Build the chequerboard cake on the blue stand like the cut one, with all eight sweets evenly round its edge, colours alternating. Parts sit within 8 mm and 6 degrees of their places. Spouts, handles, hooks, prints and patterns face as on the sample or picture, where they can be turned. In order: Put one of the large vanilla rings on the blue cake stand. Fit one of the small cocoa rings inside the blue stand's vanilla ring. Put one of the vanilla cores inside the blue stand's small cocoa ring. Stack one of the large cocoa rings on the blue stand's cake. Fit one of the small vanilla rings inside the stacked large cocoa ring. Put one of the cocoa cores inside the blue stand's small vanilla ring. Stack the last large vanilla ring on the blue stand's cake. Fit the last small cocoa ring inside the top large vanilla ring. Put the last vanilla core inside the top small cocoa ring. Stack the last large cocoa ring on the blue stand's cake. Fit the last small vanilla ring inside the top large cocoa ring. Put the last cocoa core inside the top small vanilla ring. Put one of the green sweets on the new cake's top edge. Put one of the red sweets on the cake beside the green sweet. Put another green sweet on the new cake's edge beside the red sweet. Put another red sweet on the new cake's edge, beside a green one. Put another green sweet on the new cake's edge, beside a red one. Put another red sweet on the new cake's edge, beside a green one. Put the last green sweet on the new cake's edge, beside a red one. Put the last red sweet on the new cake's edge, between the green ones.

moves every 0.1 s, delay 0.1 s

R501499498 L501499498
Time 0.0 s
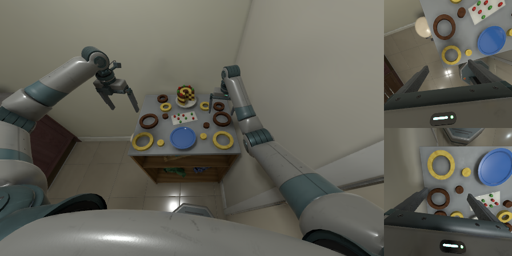C554 R547651391500600500401500513128e568613313 L410626373500600500599500487128e360576306 E508553

B496502500
B487509500
L500498498 B475518500
B463526500
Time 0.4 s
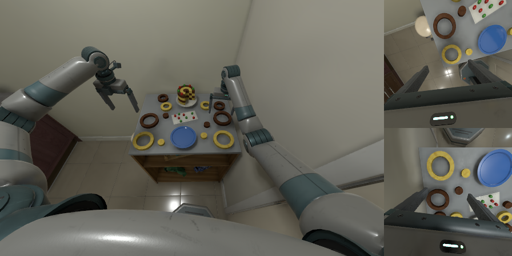C554 R545652390500600499401500513128e566613311 L409626372500600499599500487128e358576303 E508553

B454532500
B450535500
B450535500
B454531500
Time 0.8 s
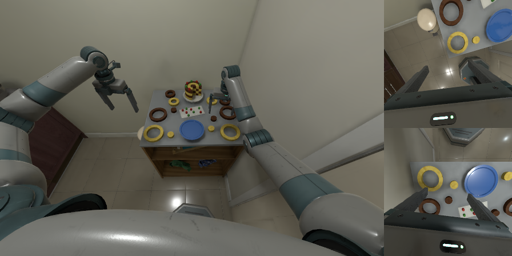C554 R547650391500600500401500513128e569613314 L410626373500600500599500487128e361576307 E508553

B462526500
B473519500
B486510500
hold
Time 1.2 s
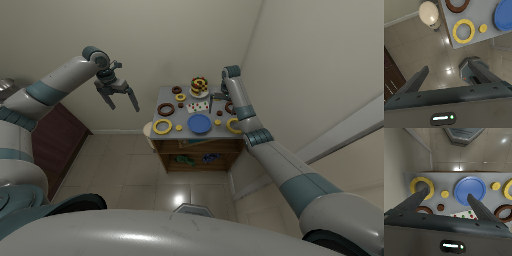C554 R548651392501600500401500513128e570613315 L411626375501600500599499487128e363576309 E508553

hold
hold
hold
hold
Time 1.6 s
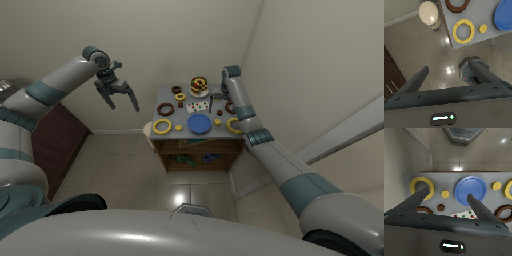C554 R546652391500600500401500513128e567613313 L410626373500600500599500487128e360576305 E508553

hold
hold
hold
hold
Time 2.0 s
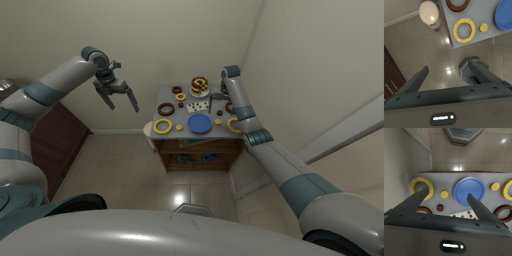C554 R547651391500600500401500513128e569613314 L410626374500600500599500487128e361576307 E508553

hold
hold
R500498498
hold
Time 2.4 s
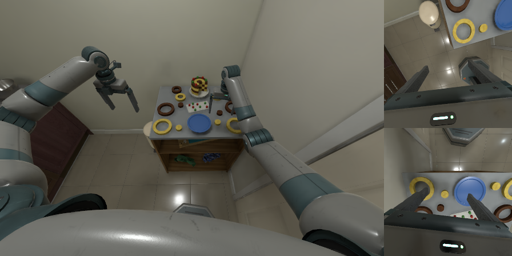C554 R546651391500600500401500513128e568613313 L410626373500600500599500487128e360576306 E508553

R501500498
R502503497
R503509494499499500500
R503517490498498500500
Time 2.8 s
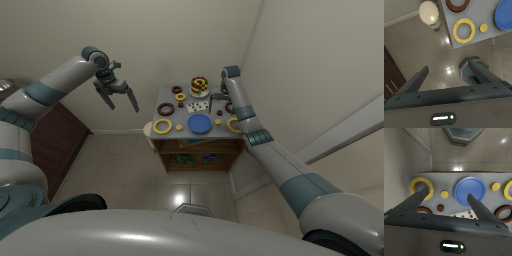C554 R547652390500600500401500513128e568614313 L410626374500600500599500487128e361576306 E508553

R504525485497497500500
R505534480496496500500e498517487
R506542475495495501500e497522483
R506549469494494501500e496525479
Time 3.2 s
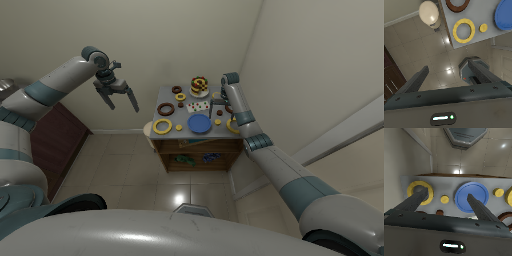C554 R548663385500600495400501509128e569619309 L410626374500600500599500487128e361576306 E508553

R507556464493493501500e498528475
R508561457492493500500e499530471
R509566450492492501500e499533466
R509570443491491501500e499534461
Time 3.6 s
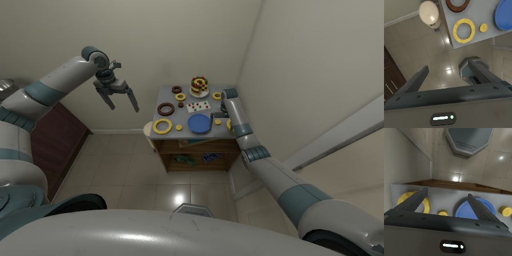C554 R550682372500599487400500500128e568630299 L410626374500600500599500487128e361576306 E508553

R510573436490490501500e498535457
R510575429490489501500e498535454
R511575422489489501500e498534449
R510574415488489502500e498532445
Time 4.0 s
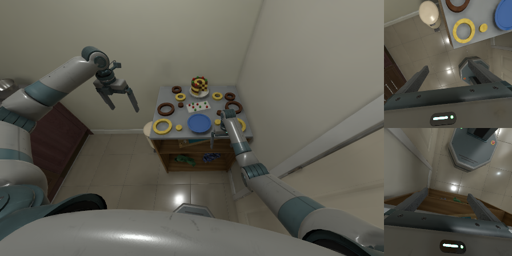C554 R553707350501597475401498488128e568642283 L410626374500600500599500487128e361576306 E508553

R510572409488488503500e497530443
R510569403488488503500e497528440
R511565398488487503500e497525437
R510560394487487503500e497522436
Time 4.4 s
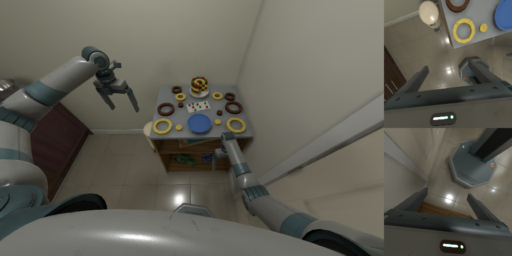C554 R557731320502592462403492476128e568652262 L410626374500600500599500487128e361576307 E508553

R510555391487487504500e497518435
R510549389487487504500e497514435
R510543389487488504500e497510435
R510536390487488504500e497507436
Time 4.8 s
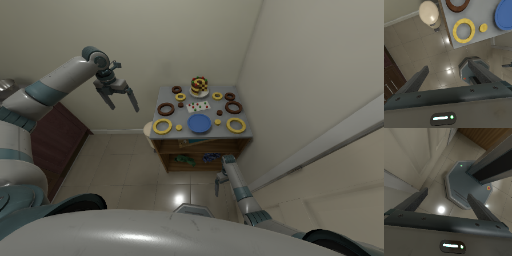C554 R560748284505586449408484463128e567657240 L410626374500600500599500487128e361576307 E508553

R509530391488488505500e497504438
R509524395488489505500e497500440
R508518399489489505500e497497444
R508513405489490505500e497496449
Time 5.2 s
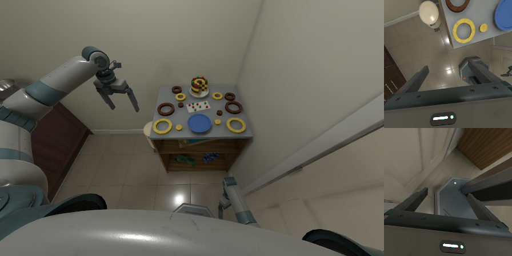C554 R563758249508578438415473455128e566658220 L410626374500600500599500487128e361576307 E508553

R508509411490491505500e497494452
R507506419490492505500e498494457
R507503428492493504500e498493462
R506501438493493504500e499493467
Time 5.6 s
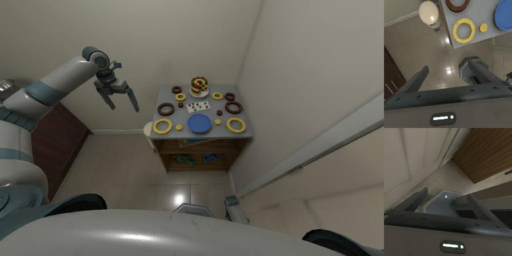C554 R565760221510572431422463450128e565656204 L410626374500600500599500487128e361576308 E508553

R505499447494494503500e499493472
R504498457495495503500e499494479
R503498468496497502500e499495484
R502499478
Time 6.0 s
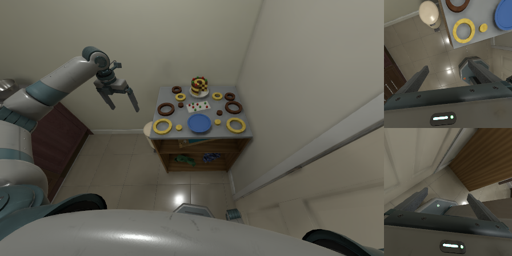C554 R566760206512567427426457448128e565654196 L410626375500600500599500487128e361576308 E508553

R501500488499499501500
hold
hold
hold
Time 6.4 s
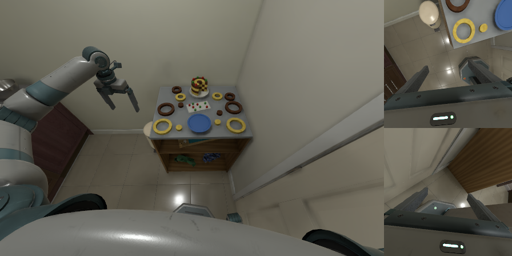C554 R567760203512567427427456448128e565653194 L410626375500600500599500487128e361576308 E508553

hold
B504500495
B514500482
B528500466
R501500502499500500500 B540500451
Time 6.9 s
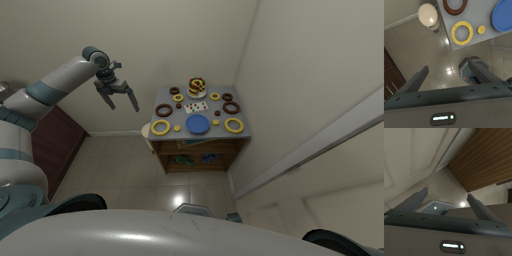C553 R567760205512567427427456447128e566654197 L410626376501600501599499487128e362576311 E508553

B550500439
B556499431
B559499428
R501500499 B557498428
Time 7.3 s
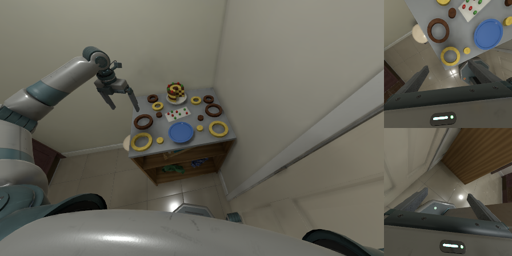C554 R567760203512566426427456448128e566653194 L411627375500600500599499487128e362576307 E508553

B553498432
B546499441
B536500454
B524500469
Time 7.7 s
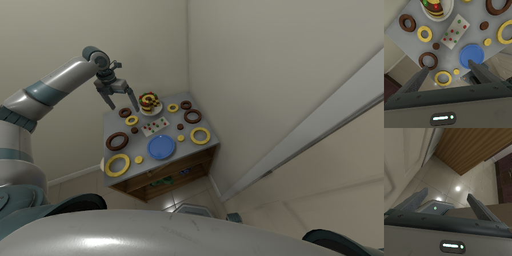C554 R566760202512566426427456448128e565653193 L410626374500600499599500487128e360576306 E508553

B511500486
hold
hold
hold
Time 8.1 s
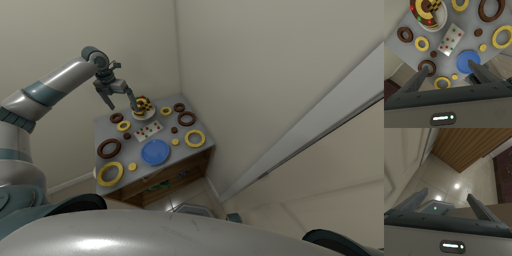C554 R566760203512567426427456448128e565653194 L410626374500600500599500487128e360576307 E508553

hold
hold
hold
hold
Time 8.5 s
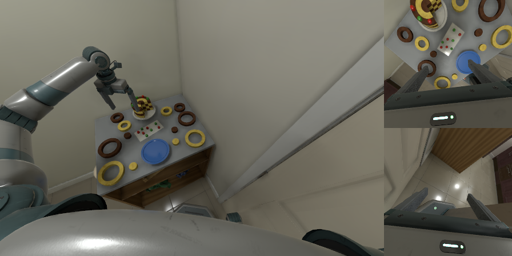C554 R566760203512566426427456448128e565653194 L410627375500600500599500487128e361576307 E508553

hold
hold
hold
hold
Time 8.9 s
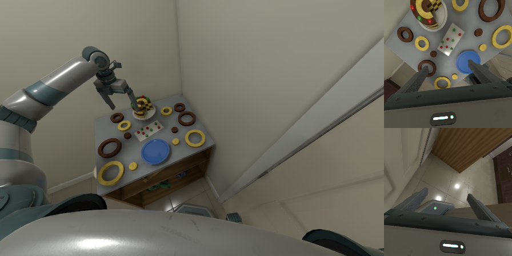C554 R566760203512566426427456448128e565653195 L410626375500600500599500487128e361576308 E508553

hold
E507498
E529494
E560487
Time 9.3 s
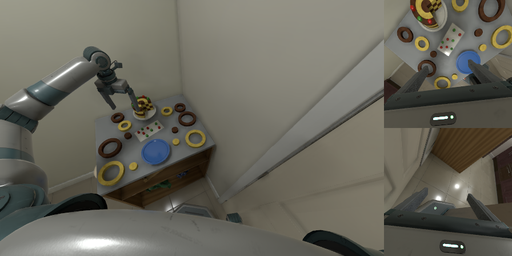C553 R566760201510566426425456450128e564654193 L414626377500600500599500484128e363576311 E509553

E586482
E595479
E582482
hold
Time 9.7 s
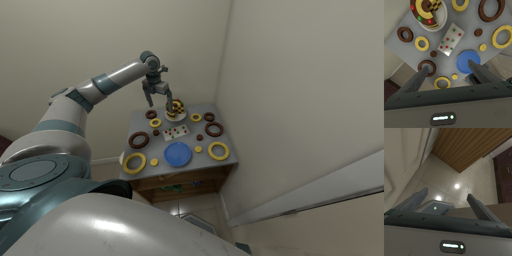C549 R551761179484566427413456479128e547655172 L470628397500600500587500451128e400578353 E529548

hold
hold
hold
hold
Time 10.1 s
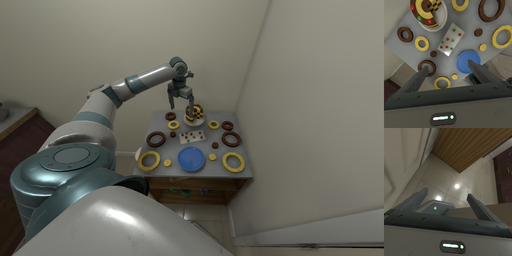C548 R547762175478566429411456487128e542655168 L485628399500600500582500443128e411578361 E535547

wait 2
L494501494500500500460
L487506489500500500460
L478514481500500500460
L470522475500500500464
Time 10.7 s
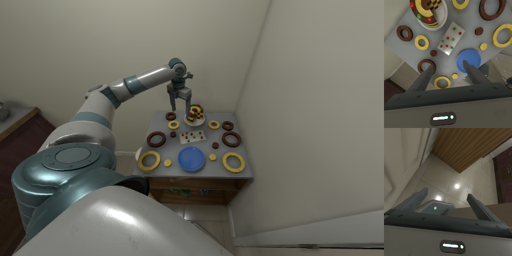C548 R547762175478566429411456487128e542655168 L482630396500600500582500443087e407578359 E535547

L464530470
L460536467
R500500499 L458541466
L457543465
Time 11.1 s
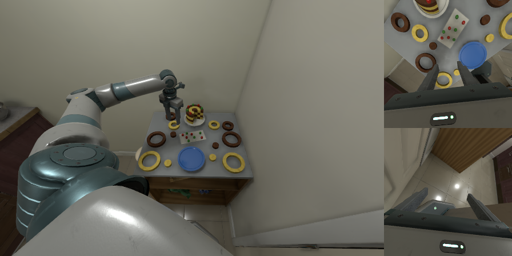C548 R547762175478566429411456487128e542655168 L470642387500600500582500443060e393577351 E535547

L457545465500500500500
L458545465
L458545466
L458545466
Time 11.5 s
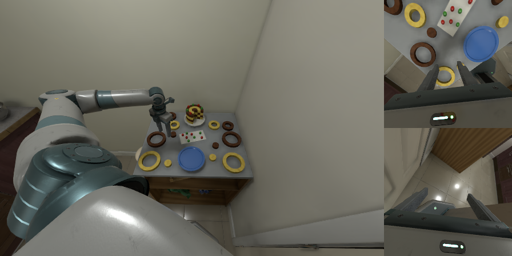C548 R547762175478566429411456487128e542655168 L456657376500600500582500443060e380571342 E535547

L458545466
L458545466
L458545466
L459545467
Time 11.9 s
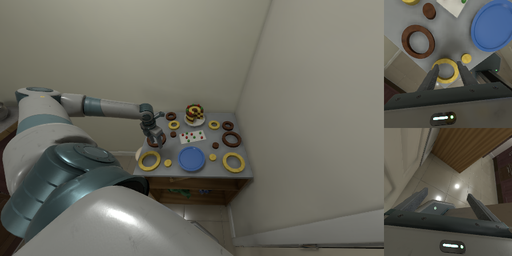C548 R547762175478566429411456487128e542655168 L442673365500600500582500443060e373565335 E535547

L463543470
L469540474
L480534482
L489528490
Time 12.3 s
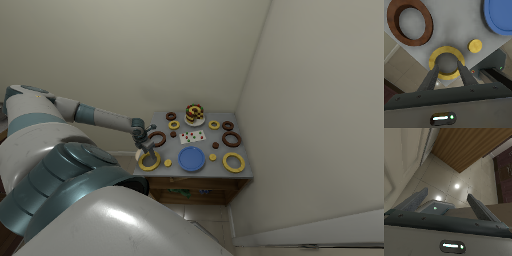C548 R547762175478566429411456487128e542655169 L431687356500600500582500443060e371564333 E535547

L497519496
L499512498
L501506499
L500502499
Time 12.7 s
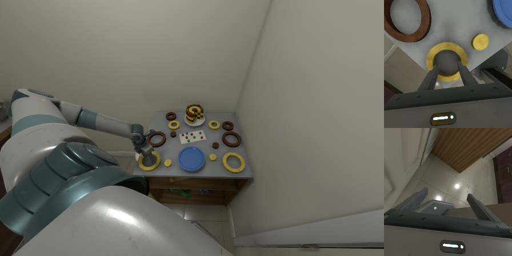C548 R547762175478566429411456487128e542655168 L430693355500600500582500443060e372567333 E535547

hold
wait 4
L501497498
hold
hold
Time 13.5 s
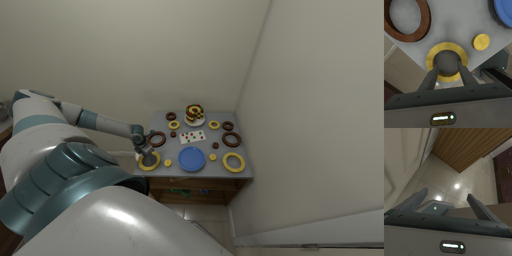C548 R547762175478566429411456487128e542655169 L430693355500600500582500443060e372567333 E535547

hold
hold
L499504500
L499510500
L499515500
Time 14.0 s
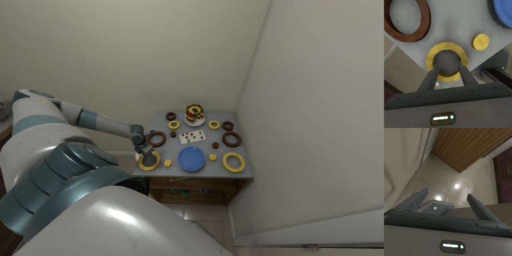C548 R547762175478566429411456487128e542655169 L430694356500600500582500443060e372568333 E535547

L499516499
L500514499
L500512499
L501508499501500500500
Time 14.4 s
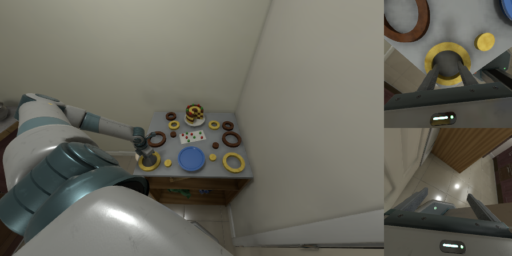C548 R547762175478566429411456487128e542655168 L429699356500600500582500443060e373572334 E535547

L500505499501500500520
hold
hold
hold
hold
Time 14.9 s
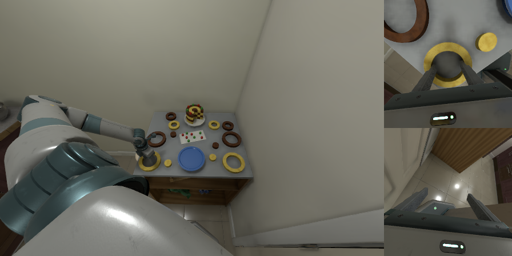C548 R547762175478566429411456487128e542656169 L429700356500600500582500443077e373573334 E535547

L500500499
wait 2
L500492499
L502483499
L512472499
L525467499
L541467500
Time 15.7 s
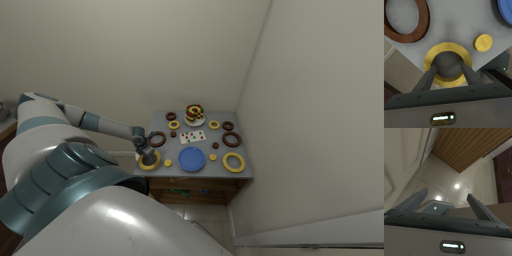C548 R547762175478566429411456487128e542656168 L432694355500600500582500443077e373570334 E535547

L554469501
L563473501e523528517
L568476501
L569479501
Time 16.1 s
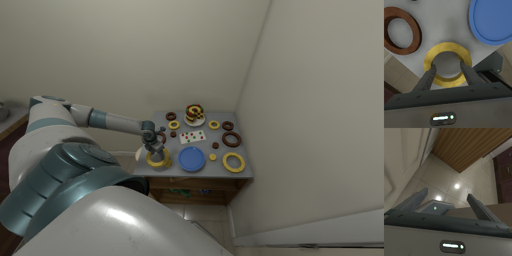C548 R547762175478566429411456487128e542655169 L451684356500600500583500444077e378577338 E535547

L569480501
L569482501
L569483501
L570486501
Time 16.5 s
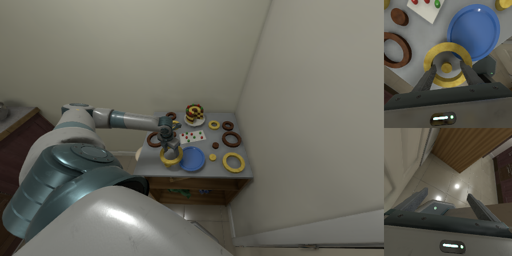C548 R547762175478566429411456487128e542655168 L474679357500600500582500443077e393591346 E535547

L569490501
L563498501
L553507500
L535516499
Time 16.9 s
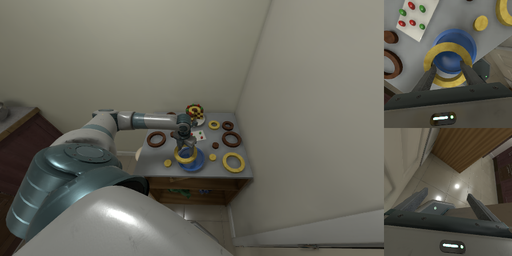C548 R547762175478566429411456487128e542655168 L495677358500600500582500443077e411602351 E535547

L518519499
L506517499
L501512499
hold
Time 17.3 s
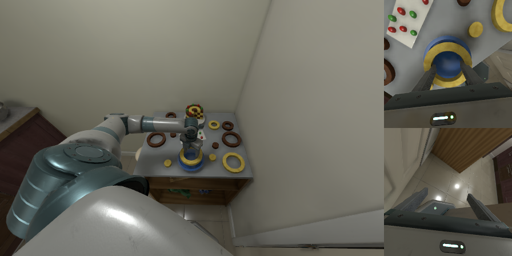C548 R547762175478566429411456487128e542655168 L499683358500600500582500443077e416607351 E535547

hold
hold
hold
L500501499
L500504500
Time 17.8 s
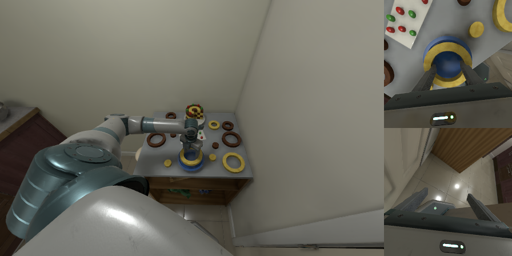C548 R547762175478566429411456487128e542655168 L499684358500600500582500443077e415607351 E535547

L500509500
L500512499
L500514499
L499513499
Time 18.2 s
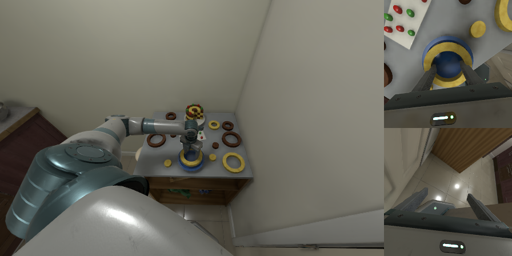C548 R547762175478566429411456487128e542655168 L499688358500600500582500443077e416609350 E535547

L500510499
L500508499
L501505499
L500503499
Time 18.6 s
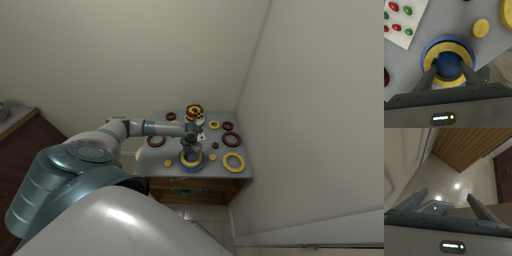C548 R547762175478566429411456487128e542655168 L499692358500600500582500443077e416610349 E535547

hold
L500500498
L500499498500500500490
L500499498500500500490
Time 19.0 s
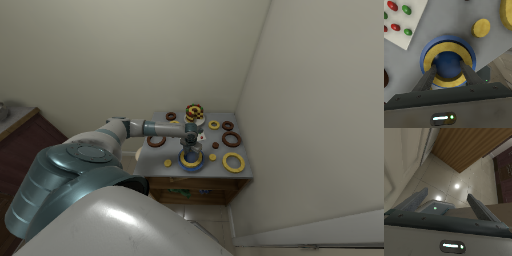C548 R547762175478566429411456487128e542655168 L499692358500600500582500443067e416610349 E535547

hold
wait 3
L500491499
L499483500e499491506
L495471503e494483508
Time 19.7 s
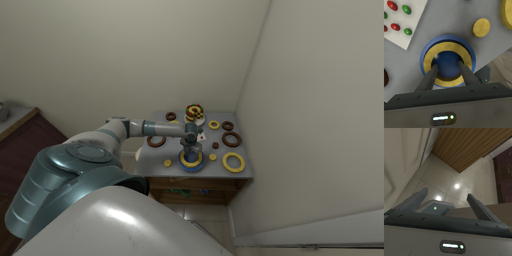C548 R547762175478566429411456487128e542655168 L499690358500600500582500443067e416609350 E535547

L487465507
L472465515
L458472522
L448479529
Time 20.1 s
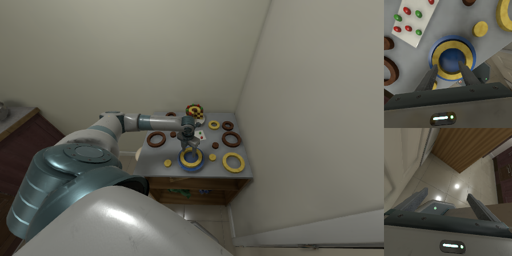C548 R546762175478566429411456487128e541655168 L492680363500600500582500443067e408601351 E535547

L443485531
L442488533
L442490533
L442491532
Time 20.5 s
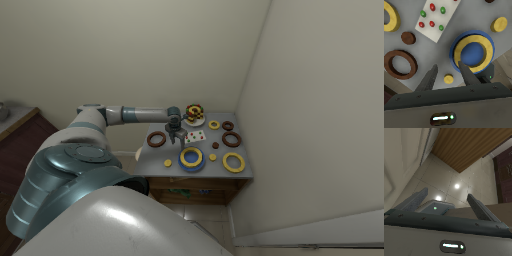C548 R547762175478566429411456487128e542655168 L473676374500600500582500443067e394589348 E535547

L442493533
L442496533
L443500532
L450506527
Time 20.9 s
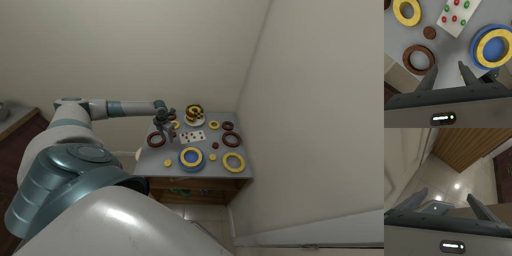C548 R547762175478566429411456487128e542655168 L454675385500600500582500443067e385580344 E535547

L461511521
L475514513
L487513507
L495509502
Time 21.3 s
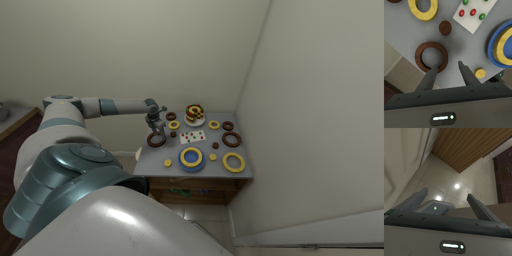C548 R547762175478566429411456487128e542655168 L443679391500600500582500443067e382578342 E535547

hold
hold
hold
hold
B500500497
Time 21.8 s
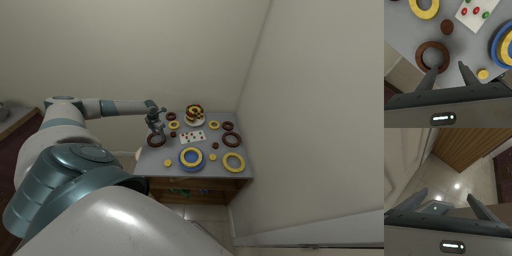C548 R547762175478566429411456487128e542655168 L443680391500600500582500443067e382578342 E535547

B501499489
B503498476
B505498463
B506497451
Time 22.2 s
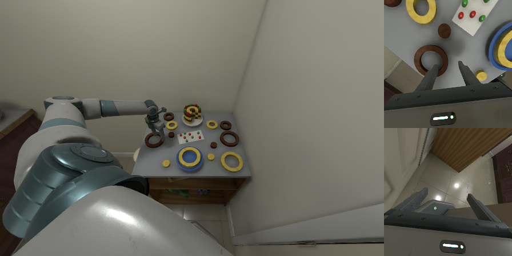C548 R548762175478566429411456487128e542656168 L443680391500600500582500443067e385578344 E535547

B507496441
B508495432
B509495426
B510494422
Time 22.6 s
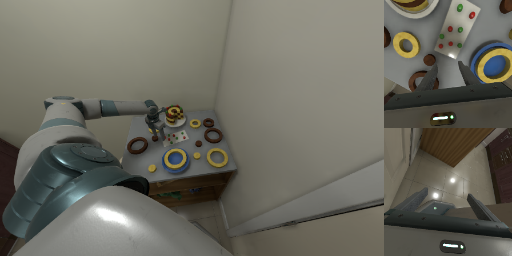C548 R547762175478566429411456487128e542656167 L443680391500600500582500443067e387578345 E535547

B510494420
B510494419
B509495421
L500498498 B508495427
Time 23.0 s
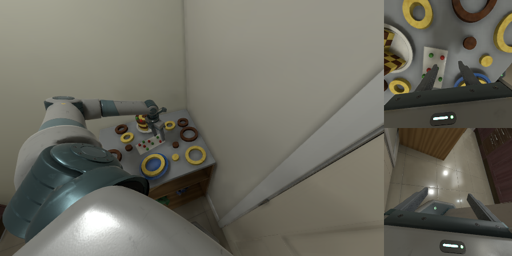C548 R547762175478566429411456487128e541655167 L443680391500600500582500443067e386578345 E535547

B507496434
B507496442
B506497452
B505497465
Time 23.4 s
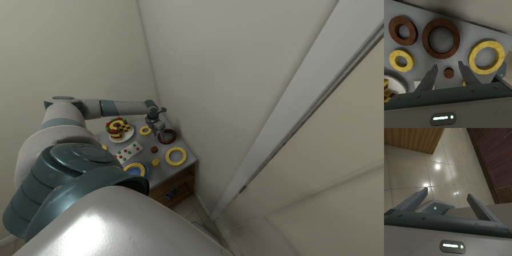C548 R547762175478566429411456487128e541655168 L443680391500600500582500443067e384578344 E535547

B503499478
B501500490
hold
hold
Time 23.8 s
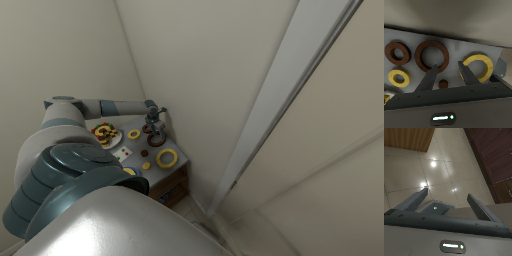C548 R547762175478566429411456487128e541655168 L443680391500600500582500443067e382578342 E535547

hold
hold
hold
hold
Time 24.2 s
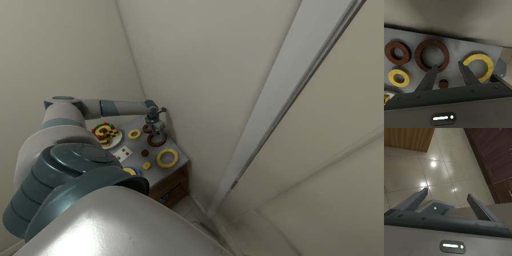C548 R547762175478566429411456487128e542656168 L443680391500600500582500443067e383578342 E535547

hold
hold
E509500
E532499
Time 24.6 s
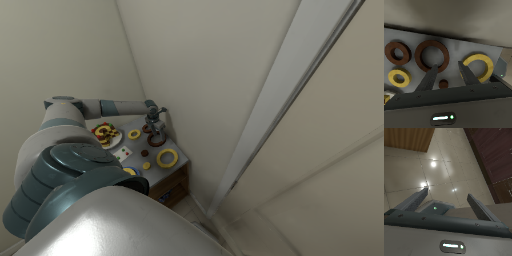C548 R547762175478566429411456487128e542655168 L443680391500600500582500443067e383578342 E535547

E565498
E598497
E618496
E621496
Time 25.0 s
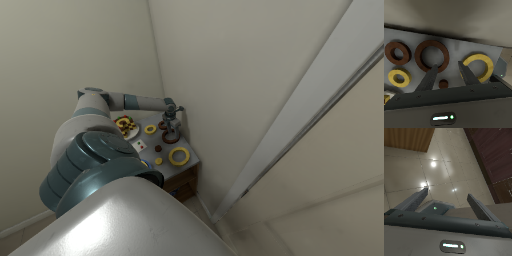C547 R531762165459566437411456511128e524656160 L488680400500600500565500424067e416579369 E550547

E605497
E573498
hold
hold
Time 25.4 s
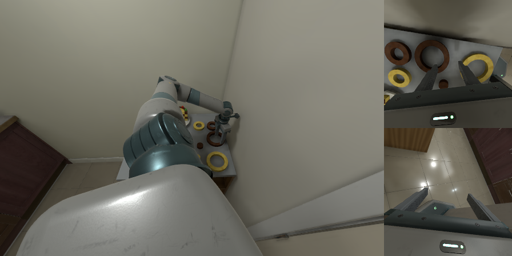C547 R502762158437566459423456546128e494656156 L558681391500600500528500404067e480579391 E574546

hold
hold
hold
hold
L500499506500500500460
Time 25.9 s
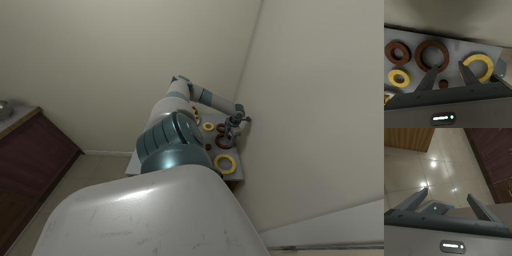C547 R500762158436566461425456549128e492656156 L564681389500600500525500403067e486579392 E576546

L500499515500500500460
L501500528500500500460
L501500539500500500485
L502501550
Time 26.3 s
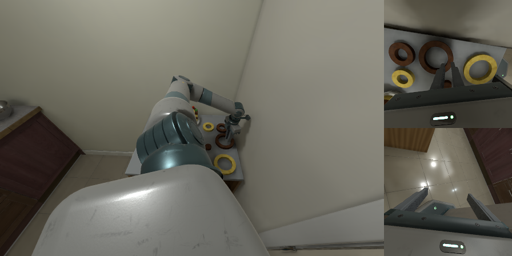C547 R500762158436566461425456549128e492656156 L564681397500600500525500403013e487579392 E576546

L502502558
L503503562
L503503564
L503505563
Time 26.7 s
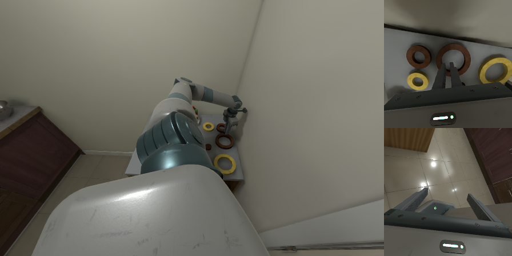C547 R500762158436566461425456549128e492656156 L566682416500600499525499403013e491582391 E576546

L503507563
L502512556
L502517546
L500520530
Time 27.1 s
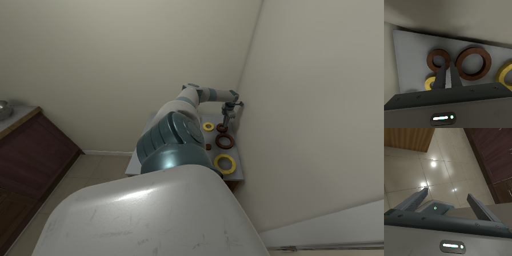C547 R500762158436566461425456549128e492656156 L566686436500600498525498403013e503589388 E576546

L500521515
L499516505
L499511500
hold
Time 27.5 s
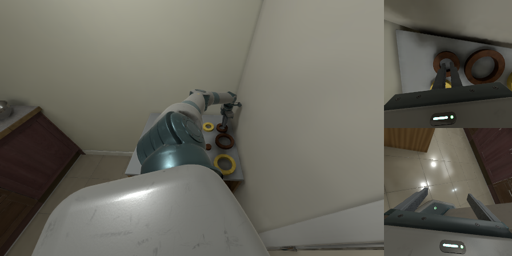C547 R499762158436566461425456549128e491656156 L566692440500600499525499403013e509593386 E576546

hold
hold
hold
L496501501
L493505502
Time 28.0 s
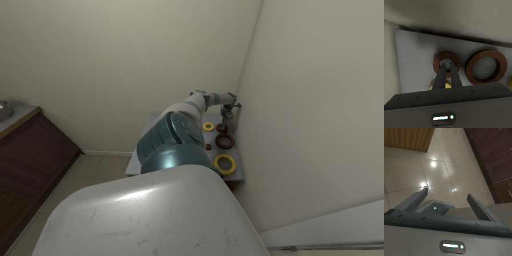C547 R499762158436566461425456549128e491656156 L566693440500600500525500403013e509594385 E576546

L493512502
L496516501
L499517499
L500514499
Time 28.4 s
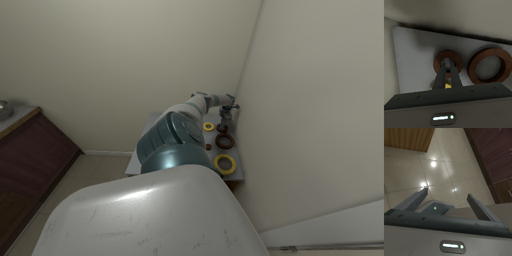C547 R500762158436566461425456549128e492656156 L565698441500600500525500403013e512597384 E576546

L499509499
L499504499501500500514
hold
hold
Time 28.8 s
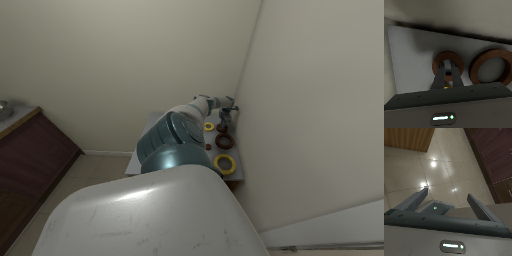C547 R500762158436566461425456549128e491656156 L565701441500600500525500403025e513598383 E576546

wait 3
L499492499
L499485497
L498475490
L496469480e465476517
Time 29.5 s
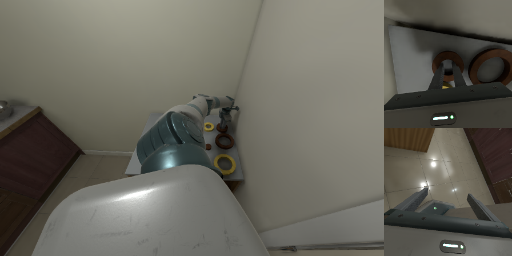C547 R499762158436566461425456549128e491656156 L565699441500600500525500403025e509596384 E576546

L493466467
L491466455
L491468447
L491469444
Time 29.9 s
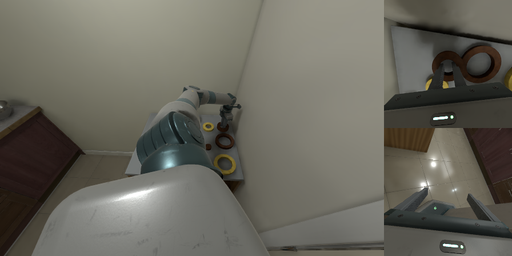C547 R500762158436566461425456549128e492656156 L563688430500600501525501403025e494585390 E576546

L491472443
L491475443
L492483448
L493492456
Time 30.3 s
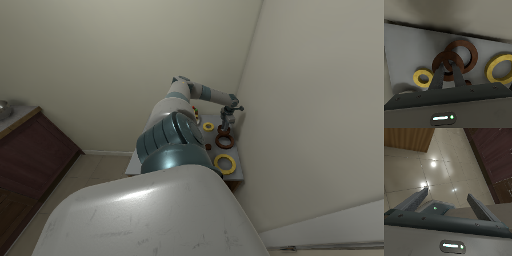C547 R500762158436566461425456549128e492656156 L561680413500600502525501403025e484577392 E576546

L495501470
L497507483
hold
L499503497
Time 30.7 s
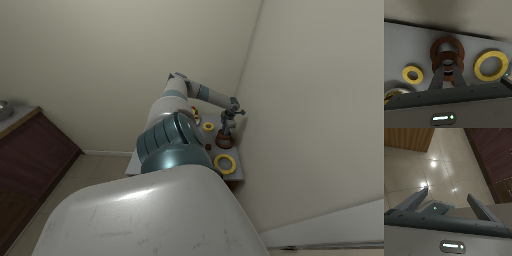C547 R500762158436566461425456549128e492656156 L559680403500600501525501403025e483576392 E576546

L499500498
hold
hold
hold
B497499504
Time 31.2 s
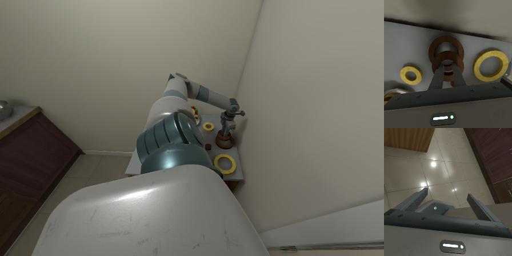C547 R500762158436566461425456549128e492656156 L559681403500600500525500403025e483576392 E576546

B488495517
B474490535
B463485551
B458483558
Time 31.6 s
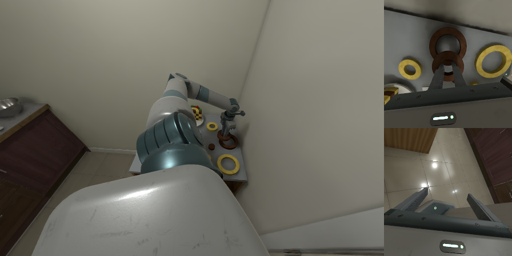C547 R498762157436566461425456549128e488656153 L557681402499600500525500403025e474575389 E576546

B459484556
B467487545
B481493527
hold
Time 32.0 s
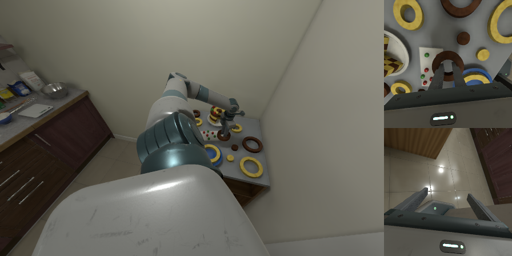C547 R502763158437567461424456549128e495656157 L560680403501600501525500403025e485576393 E576546

hold
hold
hold
L495496497500500500500
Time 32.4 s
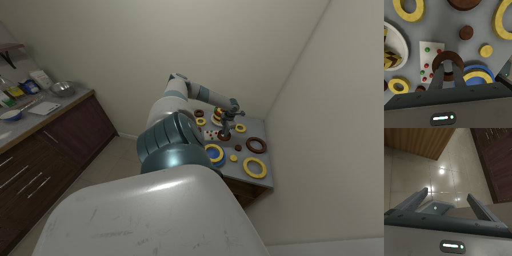C547 R499762158436566461425456549128e490656155 L558681403500600500525500403025e482576391 E576546

hold
hold
hold
hold
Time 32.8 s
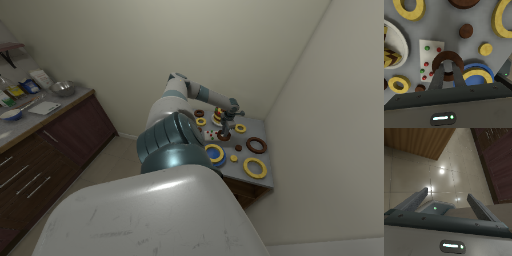C547 R500763158436567461425456549128e492656156 L559681403500600500524500403025e484576393 E576546

hold
L499498499
hold
hold
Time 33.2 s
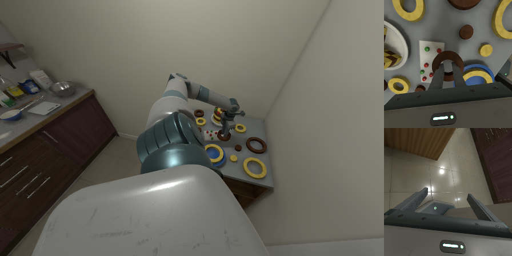C547 R500762158436566461425456549128e492656156 L559681403500600500525500403025e483576392 E576546

L495498493
L491498487
L483496477
L477494469
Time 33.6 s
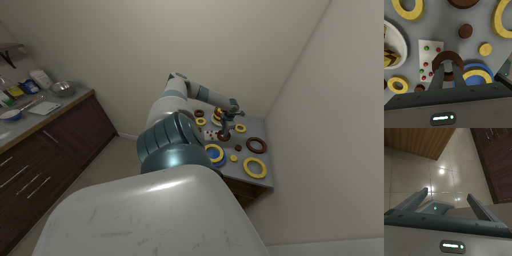C547 R500762158436566461425456549128e492656156 L557681401500600500525500403025e481574392 E576546

L470492460
L466491454
L464492450
L464494450
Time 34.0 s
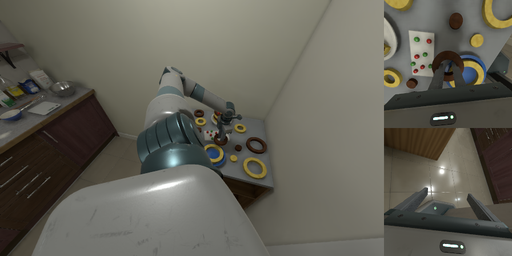C547 R500762158436566461425456549128e492656156 L548679388500600501525501403025e475566393 E576546

L467500455
L472507462
L481514474
L490517485
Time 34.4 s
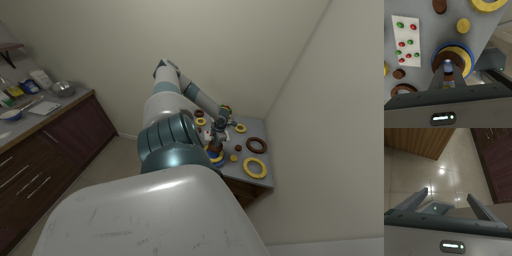C547 R500762158436566461425456549128e492656156 L538679374500600500525500403025e472562393 E576546

L496515494
L499510498
hold
hold
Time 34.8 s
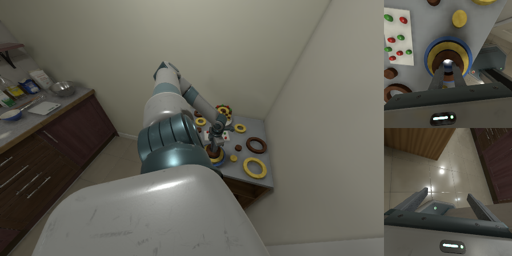C547 R500762158436566461425456549128e492656156 L536684372500600500525500403025e472565393 E576546

hold
L499499499
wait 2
L499502498
L499504498
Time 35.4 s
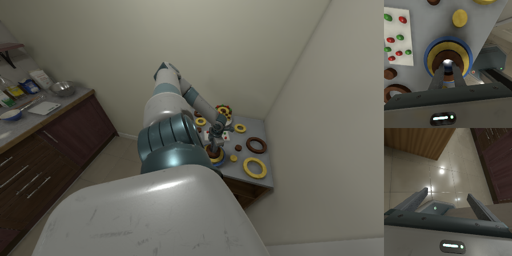C547 R500762158436566461425456549128e492656156 L536685372500600500525500403025e472565393 E576546

L499509497
L499512498
L499514499
L499513500
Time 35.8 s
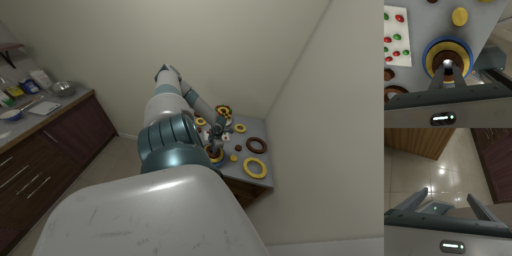C547 R500762158436566461425456549128e492656156 L536689372500600500525500403025e473568393 E576546

L500511499
L500508498
L500505499
L499503499
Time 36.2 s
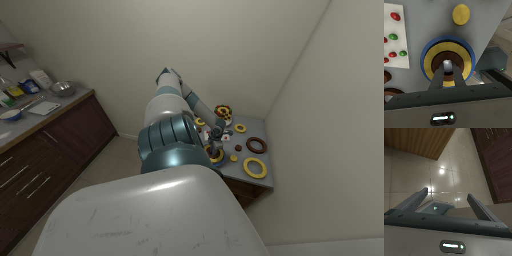C547 R500762158436566461425456549128e492656156 L536692372500600500525500403025e474571392 E576546

hold
L499500499
hold
L500499499500500500490
hold
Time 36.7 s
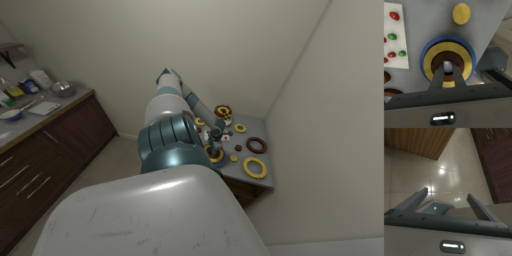C547 R500762158436566461425456549128e492656156 L536693372500600500525500403025e474571392 E576546

hold
hold
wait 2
L499492499
L498484499
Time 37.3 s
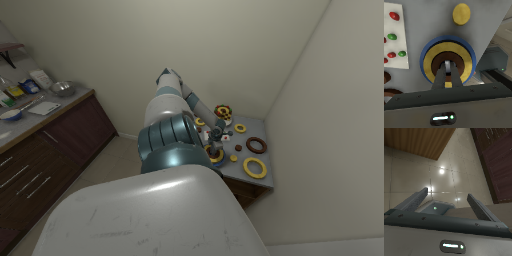C547 R500762158436566461425456549128e492656156 L536693372500600500525500403015e474571392 E576546

L493473500
L485468500
L469472500
L453481501500500500540
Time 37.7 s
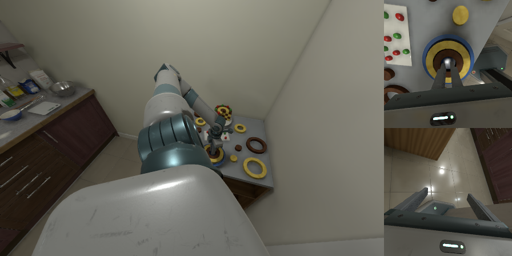C547 R500762158436566461425456549128e492656156 L534685372500600500525500403015e471562393 E576546

L441490501500500500540
L437496501500500500540
L437501502500500500516
L439507502
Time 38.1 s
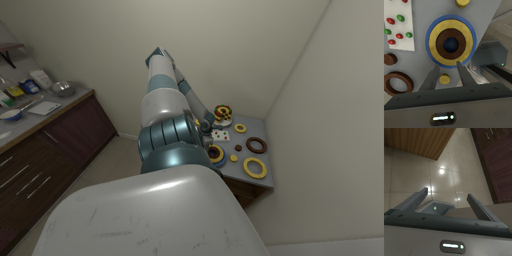C547 R500762158436566461425456549128e492656156 L515682373500600500525500403061e466546392 E576546

L447515502
L458522501
L474524500
L487523499
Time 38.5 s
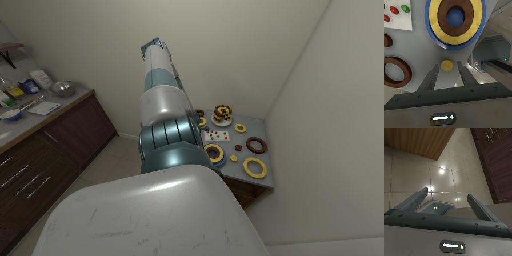C547 R500762158436566461425456549128e492656156 L499687374500600500525500403060e465544392 E576546

L496517499
L499511499
hold
hold
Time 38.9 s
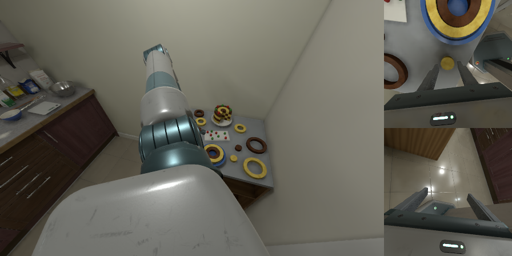C547 R500762158436566461425456549128e492656156 L497693374500600500525500403060e465549392 E576546

hold
hold
L500503499
L500507500
L499510500
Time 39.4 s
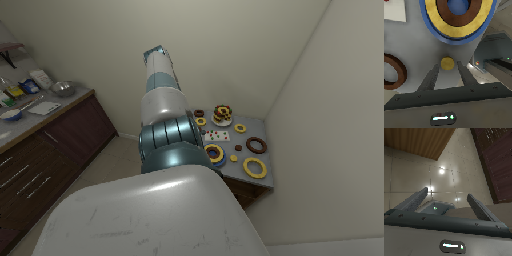C547 R500762158436566461425456549128e492656156 L497694374500600500525500403060e466550392 E576546

L499510500
L499508499
hold
L500502499
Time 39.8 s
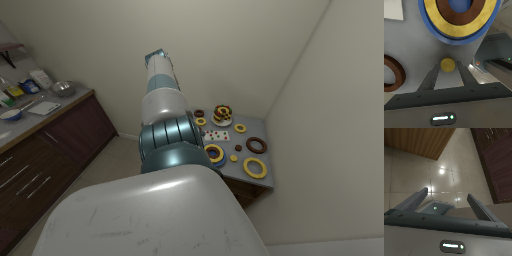C547 R500762158436566461425456549128e492656156 L497697374500600500525500403060e466553392 E576546

hold
L500499499500500500485
hold
hold
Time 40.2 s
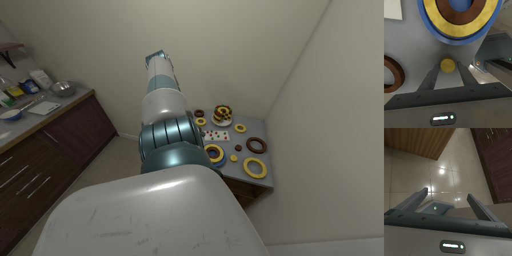C547 R500762158436566461425456549128e492656156 L497697374500600500525500403046e466553392 E576546

hold
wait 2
L500492498
L500483498
L503470499
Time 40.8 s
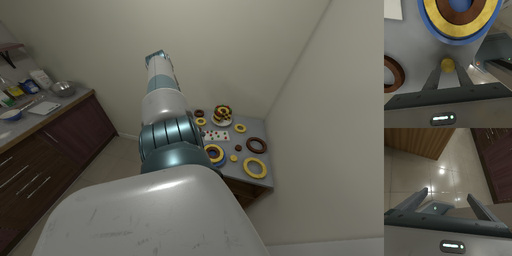C547 R500762158436566461425456549128e492656156 L497696374500600500525500403045e466551392 E576546

L509461499
L522456497
L537458496e496480497
L550465495
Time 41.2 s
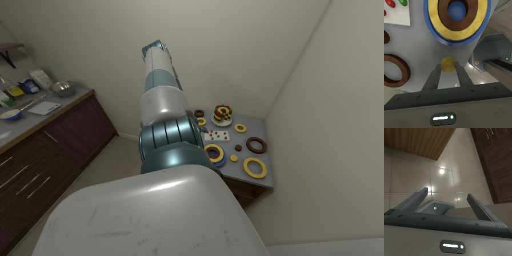C547 R500762158436566461425456549128e492656156 L501684374500600500525500403045e465541391 E576546

L558473496
L562481495
L563487495
L559495495
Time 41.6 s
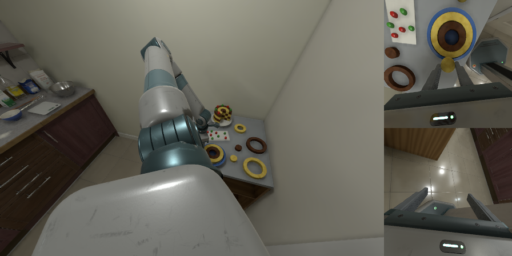C547 R500762158436566461425456549128e492656156 L520676373500600500525500403045e466547392 E576546

L550503495
L534512497
L518516498
L506515499
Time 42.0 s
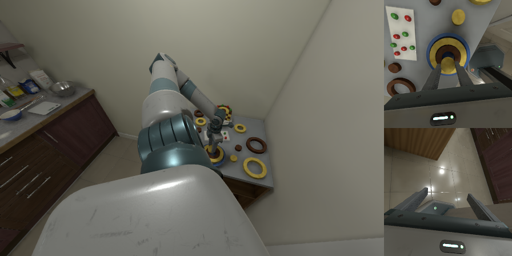C547 R500762158436566461425456549128e492656156 L535677372500600500525500403045e471560393 E576546

L501511499
hold
L499502499
hold
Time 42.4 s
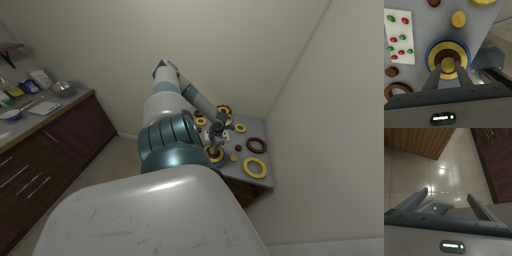C547 R500762158436566461425456549128e492656156 L536681372500600500525500403045e472563393 E576546

hold
hold
L499501498
L499503498
L499507497
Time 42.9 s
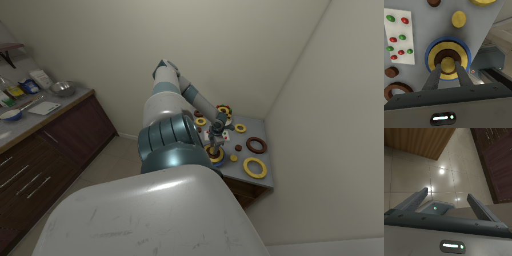C547 R500762158436566461425456549128e492656156 L536681372500600500525500403045e472563393 E576546

L499509498
L499511498
L499511499
L499509499
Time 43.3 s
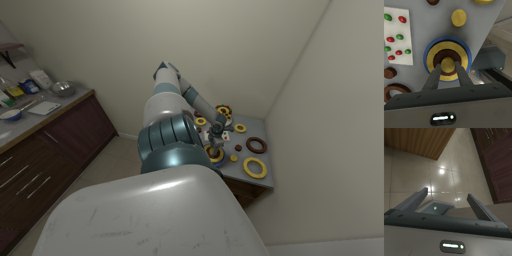C547 R500762158436566461425456549128e492656156 L536685371500600500525500403045e472566393 E576546

L499507499
L500504499
L500502499501500500511
hold
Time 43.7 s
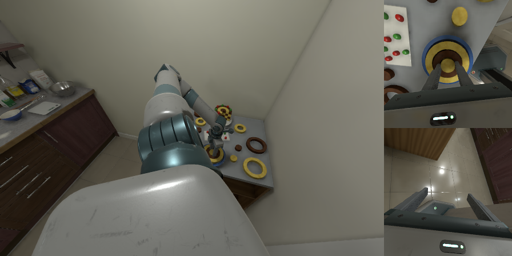C547 R500762158436566461425456549128e492656156 L536687371500600500525500403048e473568393 E576546

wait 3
L499499499
hold
hold
L500492499
L502484499
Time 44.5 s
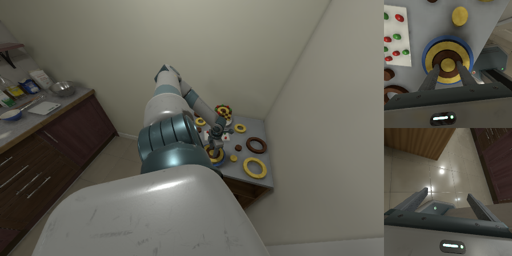C547 R500762158436566461425456549128e492656156 L536688371500600501525501403056e473568393 E576546

L513476502
L525473506500500500503
L541477511
L553484514
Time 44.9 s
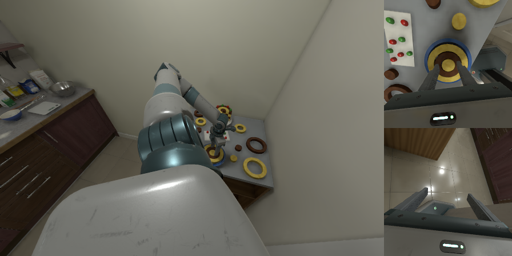C547 R500762158436566461425456549128e492656156 L541681373500600501525501403059e474567393 E576546

L560490515
L563494516
L564497516
L564499516
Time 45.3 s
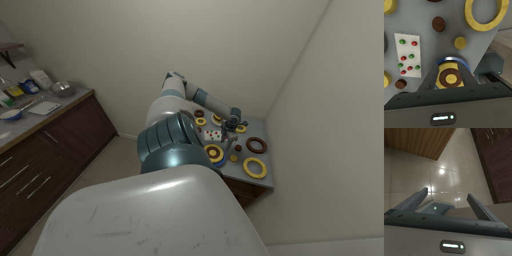C547 R500762158436566461425456549128e492656156 L560678378500600500525500403059e485580391 E576546

L564500516e549535489
L563501516e553529488
L564502517
L563504517
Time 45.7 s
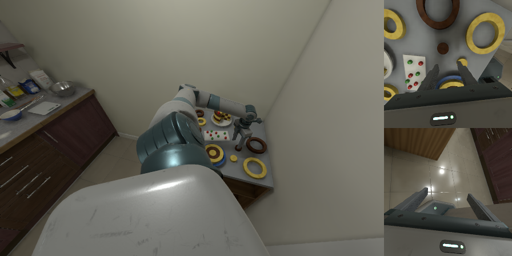C547 R500762158436566461425456549128e491656156 L581678384499600500525500403059e502591388 E576546

L563505517501500499500
L563506517
L563509517
L561512516
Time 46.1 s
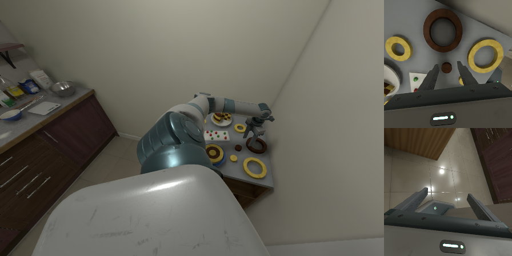C547 R499762158436566461425456549128e491656156 L603680390500600499525499403059e522598380 E576546

L553518514
L543522511
L527524508
L513523504
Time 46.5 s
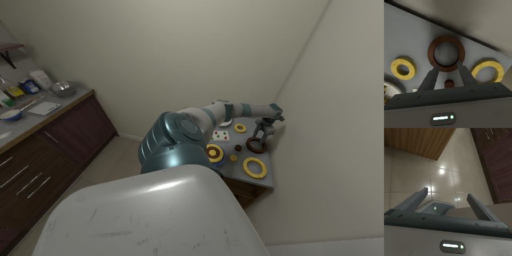C547 R499762158436566461425456549128e491656156 L620686395500600499525499403059e542600369 E576546

L503518502
L499512501
hold
hold
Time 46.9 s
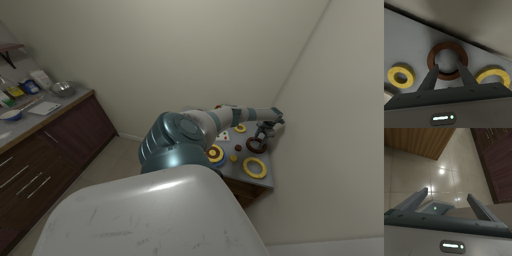C547 R499762158436566461425456549128e491656156 L622692396500600500525500403059e545602366 E576546

hold
hold
hold
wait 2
L500504499
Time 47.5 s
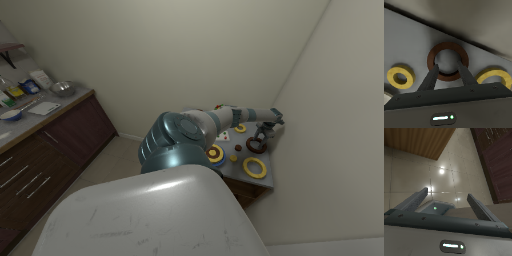C547 R499762158436566461425456549128e491656156 L622693396500600500525500403059e545602366 E576546

L500509499
L500514499
L499515499
L499514499
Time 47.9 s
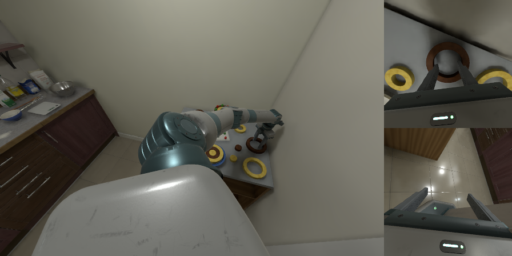C547 R499762158436566461425456549128e491656156 L622696396500600500525500403059e547603364 E576546

L499512498
L499508499
L499505499500500500520
hold
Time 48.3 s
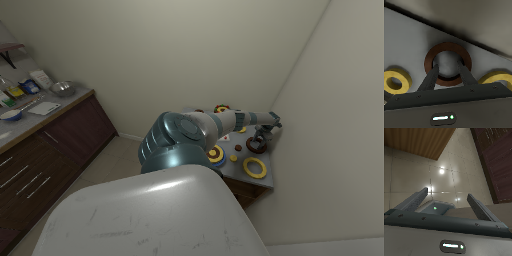C547 R499762158436566461425456549128e491656156 L622700396500600500525500403059e549604362 E576546

hold
L499499499
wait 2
L499491499
L498483498
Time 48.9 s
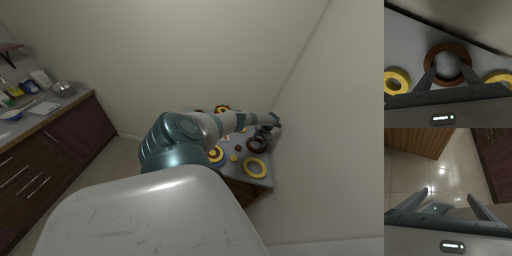C547 R499762158436566461425456549128e491656156 L622701396500600500525500403076e549604362 E576546

L490472496
L479467493e460491532
L461467489
L448470485
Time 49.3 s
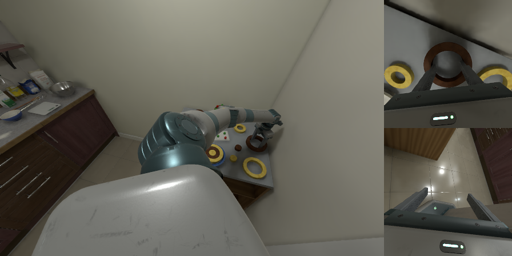C547 R499762158436566461425456549128e491656156 L617691394500600501525501403076e537602371 E576546

L439475482
L436478481
L435481481
L434483481
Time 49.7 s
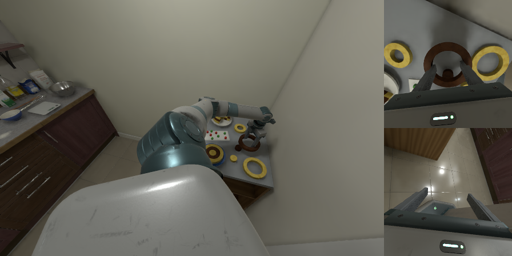C547 R499762158436566461425456549128e491656156 L597684389501600501525501403076e514598382 E576546

L434485481
L434486480
L434487480
L434487480
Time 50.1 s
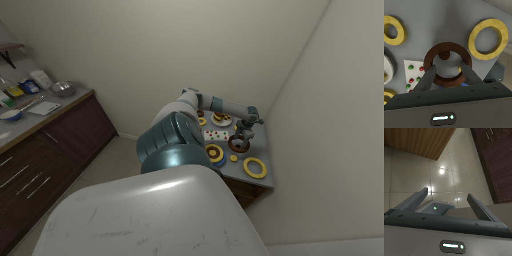C547 R500762158436566461425456549128e491656156 L576680383501600501525501403076e494589389 E576546

L434488481
L434490481
L433493481
L434498481
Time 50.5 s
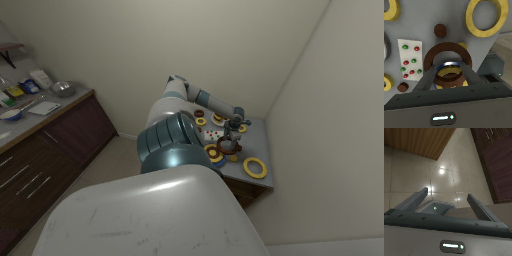C547 R500762158436566461425456549128e492656156 L555677377501600501525501403076e479574392 E576546

L441506482
L452514485
L469519490
L483521494
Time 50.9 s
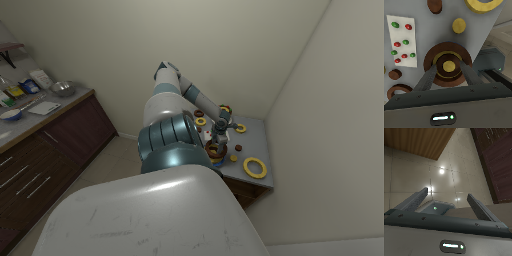C547 R500762158436566461425456549128e492656156 L538681372500600500525500403076e472564393 E576546

L493517497
L498513498
L499507499
hold
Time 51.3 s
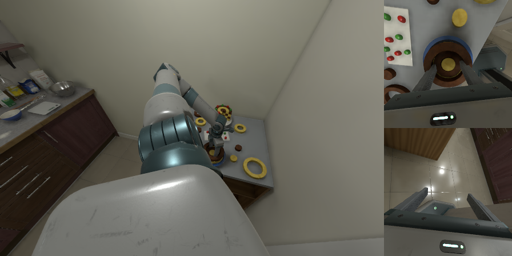C547 R500762158436566461425456549128e492656156 L536686372500600500525500403076e472567392 E576546

L499501499
hold
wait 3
L500499499500500500490
hold
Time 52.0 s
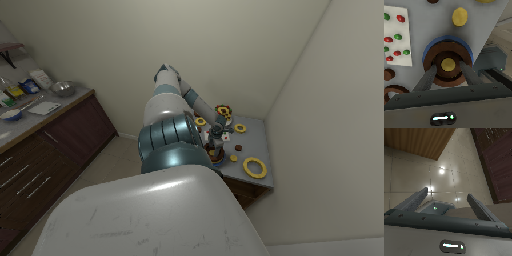C547 R500762158436566461425456549128e492656156 L536687372500600500525500403076e472567393 E576546

hold
hold
L499495499
L499489499
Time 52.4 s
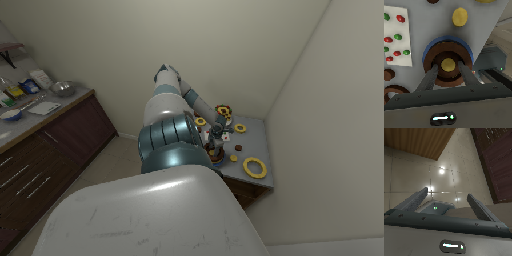C547 R500762158436566461425456549128e492656156 L536686372500600500525500403066e472567393 E576546

L499480501
L498471505
L495466514
L492464527
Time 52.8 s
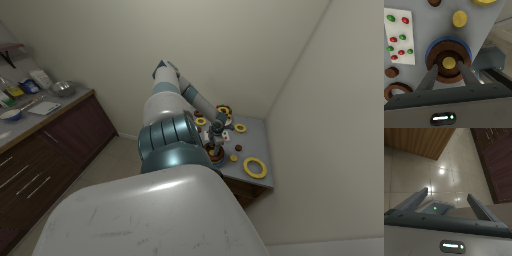C547 R500762158436566461425456549128e492656156 L536679374500600500525500403066e471560393 E576546

L489466538
L487468545
L487474544e489467496
L489482540
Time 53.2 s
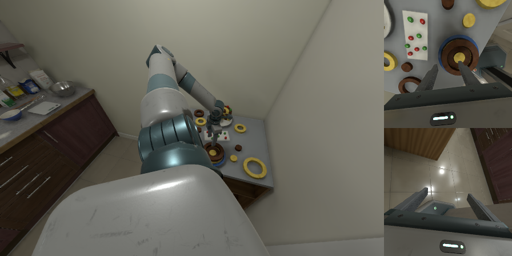C547 R500762158436566461425456549128e492656156 L532668387500600500525500403066e467546392 E576546

L491492530
L494501518
L497505508
hold
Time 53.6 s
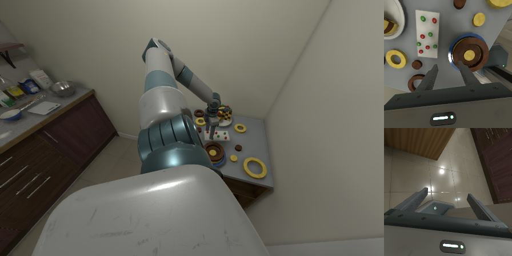C547 R500762158436566461425456549128e492656156 L530667395500600500525500403066e466544392 E576546

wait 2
L499499499
hold
B501500499
B507503489
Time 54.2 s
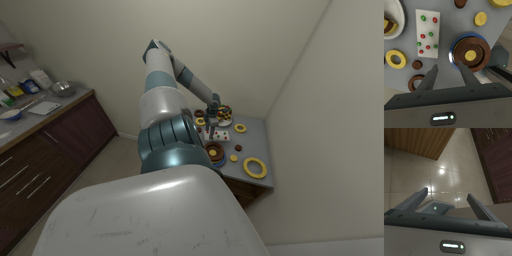C547 R500762158436566461425456549128e492656156 L530668395500600500525500403066e466545392 E576546

B519507472
B533511454
B542513443
B544514440
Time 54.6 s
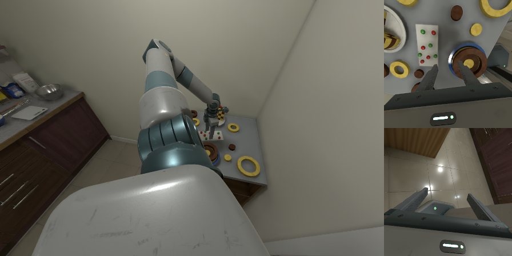C546 R501763159436567461424456549128e495656159 L531668396501600500525500403066e475545395 E576546

B538512446
B528509460
B513504479
hold
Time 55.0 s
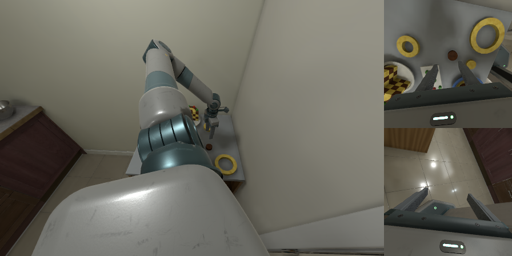C547 R498762157436566461425456549128e489656154 L528669394499600499525500403066e464544390 E576546

hold
hold
hold
hold
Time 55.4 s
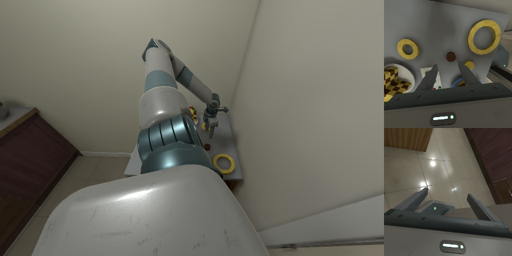C547 R501762158436567461424456549128e493656157 L530668396500600500525500403066e468545393 E576546

hold
hold
hold
hold
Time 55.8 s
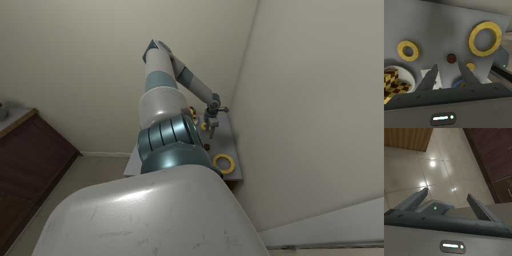C547 R500762158436566461425456549128e491656156 L530668395500600500525500403066e466544391 E576546

hold
hold
hold
L500500506500500500460
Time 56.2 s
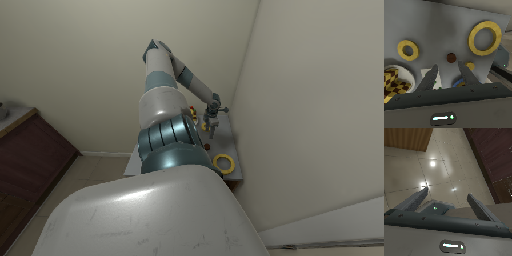C547 R500762158436566461425456549128e492656156 L530668395500600500525500403066e466545392 E576546

L500502514500500500460
L501506527500500500460
L502510537500500500486
L502515547
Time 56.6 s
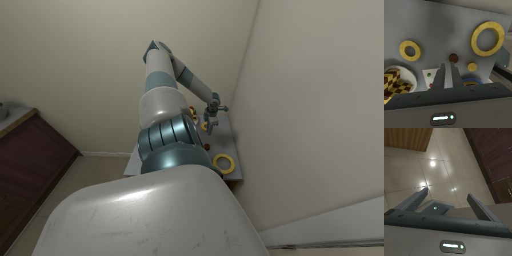C547 R500762158436566461425456549128e492656156 L530669401500600500525500403013e467547392 E576546

L502518554
L502521558
L503522560
L503523559
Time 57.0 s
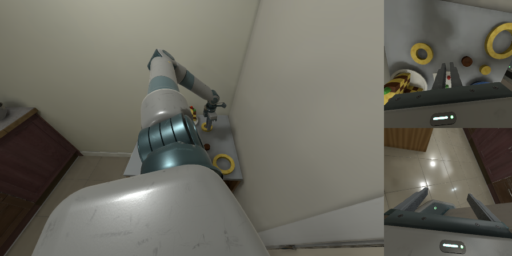C547 R500762158436566461425456549128e492656156 L531676419500600499525499403013e470558393 E576546

L503524558
L502526551
L502526542
L500526527
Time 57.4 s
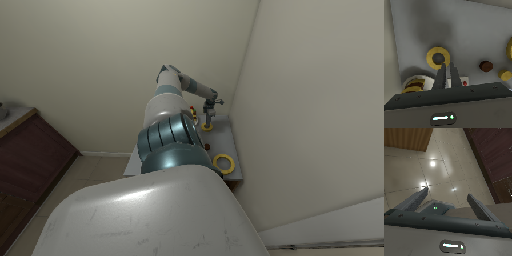C547 R500762158436566461425456549128e492656156 L532684438500600498525499403013e478573392 E576546

L500522514
L499517505
L499510501
L499505499
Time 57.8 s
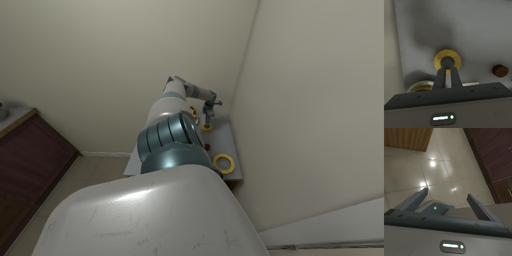C547 R500762158436566461425456549128e492656156 L532692443500600499525499403013e482581391 E576546

hold
hold
hold
hold
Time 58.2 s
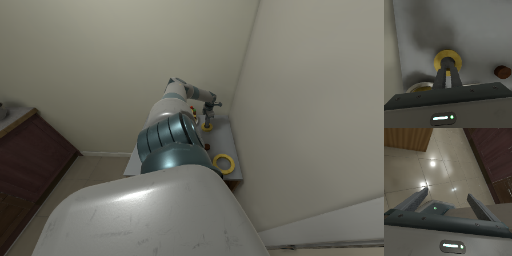C547 R500762158436566461425456549128e492656156 L532693443500600500525500403013e482581391 E576546

L499503499
L500509499
L500514499
L500516499
L500514499
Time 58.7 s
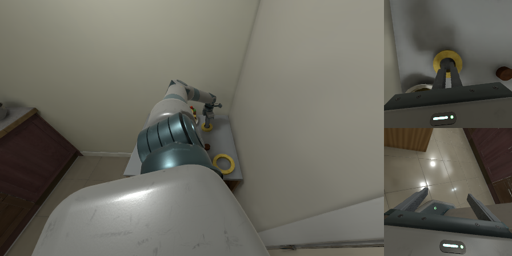C547 R500762158436566461425456549128e492656156 L532697443500600500525500403013e483585390 E576546

L500511499
L499507499
L499503500501500500514
L499501499
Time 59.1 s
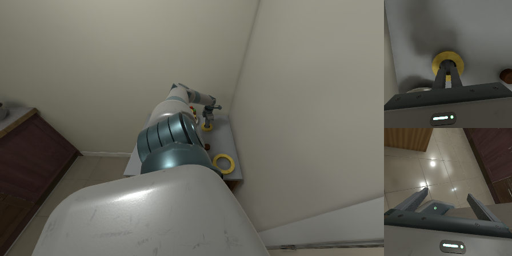C547 R500762158436566461425456549128e492656156 L532701443500600500525500403025e485587389 E576546

hold
hold
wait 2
L499493498
L500485497
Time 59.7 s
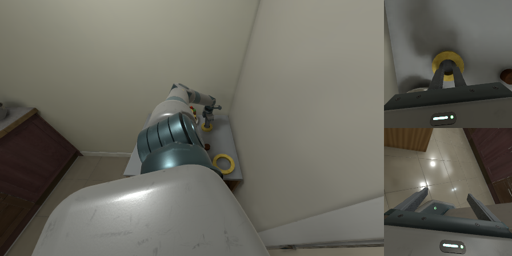C547 R500762158436566461425456549128e492656156 L532700443500600500525500403025e485587389 E576546

L504474490
L510467481
L517466466
L524468456
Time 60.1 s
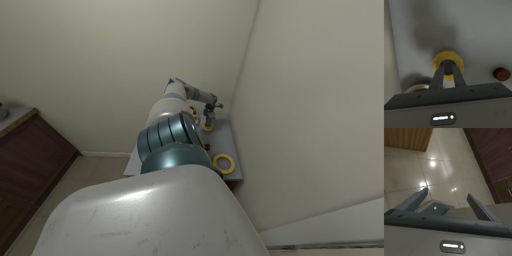C547 R500762158436566461425456549128e492656156 L535692438500600501525501403025e480579391 E576546

L528472448
L530475445
L530477444
L530479444
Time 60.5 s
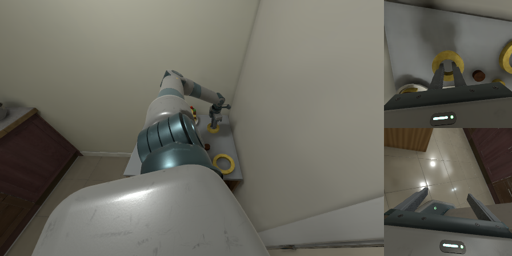C547 R500762158436566461425456549128e492656156 L545683421500600501525501403025e478572392 E576546

L531480444
L531481443
L531485442e512507500
L531489443
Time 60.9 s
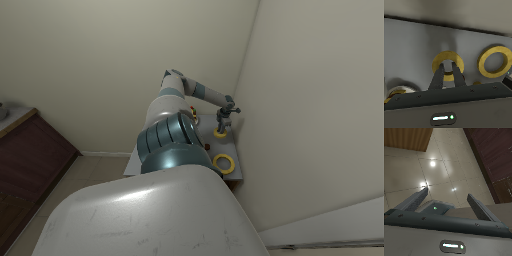C547 R500762158436566461425456549128e492656156 L555678403500600501525501403025e480573393 E576546

L527497450
L522505460
L513511474
L507511485
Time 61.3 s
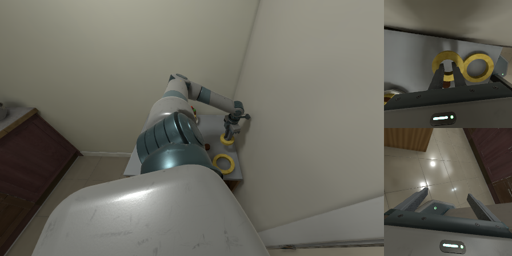C547 R500762158436566461425456549128e491656156 L563678389500600500525501403025e485579392 E576546

L502508494
hold
hold
hold
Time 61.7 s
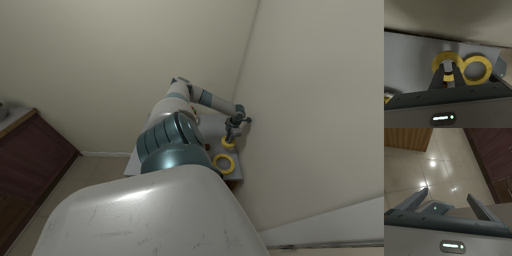C547 R500762158436566461425456549128e491656156 L564681388500600500525500403025e486580391 E576546

L499498499
hold
hold
hold
L499498499
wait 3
B499501500
B497501500
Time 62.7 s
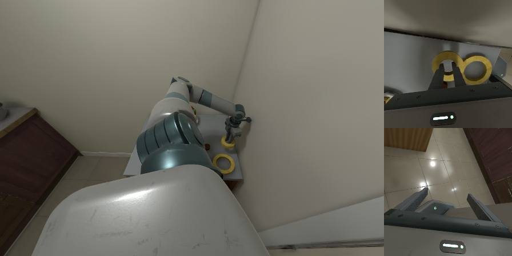C547 R500762158436566461425456549128e491656156 L564680388500600500525500403025e486580392 E576546

B495502500
B494503500
B493504499
B492504499
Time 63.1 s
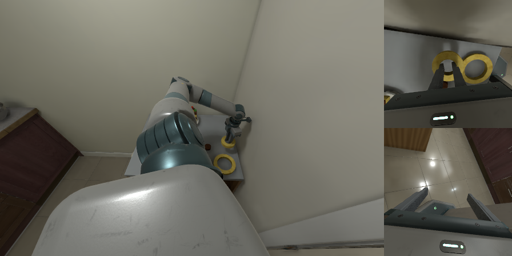C547 R500762158436566461425456549128e491656156 L564680388500600500525500403025e486580392 E576546

B491504499
B491505500
B491505499
B491505499
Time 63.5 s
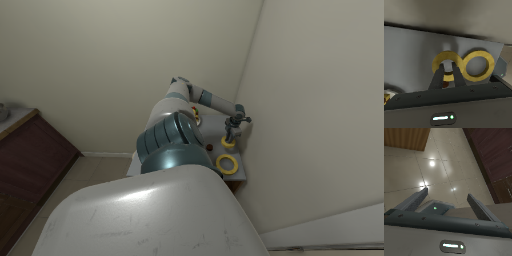C547 R500762158436566461425456549128e491656156 L564680388500600500525500403025e486580392 E576546

B491504499
B491504500
B491504500
B492504499
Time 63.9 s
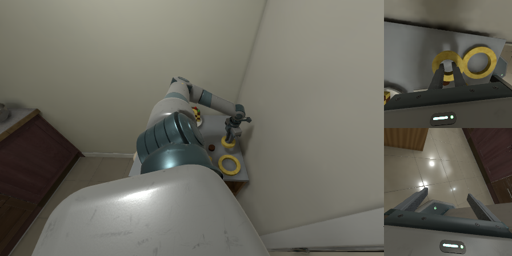C547 R500762158436566461425456549128e491656156 L564680388500600500525500403025e486580392 E576546

B493504499
B495503500
B496502500
hold
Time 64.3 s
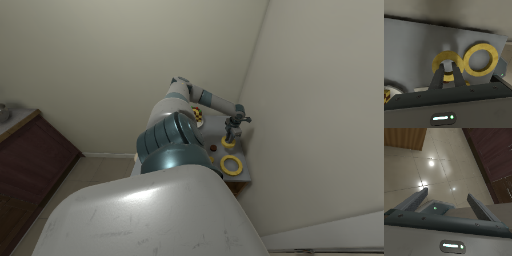C547 R500762158436566461425456549128e492656156 L564681388500600500525500403025e486580391 E576546

B499501500
B499500500
B498501500
B497502499
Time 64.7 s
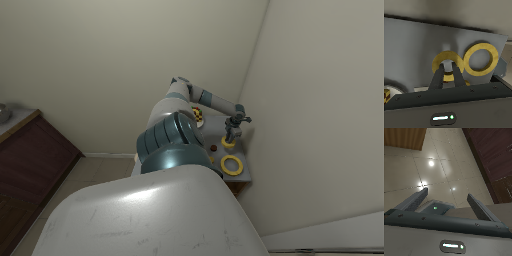C547 R500762158436566461425456549128e491656156 L564681388500600500525500403025e485580391 E576546

B495503500
B494503500
B492503500
B492504499
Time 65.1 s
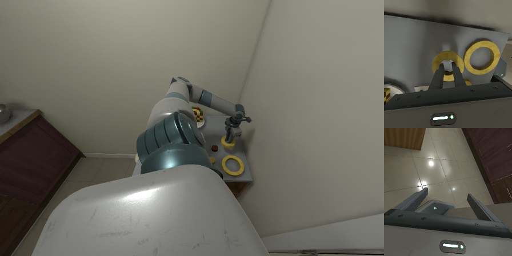C547 R500762158436566461425456549128e491656156 L564681388500600500525500403025e486580391 E576546

B491504499
B491505499
B490505499
B490505499
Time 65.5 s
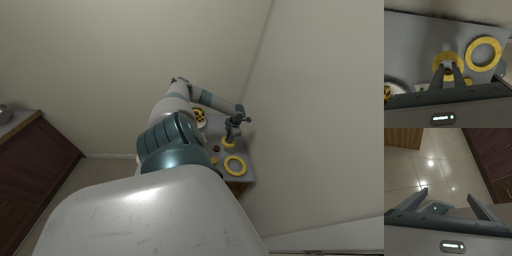C547 R500762158436566461425456549128e491656156 L564680388500600500525500403025e486580392 E576546

B491505500
B491505500
B491504499
B492503499
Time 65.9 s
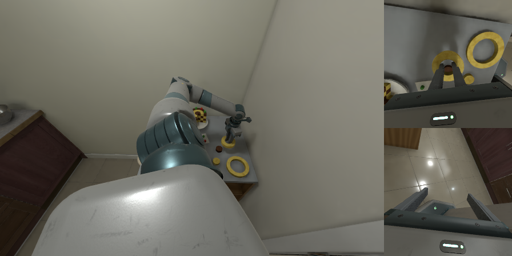C547 R500762158436566461425456549128e492656156 L564681388500600500525500403025e486580391 E576546

B493503499
B494503500
B495503500
hold
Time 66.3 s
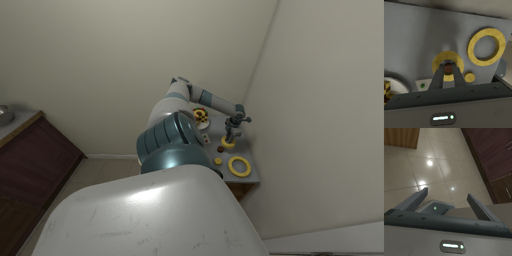C547 R500762158436566461425456549128e492656156 L564680388500600500525500403025e486580392 E576546

B498501500
hold
B499501499
B498501499
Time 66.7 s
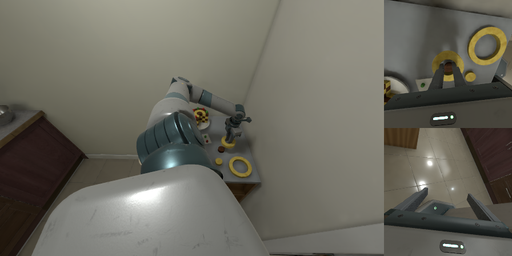C547 R500762158436566461425456549128e492656156 L564680388500600500525500403025e486580392 E576546

B496502500
B494503500
B493504500
B492504499
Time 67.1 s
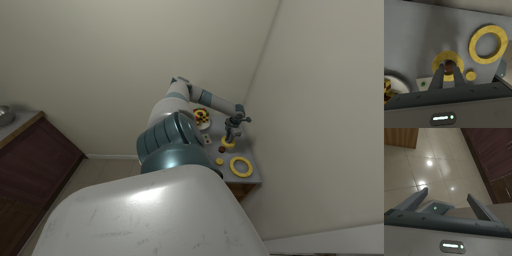C547 R499762158436566461425456549128e491656156 L564680388500600500525500403025e485580392 E576546

B491504499
B491504499
B491505500
B491505500
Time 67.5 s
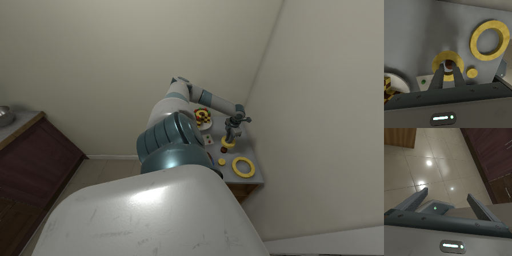C547 R500762158436566461425456549128e492656156 L564680388500600500525500403025e486580392 E576546

B490505499
B491504499
B491504499
B492504500
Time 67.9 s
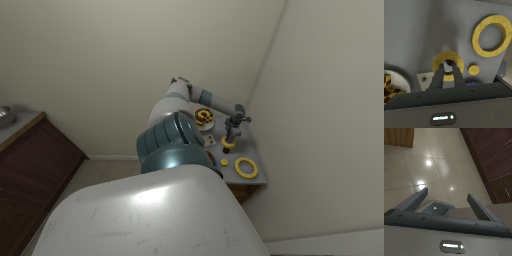C547 R500762158436566461425456549128e492656156 L564680388500600500525500403025e486580391 E576546

B493504499
B495503500
B496502500
hold
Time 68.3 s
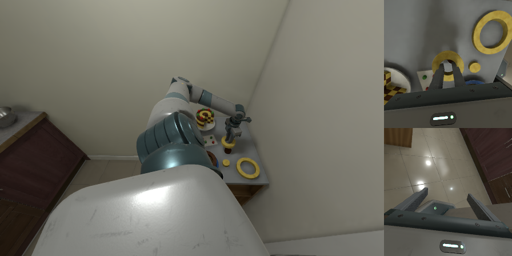C547 R500762158436566461425456549128e492656156 L564681388500600500525500403025e486580391 E576546

hold
B499500499
B498501499
B497502500
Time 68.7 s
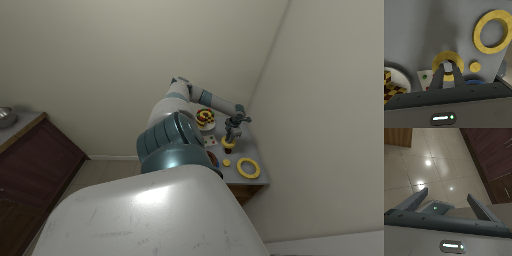C547 R499762158436566461425456549128e491656156 L564681388500600500525500403025e485580392 E576546

B495503500
B494503500
B493503499
B492504499
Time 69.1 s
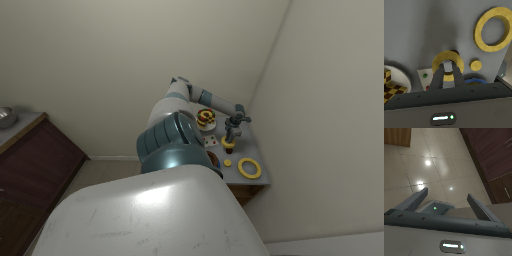C547 R500762158436566461425456549128e492656156 L564681388500600500525500403025e486580391 E576546

B491505499
B490505500
B490504500
B490505499
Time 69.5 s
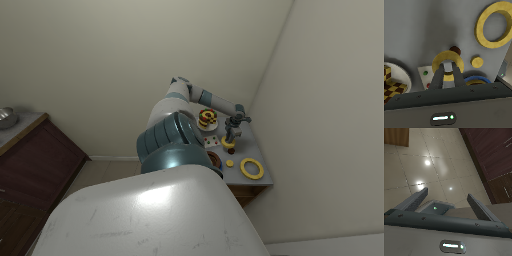C547 R500762158436566461425456549128e491656156 L564681388500600500525500403025e486580391 E576546

B491505499
B491505499
B491504500
B492504499
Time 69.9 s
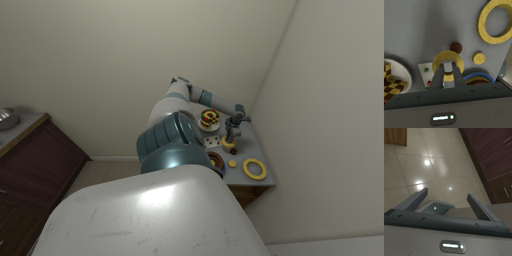C547 R500762158436566461425456549128e491656156 L564681388500600500525500403025e486580391 E576546

B493503499
B494503499
B495502500
B497502500
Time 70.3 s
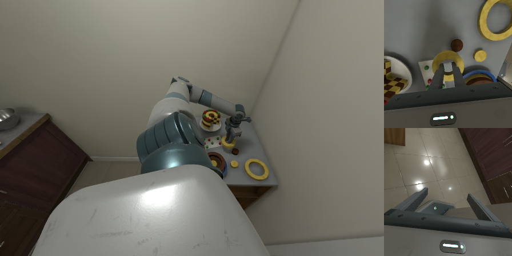C547 R500762158436566461425456549128e492656156 L564680388500600500525500403025e486580392 E576546

hold
B499501500
hold
B497501500
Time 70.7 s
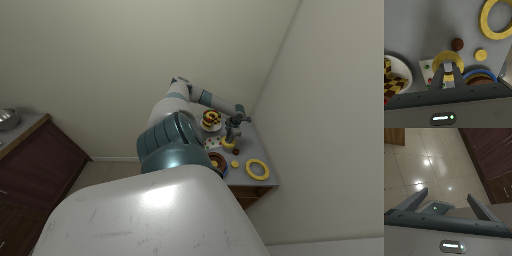C547 R500762158436566461425456549128e491656156 L564681388500600500525500403025e486580391 E576546

B496502500
B494503500
B494503499
B492504499
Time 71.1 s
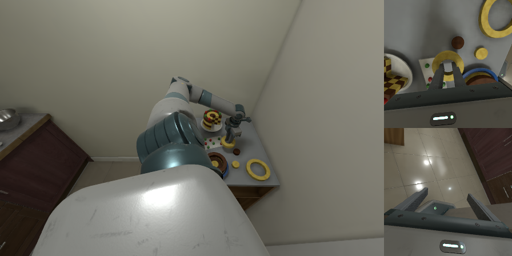C547 R500762158436566461425456549128e491656156 L564680388500600500525500403025e486580392 E576546

B491504499
B491505500
B491505499
B491505499
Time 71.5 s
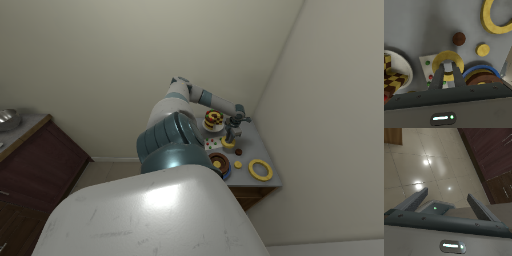C547 R500762158436566461425456549128e492656156 L564680388500600500525500403025e486580392 E576546

B490505499
B491504500
B491504500
B492504500
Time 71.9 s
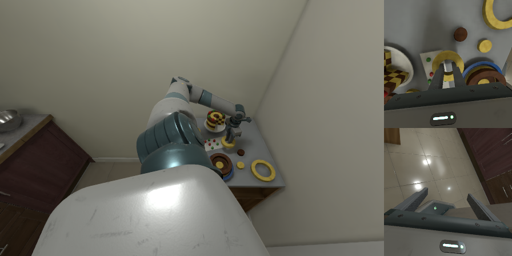C547 R500762158436566461425456549128e492656156 L564681388500600500525500403025e486580391 E576546

B493504499
B495503499
B496502500
hold
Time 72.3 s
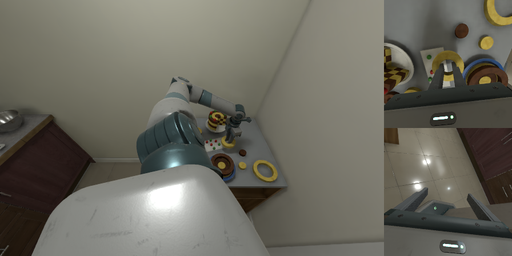C547 R500762158436566461425456549128e492656156 L564681388500600500525500403025e486580391 E576546

B499500500
B499500499
B498501499
B496502500
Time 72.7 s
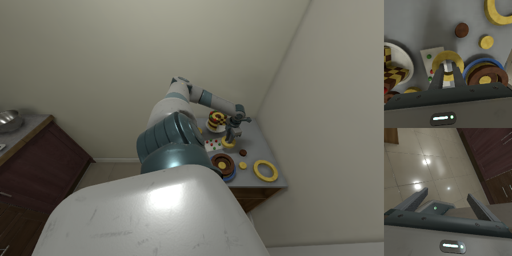C547 R499762158436566461425456549128e491656156 L564680388500600500525500403025e485580392 E576546

B495503500
B494503500
B493504499
B492504499
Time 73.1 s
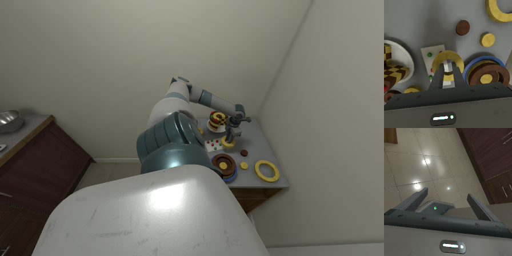C547 R500762158436566461425456549128e491656156 L564680388500600500525500403025e486580391 E576546

B491504499
B491504500
B490505500
B490505499
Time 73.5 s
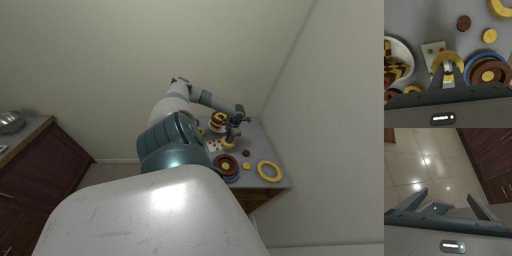C547 R500762158436566461425456549128e491656156 L564680388500600500525500403025e486580392 E576546

B490505499
B491505499
B492504500
B493504500
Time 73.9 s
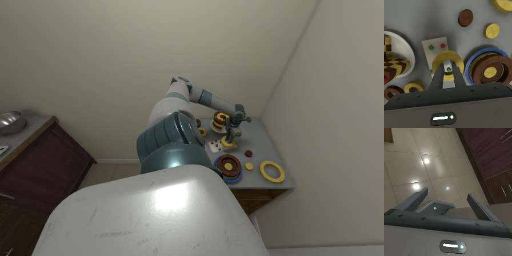C547 R500762158436566461425456549128e492656156 L564680388500600500525500403025e486580391 E576546

B494503500
B495503499
B496502499
hold
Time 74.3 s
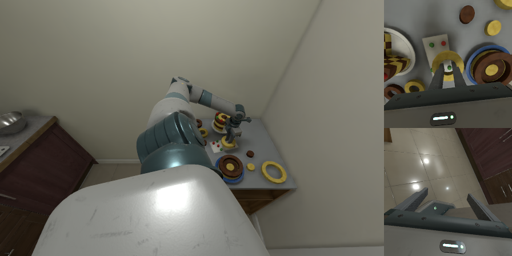C547 R500762158436566461425456549128e492656156 L564680388500600500525500403025e486580391 E576546

B499500500
B499500500
B498501500
B496502500
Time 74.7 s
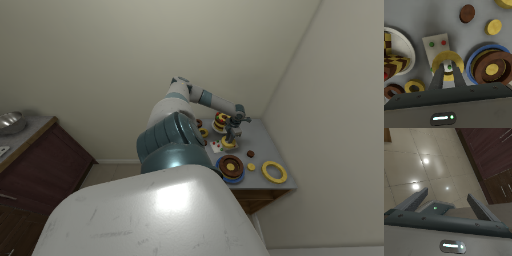C547 R499762158436566461425456549128e491656156 L564680388500600500525500403025e485580392 E576546

B495503500
B494503500
B493504499
B491504499
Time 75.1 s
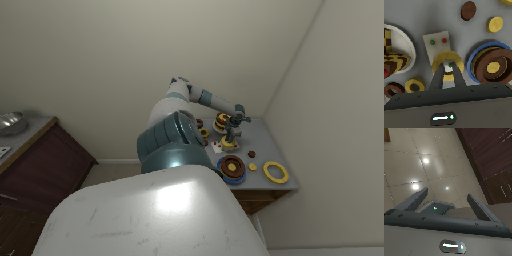C547 R500762158436566461425456549128e491656156 L564680388500600500525500403025e486580391 E576546

B491504499
B491504500
B491505499
B490505499
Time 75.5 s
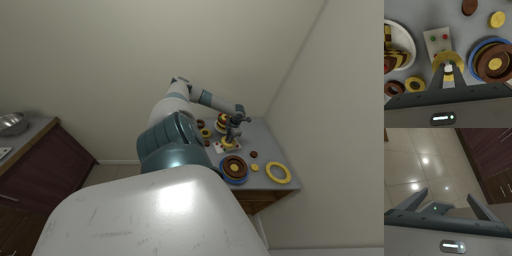C547 R500762158436566461425456549128e491656156 L564680388500600500525500403025e486580392 E576546

B490505499
B491504500
B492504500
B493504500
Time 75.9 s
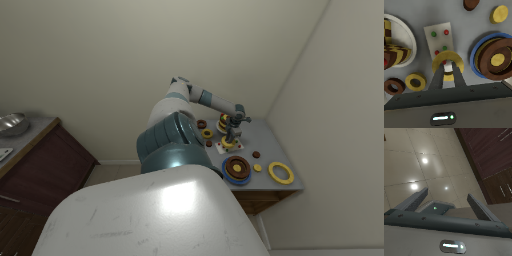C547 R500762158436566461425456549128e492656156 L564680388500600500525500403025e486580391 E576546

B494503499
B495502499
B496502500
hold
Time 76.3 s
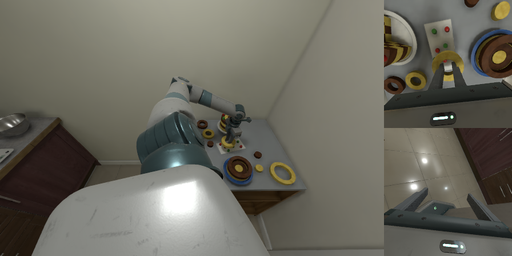C547 R500762158436566461425456549128e492656156 L564681388500600500525500403025e486580391 E576546

hold
B499500499
B497501499
B495502499
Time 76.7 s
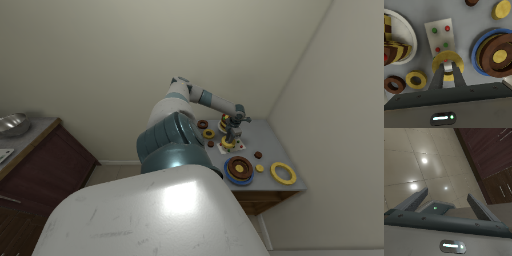C547 R499762158436566461425456549128e491656156 L564681388500600500525500403025e485580391 E576546

B494503500
B493504500
B491505500
B491505499
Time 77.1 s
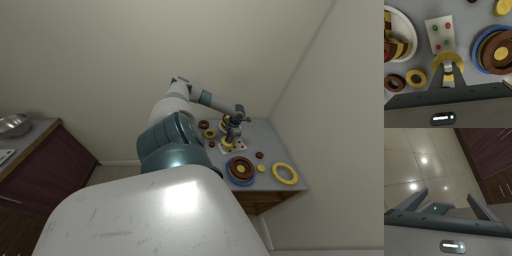C547 R499762158436566461425456549128e491656156 L564680388500600500525500403025e485580392 E576546

B491505499
B491504499
B491504500
B492504500
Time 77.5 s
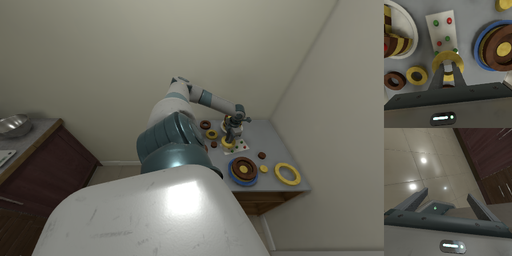C547 R500762158436566461425456549128e491656156 L564681388500600500525500403025e486580391 E576546

B493504500
B494503499
B495502499
hold
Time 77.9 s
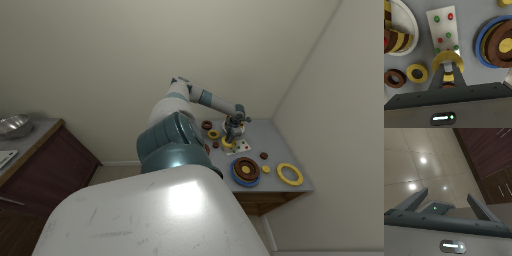C547 R500762158436566461425456549128e492656156 L564681388500600500525500403025e486580391 E576546

hold
hold
hold
hold
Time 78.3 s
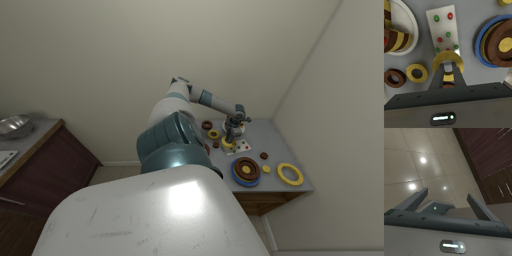C547 R500762158436566461425456549128e491656156 L564680388500600500525500403025e486580392 E576546

hold
hold
E489500
E464501
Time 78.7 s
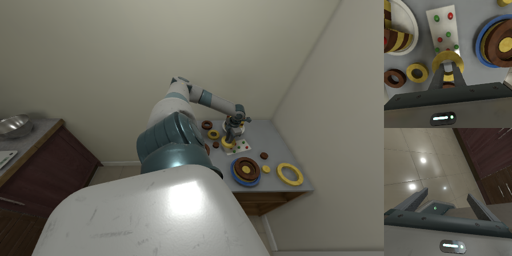C547 R500762158436566461424456548128e492656156 L563680388500600500525500403025e485580391 E576546

E431502
E405503
E396503
E411503
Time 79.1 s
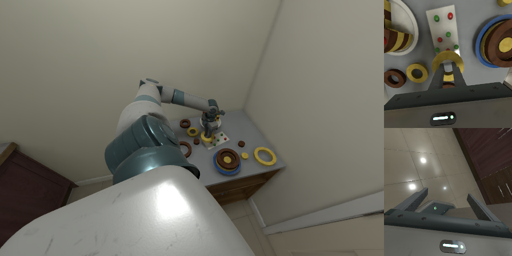C547 R523762161452566443413456522128e516656157 L509680400500600500555500416025e434580378 E557546

E442502
hold
hold
hold
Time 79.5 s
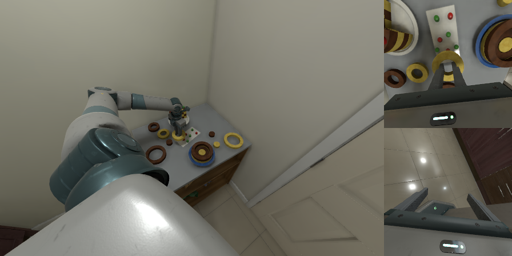C548 R536762167464566434410456504128e530656161 L475680398500600500570500429025e406580362 E546547

hold
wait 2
L503492497
L507485494
L518480487
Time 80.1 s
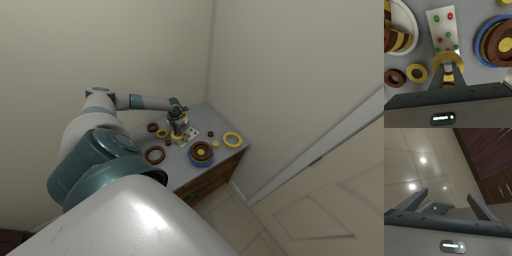C548 R536762167465566434410456504128e530656162 L475679397500600500570500429025e405579361 E545547

L529479479
L541482470
L549484465
L554487462
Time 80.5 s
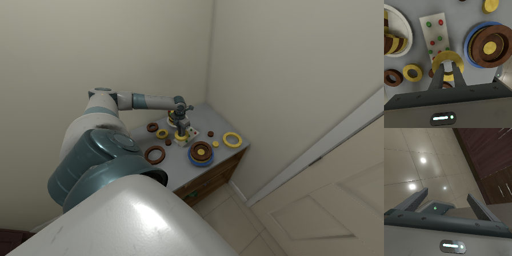C548 R536762167465566434410456504128e530656162 L487673390500600500570500429025e410583363 E545547

L555489460
L556492460
L554496460
L550503464
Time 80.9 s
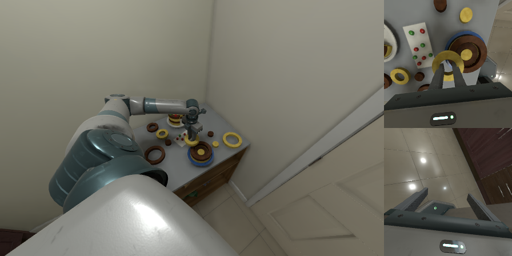C548 R536762167465566434410456504128e530656162 L505670377500600500570500429025e422593366 E545547

L542510469
L528516479
L515518488
L504516495
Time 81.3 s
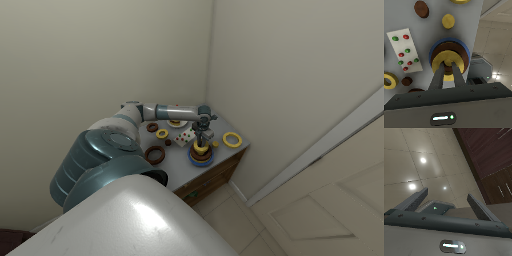C548 R536762167465566434410456504128e529656162 L516674369499600500570501429025e432601366 E545547

L500511498500500499500
L500505499
hold
hold
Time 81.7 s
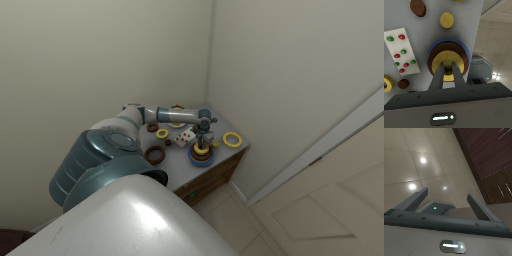C548 R536762167465566434410456504128e530656162 L516678369500600500570500429025e432602365 E545547

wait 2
L499502497
L498505496
L498509496
L498512497e501502499
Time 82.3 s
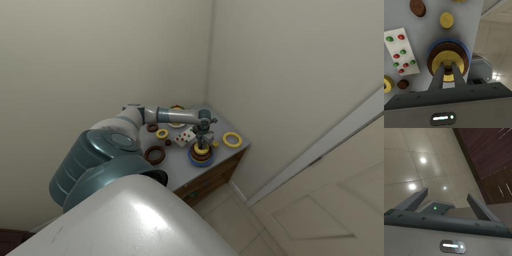C548 R536762167465566434410456504128e530656162 L516679369500600500570500429025e432603365 E545547

L499514498
L500514499
L500512499
L500509499
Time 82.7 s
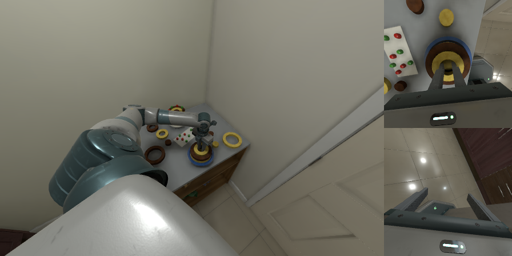C548 R536762167465566434410456504128e530656162 L516684369500600500570500429025e432604364 E545547

L500505499
L500503499
hold
hold
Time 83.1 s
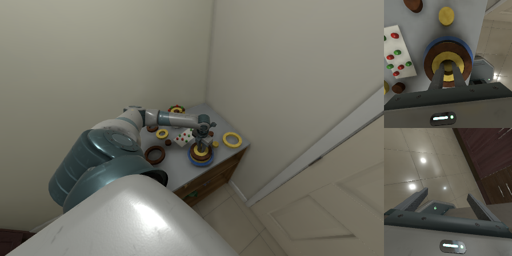C548 R536762167465566434410456504128e530656162 L516686369500600500570500429025e432605364 E545547

hold
L500499498500500500490
hold
hold
L500499499
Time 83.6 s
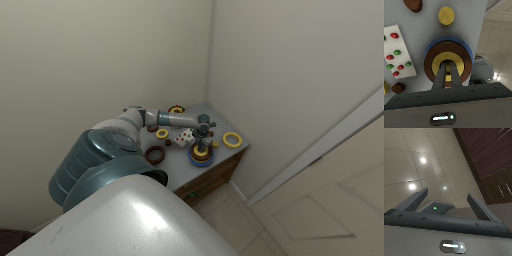C548 R536762167465566434410456504128e530656162 L516686368500600500570500429015e432605364 E545547

hold
L500499499
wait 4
L501499498
hold
hold
L500499499
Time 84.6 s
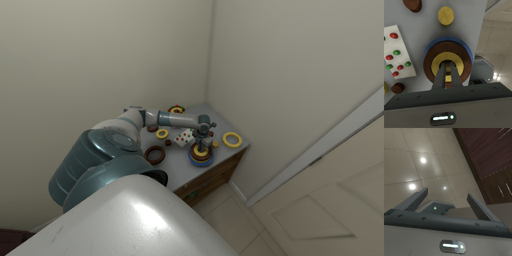C548 R536762167465566434410456504128e530656162 L516686368500600500570500429015e432605364 E545547

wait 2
L500491499
L500483500
L503472506
L507468514
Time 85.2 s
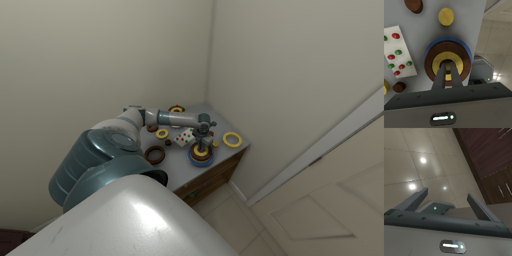C548 R536762167465566434410456504128e530656162 L516682369500600500570500429015e432603365 E545547

L515473530
L522484545500500501540
L527495555500500501540
L528502559500500500540
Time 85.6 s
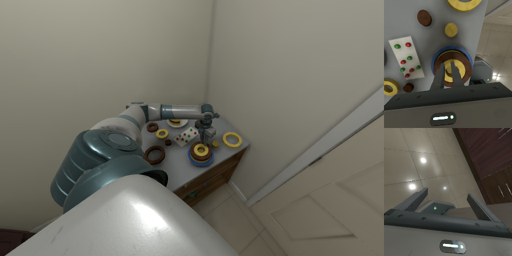C548 R536762167465566434410456504128e530656162 L522676382500600500570500429050e439601368 E545547

L528506559501500500510
R500500499 L527509559
L527512559
L526516557
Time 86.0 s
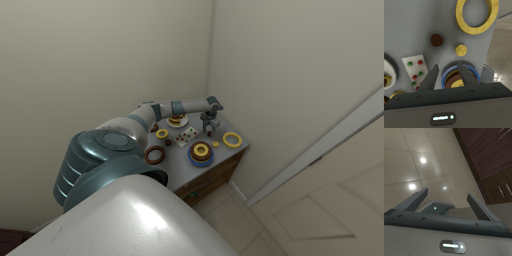C548 R536762167465566434410456504128e530656162 L531679402500600499570500429060e454602370 E545547

L523523549
L518528538
L511529523
L505525511
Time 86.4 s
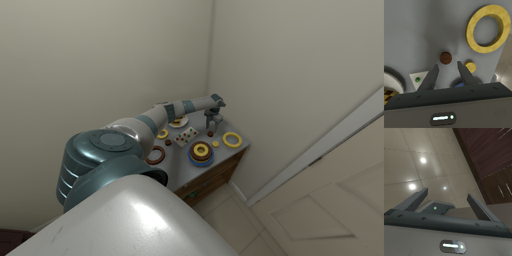C548 R535762167465566434410456504128e529655161 L538687416499600499570500429060e469604369 E545547

L501518503
L499512500
L500506499
hold
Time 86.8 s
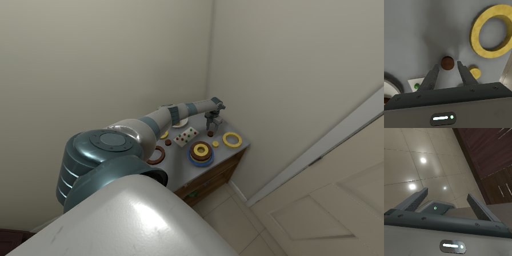C548 R536762167465566434410456504128e529655161 L538692417500600500570500429060e472606368 E545547

hold
hold
hold
L499502499
L499506499
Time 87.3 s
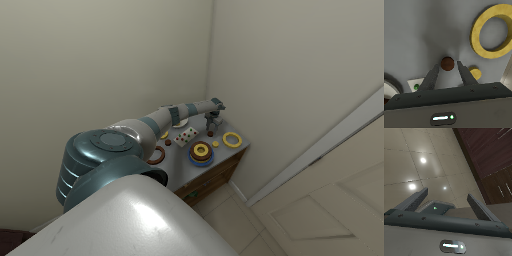C548 R536762167465566434410456504128e529655161 L538693417500600500570500429060e472606368 E545547

L499509499
L500509499
L500507498
L500504498
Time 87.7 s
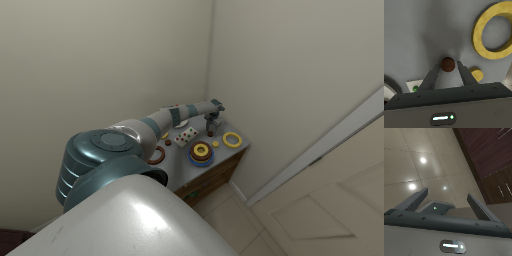C548 R536762167465566434410456504128e529655161 L538696417500600500570500429060e473607367 E545547

hold
hold
L500499499
L500499499500500500485
hold
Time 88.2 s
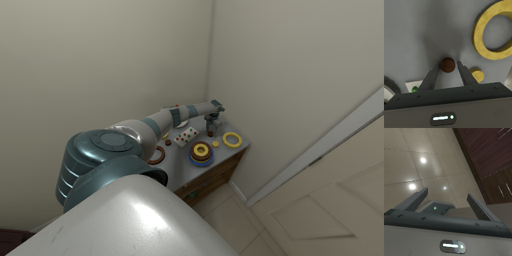C548 R536762167465566434410456504128e529655161 L538697417500600500570500429059e473607366 E545547

hold
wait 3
L500490498e497494504
L499481498
L498467495
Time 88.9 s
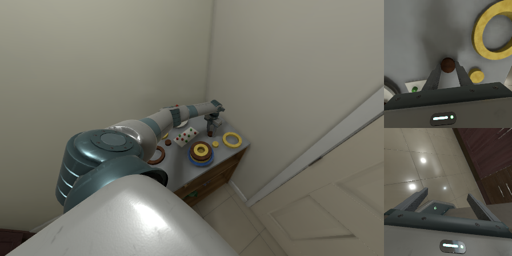C548 R536762167465566434410456504128e529656161 L538696417500600500570500429045e472606367 E545547

L494458488
L489453475
L483454462
L477460450
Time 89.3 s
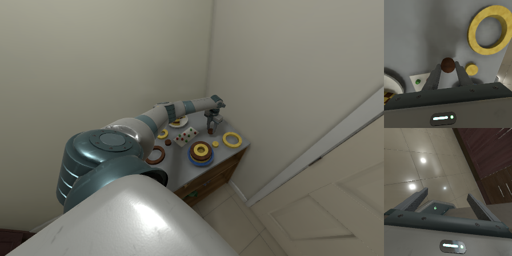C548 R535762167465566434410456504128e529655161 L536683413500600501570501429045e461602370 E545547

L474466443
L472472439
L472477436e456491497
L471481435
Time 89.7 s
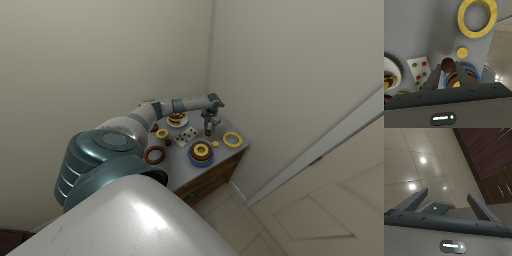C548 R536762167465566434410456504128e530655161 L528672395500600501570501429045e445600370 E545547

L472486436
L473495440
L477504449
L484513464
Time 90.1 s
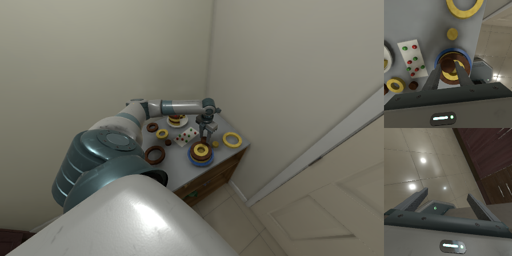C548 R536762167465566434410456504128e530656162 L519668375500600501570501429045e434598368 E545547

L492519480
L498517491499500500500
L500512497
L500506498
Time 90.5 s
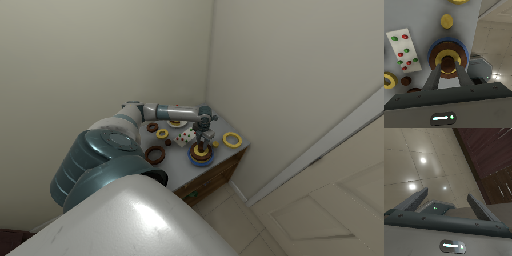C548 R536762167465566434410456504128e530656162 L516674369500600500570500429045e432600366 E545547

hold
hold
hold
hold
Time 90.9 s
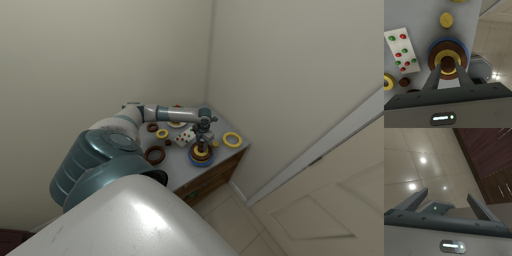C548 R536762167465566434410456504128e530656162 L516675368500600500570500429045e432601366 E545547

L500501499
L500503500
L500507500
L500509499
L500511499
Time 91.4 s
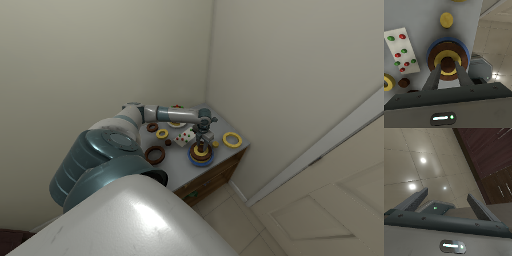C548 R536762167465566434410456504128e530656162 L516677369500600500570500429045e432602366 E545547

L500510499
L500509499
L500507498
L500504498
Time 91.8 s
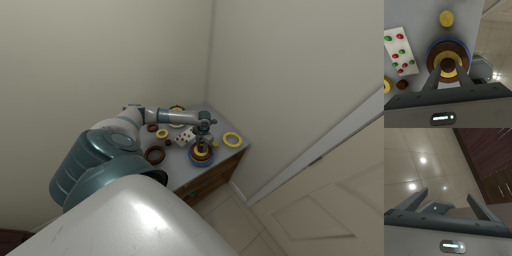C548 R536762167465566434410456504128e530656162 L516681369500600500570500429045e432603365 E545547

L500502498500500500511
hold
hold
hold
L500499499
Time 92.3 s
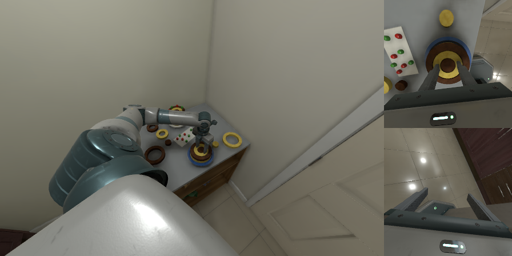C548 R536762167465566434410456504128e530656162 L516681369500600500570500429056e432603365 E545547

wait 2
L501491499
L503484500
L514477506
L526477513500500500503
L542483521
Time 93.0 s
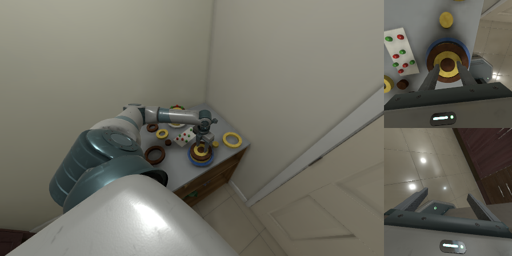C548 R536762167465566434410456504128e530656162 L518677370500600500570500429058e435602366 E545547

L552492527
L558499529
L560504531
L560506531e564504502
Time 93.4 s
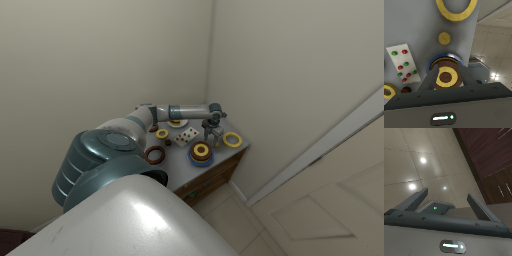C548 R536762167465566434410456504128e530656162 L535674379500600499570500429059e454605368 E545547

L560509531e566501500
L560510531
L560512531
L559514531
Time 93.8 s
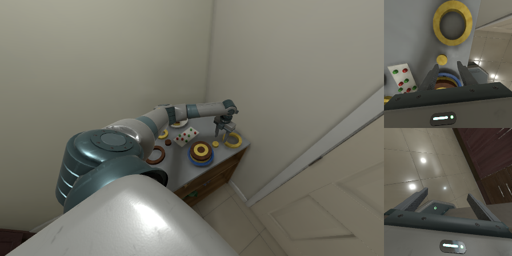C548 R536762167465566434410456504128e529655161 L555677389499600499570499429059e476605368 E545547

L557517530
L551521526
L542524522
L526525514
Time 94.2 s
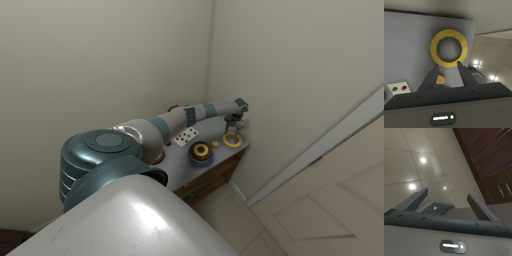C548 R535762167465566434410456504128e529655161 L573683399499600498570499429059e501602362 E545547

L513524508
L503518503
L500512501
L499506500
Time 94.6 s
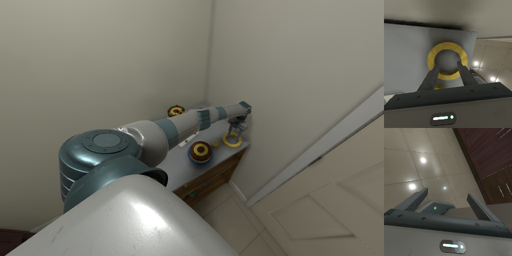C548 R535762167465566434410456504128e529655161 L578691402500600499570500429059e509603357 E545547

hold
L499500499
hold
hold
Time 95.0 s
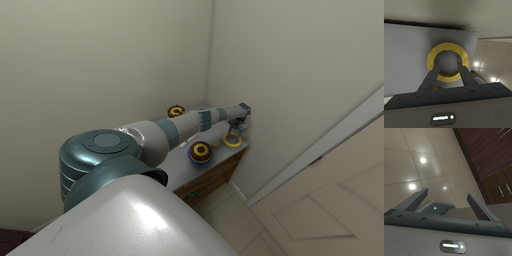C548 R535762167465566434410456504128e529655161 L578692402500600500570500429059e509603357 E545547

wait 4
L498498499
hold
hold
hold
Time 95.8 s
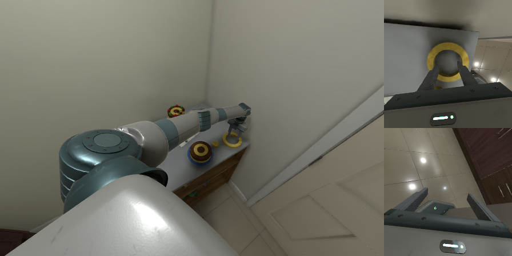C548 R535762167465566434410456504128e529655161 L578692402500600500570500429059e508603357 E545547

hold
L499504499
L499509499
L499514498
L499516498
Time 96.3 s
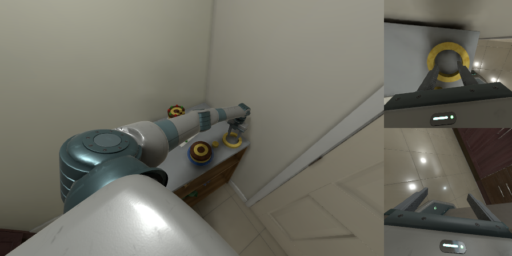C548 R535762167465566434410456504128e529655161 L577694402500600500570500429059e510604356 E545547

L499514498
L499512499
L499508500
L499505499501500500520
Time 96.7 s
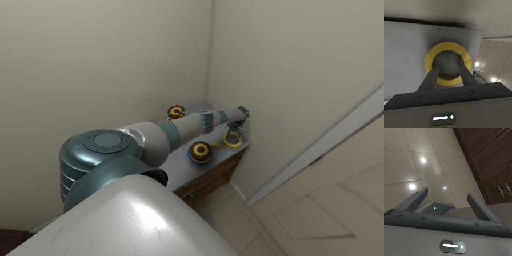C548 R535762167465566434410456504128e529655161 L577699402500600500570500429059e513604354 E545547

hold
hold
hold
L499499499500500500500
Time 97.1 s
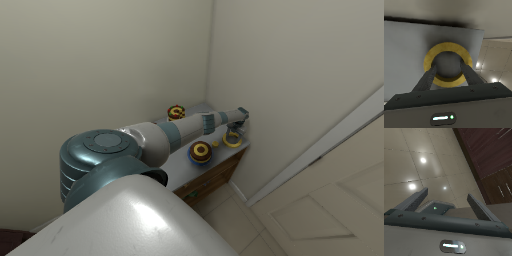C548 R535762167465566434410456504128e529655161 L577700402500600500570500429077e513605353 E545547

hold
hold
L499499499
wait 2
L499492499
L499483499
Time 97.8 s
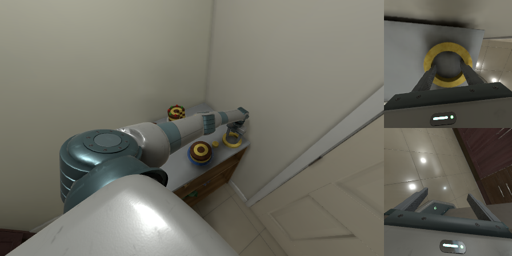C548 R535762167465566434410456504128e529655161 L577700402500600500570500429077e513604353 E545547

L496469497
L492460494500498500500e467494521
L480456489500496500500
L470457483500494500500
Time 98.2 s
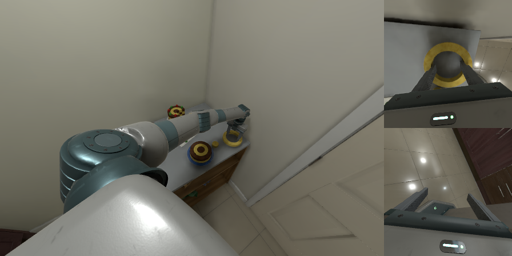C548 R535762167465566434410456504128e529655161 L576691402500600501571501430077e502604360 E545547

L458462477499492500500
L451468473499490500500
L446474470499489500500
L444479468499489500500
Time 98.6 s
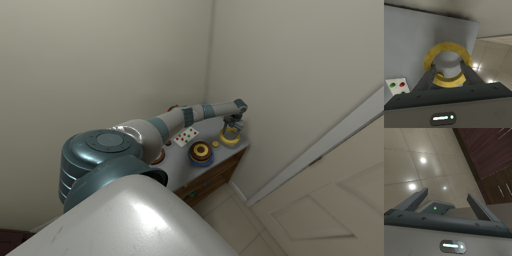C548 R535762167465566434410456504128e529655161 L563679395500600501577501437077e480606366 E545547

L442482467499488500500e435501507
L442485467499488500500
L441487467499488500500
L441489467498488501500
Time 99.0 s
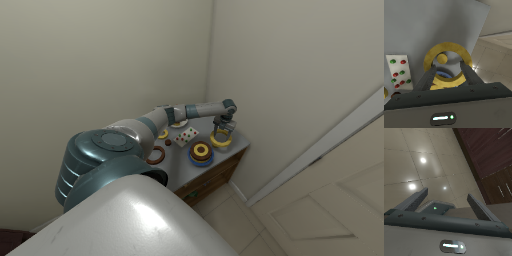C548 R536762167465566434410456504128e529655161 L545673385501600502585500447077e458606368 E545547

L441492467498488501500
L442495467499488501500
L447503470499489500500
L454511473499490500500
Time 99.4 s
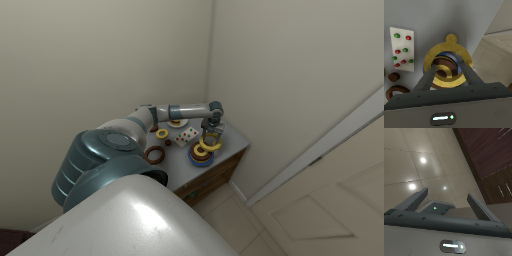C548 R536762167465566434410456504128e530656162 L526671374500600501591500459077e439604366 E545547

L469518481499493500500
L483521489
L494518495
L498514498
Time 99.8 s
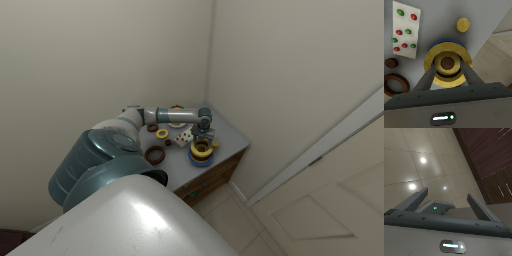C548 R536762167465566434410456504128e530656162 L516677369501600500594500467077e431605363 E545547

L500508498
hold
L500501498
hold
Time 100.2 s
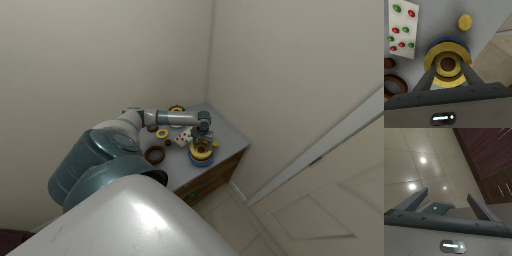C548 R536762167465566434410456504128e530656162 L516680368500600500594500467077e431606363 E545547

hold
L500499499
hold
hold
L501499499
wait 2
L500499499500500500490
hold
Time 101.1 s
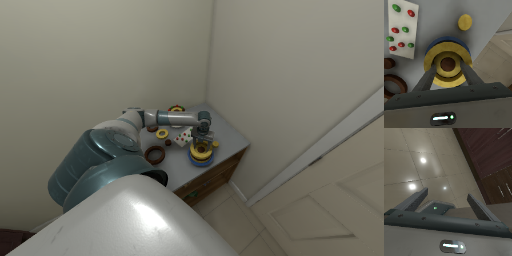C548 R536762167465566434410456504128e530656162 L516680368500600500594500467077e431606363 E545547

hold
hold
L500496499
L500489498
L497479500
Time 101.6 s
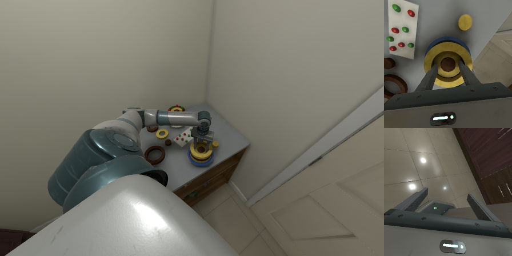C548 R536762167465566434410456504128e530656162 L516680368500600500594500467067e431606363 E545547

L491469505500498500500
L480466513500496500500
L464472523500493500500
L450483531500492500460e457462500
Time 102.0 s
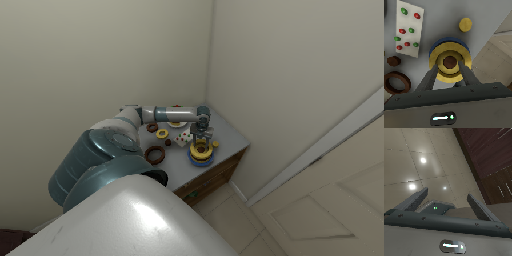C548 R536762167465566434410456504128e529656162 L512671371500600500595500469067e426599365 E545547

L442493537500490500460
L440499539500490500460
L440502539500489500479
L441504540500490500500
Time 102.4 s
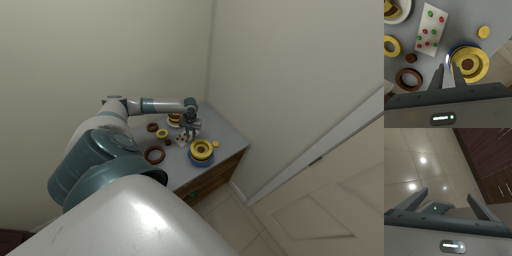C548 R536762167465566434410456504128e530655162 L494668383500600500598500480027e411586363 E545547

L441506540501490500500
L440507539501490501500
L440508539501489501500
L440508539500489500500
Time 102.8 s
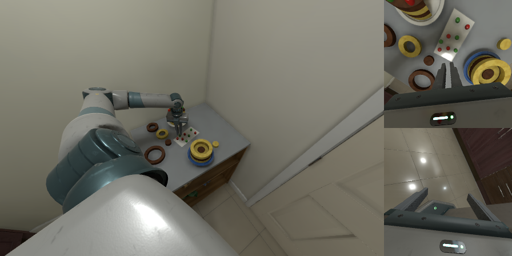C548 R536762167465566434410456504128e530656162 L474671397500600500600500491013e401576360 E545547

L441509539500490500500
L440510539501490500500
L441510539501490500500
L441511539501489501500
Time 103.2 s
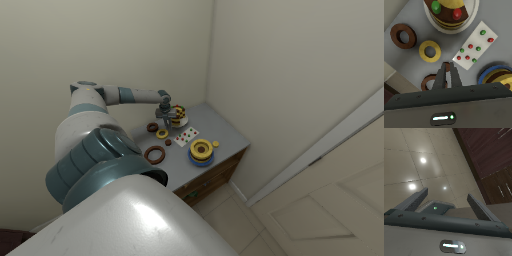C548 R536762167465566434410456504128e530656161 L454674410500600499600500503013e397571358 E545547

L441512539501490501500
L441513538501490501500
L441515538501490500500
L444518536501490500500
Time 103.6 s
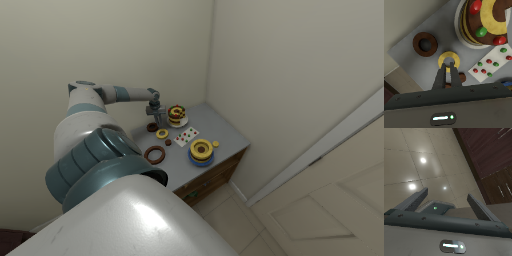C548 R536762167465566434410456504128e530656161 L435679423500600500599500515013e398573358 E545547

L451522532501491500500
L462524525501493501500
L476525515
L489522506
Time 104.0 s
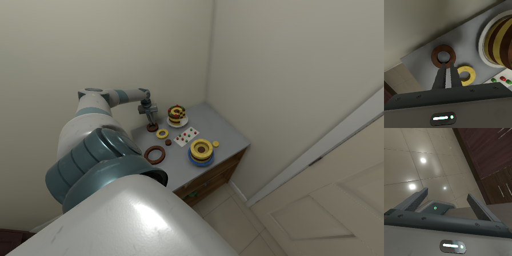C548 R536762167465566434410456504128e530656161 L419686434501600500597499525013e404583359 E545547

L497516501
L500510499
hold
L500501498500500500500
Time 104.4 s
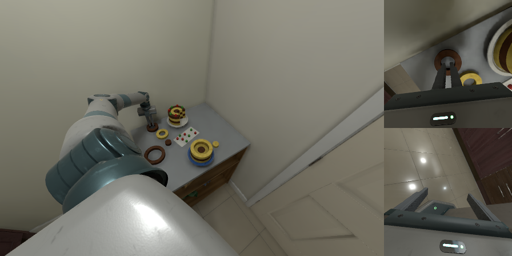C548 R536762167465566434410456504128e530656161 L417692435500600500597500525013e406587359 E545547

hold
hold
hold
hold
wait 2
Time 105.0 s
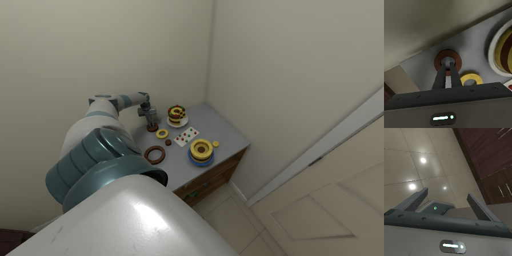C548 R536762167465566434410456504128e530656161 L417692435500600500597500525013e406587359 E545547

L501498498
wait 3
L500503499
L500509499
L500514499
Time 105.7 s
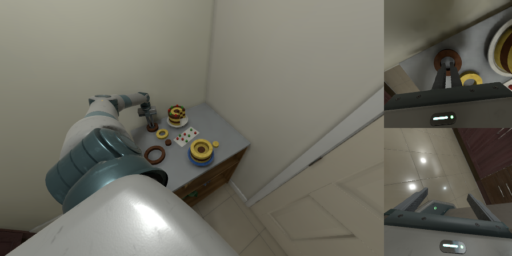C548 R536762167465566434410456504128e530656161 L417693435500600500597500525013e407588359 E545547

L500516499
L500514499
L500511499
L500507499
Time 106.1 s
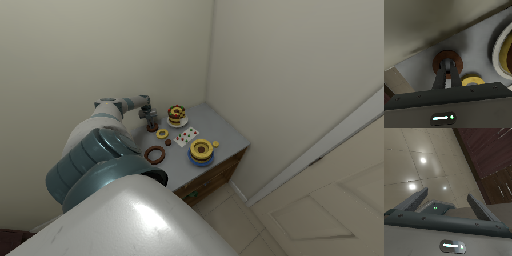C548 R536762167465566434410456504128e530656161 L417699435500600500597500525013e410592360 E545547

L500504499500500500514
hold
L500500499
hold
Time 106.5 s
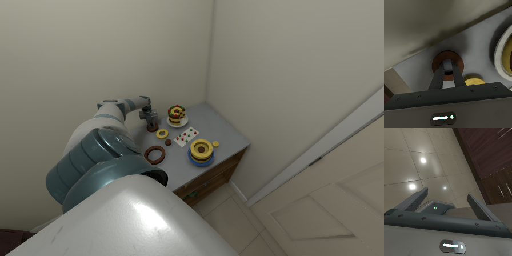C548 R536762167465566434410456504128e530656161 L417700435500600500597500525024e411594360 E545547

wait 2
L500492498
L502483497e489483500
L510472492
L521465484501501500500
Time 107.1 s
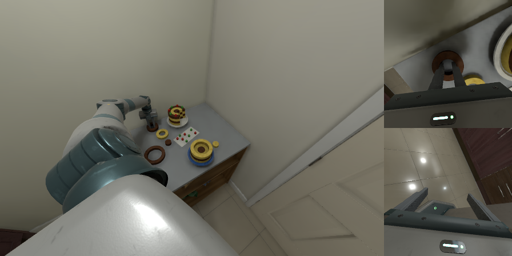C548 R536762167465566434410456504128e530655161 L418698435500600500597500525025e408589360 E545547

L535465473500502500500
L546468465500504500500
L554472461500504499500
L557475460499504499500
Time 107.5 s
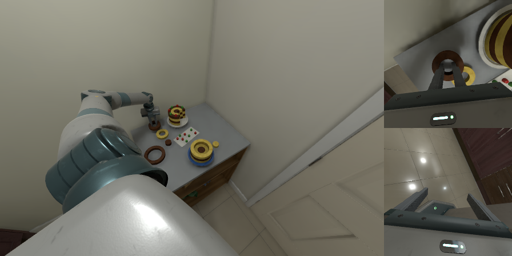C548 R536762167465566434410456504128e530656162 L429687427499600501597500523025e400577358 E545547

L558476459499504499500
L558477459499504500500
L558477459500504500500
L558478459500504499500
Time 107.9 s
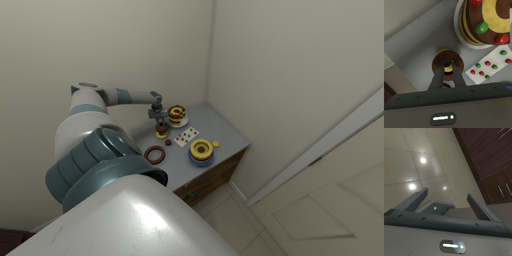C548 R536762167465566434410456504128e530656162 L448680414499600500598501518025e398572358 E545547

L559479459499505499500
L559479459499505499500
L559480460499505500500
L558480459500504500500
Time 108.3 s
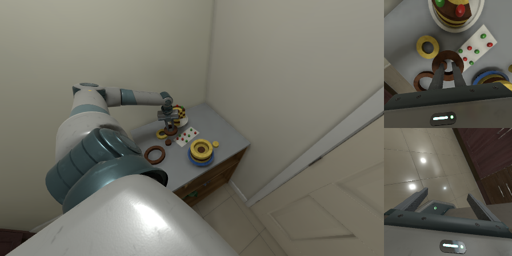C548 R536762167465566434410456504128e530656162 L467673401500600500599500513024e401576359 E545547

L558481459500504500500
L558482459500504499500
L558484459500504499500e533528510
L559485458499504500500e538530511
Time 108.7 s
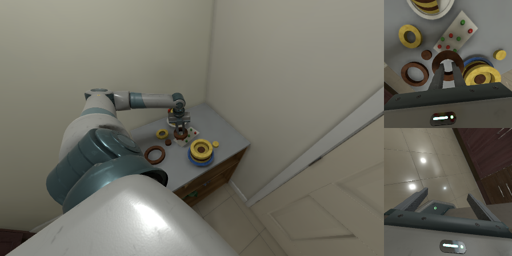C548 R536762167465566434410456504128e530656162 L486667388500600501600500509025e409584362 E545547

L559488458500504500500
L559492459500505500500
L553501462500504500500
L545509468500503500500
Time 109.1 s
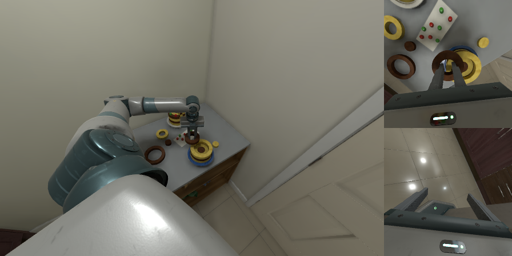C548 R536762167465566434410456504128e530656162 L506664375500600501600500504025e424596365 E545547

L530517478500502500500
L516520487
L506517494
L501512497
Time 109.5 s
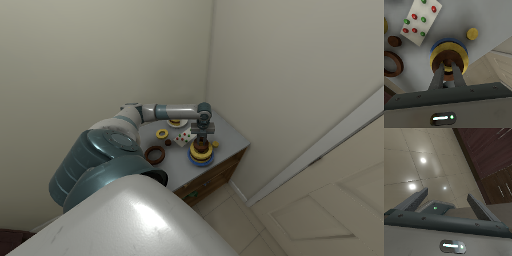C548 R536762167465566434410456504128e529656162 L515669368499600500600501501025e431603365 E545547

hold
L500502499
hold
hold
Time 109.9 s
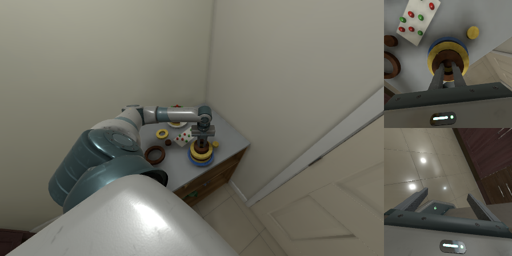C548 R536762167465566434410456504128e530656162 L516672368500600500600500501025e431604364 E545547

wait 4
L499499499
hold
hold
L500501498
L501504498
L501509498
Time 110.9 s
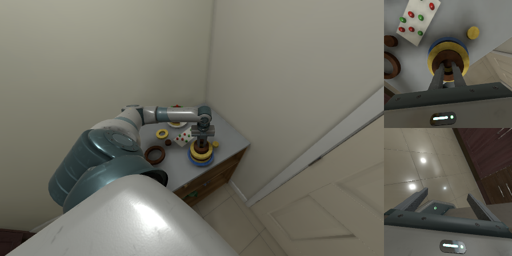C548 R536762167465566434410456504128e530656162 L516672368500600500600500501025e431604364 E545547

L501512498
L500514498
L500513499
L500511499
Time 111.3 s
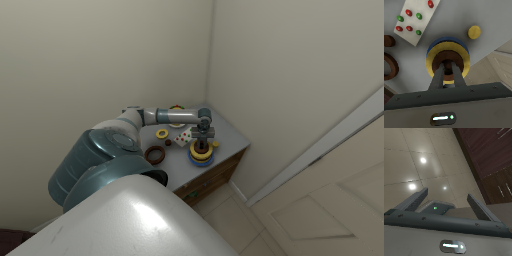C548 R536762167465566434410456504128e530656162 L516677368500600500600500501025e431606363 E545547

L500508499
L500505499
L500503499
hold
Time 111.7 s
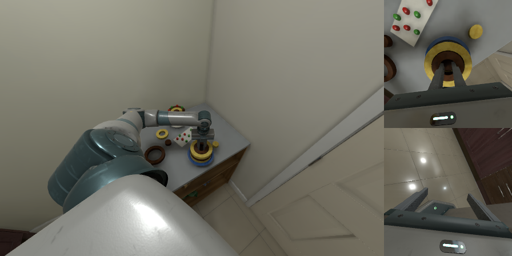C548 R536762167465566434410456504128e530656162 L516680368500600500600500501025e432607363 E545547

hold
L500499498500500500500
L500499499500500500490
hold
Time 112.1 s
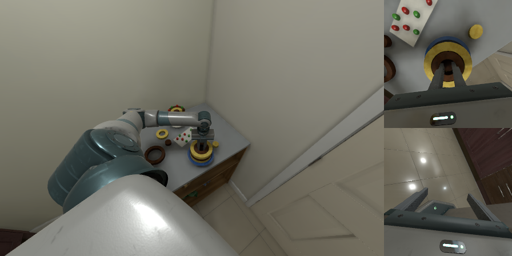C548 R536762167465566434410456504128e530656162 L516680368500600500600500501023e432607363 E545547

hold
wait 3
L500492498
L500484499
L503472501
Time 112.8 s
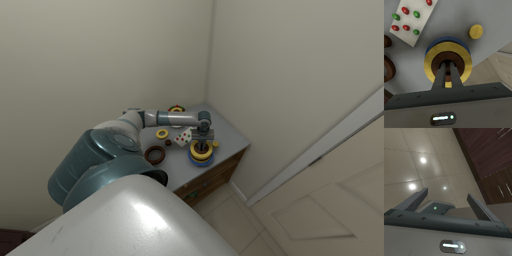C548 R536762167465566434410456504128e530656162 L516679368500600500600500501015e431606363 E545547

L508465505
L521467514
L534476524500500500540
L544489532500500500540e547501511
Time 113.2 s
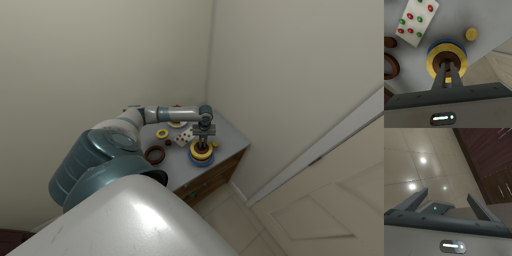C548 R536762167465566434410456504128e530656162 L520669371500600500600500501015e437604366 E545547

L548499536500500500540
L548509536500500500540
L546517534500500500540
L540528530501500500532
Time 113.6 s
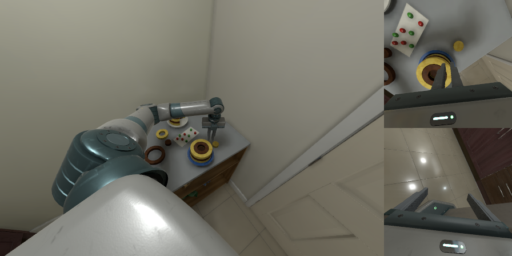C548 R536762167465566434410456504128e529656162 L535669383500600499600500501044e454605368 E545547

L533538524
L522544516
L513545509
L505538504
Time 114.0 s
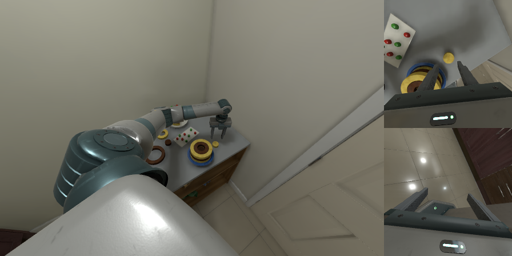C548 R535762167465566434410456504128e529655161 L545681391499600499600501501061e465610365 E545547

L501530501
L500519500
L500512499
L500505499
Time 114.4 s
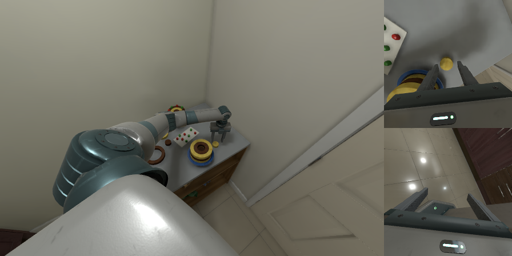C548 R536762167465566434410456504128e529655161 L546691392500600500600500501061e467613363 E545547

hold
hold
hold
L496502497
L494506495
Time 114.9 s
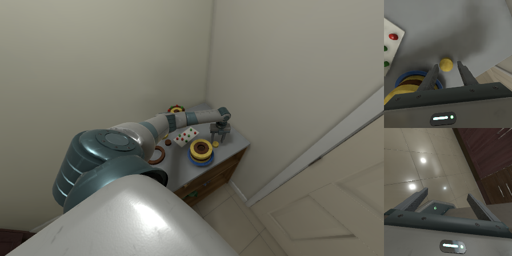C548 R536762167465566434410456504128e529656162 L546692392500600500600500501061e467614363 E545547

L494509495
L496510497
L498508498
L500506499
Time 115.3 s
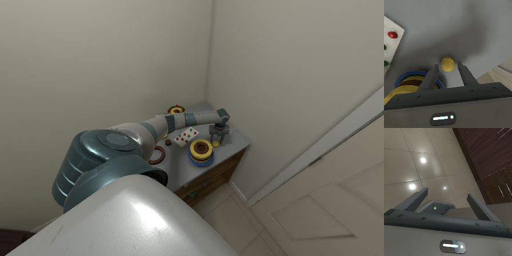C548 R536762167465566434410456504128e529656162 L545696391500600500600500501061e466615362 E545547

hold
hold
hold
L500498499500500500485
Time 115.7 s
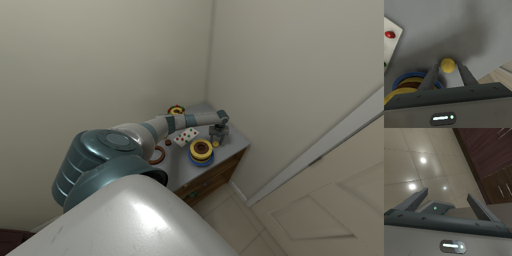C548 R536762167465566434410456504128e529656162 L545697391500600500600500501061e466615362 E545547

hold
hold
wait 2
L499499498
hold
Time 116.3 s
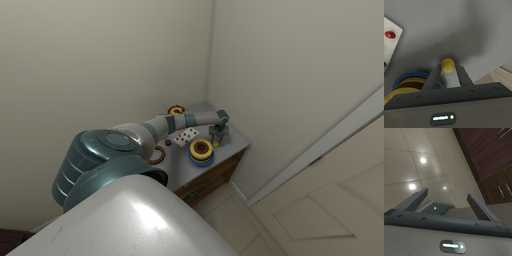C548 R536762167465566434410456504128e529656162 L545697391500600500600500501046e466615362 E545547

hold
L500499499
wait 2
L500491499
L500483499
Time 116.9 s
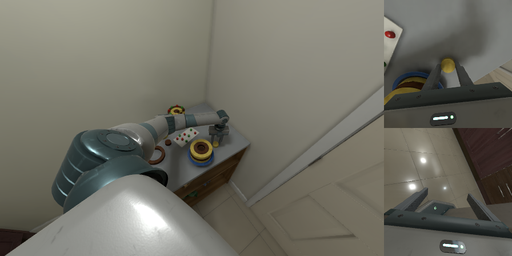C548 R536762167465566434410456504128e529656162 L544697391500600500600500501046e466615362 E545547

L499469499e494487509
L498459498
L496448495500501500500
L492441492500502500500
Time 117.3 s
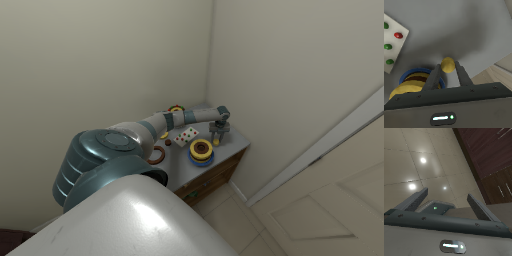C548 R536762167465566434410456504128e529656161 L544685391500600500600500501046e463611365 E545547

L485441486500504500500
L476445480500506500500
L467455473499508500500
L459466466499510500500
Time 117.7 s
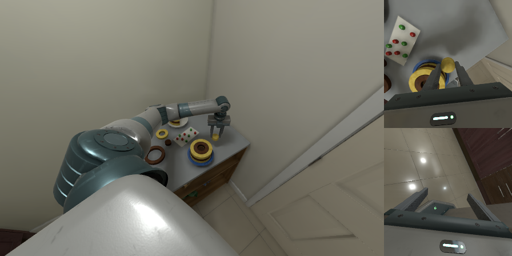C548 R536762167465566434410456504128e529655162 L538667386500600501600500495046e454604369 E545547

L453479462499512500500e451484501
L451488460499512501500
L454499462499511501500
L461508467499510501500
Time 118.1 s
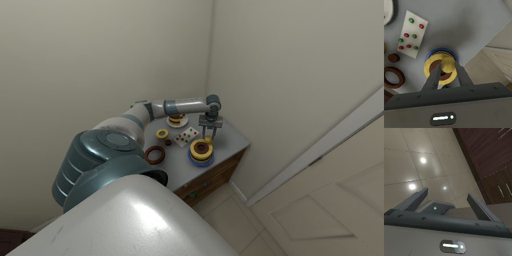C548 R536762167465566434410456504128e530656162 L523661374500600501598500482046e438600368 E545547

L474515477
L486518487499504500500
L495516494
L499511497
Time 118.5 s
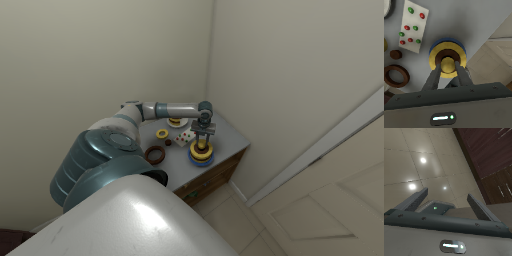C548 R536762167465566434410456504128e530656162 L516667368500600500597500476046e431600366 E545547

L500505498
hold
hold
hold
L500501499
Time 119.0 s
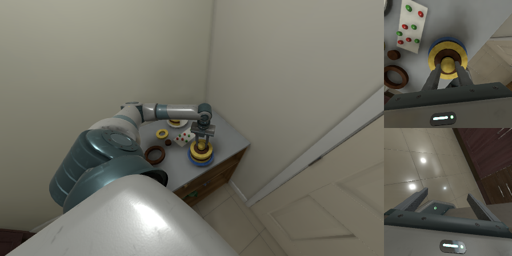C548 R536762167465566434410456504128e530656162 L516668368500600500597500476046e431600366 E545547

L500504499
L500508499
L500510499
L500511499
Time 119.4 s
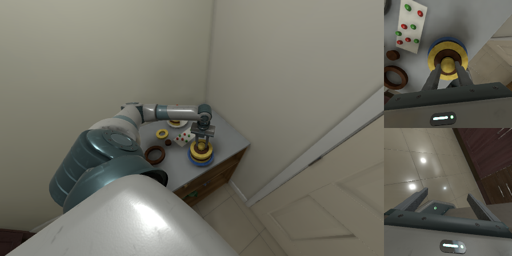C548 R536762167465566434410456504128e530656162 L516671368500600500597500476046e431601365 E545547

L500511499
L500509499
L500507499
L500504499
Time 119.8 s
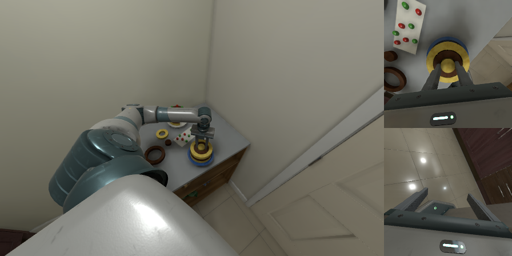C548 R536762167465566434410456504128e530656162 L516674368500600500597500476046e431603365 E545547

L500502499501500500511
hold
hold
hold
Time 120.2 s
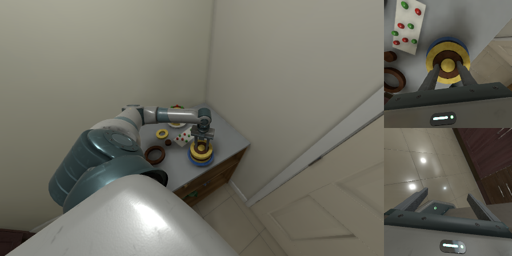C548 R536762167465566434410456504128e530656162 L516675368500600500597500476057e431603365 E545547

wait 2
L499491498
L497484498
L485477499
L470477499500500500503
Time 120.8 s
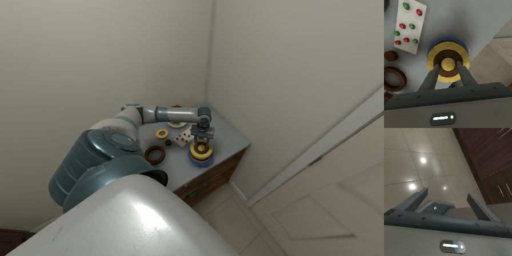C548 R536762167465566434410456504128e530656162 L515671368500600500597500476057e430601365 E545547

L452484499
L441493499
L434501498
L432506499
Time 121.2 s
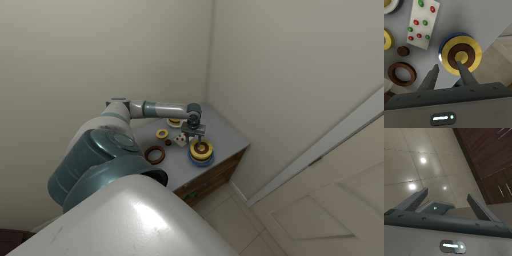C548 R536762167465566434410456504128e530656162 L497668368500600501597500476060e413590363 E545547

L432510499
L433512499
L433514498
L433514498
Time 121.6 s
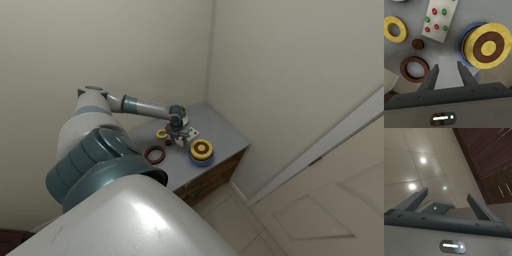C548 R536762167465566434410456504128e530656162 L475672369500600500597500476060e397573358 E545547

L433516499
L434517500
L434519499
L436521499
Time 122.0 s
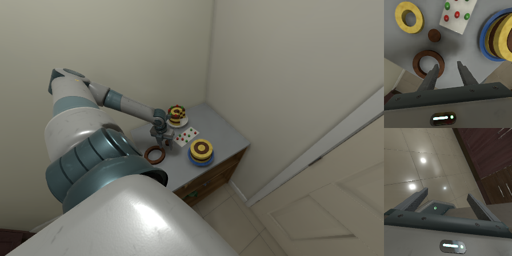C548 R536762167465566434410456504128e530656162 L453678369500600500597500476060e391556354 E545547

L443524499
L454527499
L470527499
L485524499
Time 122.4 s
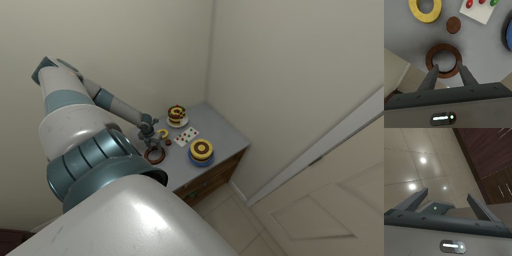C548 R536762168465566434410456504128e530656162 L437687369500600500597500476060e389551353 E545547

L495518499
L499512499
hold
hold
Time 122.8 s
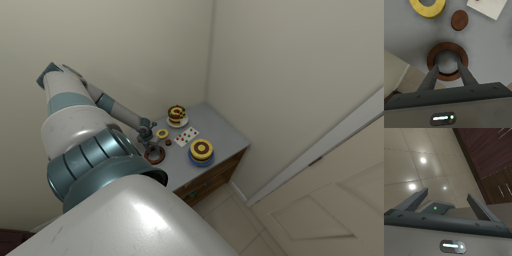C548 R536762167465566434410456504128e530656162 L436693368500600500597500476060e390555353 E545547

hold
hold
L500504499
L499509499
L499515499
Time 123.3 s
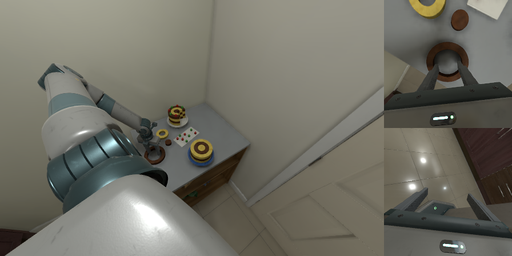C548 R536762167465566434410456504128e530656162 L435694369500600500597500476060e390556354 E545547

L500516499
L501515499
L500511500
L500508499
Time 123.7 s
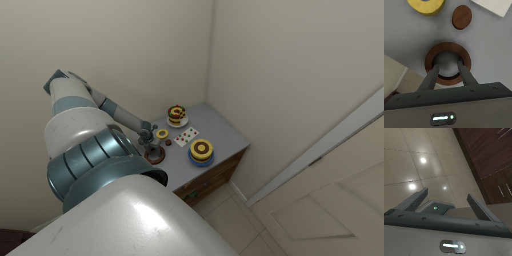C548 R536762167465566434410456504128e530656162 L435699369500600500597500476060e390561353 E545547

L500505499500500500519
hold
hold
hold
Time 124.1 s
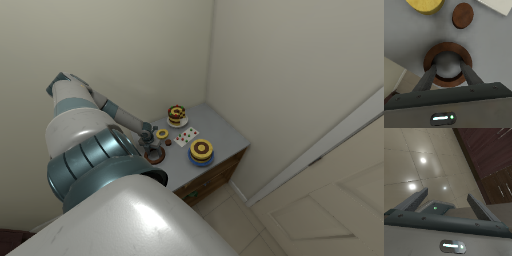C548 R536762167465566434410456504128e530656162 L435701369500600500597500476076e390563354 E545547

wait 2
L500492499
L501483499
L504470499
L510460499
L523454498500501500500
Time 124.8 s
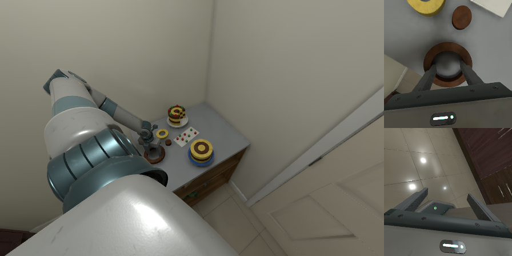C548 R536762167465566434410456504128e530656162 L436695369500600500597500476076e390556353 E545547

L536453498
L548458498500502500500
L555465499500502500500
L559472498500502500500
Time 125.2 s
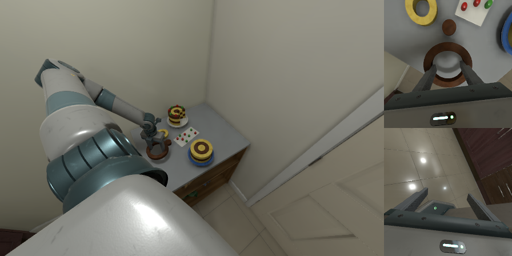C548 R536762168465566434410456504128e530656162 L447680369500600500597500475076e390553354 E545547

L562475499500502500500
L563478498500502500500
L564479498500503500500e524551512
L565481498e532551515
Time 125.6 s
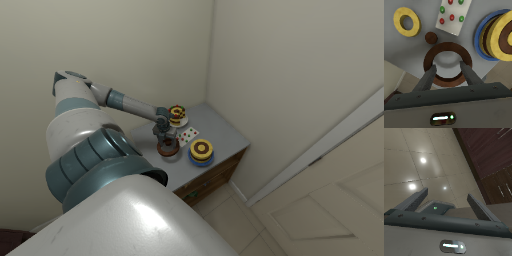C548 R536762167465566434410456504128e530656162 L468672369500600500596500473076e395568357 E545547

L565482499500503500500e537552515
L565484499e545551516
L565486498500502500500
L566490498500502499500
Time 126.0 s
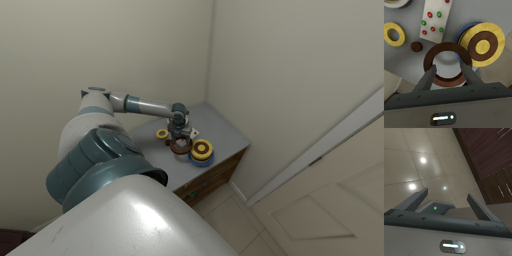C548 R536762167465566434410456504128e530656162 L489667369499600500595500470076e409585362 E545547

L566494498501502499500
L558503498501502500500
L549511498501502500500
L531518498
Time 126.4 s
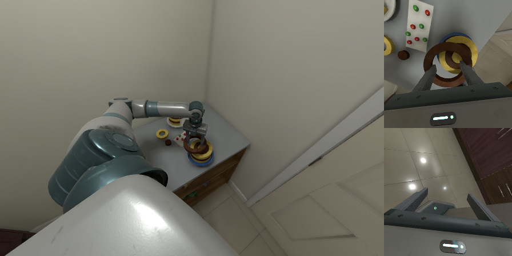C548 R536762167465566434410456504128e530656162 L510666368500600500595500468076e427598365 E545547

L516520498
L505517498
L501513498
L500507499
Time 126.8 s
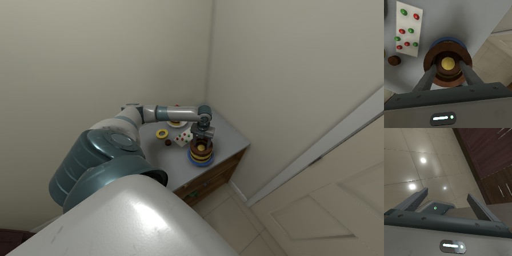C548 R536762167465566434410456504128e529656162 L516673368500600500594500467076e431603365 E545547

L500503499
hold
hold
hold
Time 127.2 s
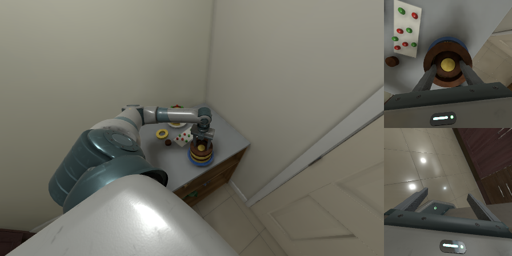C548 R536762167465566434410456504128e530656162 L516674368500600500594500467076e431603364 E545547

L500499499500500500490
hold
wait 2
L500495498
L500487498
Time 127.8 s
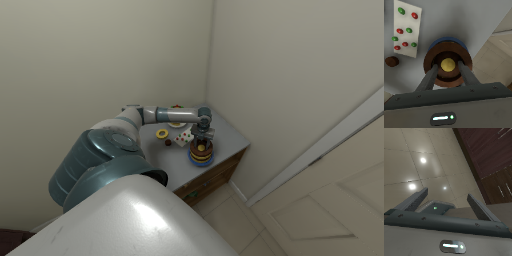C548 R536762167465566434410456504128e530656162 L516674368500600500594500467066e431603364 E545547

L496476501
L490466505
L477466514
L462475523
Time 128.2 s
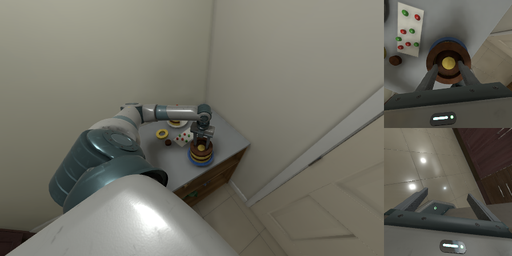C548 R536762167465566434410456504128e529656162 L514667370500600500594500467066e428598366 E545547

L448487532500500500460
L441497536500500500460
L439504537500500500460
L440508537500500500486
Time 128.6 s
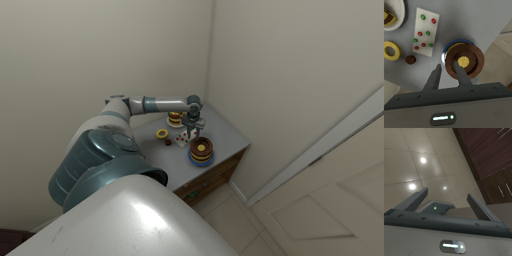C548 R536762167465566434410456504128e530656162 L498663380500600500594500467018e413586364 E545547

L441510537
L441511537
L441513538
L441514537
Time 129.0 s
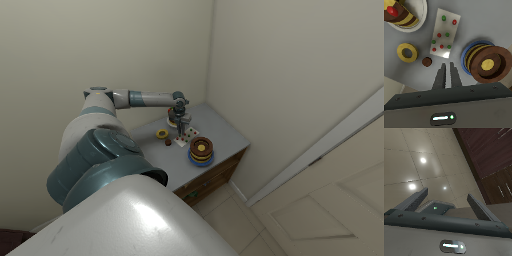C548 R536762167465566434410456504128e530656162 L478667392500600499594499467013e402575360 E545547

L441516537
L442518536
L443522536
L444526535
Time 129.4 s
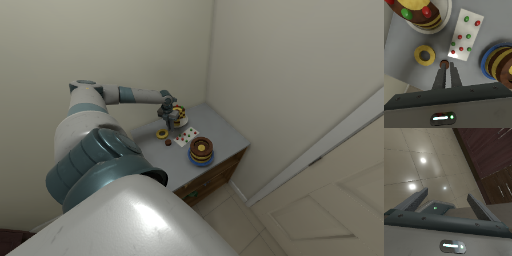C548 R536762167465566434410456504128e530656162 L459672405501600499594499467013e397570358 E545547

L450531530
L461536523
L475537515
L487533508
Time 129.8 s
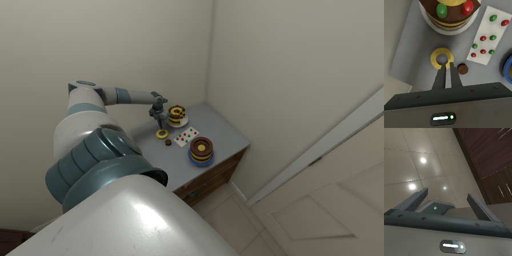C548 R536762167465566434410456504128e530656162 L443683415501600499594499467013e398574358 E545547

L495525502
L499516499
L500509499
hold
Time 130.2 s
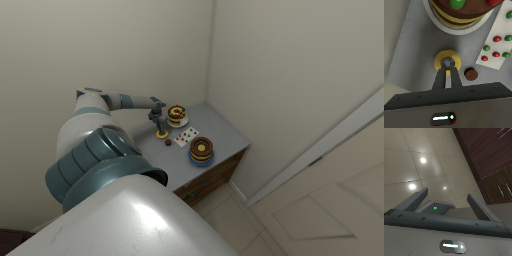C548 R536762167465566434410456504128e530656161 L441692417500600500594499467013e400579357 E545547

hold
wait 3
L500498498
L501498498
hold
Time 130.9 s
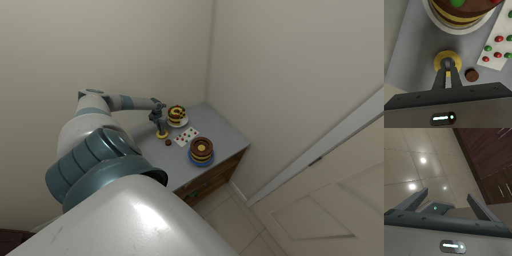C548 R536762167465566434410456504128e530656162 L441693417500600500594500467013e400580358 E545547

hold
hold
L500503498e503501502
L499509498
L499514498
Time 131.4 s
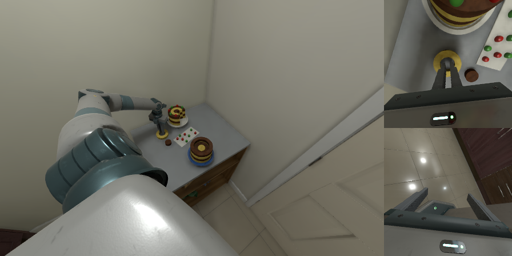C548 R536762167465566434410456504128e530656162 L441694416500600500594500467013e400580358 E545547

L499516499
L500514499
L500511499
L500507499
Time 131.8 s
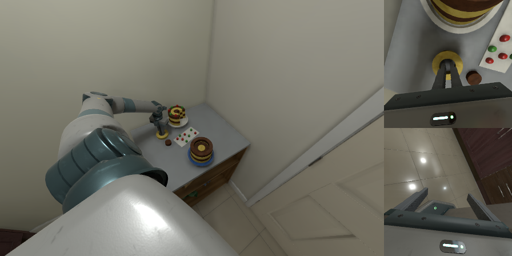C548 R536762167465566434410456504128e530656162 L441699416500600500594500467013e402584358 E545547

L500504499501500500514
hold
hold
hold
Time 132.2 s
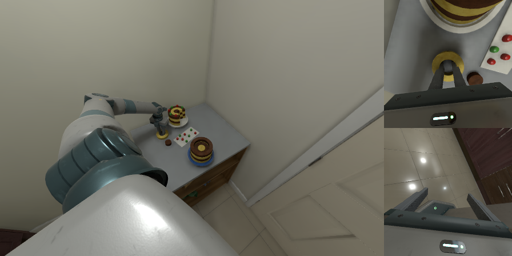C548 R536762167465566434410456504128e530656162 L441701417500600500594500467025e402585358 E545547

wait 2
L500492498500500500500
L501482498
L505468495
L512457491
L525454482
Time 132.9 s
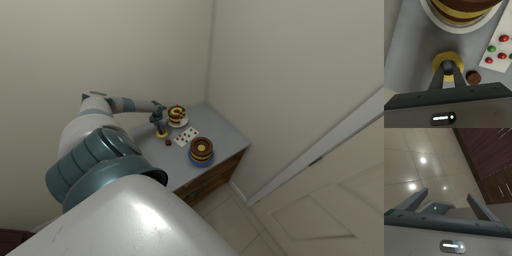C548 R536762167465566434410456504128e530656161 L442695416500600500594500467025e400579358 E545547

L538454475
L548459468
L553462465
L554466464
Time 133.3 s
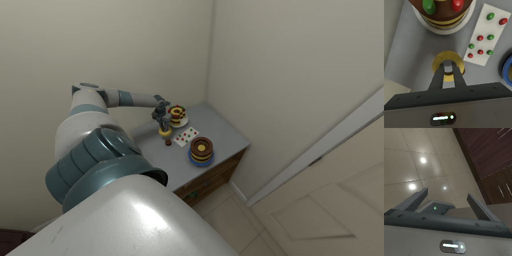C548 R536762167465566434410456504128e530656162 L454680408500600501594500467025e398572358 E545547

L555469463
L556471462
L557472462
L558473462
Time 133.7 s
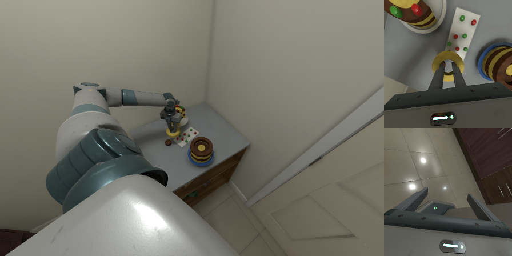C548 R536762167465566434410456504128e530656162 L472670396500600501594500467025e402576360 E545547

L557475462
L558476461e534526513
L558478461
L559481460
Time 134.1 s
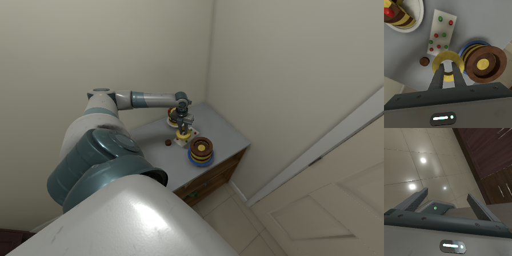C548 R536762167465566434410456504128e530656162 L492662384500600501594500467025e412584364 E545547

L558486461
L553496464
L545507469
L530516479
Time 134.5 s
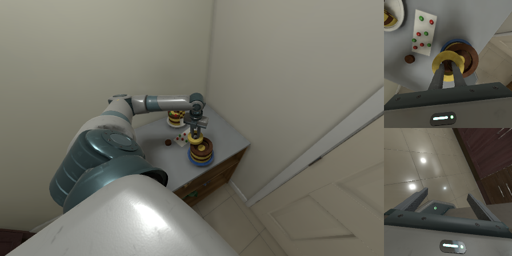C548 R536762167465566434410456504128e530656162 L510659372500600500594500467025e427595367 E545547

L516520488
L506517495
L501512497
L500506499
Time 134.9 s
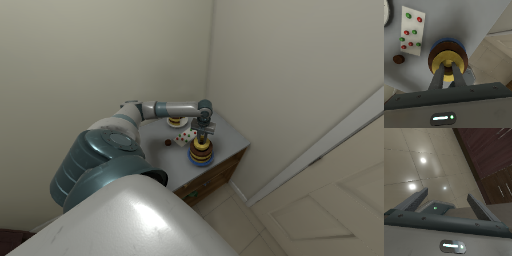C548 R536762167465566434410456504128e529655161 L516665368500600500594500467025e431600366 E545547

L500502499
hold
hold
L500501499
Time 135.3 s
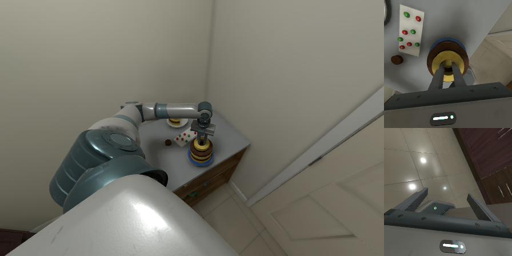C548 R536762167465566434410456504128e530655162 L516666368500600500594500467025e431600366 E545547

L500504500
L500509500
L500512499
L500513498
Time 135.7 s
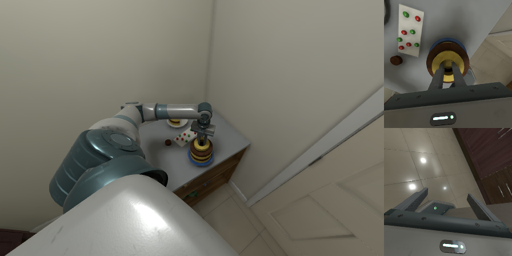C548 R536762167465566434410456504128e530655162 L516669369500600500594500467025e431601366 E545547

L500513498
L500511499
L500509499
L500506499
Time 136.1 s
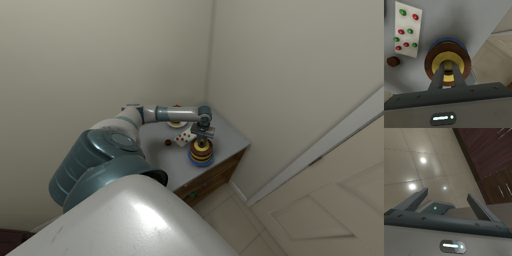C548 R536762167465566434410456504128e530656162 L516673369500600500594500467025e431603365 E545547

hold
hold
hold
L500500498500500500490
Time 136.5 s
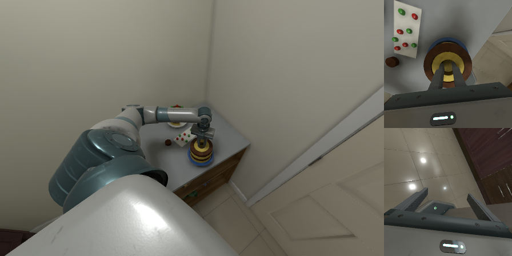C548 R536762167465566434410456504128e530656162 L516674369500600500594500467025e431603365 E545547

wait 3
L500498499
hold
hold
L500491499
L499483499
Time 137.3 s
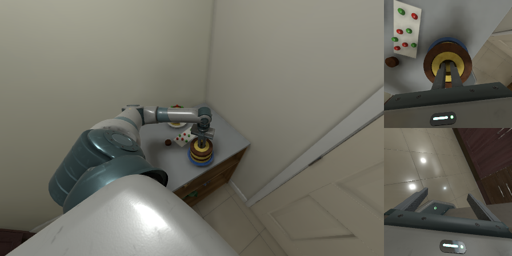C548 R536762167465566434410456504128e530656162 L516674369500600500594500467015e431603365 E545547

L494472501
L485466505
L469470512
L454479518500500500540
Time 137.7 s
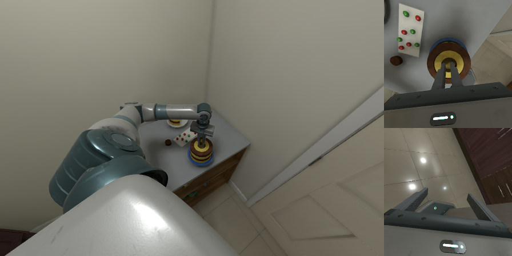C548 R536762167465566434410456504128e529656162 L513665370500600500594500467015e427597366 E545547

L443491523500500500540
L440498525500500500540
L439503526500500500510
L440506526
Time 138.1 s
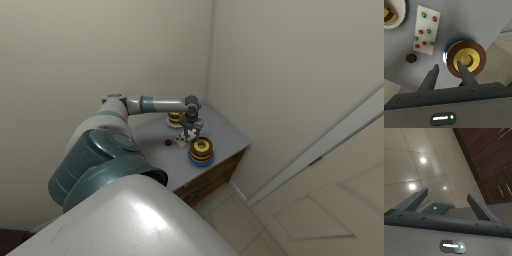C548 R536762167465566434410456504128e530655162 L496663378501600500594500467060e410584363 E545547

L440509526
L440512525
L441516525
L443522523
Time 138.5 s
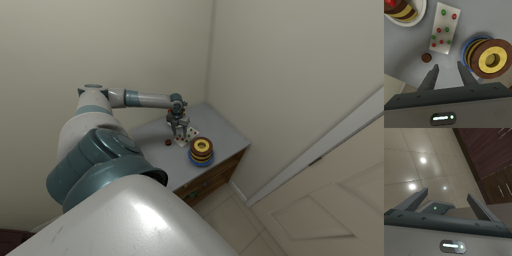C548 R536762167465566434410456504128e530656162 L476666387501600500594499467060e398571359 E545547

L449531521
L456540518
L469545513
L480546507
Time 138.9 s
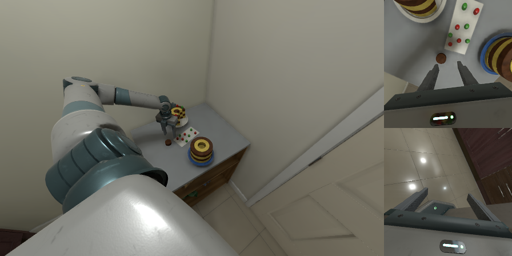C548 R536762167465566434410456504128e530656162 L459677394501600500594499467060e395568357 E545547

L491539503
L496530500
L499519499
L500511499
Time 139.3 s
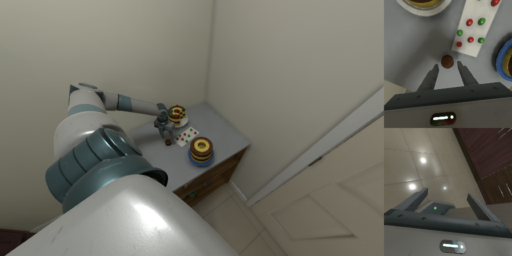C548 R536762167465566434410456504128e530656161 L456690395501600500594499467060e397575357 E545547

L500505499
hold
hold
hold
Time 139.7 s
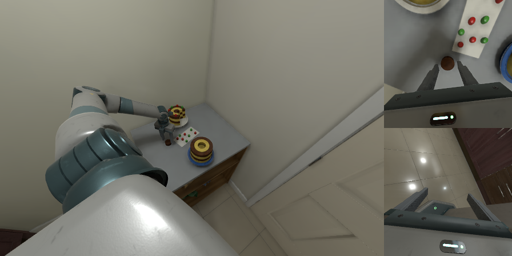C548 R536762167465566434410456504128e530656162 L455693395500600500594500467060e397576357 E545547

L500502499
L500506499
L500509499
L500509499
L500507499
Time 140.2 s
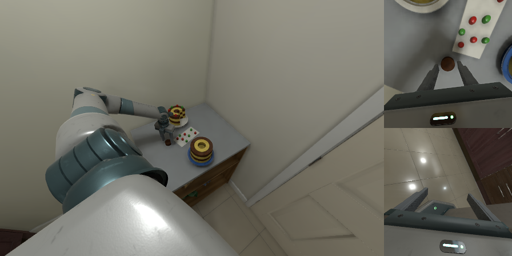C548 R536762167465566434410456504128e530656162 L455695396500600500594500467060e398578357 E545547

L500504498
hold
L500500498
hold
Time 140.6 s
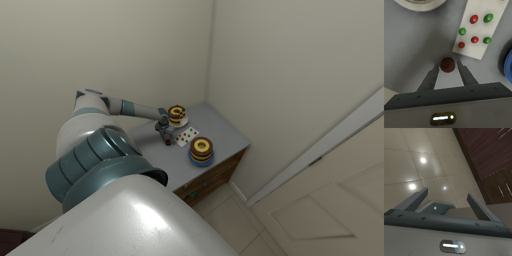C548 R536762167465566434410456504128e530656162 L456697395500600500594500467060e398579356 E545547

L500499499500500500485
hold
hold
hold
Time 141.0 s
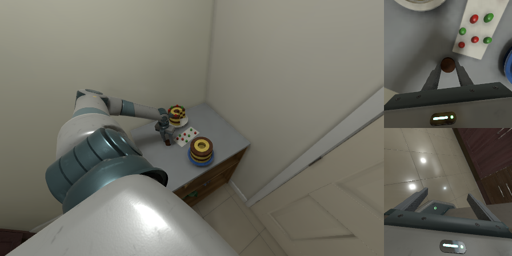C548 R536762167465566434410456504128e530656162 L455697395500600500594500467045e398580357 E545547

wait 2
L500491499
L500482498
L502468498
L506458496
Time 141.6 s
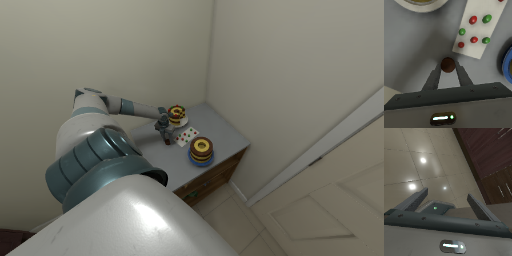C548 R536762167465566434410456504128e530656161 L456692395500600500594500467045e397576357 E545547

L515450492
L524447488
L536449482
L544455479
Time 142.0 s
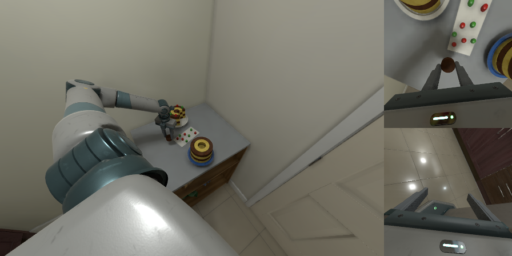C548 R536762167465566434410456504128e530656162 L462676392500600500594500467045e396569357 E545547

L550462476e515511509
L554466475
L556470474
L557473473
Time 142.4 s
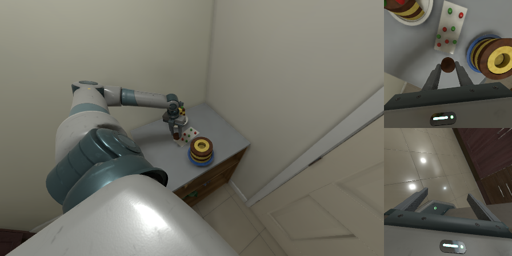C548 R536762167465566434410456504128e530656162 L479664385500600500594500467045e401574360 E545547

L557476472
L558477472
L559480472
L559485472
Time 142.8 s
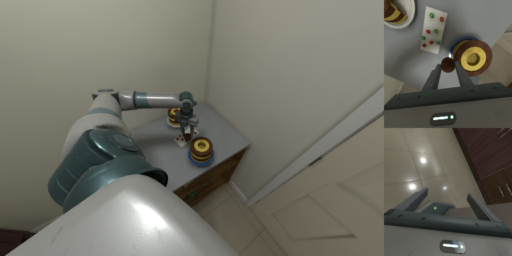C548 R536762167465566434410456504128e530656162 L499657376500600500594500467045e415586365 E545547

L554495475
L546505478
L530514485
L516518491
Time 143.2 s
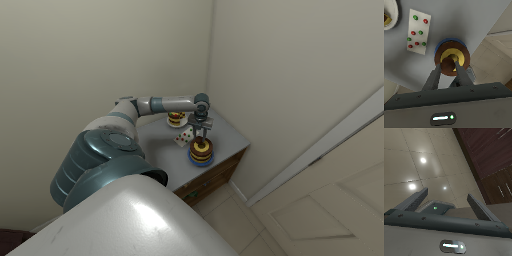C548 R536762167465566434410456504128e529656162 L514657369500600500594500467045e430596367 E545547

L505516496500500500500
L501511498
L500506498
hold
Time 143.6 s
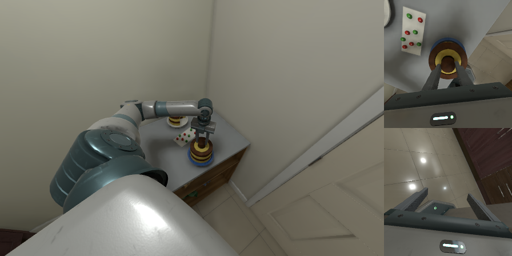C548 R536762167465566434410456504128e530656162 L516662369500600500594500467045e431599367 E545547

hold
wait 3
L500500500
L501503500
L501507500
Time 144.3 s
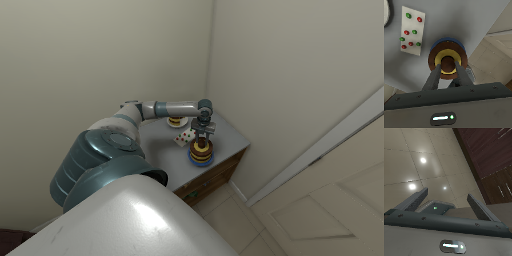C548 R536762167465566434410456504128e530656162 L516663369500600500594500467045e431599367 E545547

L501510499
L500511499
L500511499
L500509499
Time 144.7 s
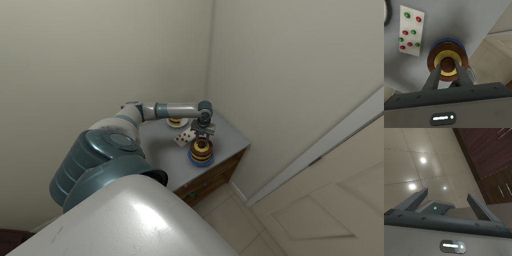C548 R536762167465566434410456504128e530656162 L516666369500600500594500467045e431601366 E545547

L500507499
L500504499
L500502499500500500511
hold
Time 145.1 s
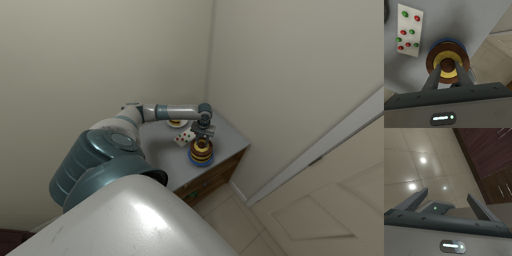C548 R536762167465566434410456504128e530656162 L516669369500600500594500467047e431602365 E545547

hold
hold
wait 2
L499491499
L498484500501499500500
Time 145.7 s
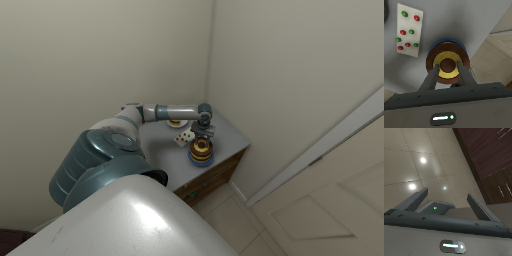C548 R536762167465566434410456504128e530656162 L516669369500600500594500467056e431601365 E545547

L493476506501495500500
L487475513500490500473
L480481522500484500500
L475489528500481500500
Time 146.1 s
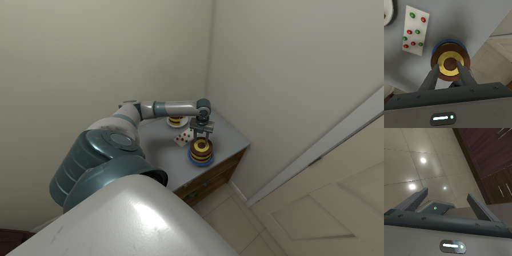C548 R536762167465566434410456504128e530656162 L513662373500600500597500476029e428597367 E545547

L472497531500479500500
L471502532500478500500
L471507531500477500500
L471511532500477500500
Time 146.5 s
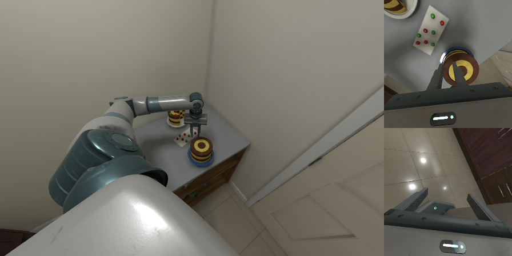C548 R536762167465566434410456504128e530656162 L503662384500600500600500500029e421593365 E545547

L471517532500478500500
L472524532501478500500
L475537528501481500500e492503495
L478547523501484501500
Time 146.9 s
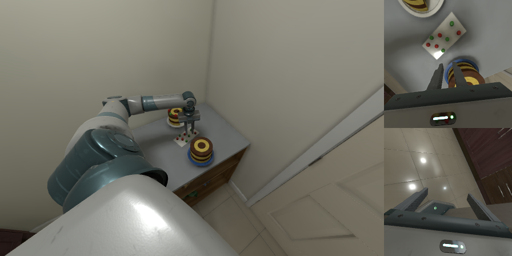C548 R536762167465566434410456504128e530656162 L494670394500600500597500525029e416592363 E545547

L485552515501489500500
L492549509501493500500
L496540503
L499531500
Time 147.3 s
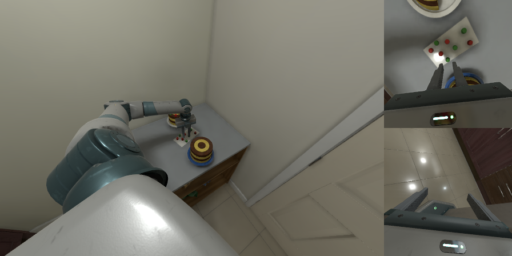C548 R536762167465566434410456504128e530655161 L490686399500600499594500535029e417597361 E545547

L499520499
L500512498
hold
hold
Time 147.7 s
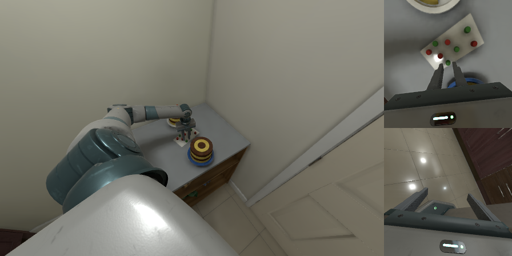C548 R536762167465566434410456504128e530656161 L490692399500600500594500535029e418600361 E545547

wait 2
L500503499
L500507499
L500511499
L500512499
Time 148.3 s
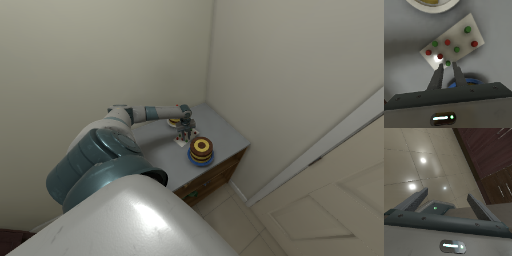C548 R536762167465566434410456504128e530656162 L490694399500600500594500535029e419601360 E545547

L500511499
L500509498
L500506498
L500503499
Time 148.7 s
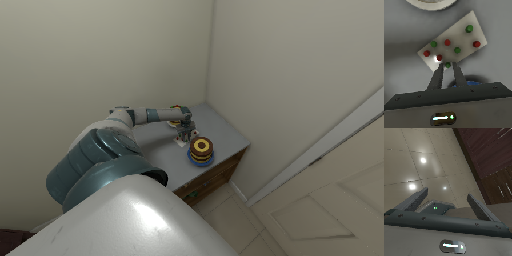C548 R536762167465566434410456504128e530656161 L490698399500600500594500535029e420603360 E545547

L500501499
hold
L500499499
L500499499500500500488
hold
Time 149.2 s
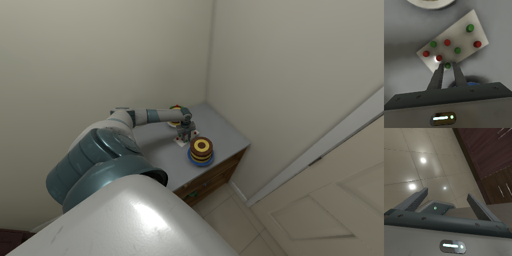C548 R536762167465566434410456504128e530656161 L490699399500600500594500535029e420603360 E545547

hold
hold
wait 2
L500490499
L500481499
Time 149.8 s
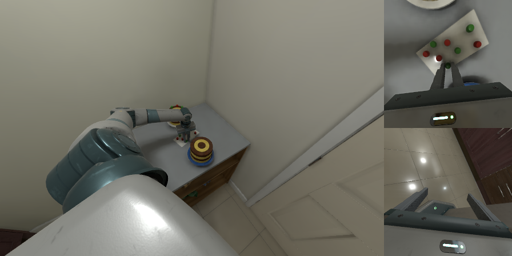C548 R536762167465566434410456504128e530655161 L490698399500600500594500535019e420603360 E545547

L500466498
L501454496
L504442492500501500500
L507436487500502500500
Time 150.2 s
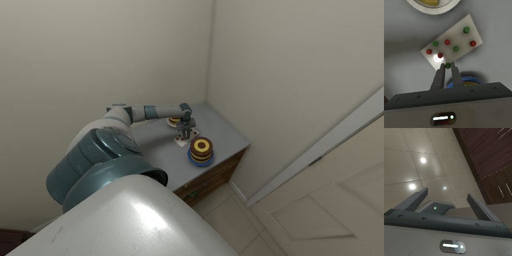C548 R536762167465566434410456504128e530656161 L490685398500600500594500535019e417597361 E545547

L513436477500504500500
L519442466499505500500e500481508
L526452455499507501500
L531463447499508501500
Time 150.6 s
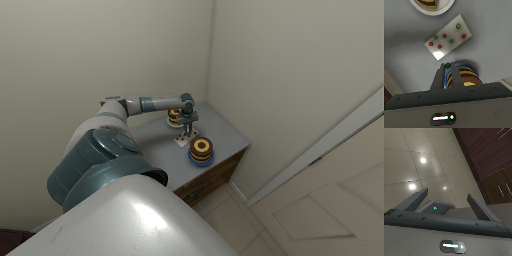C548 R536762167465566434410456504128e530656162 L496666389500600500595500530019e415590364 E545547

L535474442500509500500
L536482440500509500500
L537489438499509500500
L536495438499509500500
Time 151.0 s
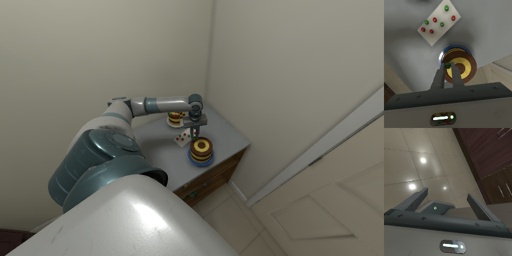C548 R536762167465566434410456504128e530656162 L508659370500600501598500520019e423595365 E545547

L533505444499509500500
L527513454500507500500
L517520470500505500500
L508522484
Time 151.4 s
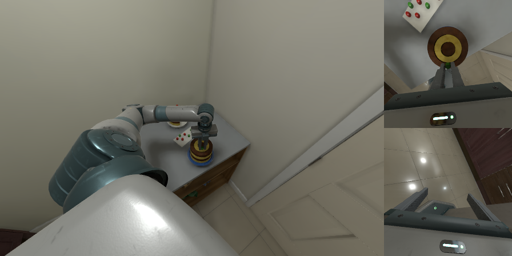C548 R536762167465566434410456504128e529656162 L517662354500600500599500512019e434605364 E545547

L502519494
L500514498
L500508499
L500504499
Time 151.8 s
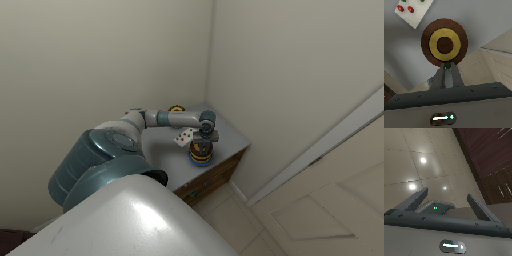C548 R536762167465566434410456504128e530656162 L518668353500600500599500511019e434608363 E545547

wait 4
L500500499
hold
hold
L500500499500500500509
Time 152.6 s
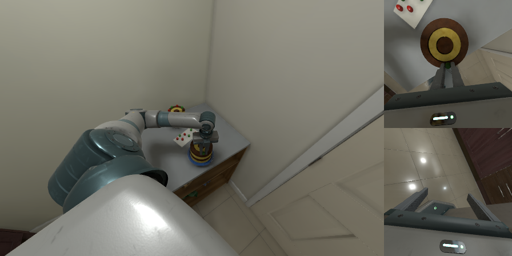C548 R536762167465566434410456504128e530656162 L518668353500600500599500511019e434608363 E545547

hold
hold
hold
L499495498
L499487498
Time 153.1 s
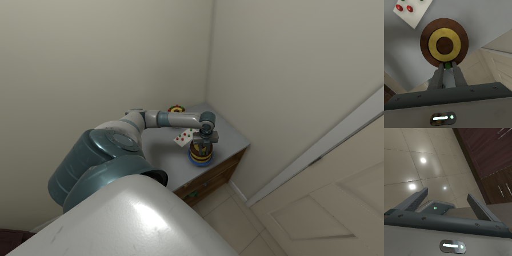C548 R536762167465566434410456504128e530656162 L518669353500600500599500511028e434608363 E545547

L499478504
L498471513
L496473528
L493481544
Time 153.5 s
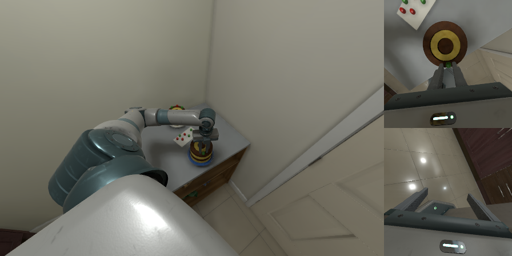C548 R536762167465566434410456504128e530656162 L517662356500600500599500511028e434604365 E545547

L490492557
L489501563
L489506564
L490510564
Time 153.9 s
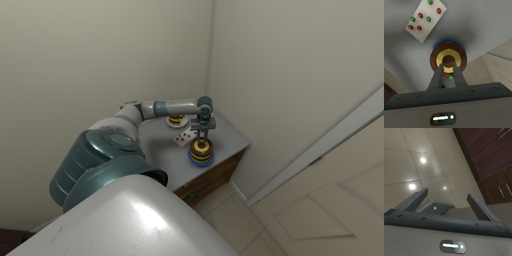C548 R536762167465566434410456504128e530656162 L514660374500600499599500511028e430598367 E545547

L490512564e502491505
L490515563
L489519563
L490523561
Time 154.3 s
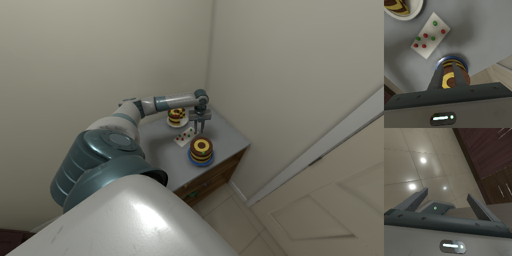C548 R536762167465566434410456504128e530656162 L511664396500600499599500511028e432596368 E545547

L491531556
L492539549
L493546538
L496548525
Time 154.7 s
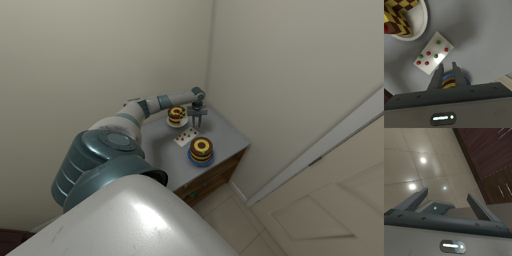C548 R536762167465566434410456504128e530656161 L508675414500600499599500511028e438599368 E545547

L498544513
L499536504
L500526500
L500516499
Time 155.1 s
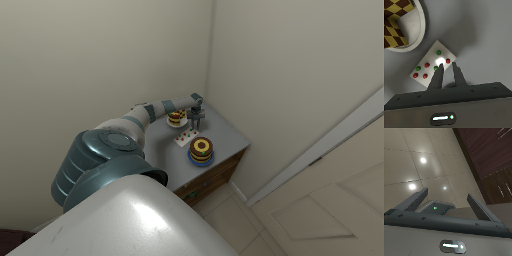C548 R536762167465566434410456504128e530655161 L507689419500600499599500511028e443604367 E545547

L501508499
hold
hold
hold
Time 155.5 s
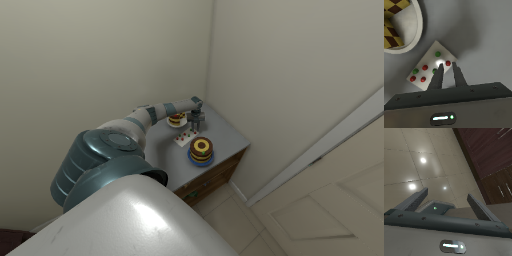C548 R536762167465566434410456504128e530655161 L507692420500600500599500511028e444606366 E545547

L500499498
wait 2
L500503499
L500507499
L500511498
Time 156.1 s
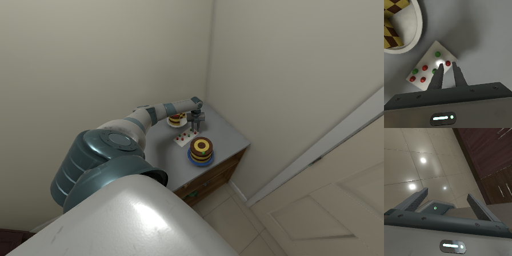C548 R536762167465566434410456504128e530656161 L507694420500600500599500511028e444606366 E545547

L500512498
L499511499
L500509499
L500505499
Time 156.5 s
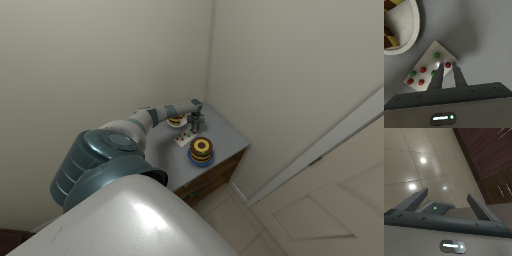C548 R536762167465566434410456504128e530656161 L507698420500600500599500511028e445608365 E545547

L501503498
hold
hold
hold
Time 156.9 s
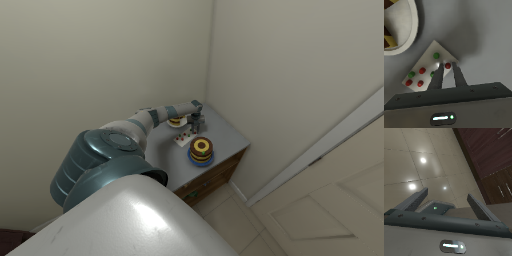C548 R536762167465566434410456504128e530655161 L507699420500600500599500511028e446608365 E545547

L500498499500500500489
hold
hold
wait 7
L500491498
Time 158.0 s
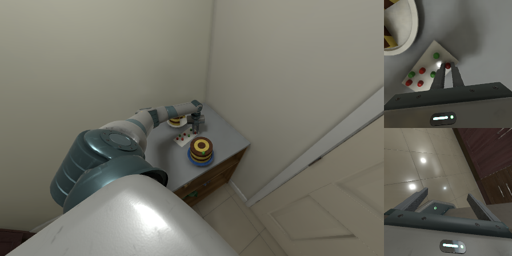C548 R536762167465566434410456504128e530656161 L507699420500600500599500511019e446608365 E545547

L500481498
L500467498
L501456496e487481508
L503447490e484477509
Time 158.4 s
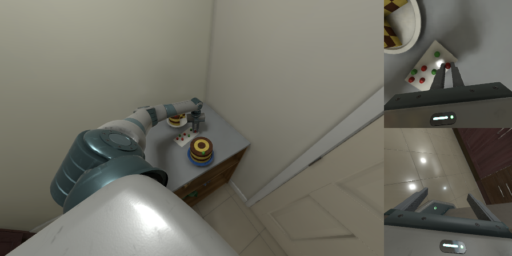C548 R536762167465566434410456504128e530656161 L507691419500600500599500511019e443605366 E545547

L506442481500501500500
L510443469
L513449458499502500500
L516458448499502500500
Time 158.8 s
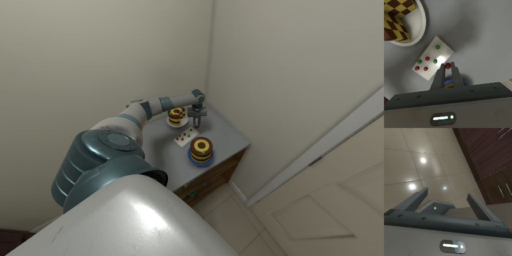C548 R536762167465566434410456504128e530656161 L510672411500600501600500510019e437598368 E545547

L519466442499503500500
L520473438499503500500
L521478436499503501500
L521482435499503501500
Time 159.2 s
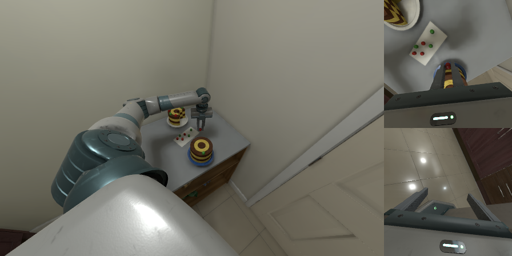C548 R536762167465566434410456504128e530656162 L516662393500600501600500507019e435598368 E545547

L522486434499503500500
L523490434499503500500
L522495435499503500500
L519505442499503500500
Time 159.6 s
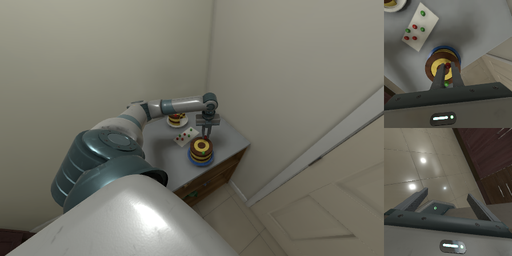C548 R536762167465566434410456504128e530656162 L524659371500600501600500503019e440602368 E545547

L515514453e517517494
L510521470
L505522484
L501519494
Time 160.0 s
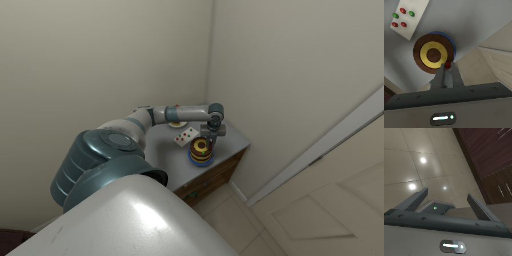C548 R536762167465566434410456504128e529656162 L528664360500600500600500501019e444607366 E545547

L500513498
L500507499
L500504499
hold
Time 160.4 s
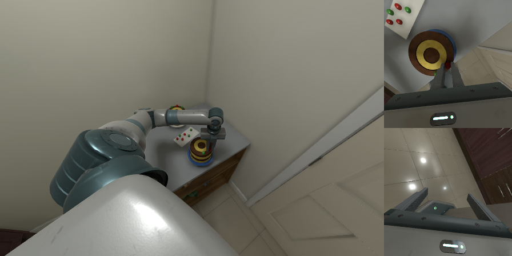C548 R536762167465566434410456504128e530656162 L528668359500600500600500502019e444609365 E545547

hold
hold
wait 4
L500500498500500500509
hold
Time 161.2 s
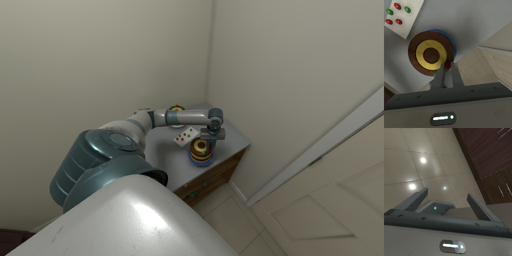C548 R536762167465566434410456504128e530656162 L528669359500600500600500501019e444609365 E545547

hold
L500499499
L500494499
L500487499
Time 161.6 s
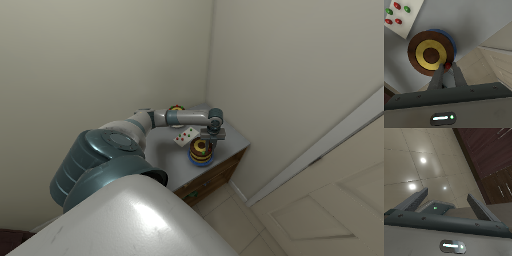C548 R536762167465566434410456504128e530656162 L528669359500600500600500501028e444609365 E545547

L498477504
L494470512501498500500
L488472527501496500500
L481483542500493500500
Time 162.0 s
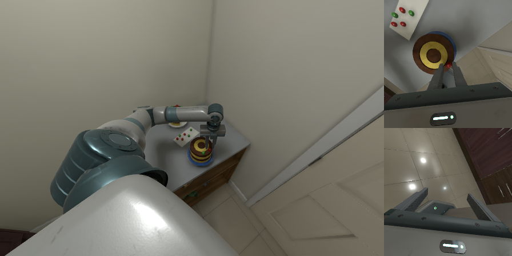C548 R536762167465566434410456504128e529656162 L526661363500600500600500503028e442605367 E545547

L476496554500491500500
L474506561500489500500
L473513562500489500500
L474516562500489500500
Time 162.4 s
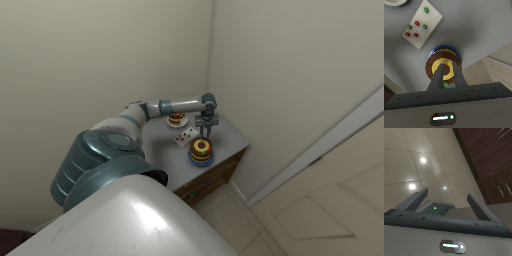C548 R536762167465566434410456504128e530656162 L518661382500600499599500514028e435600367 E545547

L473518561501490500500
L474520560501490500500
L474522560502490500500
L474524560501490500500
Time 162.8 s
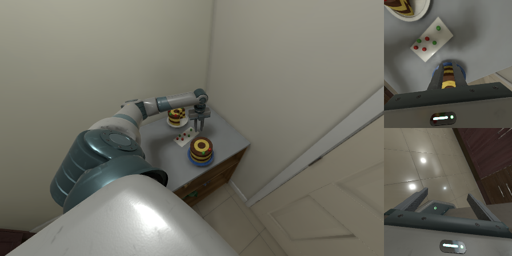C548 R536762167465566434410456504128e530656162 L510668402500600499597500526028e433598367 E545547

L475526559502490500500
L476530557501490500500e515503503
L479535549502492500500
L484539537501494500500
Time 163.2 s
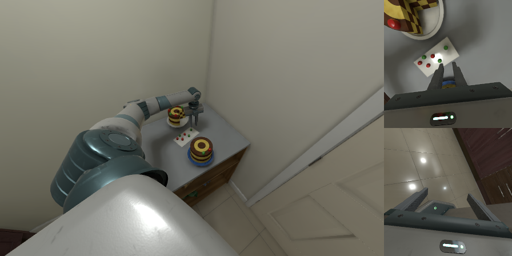C548 R536762167465566434410456504128e530655161 L501678422500600499593500536028e437599368 E545547

L489538524502496501500
L495533512
L498525504
L500516500501500500500
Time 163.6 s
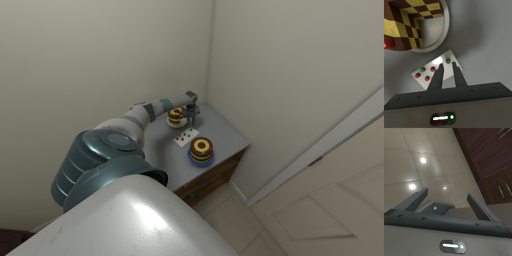C548 R536762167465566434410456504128e530655161 L499690428500600500592500540028e442603367 E545547

L500509499
hold
hold
hold
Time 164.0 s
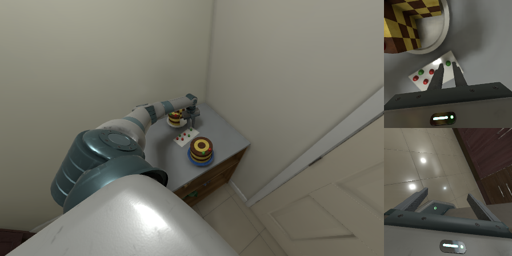C548 R536762167465566434410456504128e530655161 L499692428500600500592500540028e443604367 E545547

hold
hold
L500498498
hold
L500498498
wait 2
L500502499
L500506499
L501510498
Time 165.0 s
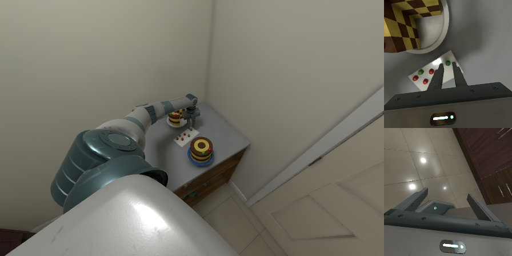C548 R536762167465566434410456504128e530655161 L499693428500600500592500540028e443605367 E545547

L501512498
L500511498
L499509499
L500505499
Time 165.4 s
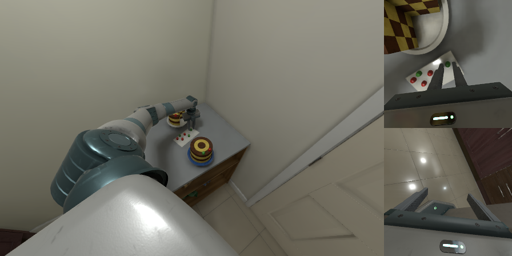C548 R536762167465566434410456504128e530655161 L499697428500600500592500540028e445607366 E545547

L500503499
hold
hold
hold
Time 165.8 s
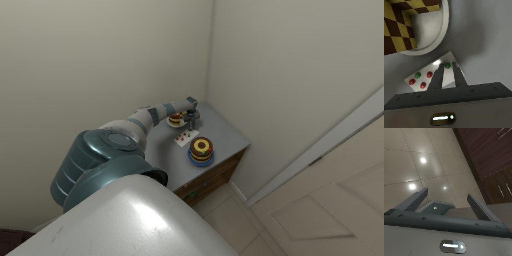C548 R536762167465566434410456504128e530655161 L499698428500600500592500540028e446607366 E545547

L500499498500500500489
hold
hold
hold
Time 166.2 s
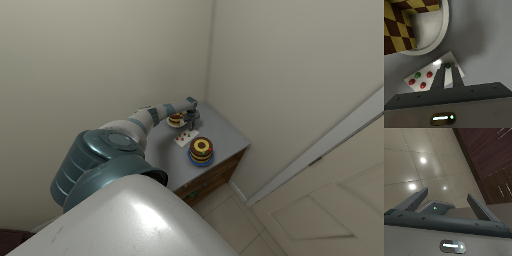C548 R536762167465566434410456504128e530655161 L499698428500600500592500540019e446607366 E545547

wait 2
L500491499
L500482499
L501468497
L503459493
L508452483500501500500
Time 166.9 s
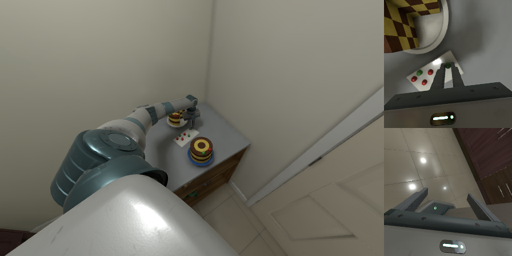C548 R536762167465566434410456504128e530655161 L499691427500600500592500540019e442604367 E545547

L515450471500502500500
L521453460500503500500e483485503
L525459453500503500500
L527465448499504500500
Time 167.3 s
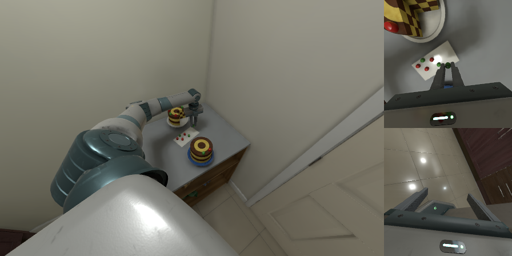C548 R536762167465566434410456504128e530656161 L505676417500600501593500537019e436599368 E545547

L529469446499504500500
L530472445499504500500
L530474444499504500500
L531476443499504500500
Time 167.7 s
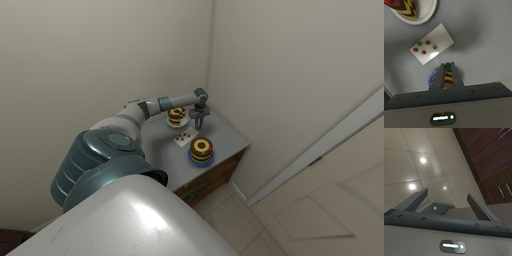C548 R536762167465566434410456504128e530656162 L515666399500600501594500533019e436599368 E545547

L531478443499504500500
L531481442500504500500
L531486443500504500500e524510500
L527498449499504500500
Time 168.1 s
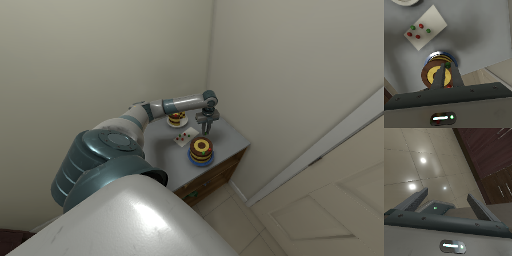C548 R536762167465566434410456504128e530656162 L525660381500600501596500529019e442602368 E545547

L522510458499503500500
L513519473499502500500
L507521486
L502517495
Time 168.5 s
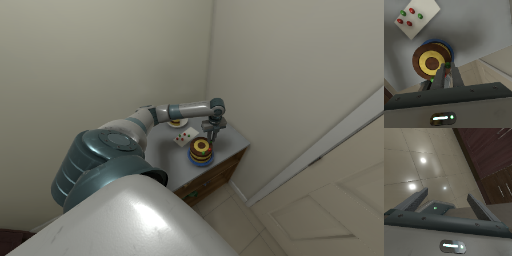C548 R536762167465566434410456504128e529656162 L531665371500600500597500526019e447607366 E545547

L500512498
L500507499
L500504499
hold
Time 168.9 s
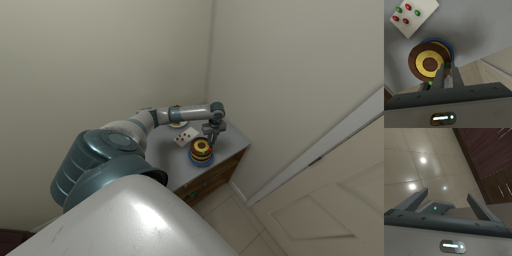C548 R536762167465566434410456504128e530656162 L531668370500600500597500526019e447609365 E545547

hold
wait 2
L500499498500500500509
hold
hold
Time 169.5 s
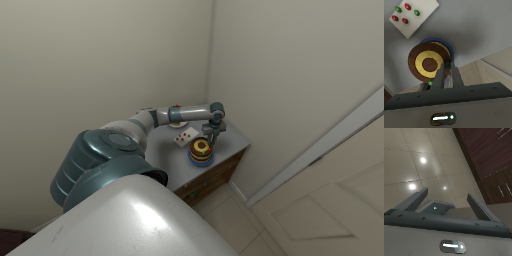C548 R536762167465566434410456504128e530656162 L531668370500600500597500526028e447609365 E545547

hold
L500495499
L500487499
L495478503500501500500
L486472508500503500500
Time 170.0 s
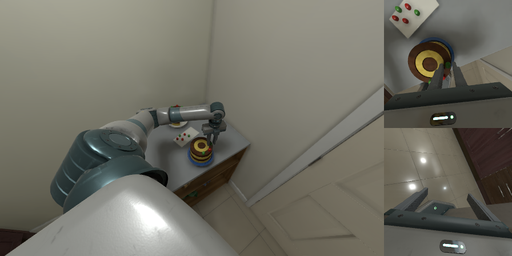C548 R536762167465566434410456504128e530656162 L531666370500600500597500526028e447608366 E545547

L472475517500505500500
L459485526500507500500
L449496533500509500500
L444505537500510500500
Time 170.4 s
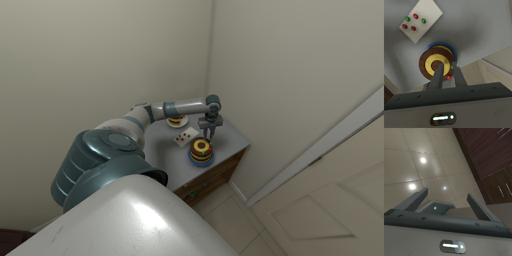C548 R536762167465566434410456504128e529656162 L521660377500600500598500520028e435600367 E545547

L443511537500510500500
L444515537501509500500
L445519536501509500500
L446523535501509500500
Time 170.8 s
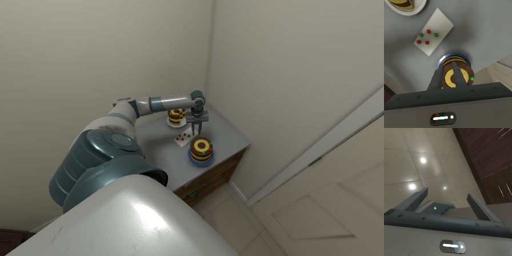C548 R536762167465566434410456504128e530656162 L503664389500600500600500509028e420593365 E545547

L450530533500509501500
L455538529500508501500
L465545523500506500500e491502495
L476548515501504500500
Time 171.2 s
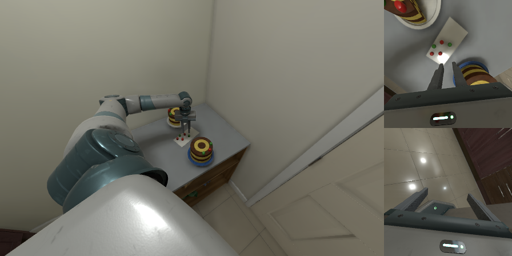C548 R536762167465566434410456504128e530656162 L487675400500600499600500499028e413590363 E545547

L486545508
L494536502
L498525500
L500516499
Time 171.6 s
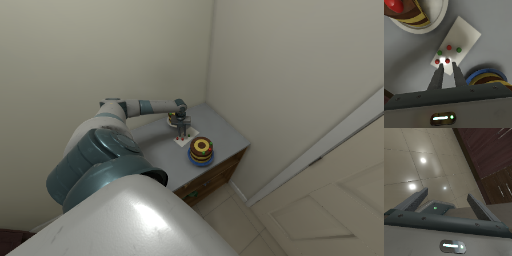C548 R536762167465566434410456504128e530655161 L482689403500600500600500497028e414594361 E545547

L500509499
hold
L500500499
hold
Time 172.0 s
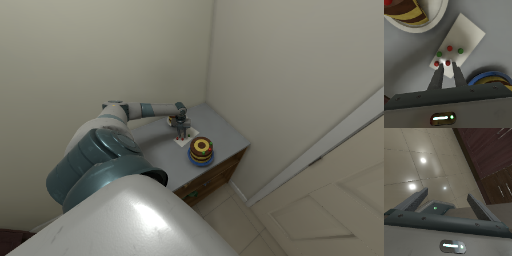C548 R536762167465566434410456504128e530655161 L482692404500600500600500497028e415595361 E545547

hold
L500502499
L500507499
L500511499
L500512498
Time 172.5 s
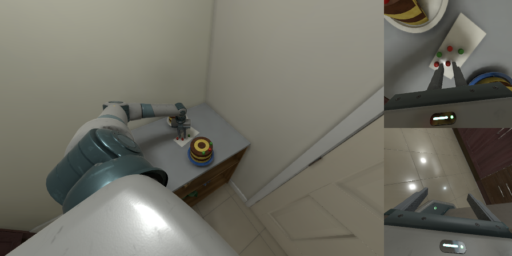C548 R536762167465566434410456504128e530656161 L482694404500600500600500497028e415597361 E545547

L500511498
L500509498
L500506499
L500503499
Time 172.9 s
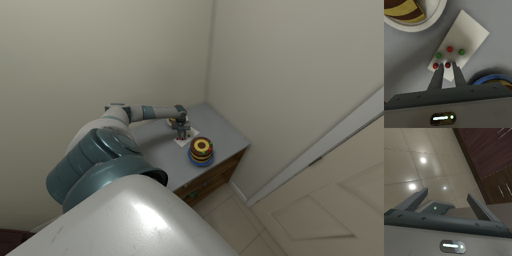C548 R536762167465566434410456504128e530656161 L482698404500600500600500497028e416599360 E545547

L500501499
hold
L500499499500501500489
hold
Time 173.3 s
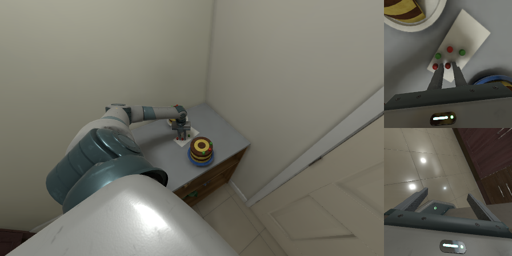C548 R536762167465566434410456504128e530655161 L482698404500600500600500496024e416599360 E545547

hold
hold
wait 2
L500491498
L500483498
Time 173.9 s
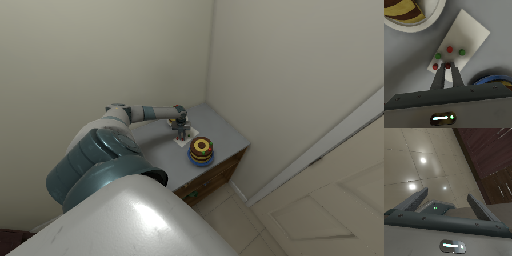C548 R536762167465566434410456504128e530655161 L482698404500600500600500496019e416599360 E545547

L501469498
L502458498
L507448495
L513443492
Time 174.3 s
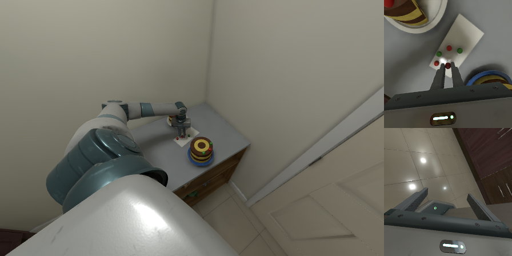C548 R536762167465566434410456504128e530656161 L483686403500600500600500496019e413593361 E545547

L523444486
L533448481
L542457476
L548464473
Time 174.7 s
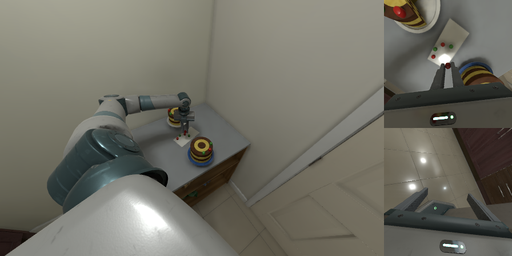C548 R536762167465566434410456504128e530656162 L492669398500600500600500496019e416590364 E545547

L551471471e535512511
L554476469e541514511
L555482468
L555487469
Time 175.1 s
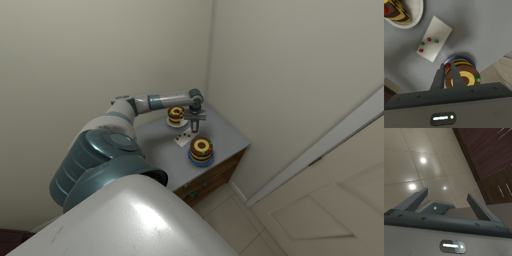C548 R536762167465566434410456504128e530656162 L510661389500600500600500496019e428594367 E545547

L549499472
L541509477
L526517485
L512520492
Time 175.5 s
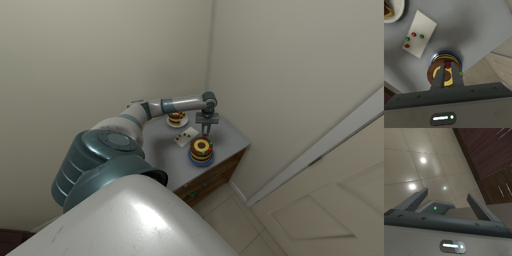C548 R536762167465566434410456504128e529656162 L524663381500600500600500496019e440601368 E545547

L503517497
L500512498
L500507498
hold
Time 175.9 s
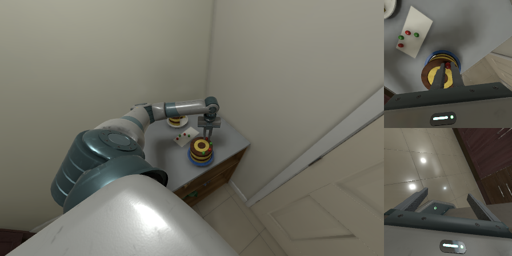C548 R536762167465566434410456504128e530656162 L525668381500600500600500496019e441604367 E545547

hold
L500500499
hold
hold
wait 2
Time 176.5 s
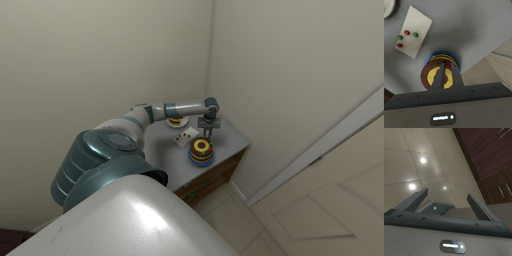C548 R536762167465566434410456504128e530656162 L525669381500600500600500496019e441604367 E545547

hold
L500500499
hold
hold
hold
L499499499500500500509
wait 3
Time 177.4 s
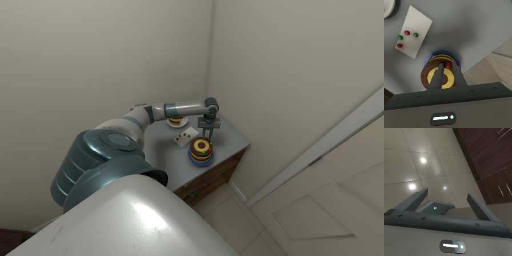C548 R536762167465566434410456504128e530656162 L525669381500600500600500496028e441604367 E545547

L500494498
L500487498
L498478501501498500500
L493470507501496500500
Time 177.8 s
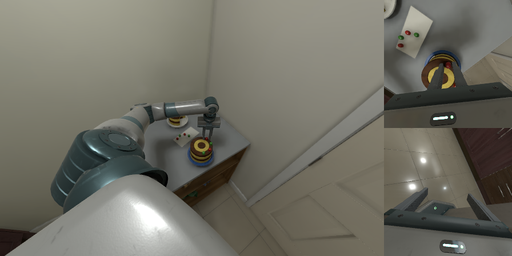C548 R536762167465566434410456504128e530656162 L524666381500600500600500496028e441603367 E545547

L483473516500492500500
L471487528500486500500
L462505538500482500500
L458519542500480500500
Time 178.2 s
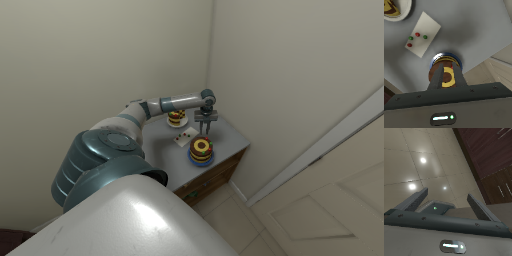C548 R536762167465566434410456504128e529656162 L517660389500600500600500509028e434598368 E545547

L458526543500481500500
L459530541500481500500
L462534539501482500500
L464539536501483500500e489503494
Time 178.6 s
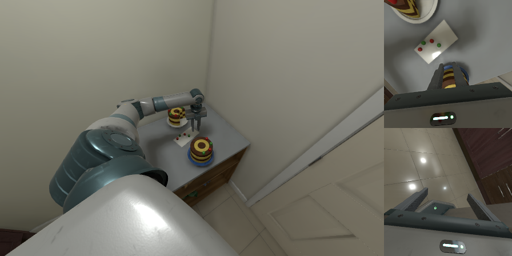C548 R536762167465566434410456504128e530656162 L503670403500600499595500531028e427597366 E545547

L470544529501486500500e495507495
L478545521501490500500
L487542511501494500500
L494534505
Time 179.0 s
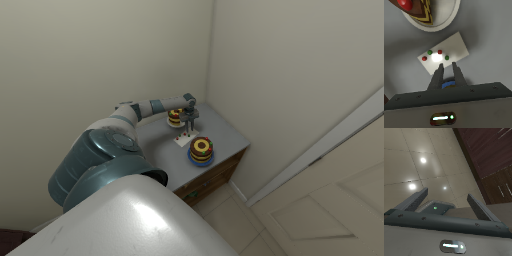C548 R536762167465566434410456504128e530655161 L495685412500600499590500543028e427600364 E545547

L498524501
L499515499
L500508499
hold
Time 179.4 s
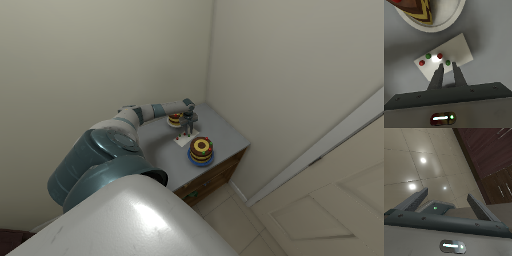C548 R536762167465566434410456504128e530655161 L494692412500600500590500544028e428603363 E545547

L500500499
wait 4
L500498499
hold
hold
L500502498
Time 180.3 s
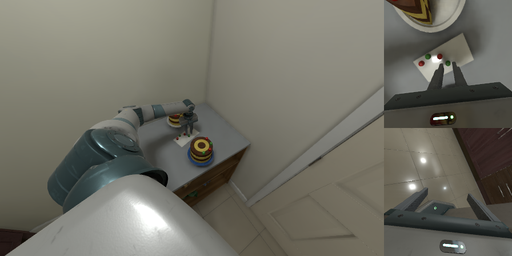C548 R536762167465566434410456504128e530656161 L494692412500600500590500544028e428604363 E545547

L500506498
L500510498
L500512499
L500511499
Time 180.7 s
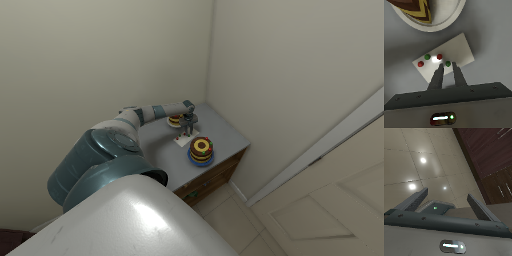C548 R536762167465566434410456504128e530656161 L494695412500600500590500544028e429605362 E545547

L500509499
L500506498
L500503498
hold
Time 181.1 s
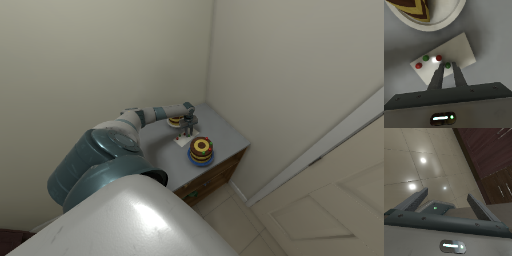C548 R536762167465566434410456504128e530655161 L494698412500600500590500544028e430606362 E545547

L500500499
L500499499500500501489
L500499499
hold
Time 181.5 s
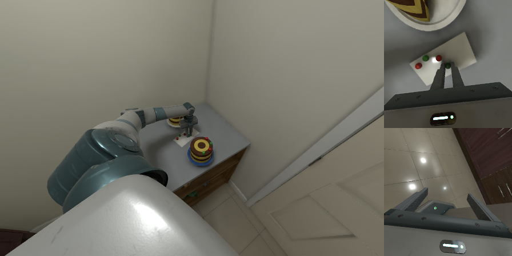C548 R536762167465566434410456504128e530656161 L495698412500600500590500544019e431607362 E545547

hold
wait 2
L500490499
L500481498
L501466498
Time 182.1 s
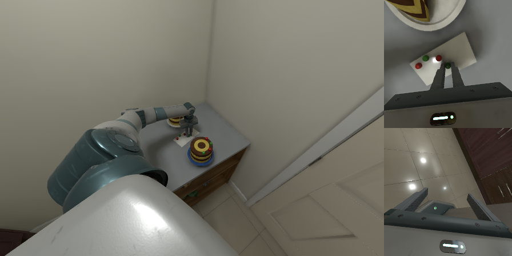C548 R536762167465566434410456504128e530655161 L495697412500600500590500544019e430606362 E545547

L503455495500501499500
L508445487500504499500
L513440478500508500500
L520442467500513500500
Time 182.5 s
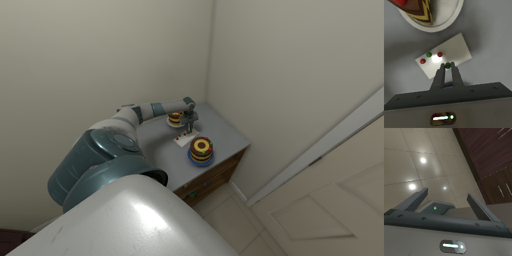C548 R536762167465566434410456504128e530656161 L496683410500600500591500542019e425599364 E545547

L526448458500516500500
L531455451499519500500
L533463448499520500500e512495507
L532476450499520501500
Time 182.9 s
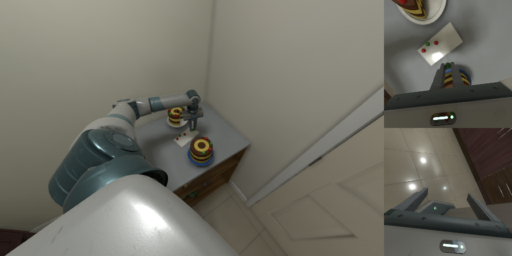C548 R536762167465566434410456504128e530656162 L504666397500600501597500525019e426596366 E545547

L528489456500517501500
L520504469499512500500
L511514482
L503517493
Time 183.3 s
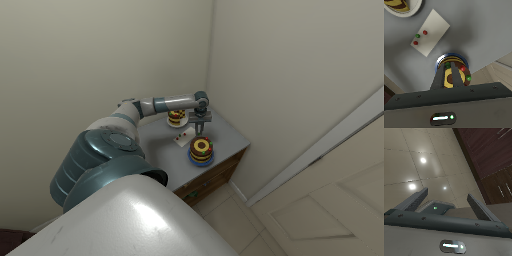C548 R536762167465566434410456504128e529655162 L513663384500600501600500507019e430598367 E545547

L500514497
L500508498
L500504498
hold
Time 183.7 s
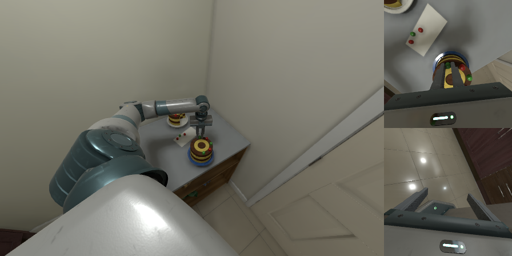C548 R536762167465566434410456504128e530655161 L513668383500600500600500506019e431600366 E545547

L500500499
hold
hold
hold
hold
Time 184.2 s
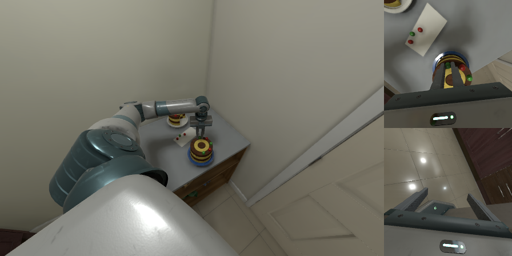C548 R536762167465566434410456504128e530656162 L513668384500600500600500506019e430600366 E545547

hold
hold
L500499499501500500509
hold
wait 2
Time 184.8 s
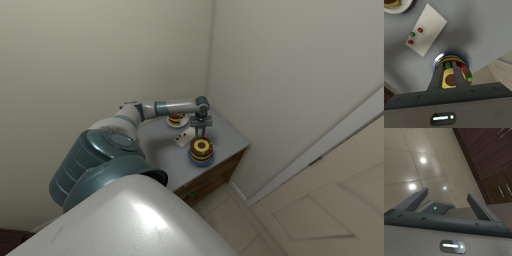C548 R536762167465566434410456504128e530656162 L513668384500600500600500506028e430600366 E545547

L500496498
L500489498
L498480499
L492471503
L481470509
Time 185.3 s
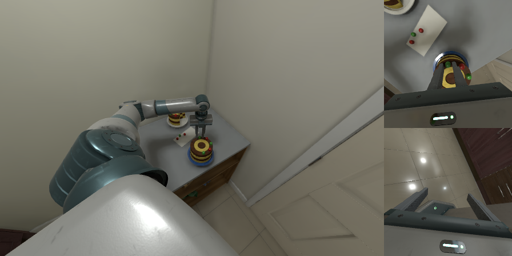C548 R536762167465566434410456504128e530655161 L513663384500600501600500506028e429598367 E545547

L465482517
L451499523
L444515527
L443523528
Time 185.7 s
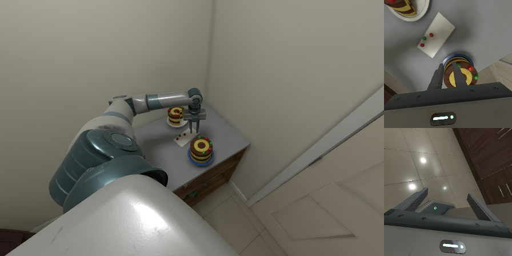C548 R536762167465566434410456504128e530655162 L499661391500600500600500506028e418590365 E545547

L445529527
L447533526
L450538524
L455542522
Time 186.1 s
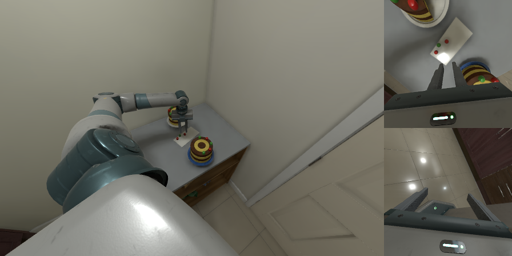C548 R536762167465566434410456504128e530656162 L482672400500600500600500506028e408585362 E545547

L466545516
L477544510
L489537504
L496528502
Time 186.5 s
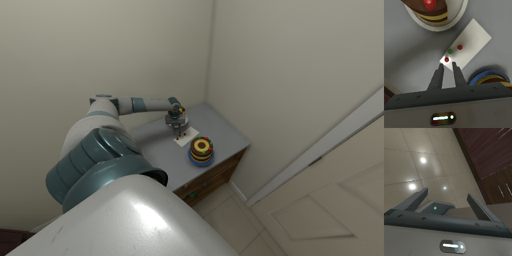C548 R536762167465566434410456504128e530656161 L472687404500600500600500506028e407588359 E545547

L499518500
L500511499
hold
hold
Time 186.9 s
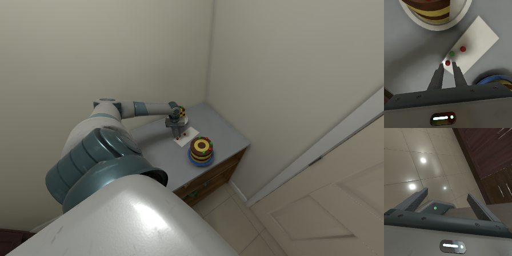C548 R536762167465566434410456504128e530656161 L472692405500600500600500506028e408592359 E545547

hold
L500503498
L500507498
L500511498
L500512499
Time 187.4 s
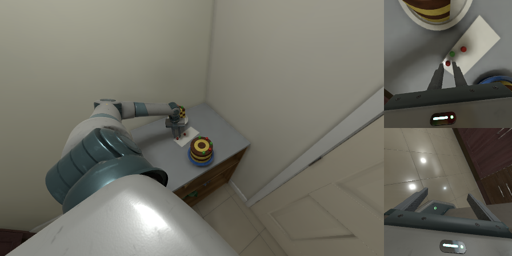C548 R536762167465566434410456504128e530656162 L472694405500600500600500506028e409593359 E545547

L500511499
L500509499e505503501
L500506499
hold
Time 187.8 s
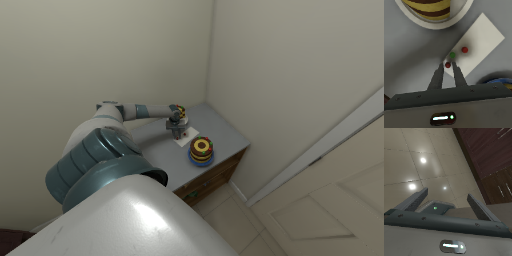C548 R536762167465566434410456504128e530655162 L472698405500600500600500506028e410594359 E545547

hold
hold
L500499499500500500489
hold
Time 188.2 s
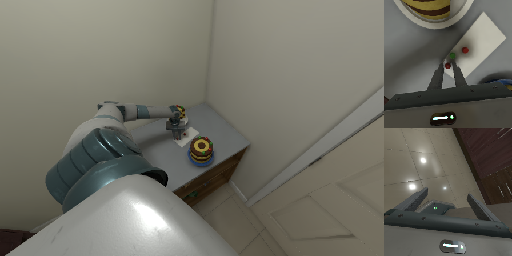C548 R536762167465566434410456504128e530656162 L472699405500600500600500506028e410595359 E545547

hold
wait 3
L500492498
L500483498
L502470496500501500500
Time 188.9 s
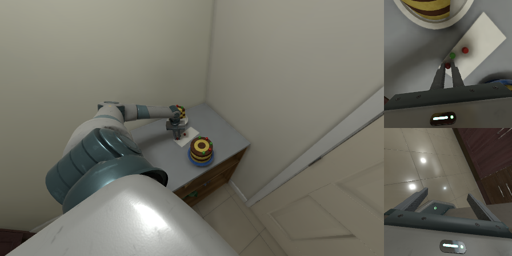C548 R536762167465566434410456504128e530656162 L472698405500600500600500506019e410594359 E545547

L506461493500502500500
L515455486500506500500
L524452479500509500500
L532453472500512500500
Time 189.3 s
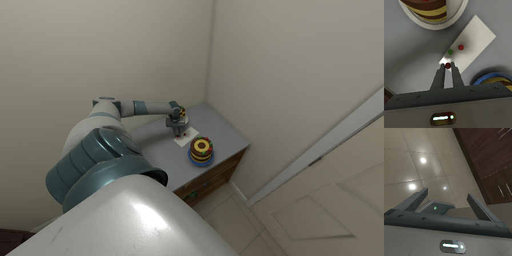C548 R536762167465566434410456504128e530656162 L475686402500600500600500502019e408588360 E545547

L535456468500513500500
L538459465500513500500
L539461464499514500500
L541464463499515500500
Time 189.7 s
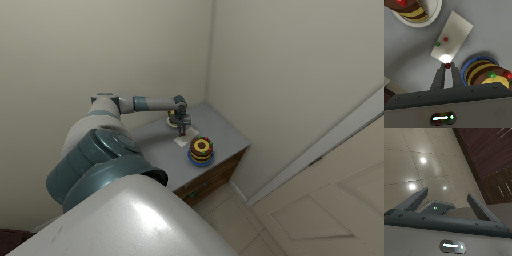C548 R536762167465566434410456504128e530656162 L487672392500600501599500488019e410586362 E545547

L541468463499515500500
L538481465500514500500
L532494470500512500500
L521508480
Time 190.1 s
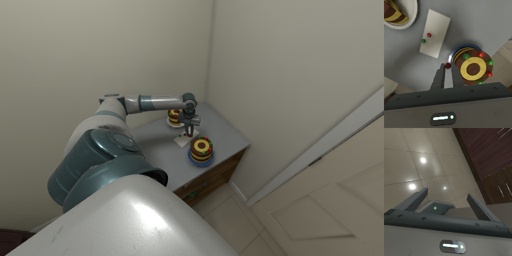C548 R536762167465566434410456504128e530656162 L500663381500600501596500471019e417591365 E545547

L511515489
L503515496
L500512498
L499507499
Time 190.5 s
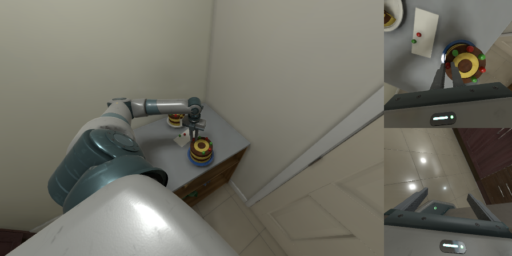C548 R536762167465566434410456504128e530656162 L504667378500600500594500467019e420595364 E545547

hold
hold
hold
L500500498
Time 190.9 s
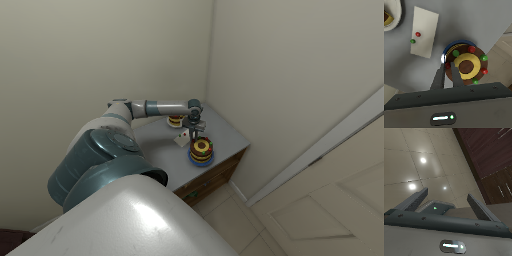C548 R536762167465566434410456504128e530656162 L503669378500600500594500467019e420595364 E545547

hold
L500501498
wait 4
L500500499500500500509
hold
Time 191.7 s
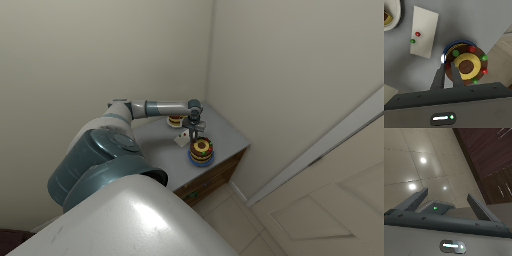C548 R536762167465566434410456504128e530656162 L503669377500600500594500467019e420595364 E545547

hold
hold
L500497498
L500491498
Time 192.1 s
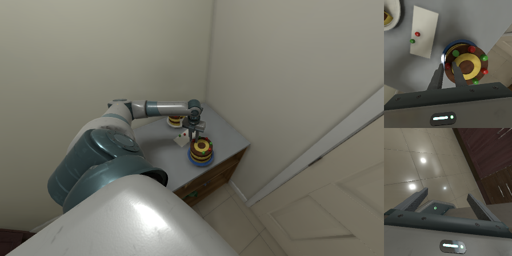C548 R536762167465566434410456504128e530656162 L503669377500600500594500467028e420595364 E545547

L499483500
L495474506
L489471513500501500500
L478481527
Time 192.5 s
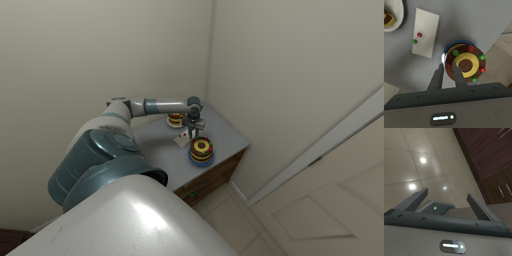C548 R536762167465566434410456504128e530656162 L502663379500600500594500467028e418592365 E545547

L470496538500502500500
L464512545
L462522547500502500500
L463528546500502500500
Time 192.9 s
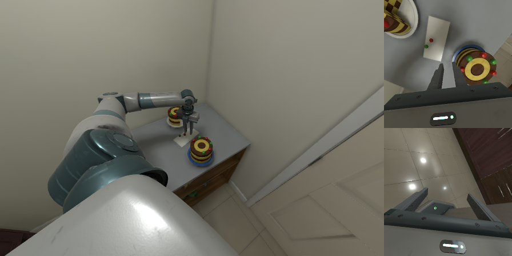C548 R536762167465566434410456504128e530656162 L492664393500600500594499465028e413586364 E545547

L464532545501502501500
L467536542501502501500
L470541537
L477544528501501500500e507514499
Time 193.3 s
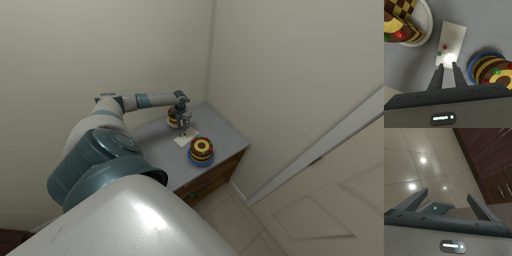C548 R536762167465566434410456504128e530656162 L480676407500600499593500463028e412588363 E545547

L484545519
L492539509
L497530503
L499519500
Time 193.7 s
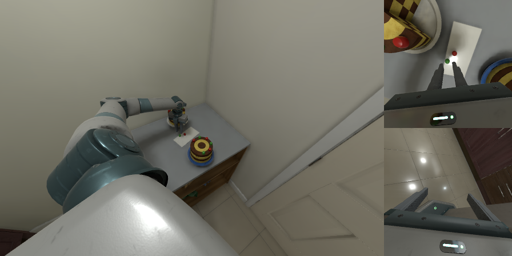C548 R536762167465566434410456504128e530656161 L476689413500600499593500462028e415593362 E545547

L500511499
hold
L500501499
hold
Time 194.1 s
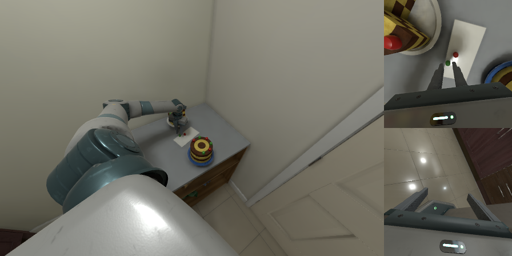C548 R536762167465566434410456504128e530656161 L476693413500600500593500462028e415595362 E545547

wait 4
L500498499
L500497499
hold
hold
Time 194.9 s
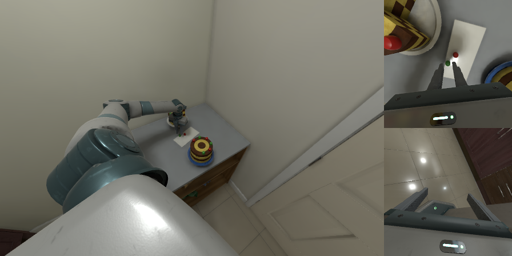C548 R536762167465566434410456504128e530656162 L476692413500600500593500462028e415594362 E545547

hold
L500502499
L500506499
L500511499
L500512499
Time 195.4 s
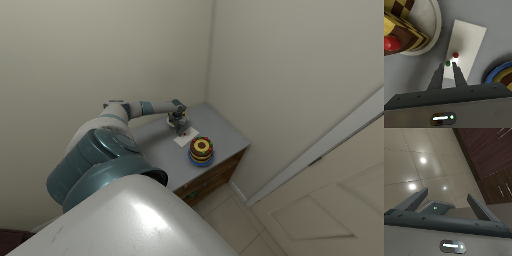C548 R536762167465566434410456504128e530656162 L476694413500600500593500462028e416595362 E545547

L500511498
L500509499
L500506498
L500504499
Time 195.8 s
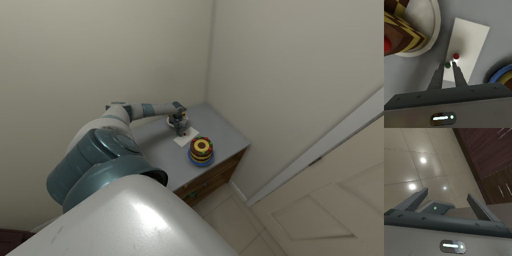C548 R536762167465566434410456504128e530656162 L476698413500600500593500462028e417598361 E545547

hold
hold
hold
L500498498500500500489
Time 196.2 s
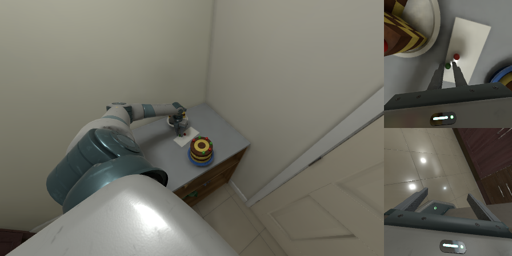C548 R536762167465566434410456504128e530656161 L476699413500600500593500462028e418598361 E545547

hold
hold
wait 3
L500491499
L500482499
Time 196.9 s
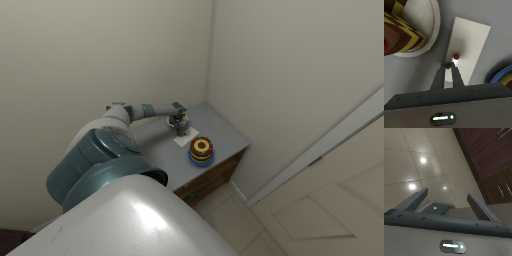C548 R536762167465566434410456504128e530656161 L476699413500600500593500462019e417598361 E545547

L500468498
L502457495
L506447487
L511443477
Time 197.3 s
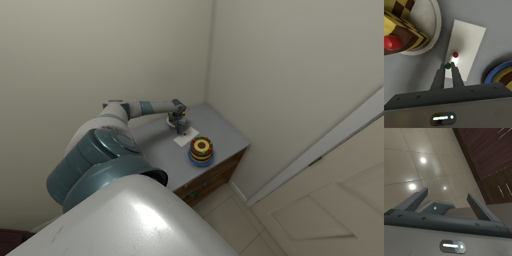C548 R536762167465566434410456504128e530656161 L477689412500600500593500462019e413591362 E545547

L517446465500499500500
L522451457
L525458450
L527463447499498500500
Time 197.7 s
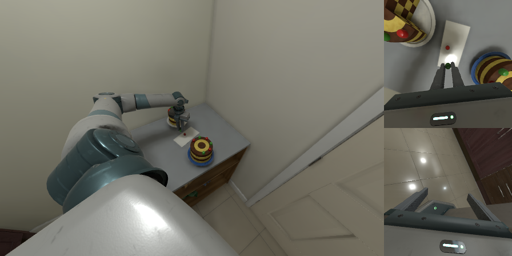C548 R536762167465566434410456504128e530656162 L482671402500600501593500463019e409584362 E545547

L528468444
L529472442499498500500
L531477440e512507505
L531484441499498500500
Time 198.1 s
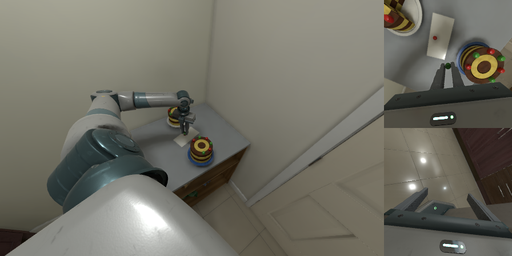C548 R536762167465566434410456504128e530656162 L491661384500600501594500465019e410584363 E545547

L526498448
L521513459
L512522474
L506524487
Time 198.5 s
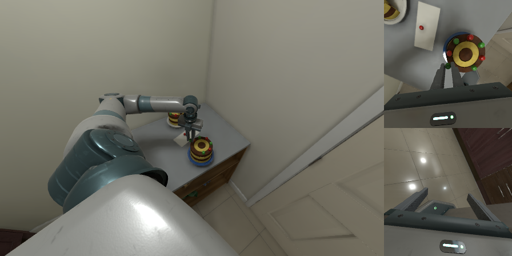C548 R536762168465566434410456504128e530656162 L500661368500600500594501466019e416591364 E545547

L502519495
L500513498
L499508498
L500504499
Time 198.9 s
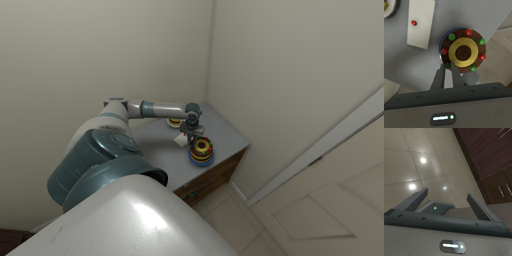C548 R536762167465566434410456504128e530656162 L501667366500600500594500466019e417593363 E545547

hold
hold
hold
L500499498501500500509
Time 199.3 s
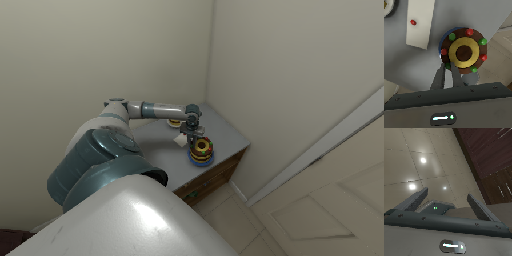C548 R536762167465566434410456504128e530656162 L501668366500600500594500466019e417594363 E545547

hold
L500499498
hold
L500498499
L500492499
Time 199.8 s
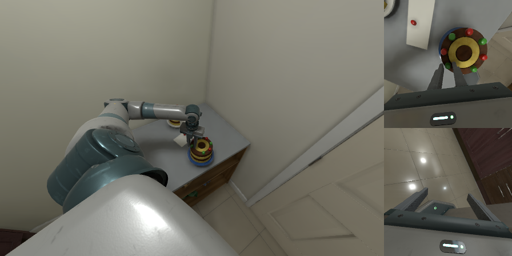C548 R536762167465566434410456504128e530656162 L501668366500600500594501466028e417594363 E545547

L499484500
L497475508500499500500
L494472519500497500500
L489478536500495500500
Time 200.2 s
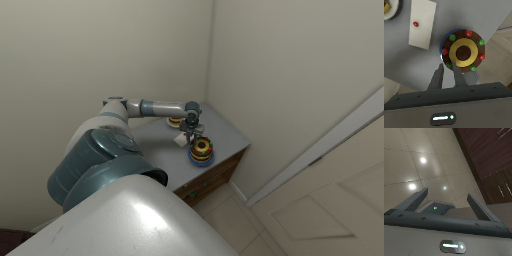C548 R536762167465566434410456504128e530656162 L500662369500600500595501467028e416590364 E545547

L486487549500494500500
L482498558500493500500
L482504561500493500500
L481510561500493500500
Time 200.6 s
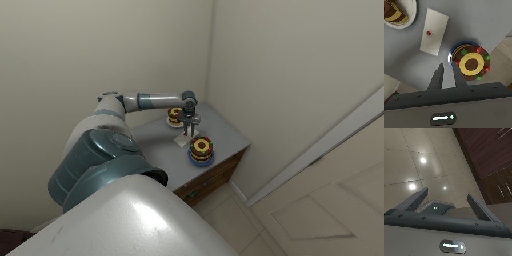C548 R536762167465566434410456504128e530656162 L495660386500600500597500474028e414586364 E545547

L482514560501493500500
L483521557501493500500
L484529553501494500500
L487540544501495500500
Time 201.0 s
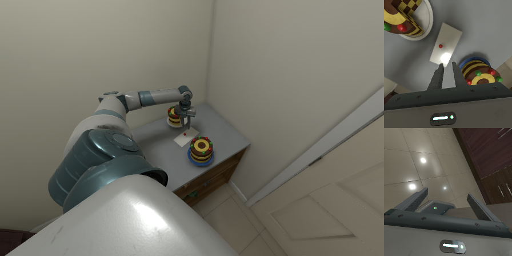C548 R536762167465566434410456504128e530656162 L489666406500600499598500482028e416588365 E545547

L489549534502496500500
L493552521
L496550511
L499541504
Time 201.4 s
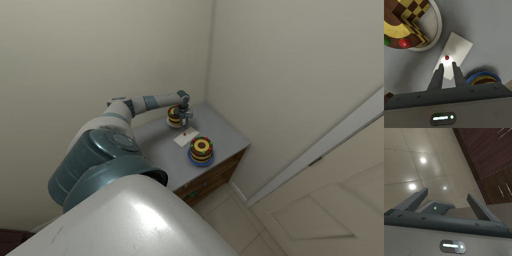C548 R536762167465566434410456504128e530655161 L486683415500600499599500486028e421595364 E545547

L500531500501500500500
L500520499
L500511499
L500505499
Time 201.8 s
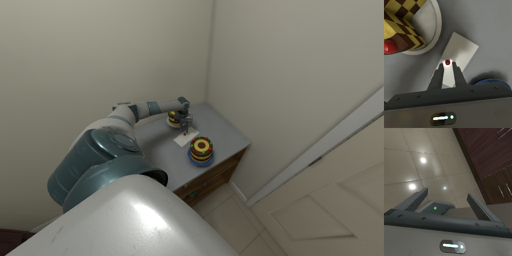C548 R536762167465566434410456504128e530655161 L486692416500600500599500486028e424600363 E545547

hold
hold
hold
L500503499
L500507499
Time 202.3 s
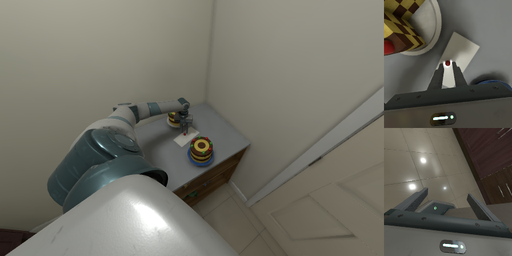C548 R536762167465566434410456504128e530656161 L486692416500600500599500486028e424600363 E545547

L500511499
L500512498
L500511498
L500509499
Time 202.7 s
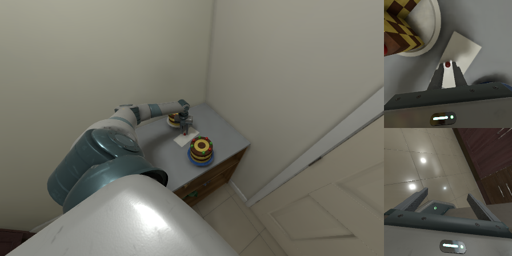C548 R536762167465566434410456504128e530655161 L486697416500600500599500486028e425602363 E545547

L500506499
hold
hold
L500499499
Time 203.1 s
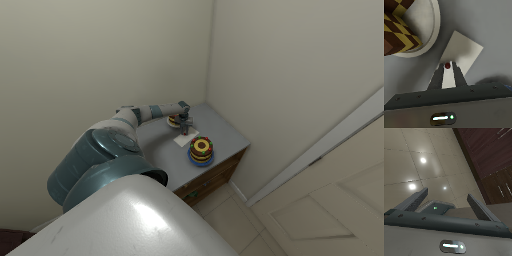C548 R536762167465566434410456504128e530656161 L486699416500600500599500486028e426603362 E545547

L500499499500500500489
hold
hold
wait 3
L500491499e498493503
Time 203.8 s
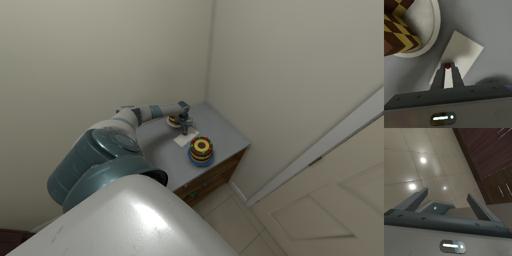C548 R536762167465566434410456504128e530656161 L486699416500600500599500486019e426603362 E545547

L500482498
L500467498
L500456495
L504445489500501500500
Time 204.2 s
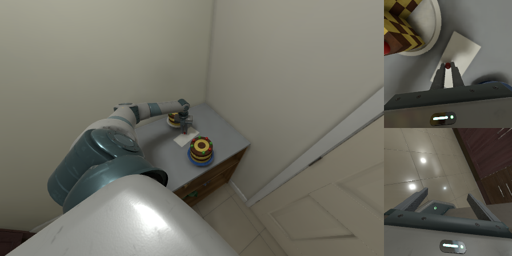C548 R536762167465566434410456504128e530655161 L486690416500600500599500486019e423598363 E545547

L506440480
L510442468500503500500
L514447457499504500500
L517456448499505500500
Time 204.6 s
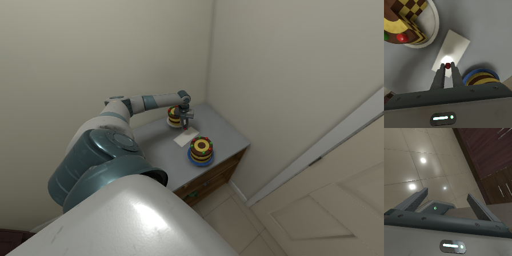C548 R536762167465566434410456504128e530655161 L489672407500600501599500483019e417590364 E545547

L519463442499505500500
L521470439499506500500
L522475436499506500500
L522479435499506500500
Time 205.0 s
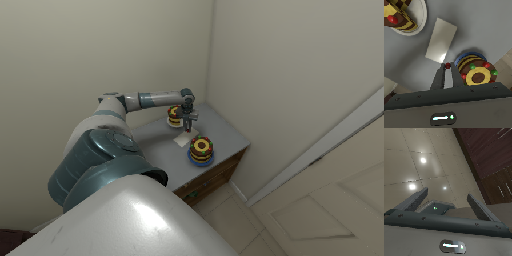C548 R536762167465566434410456504128e530656162 L496661389500600501597500477019e414587364 E545547

L523483433499506500500
L523489433499506500500
L523496434499506500500
L519509443499506500500e519521500
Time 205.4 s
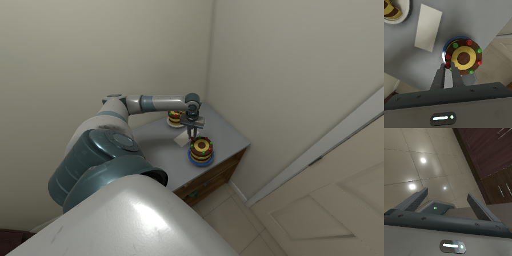C548 R536762167465566434410456504128e530656162 L503657367500600501596500471019e419592365 E545547

L515520456
L508526474
L504526487
L500520495500501500500
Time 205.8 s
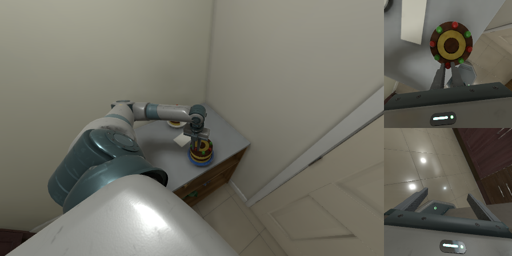C548 R536762168465566434410456504128e530656162 L507664357500600500595500467019e422598364 E545547

L500514497
L500507498
L501504498
hold
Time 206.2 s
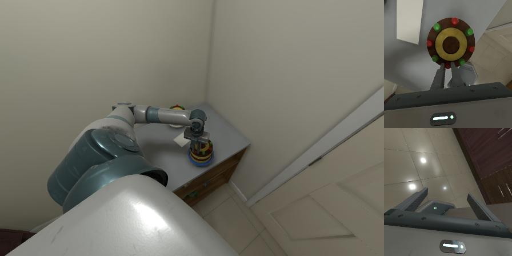C548 R536762167465566434410456504128e530656162 L507668356500600500594500466019e423600363 E545547

L500500499
hold
hold
hold
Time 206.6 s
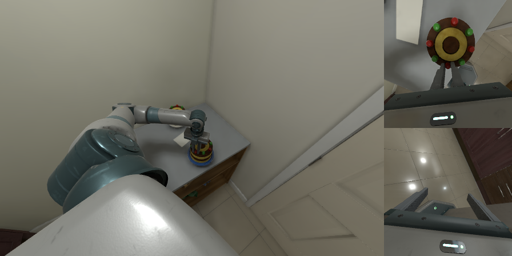C548 R536762167465566434410456504128e530656162 L507668356500600500594500466019e423600363 E545547

hold
L500500499
hold
hold
L500500498500500500509
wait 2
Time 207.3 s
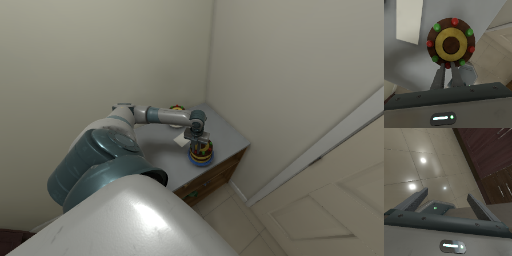C548 R536762167465566434410456504128e530656162 L507668356500600500594500466028e422600363 E545547

L500499499
L500495499
L500487499
L504476498
L510466498
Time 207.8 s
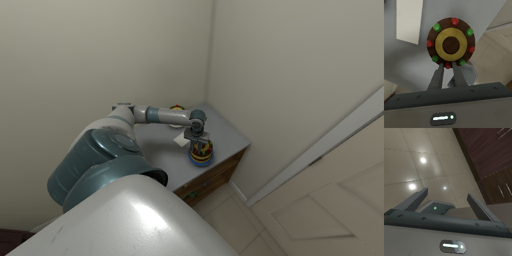C548 R536762167465566434410456504128e530656162 L507667356500600500594500466028e423599363 E545547

L521457497
L531451496
L535453496500500500540e543491518
L534462496500500500540e540484519
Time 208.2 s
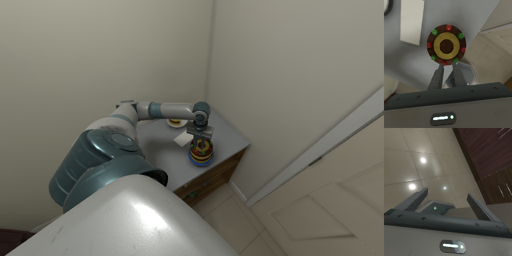C548 R536762167465566434410456504128e530656162 L514653356500600500594500467030e433598368 E545547

L525476497500500500540e531485514
L516491497500500500540e518492508
L508500497500500500540
L503502498500500500522
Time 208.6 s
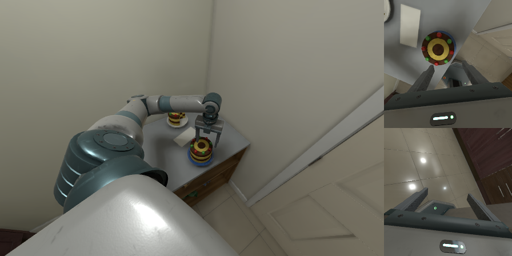C548 R536762167465566434410456504128e529656162 L522646355500600500594500466116e440594371 E545547

hold
hold
hold
hold
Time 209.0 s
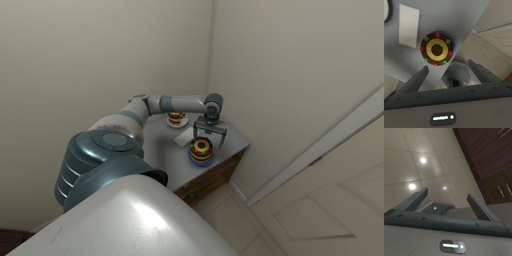C548 R536762167465566434410456504128e530656162 L522647355500600500594500466128e441594371 E545547

hold
hold
hold
hold
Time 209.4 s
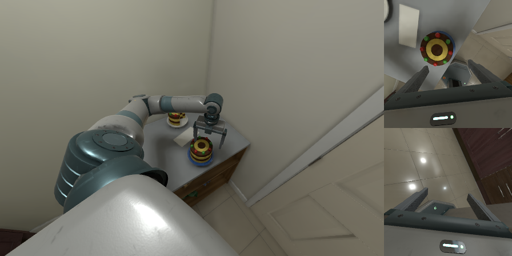C548 R536762167465566434410456504128e530656162 L522647355500600500594500466128e441594371 E545547

hold
hold
hold
hold
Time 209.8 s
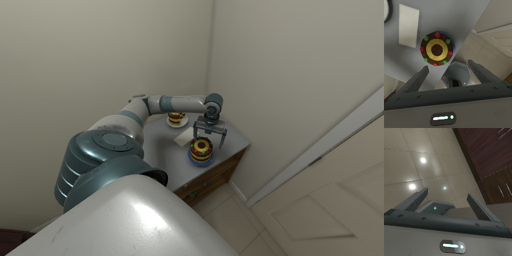C548 R536762167465566434410456504128e530656162 L522647355500600500594500466128e441594371 E545547

done
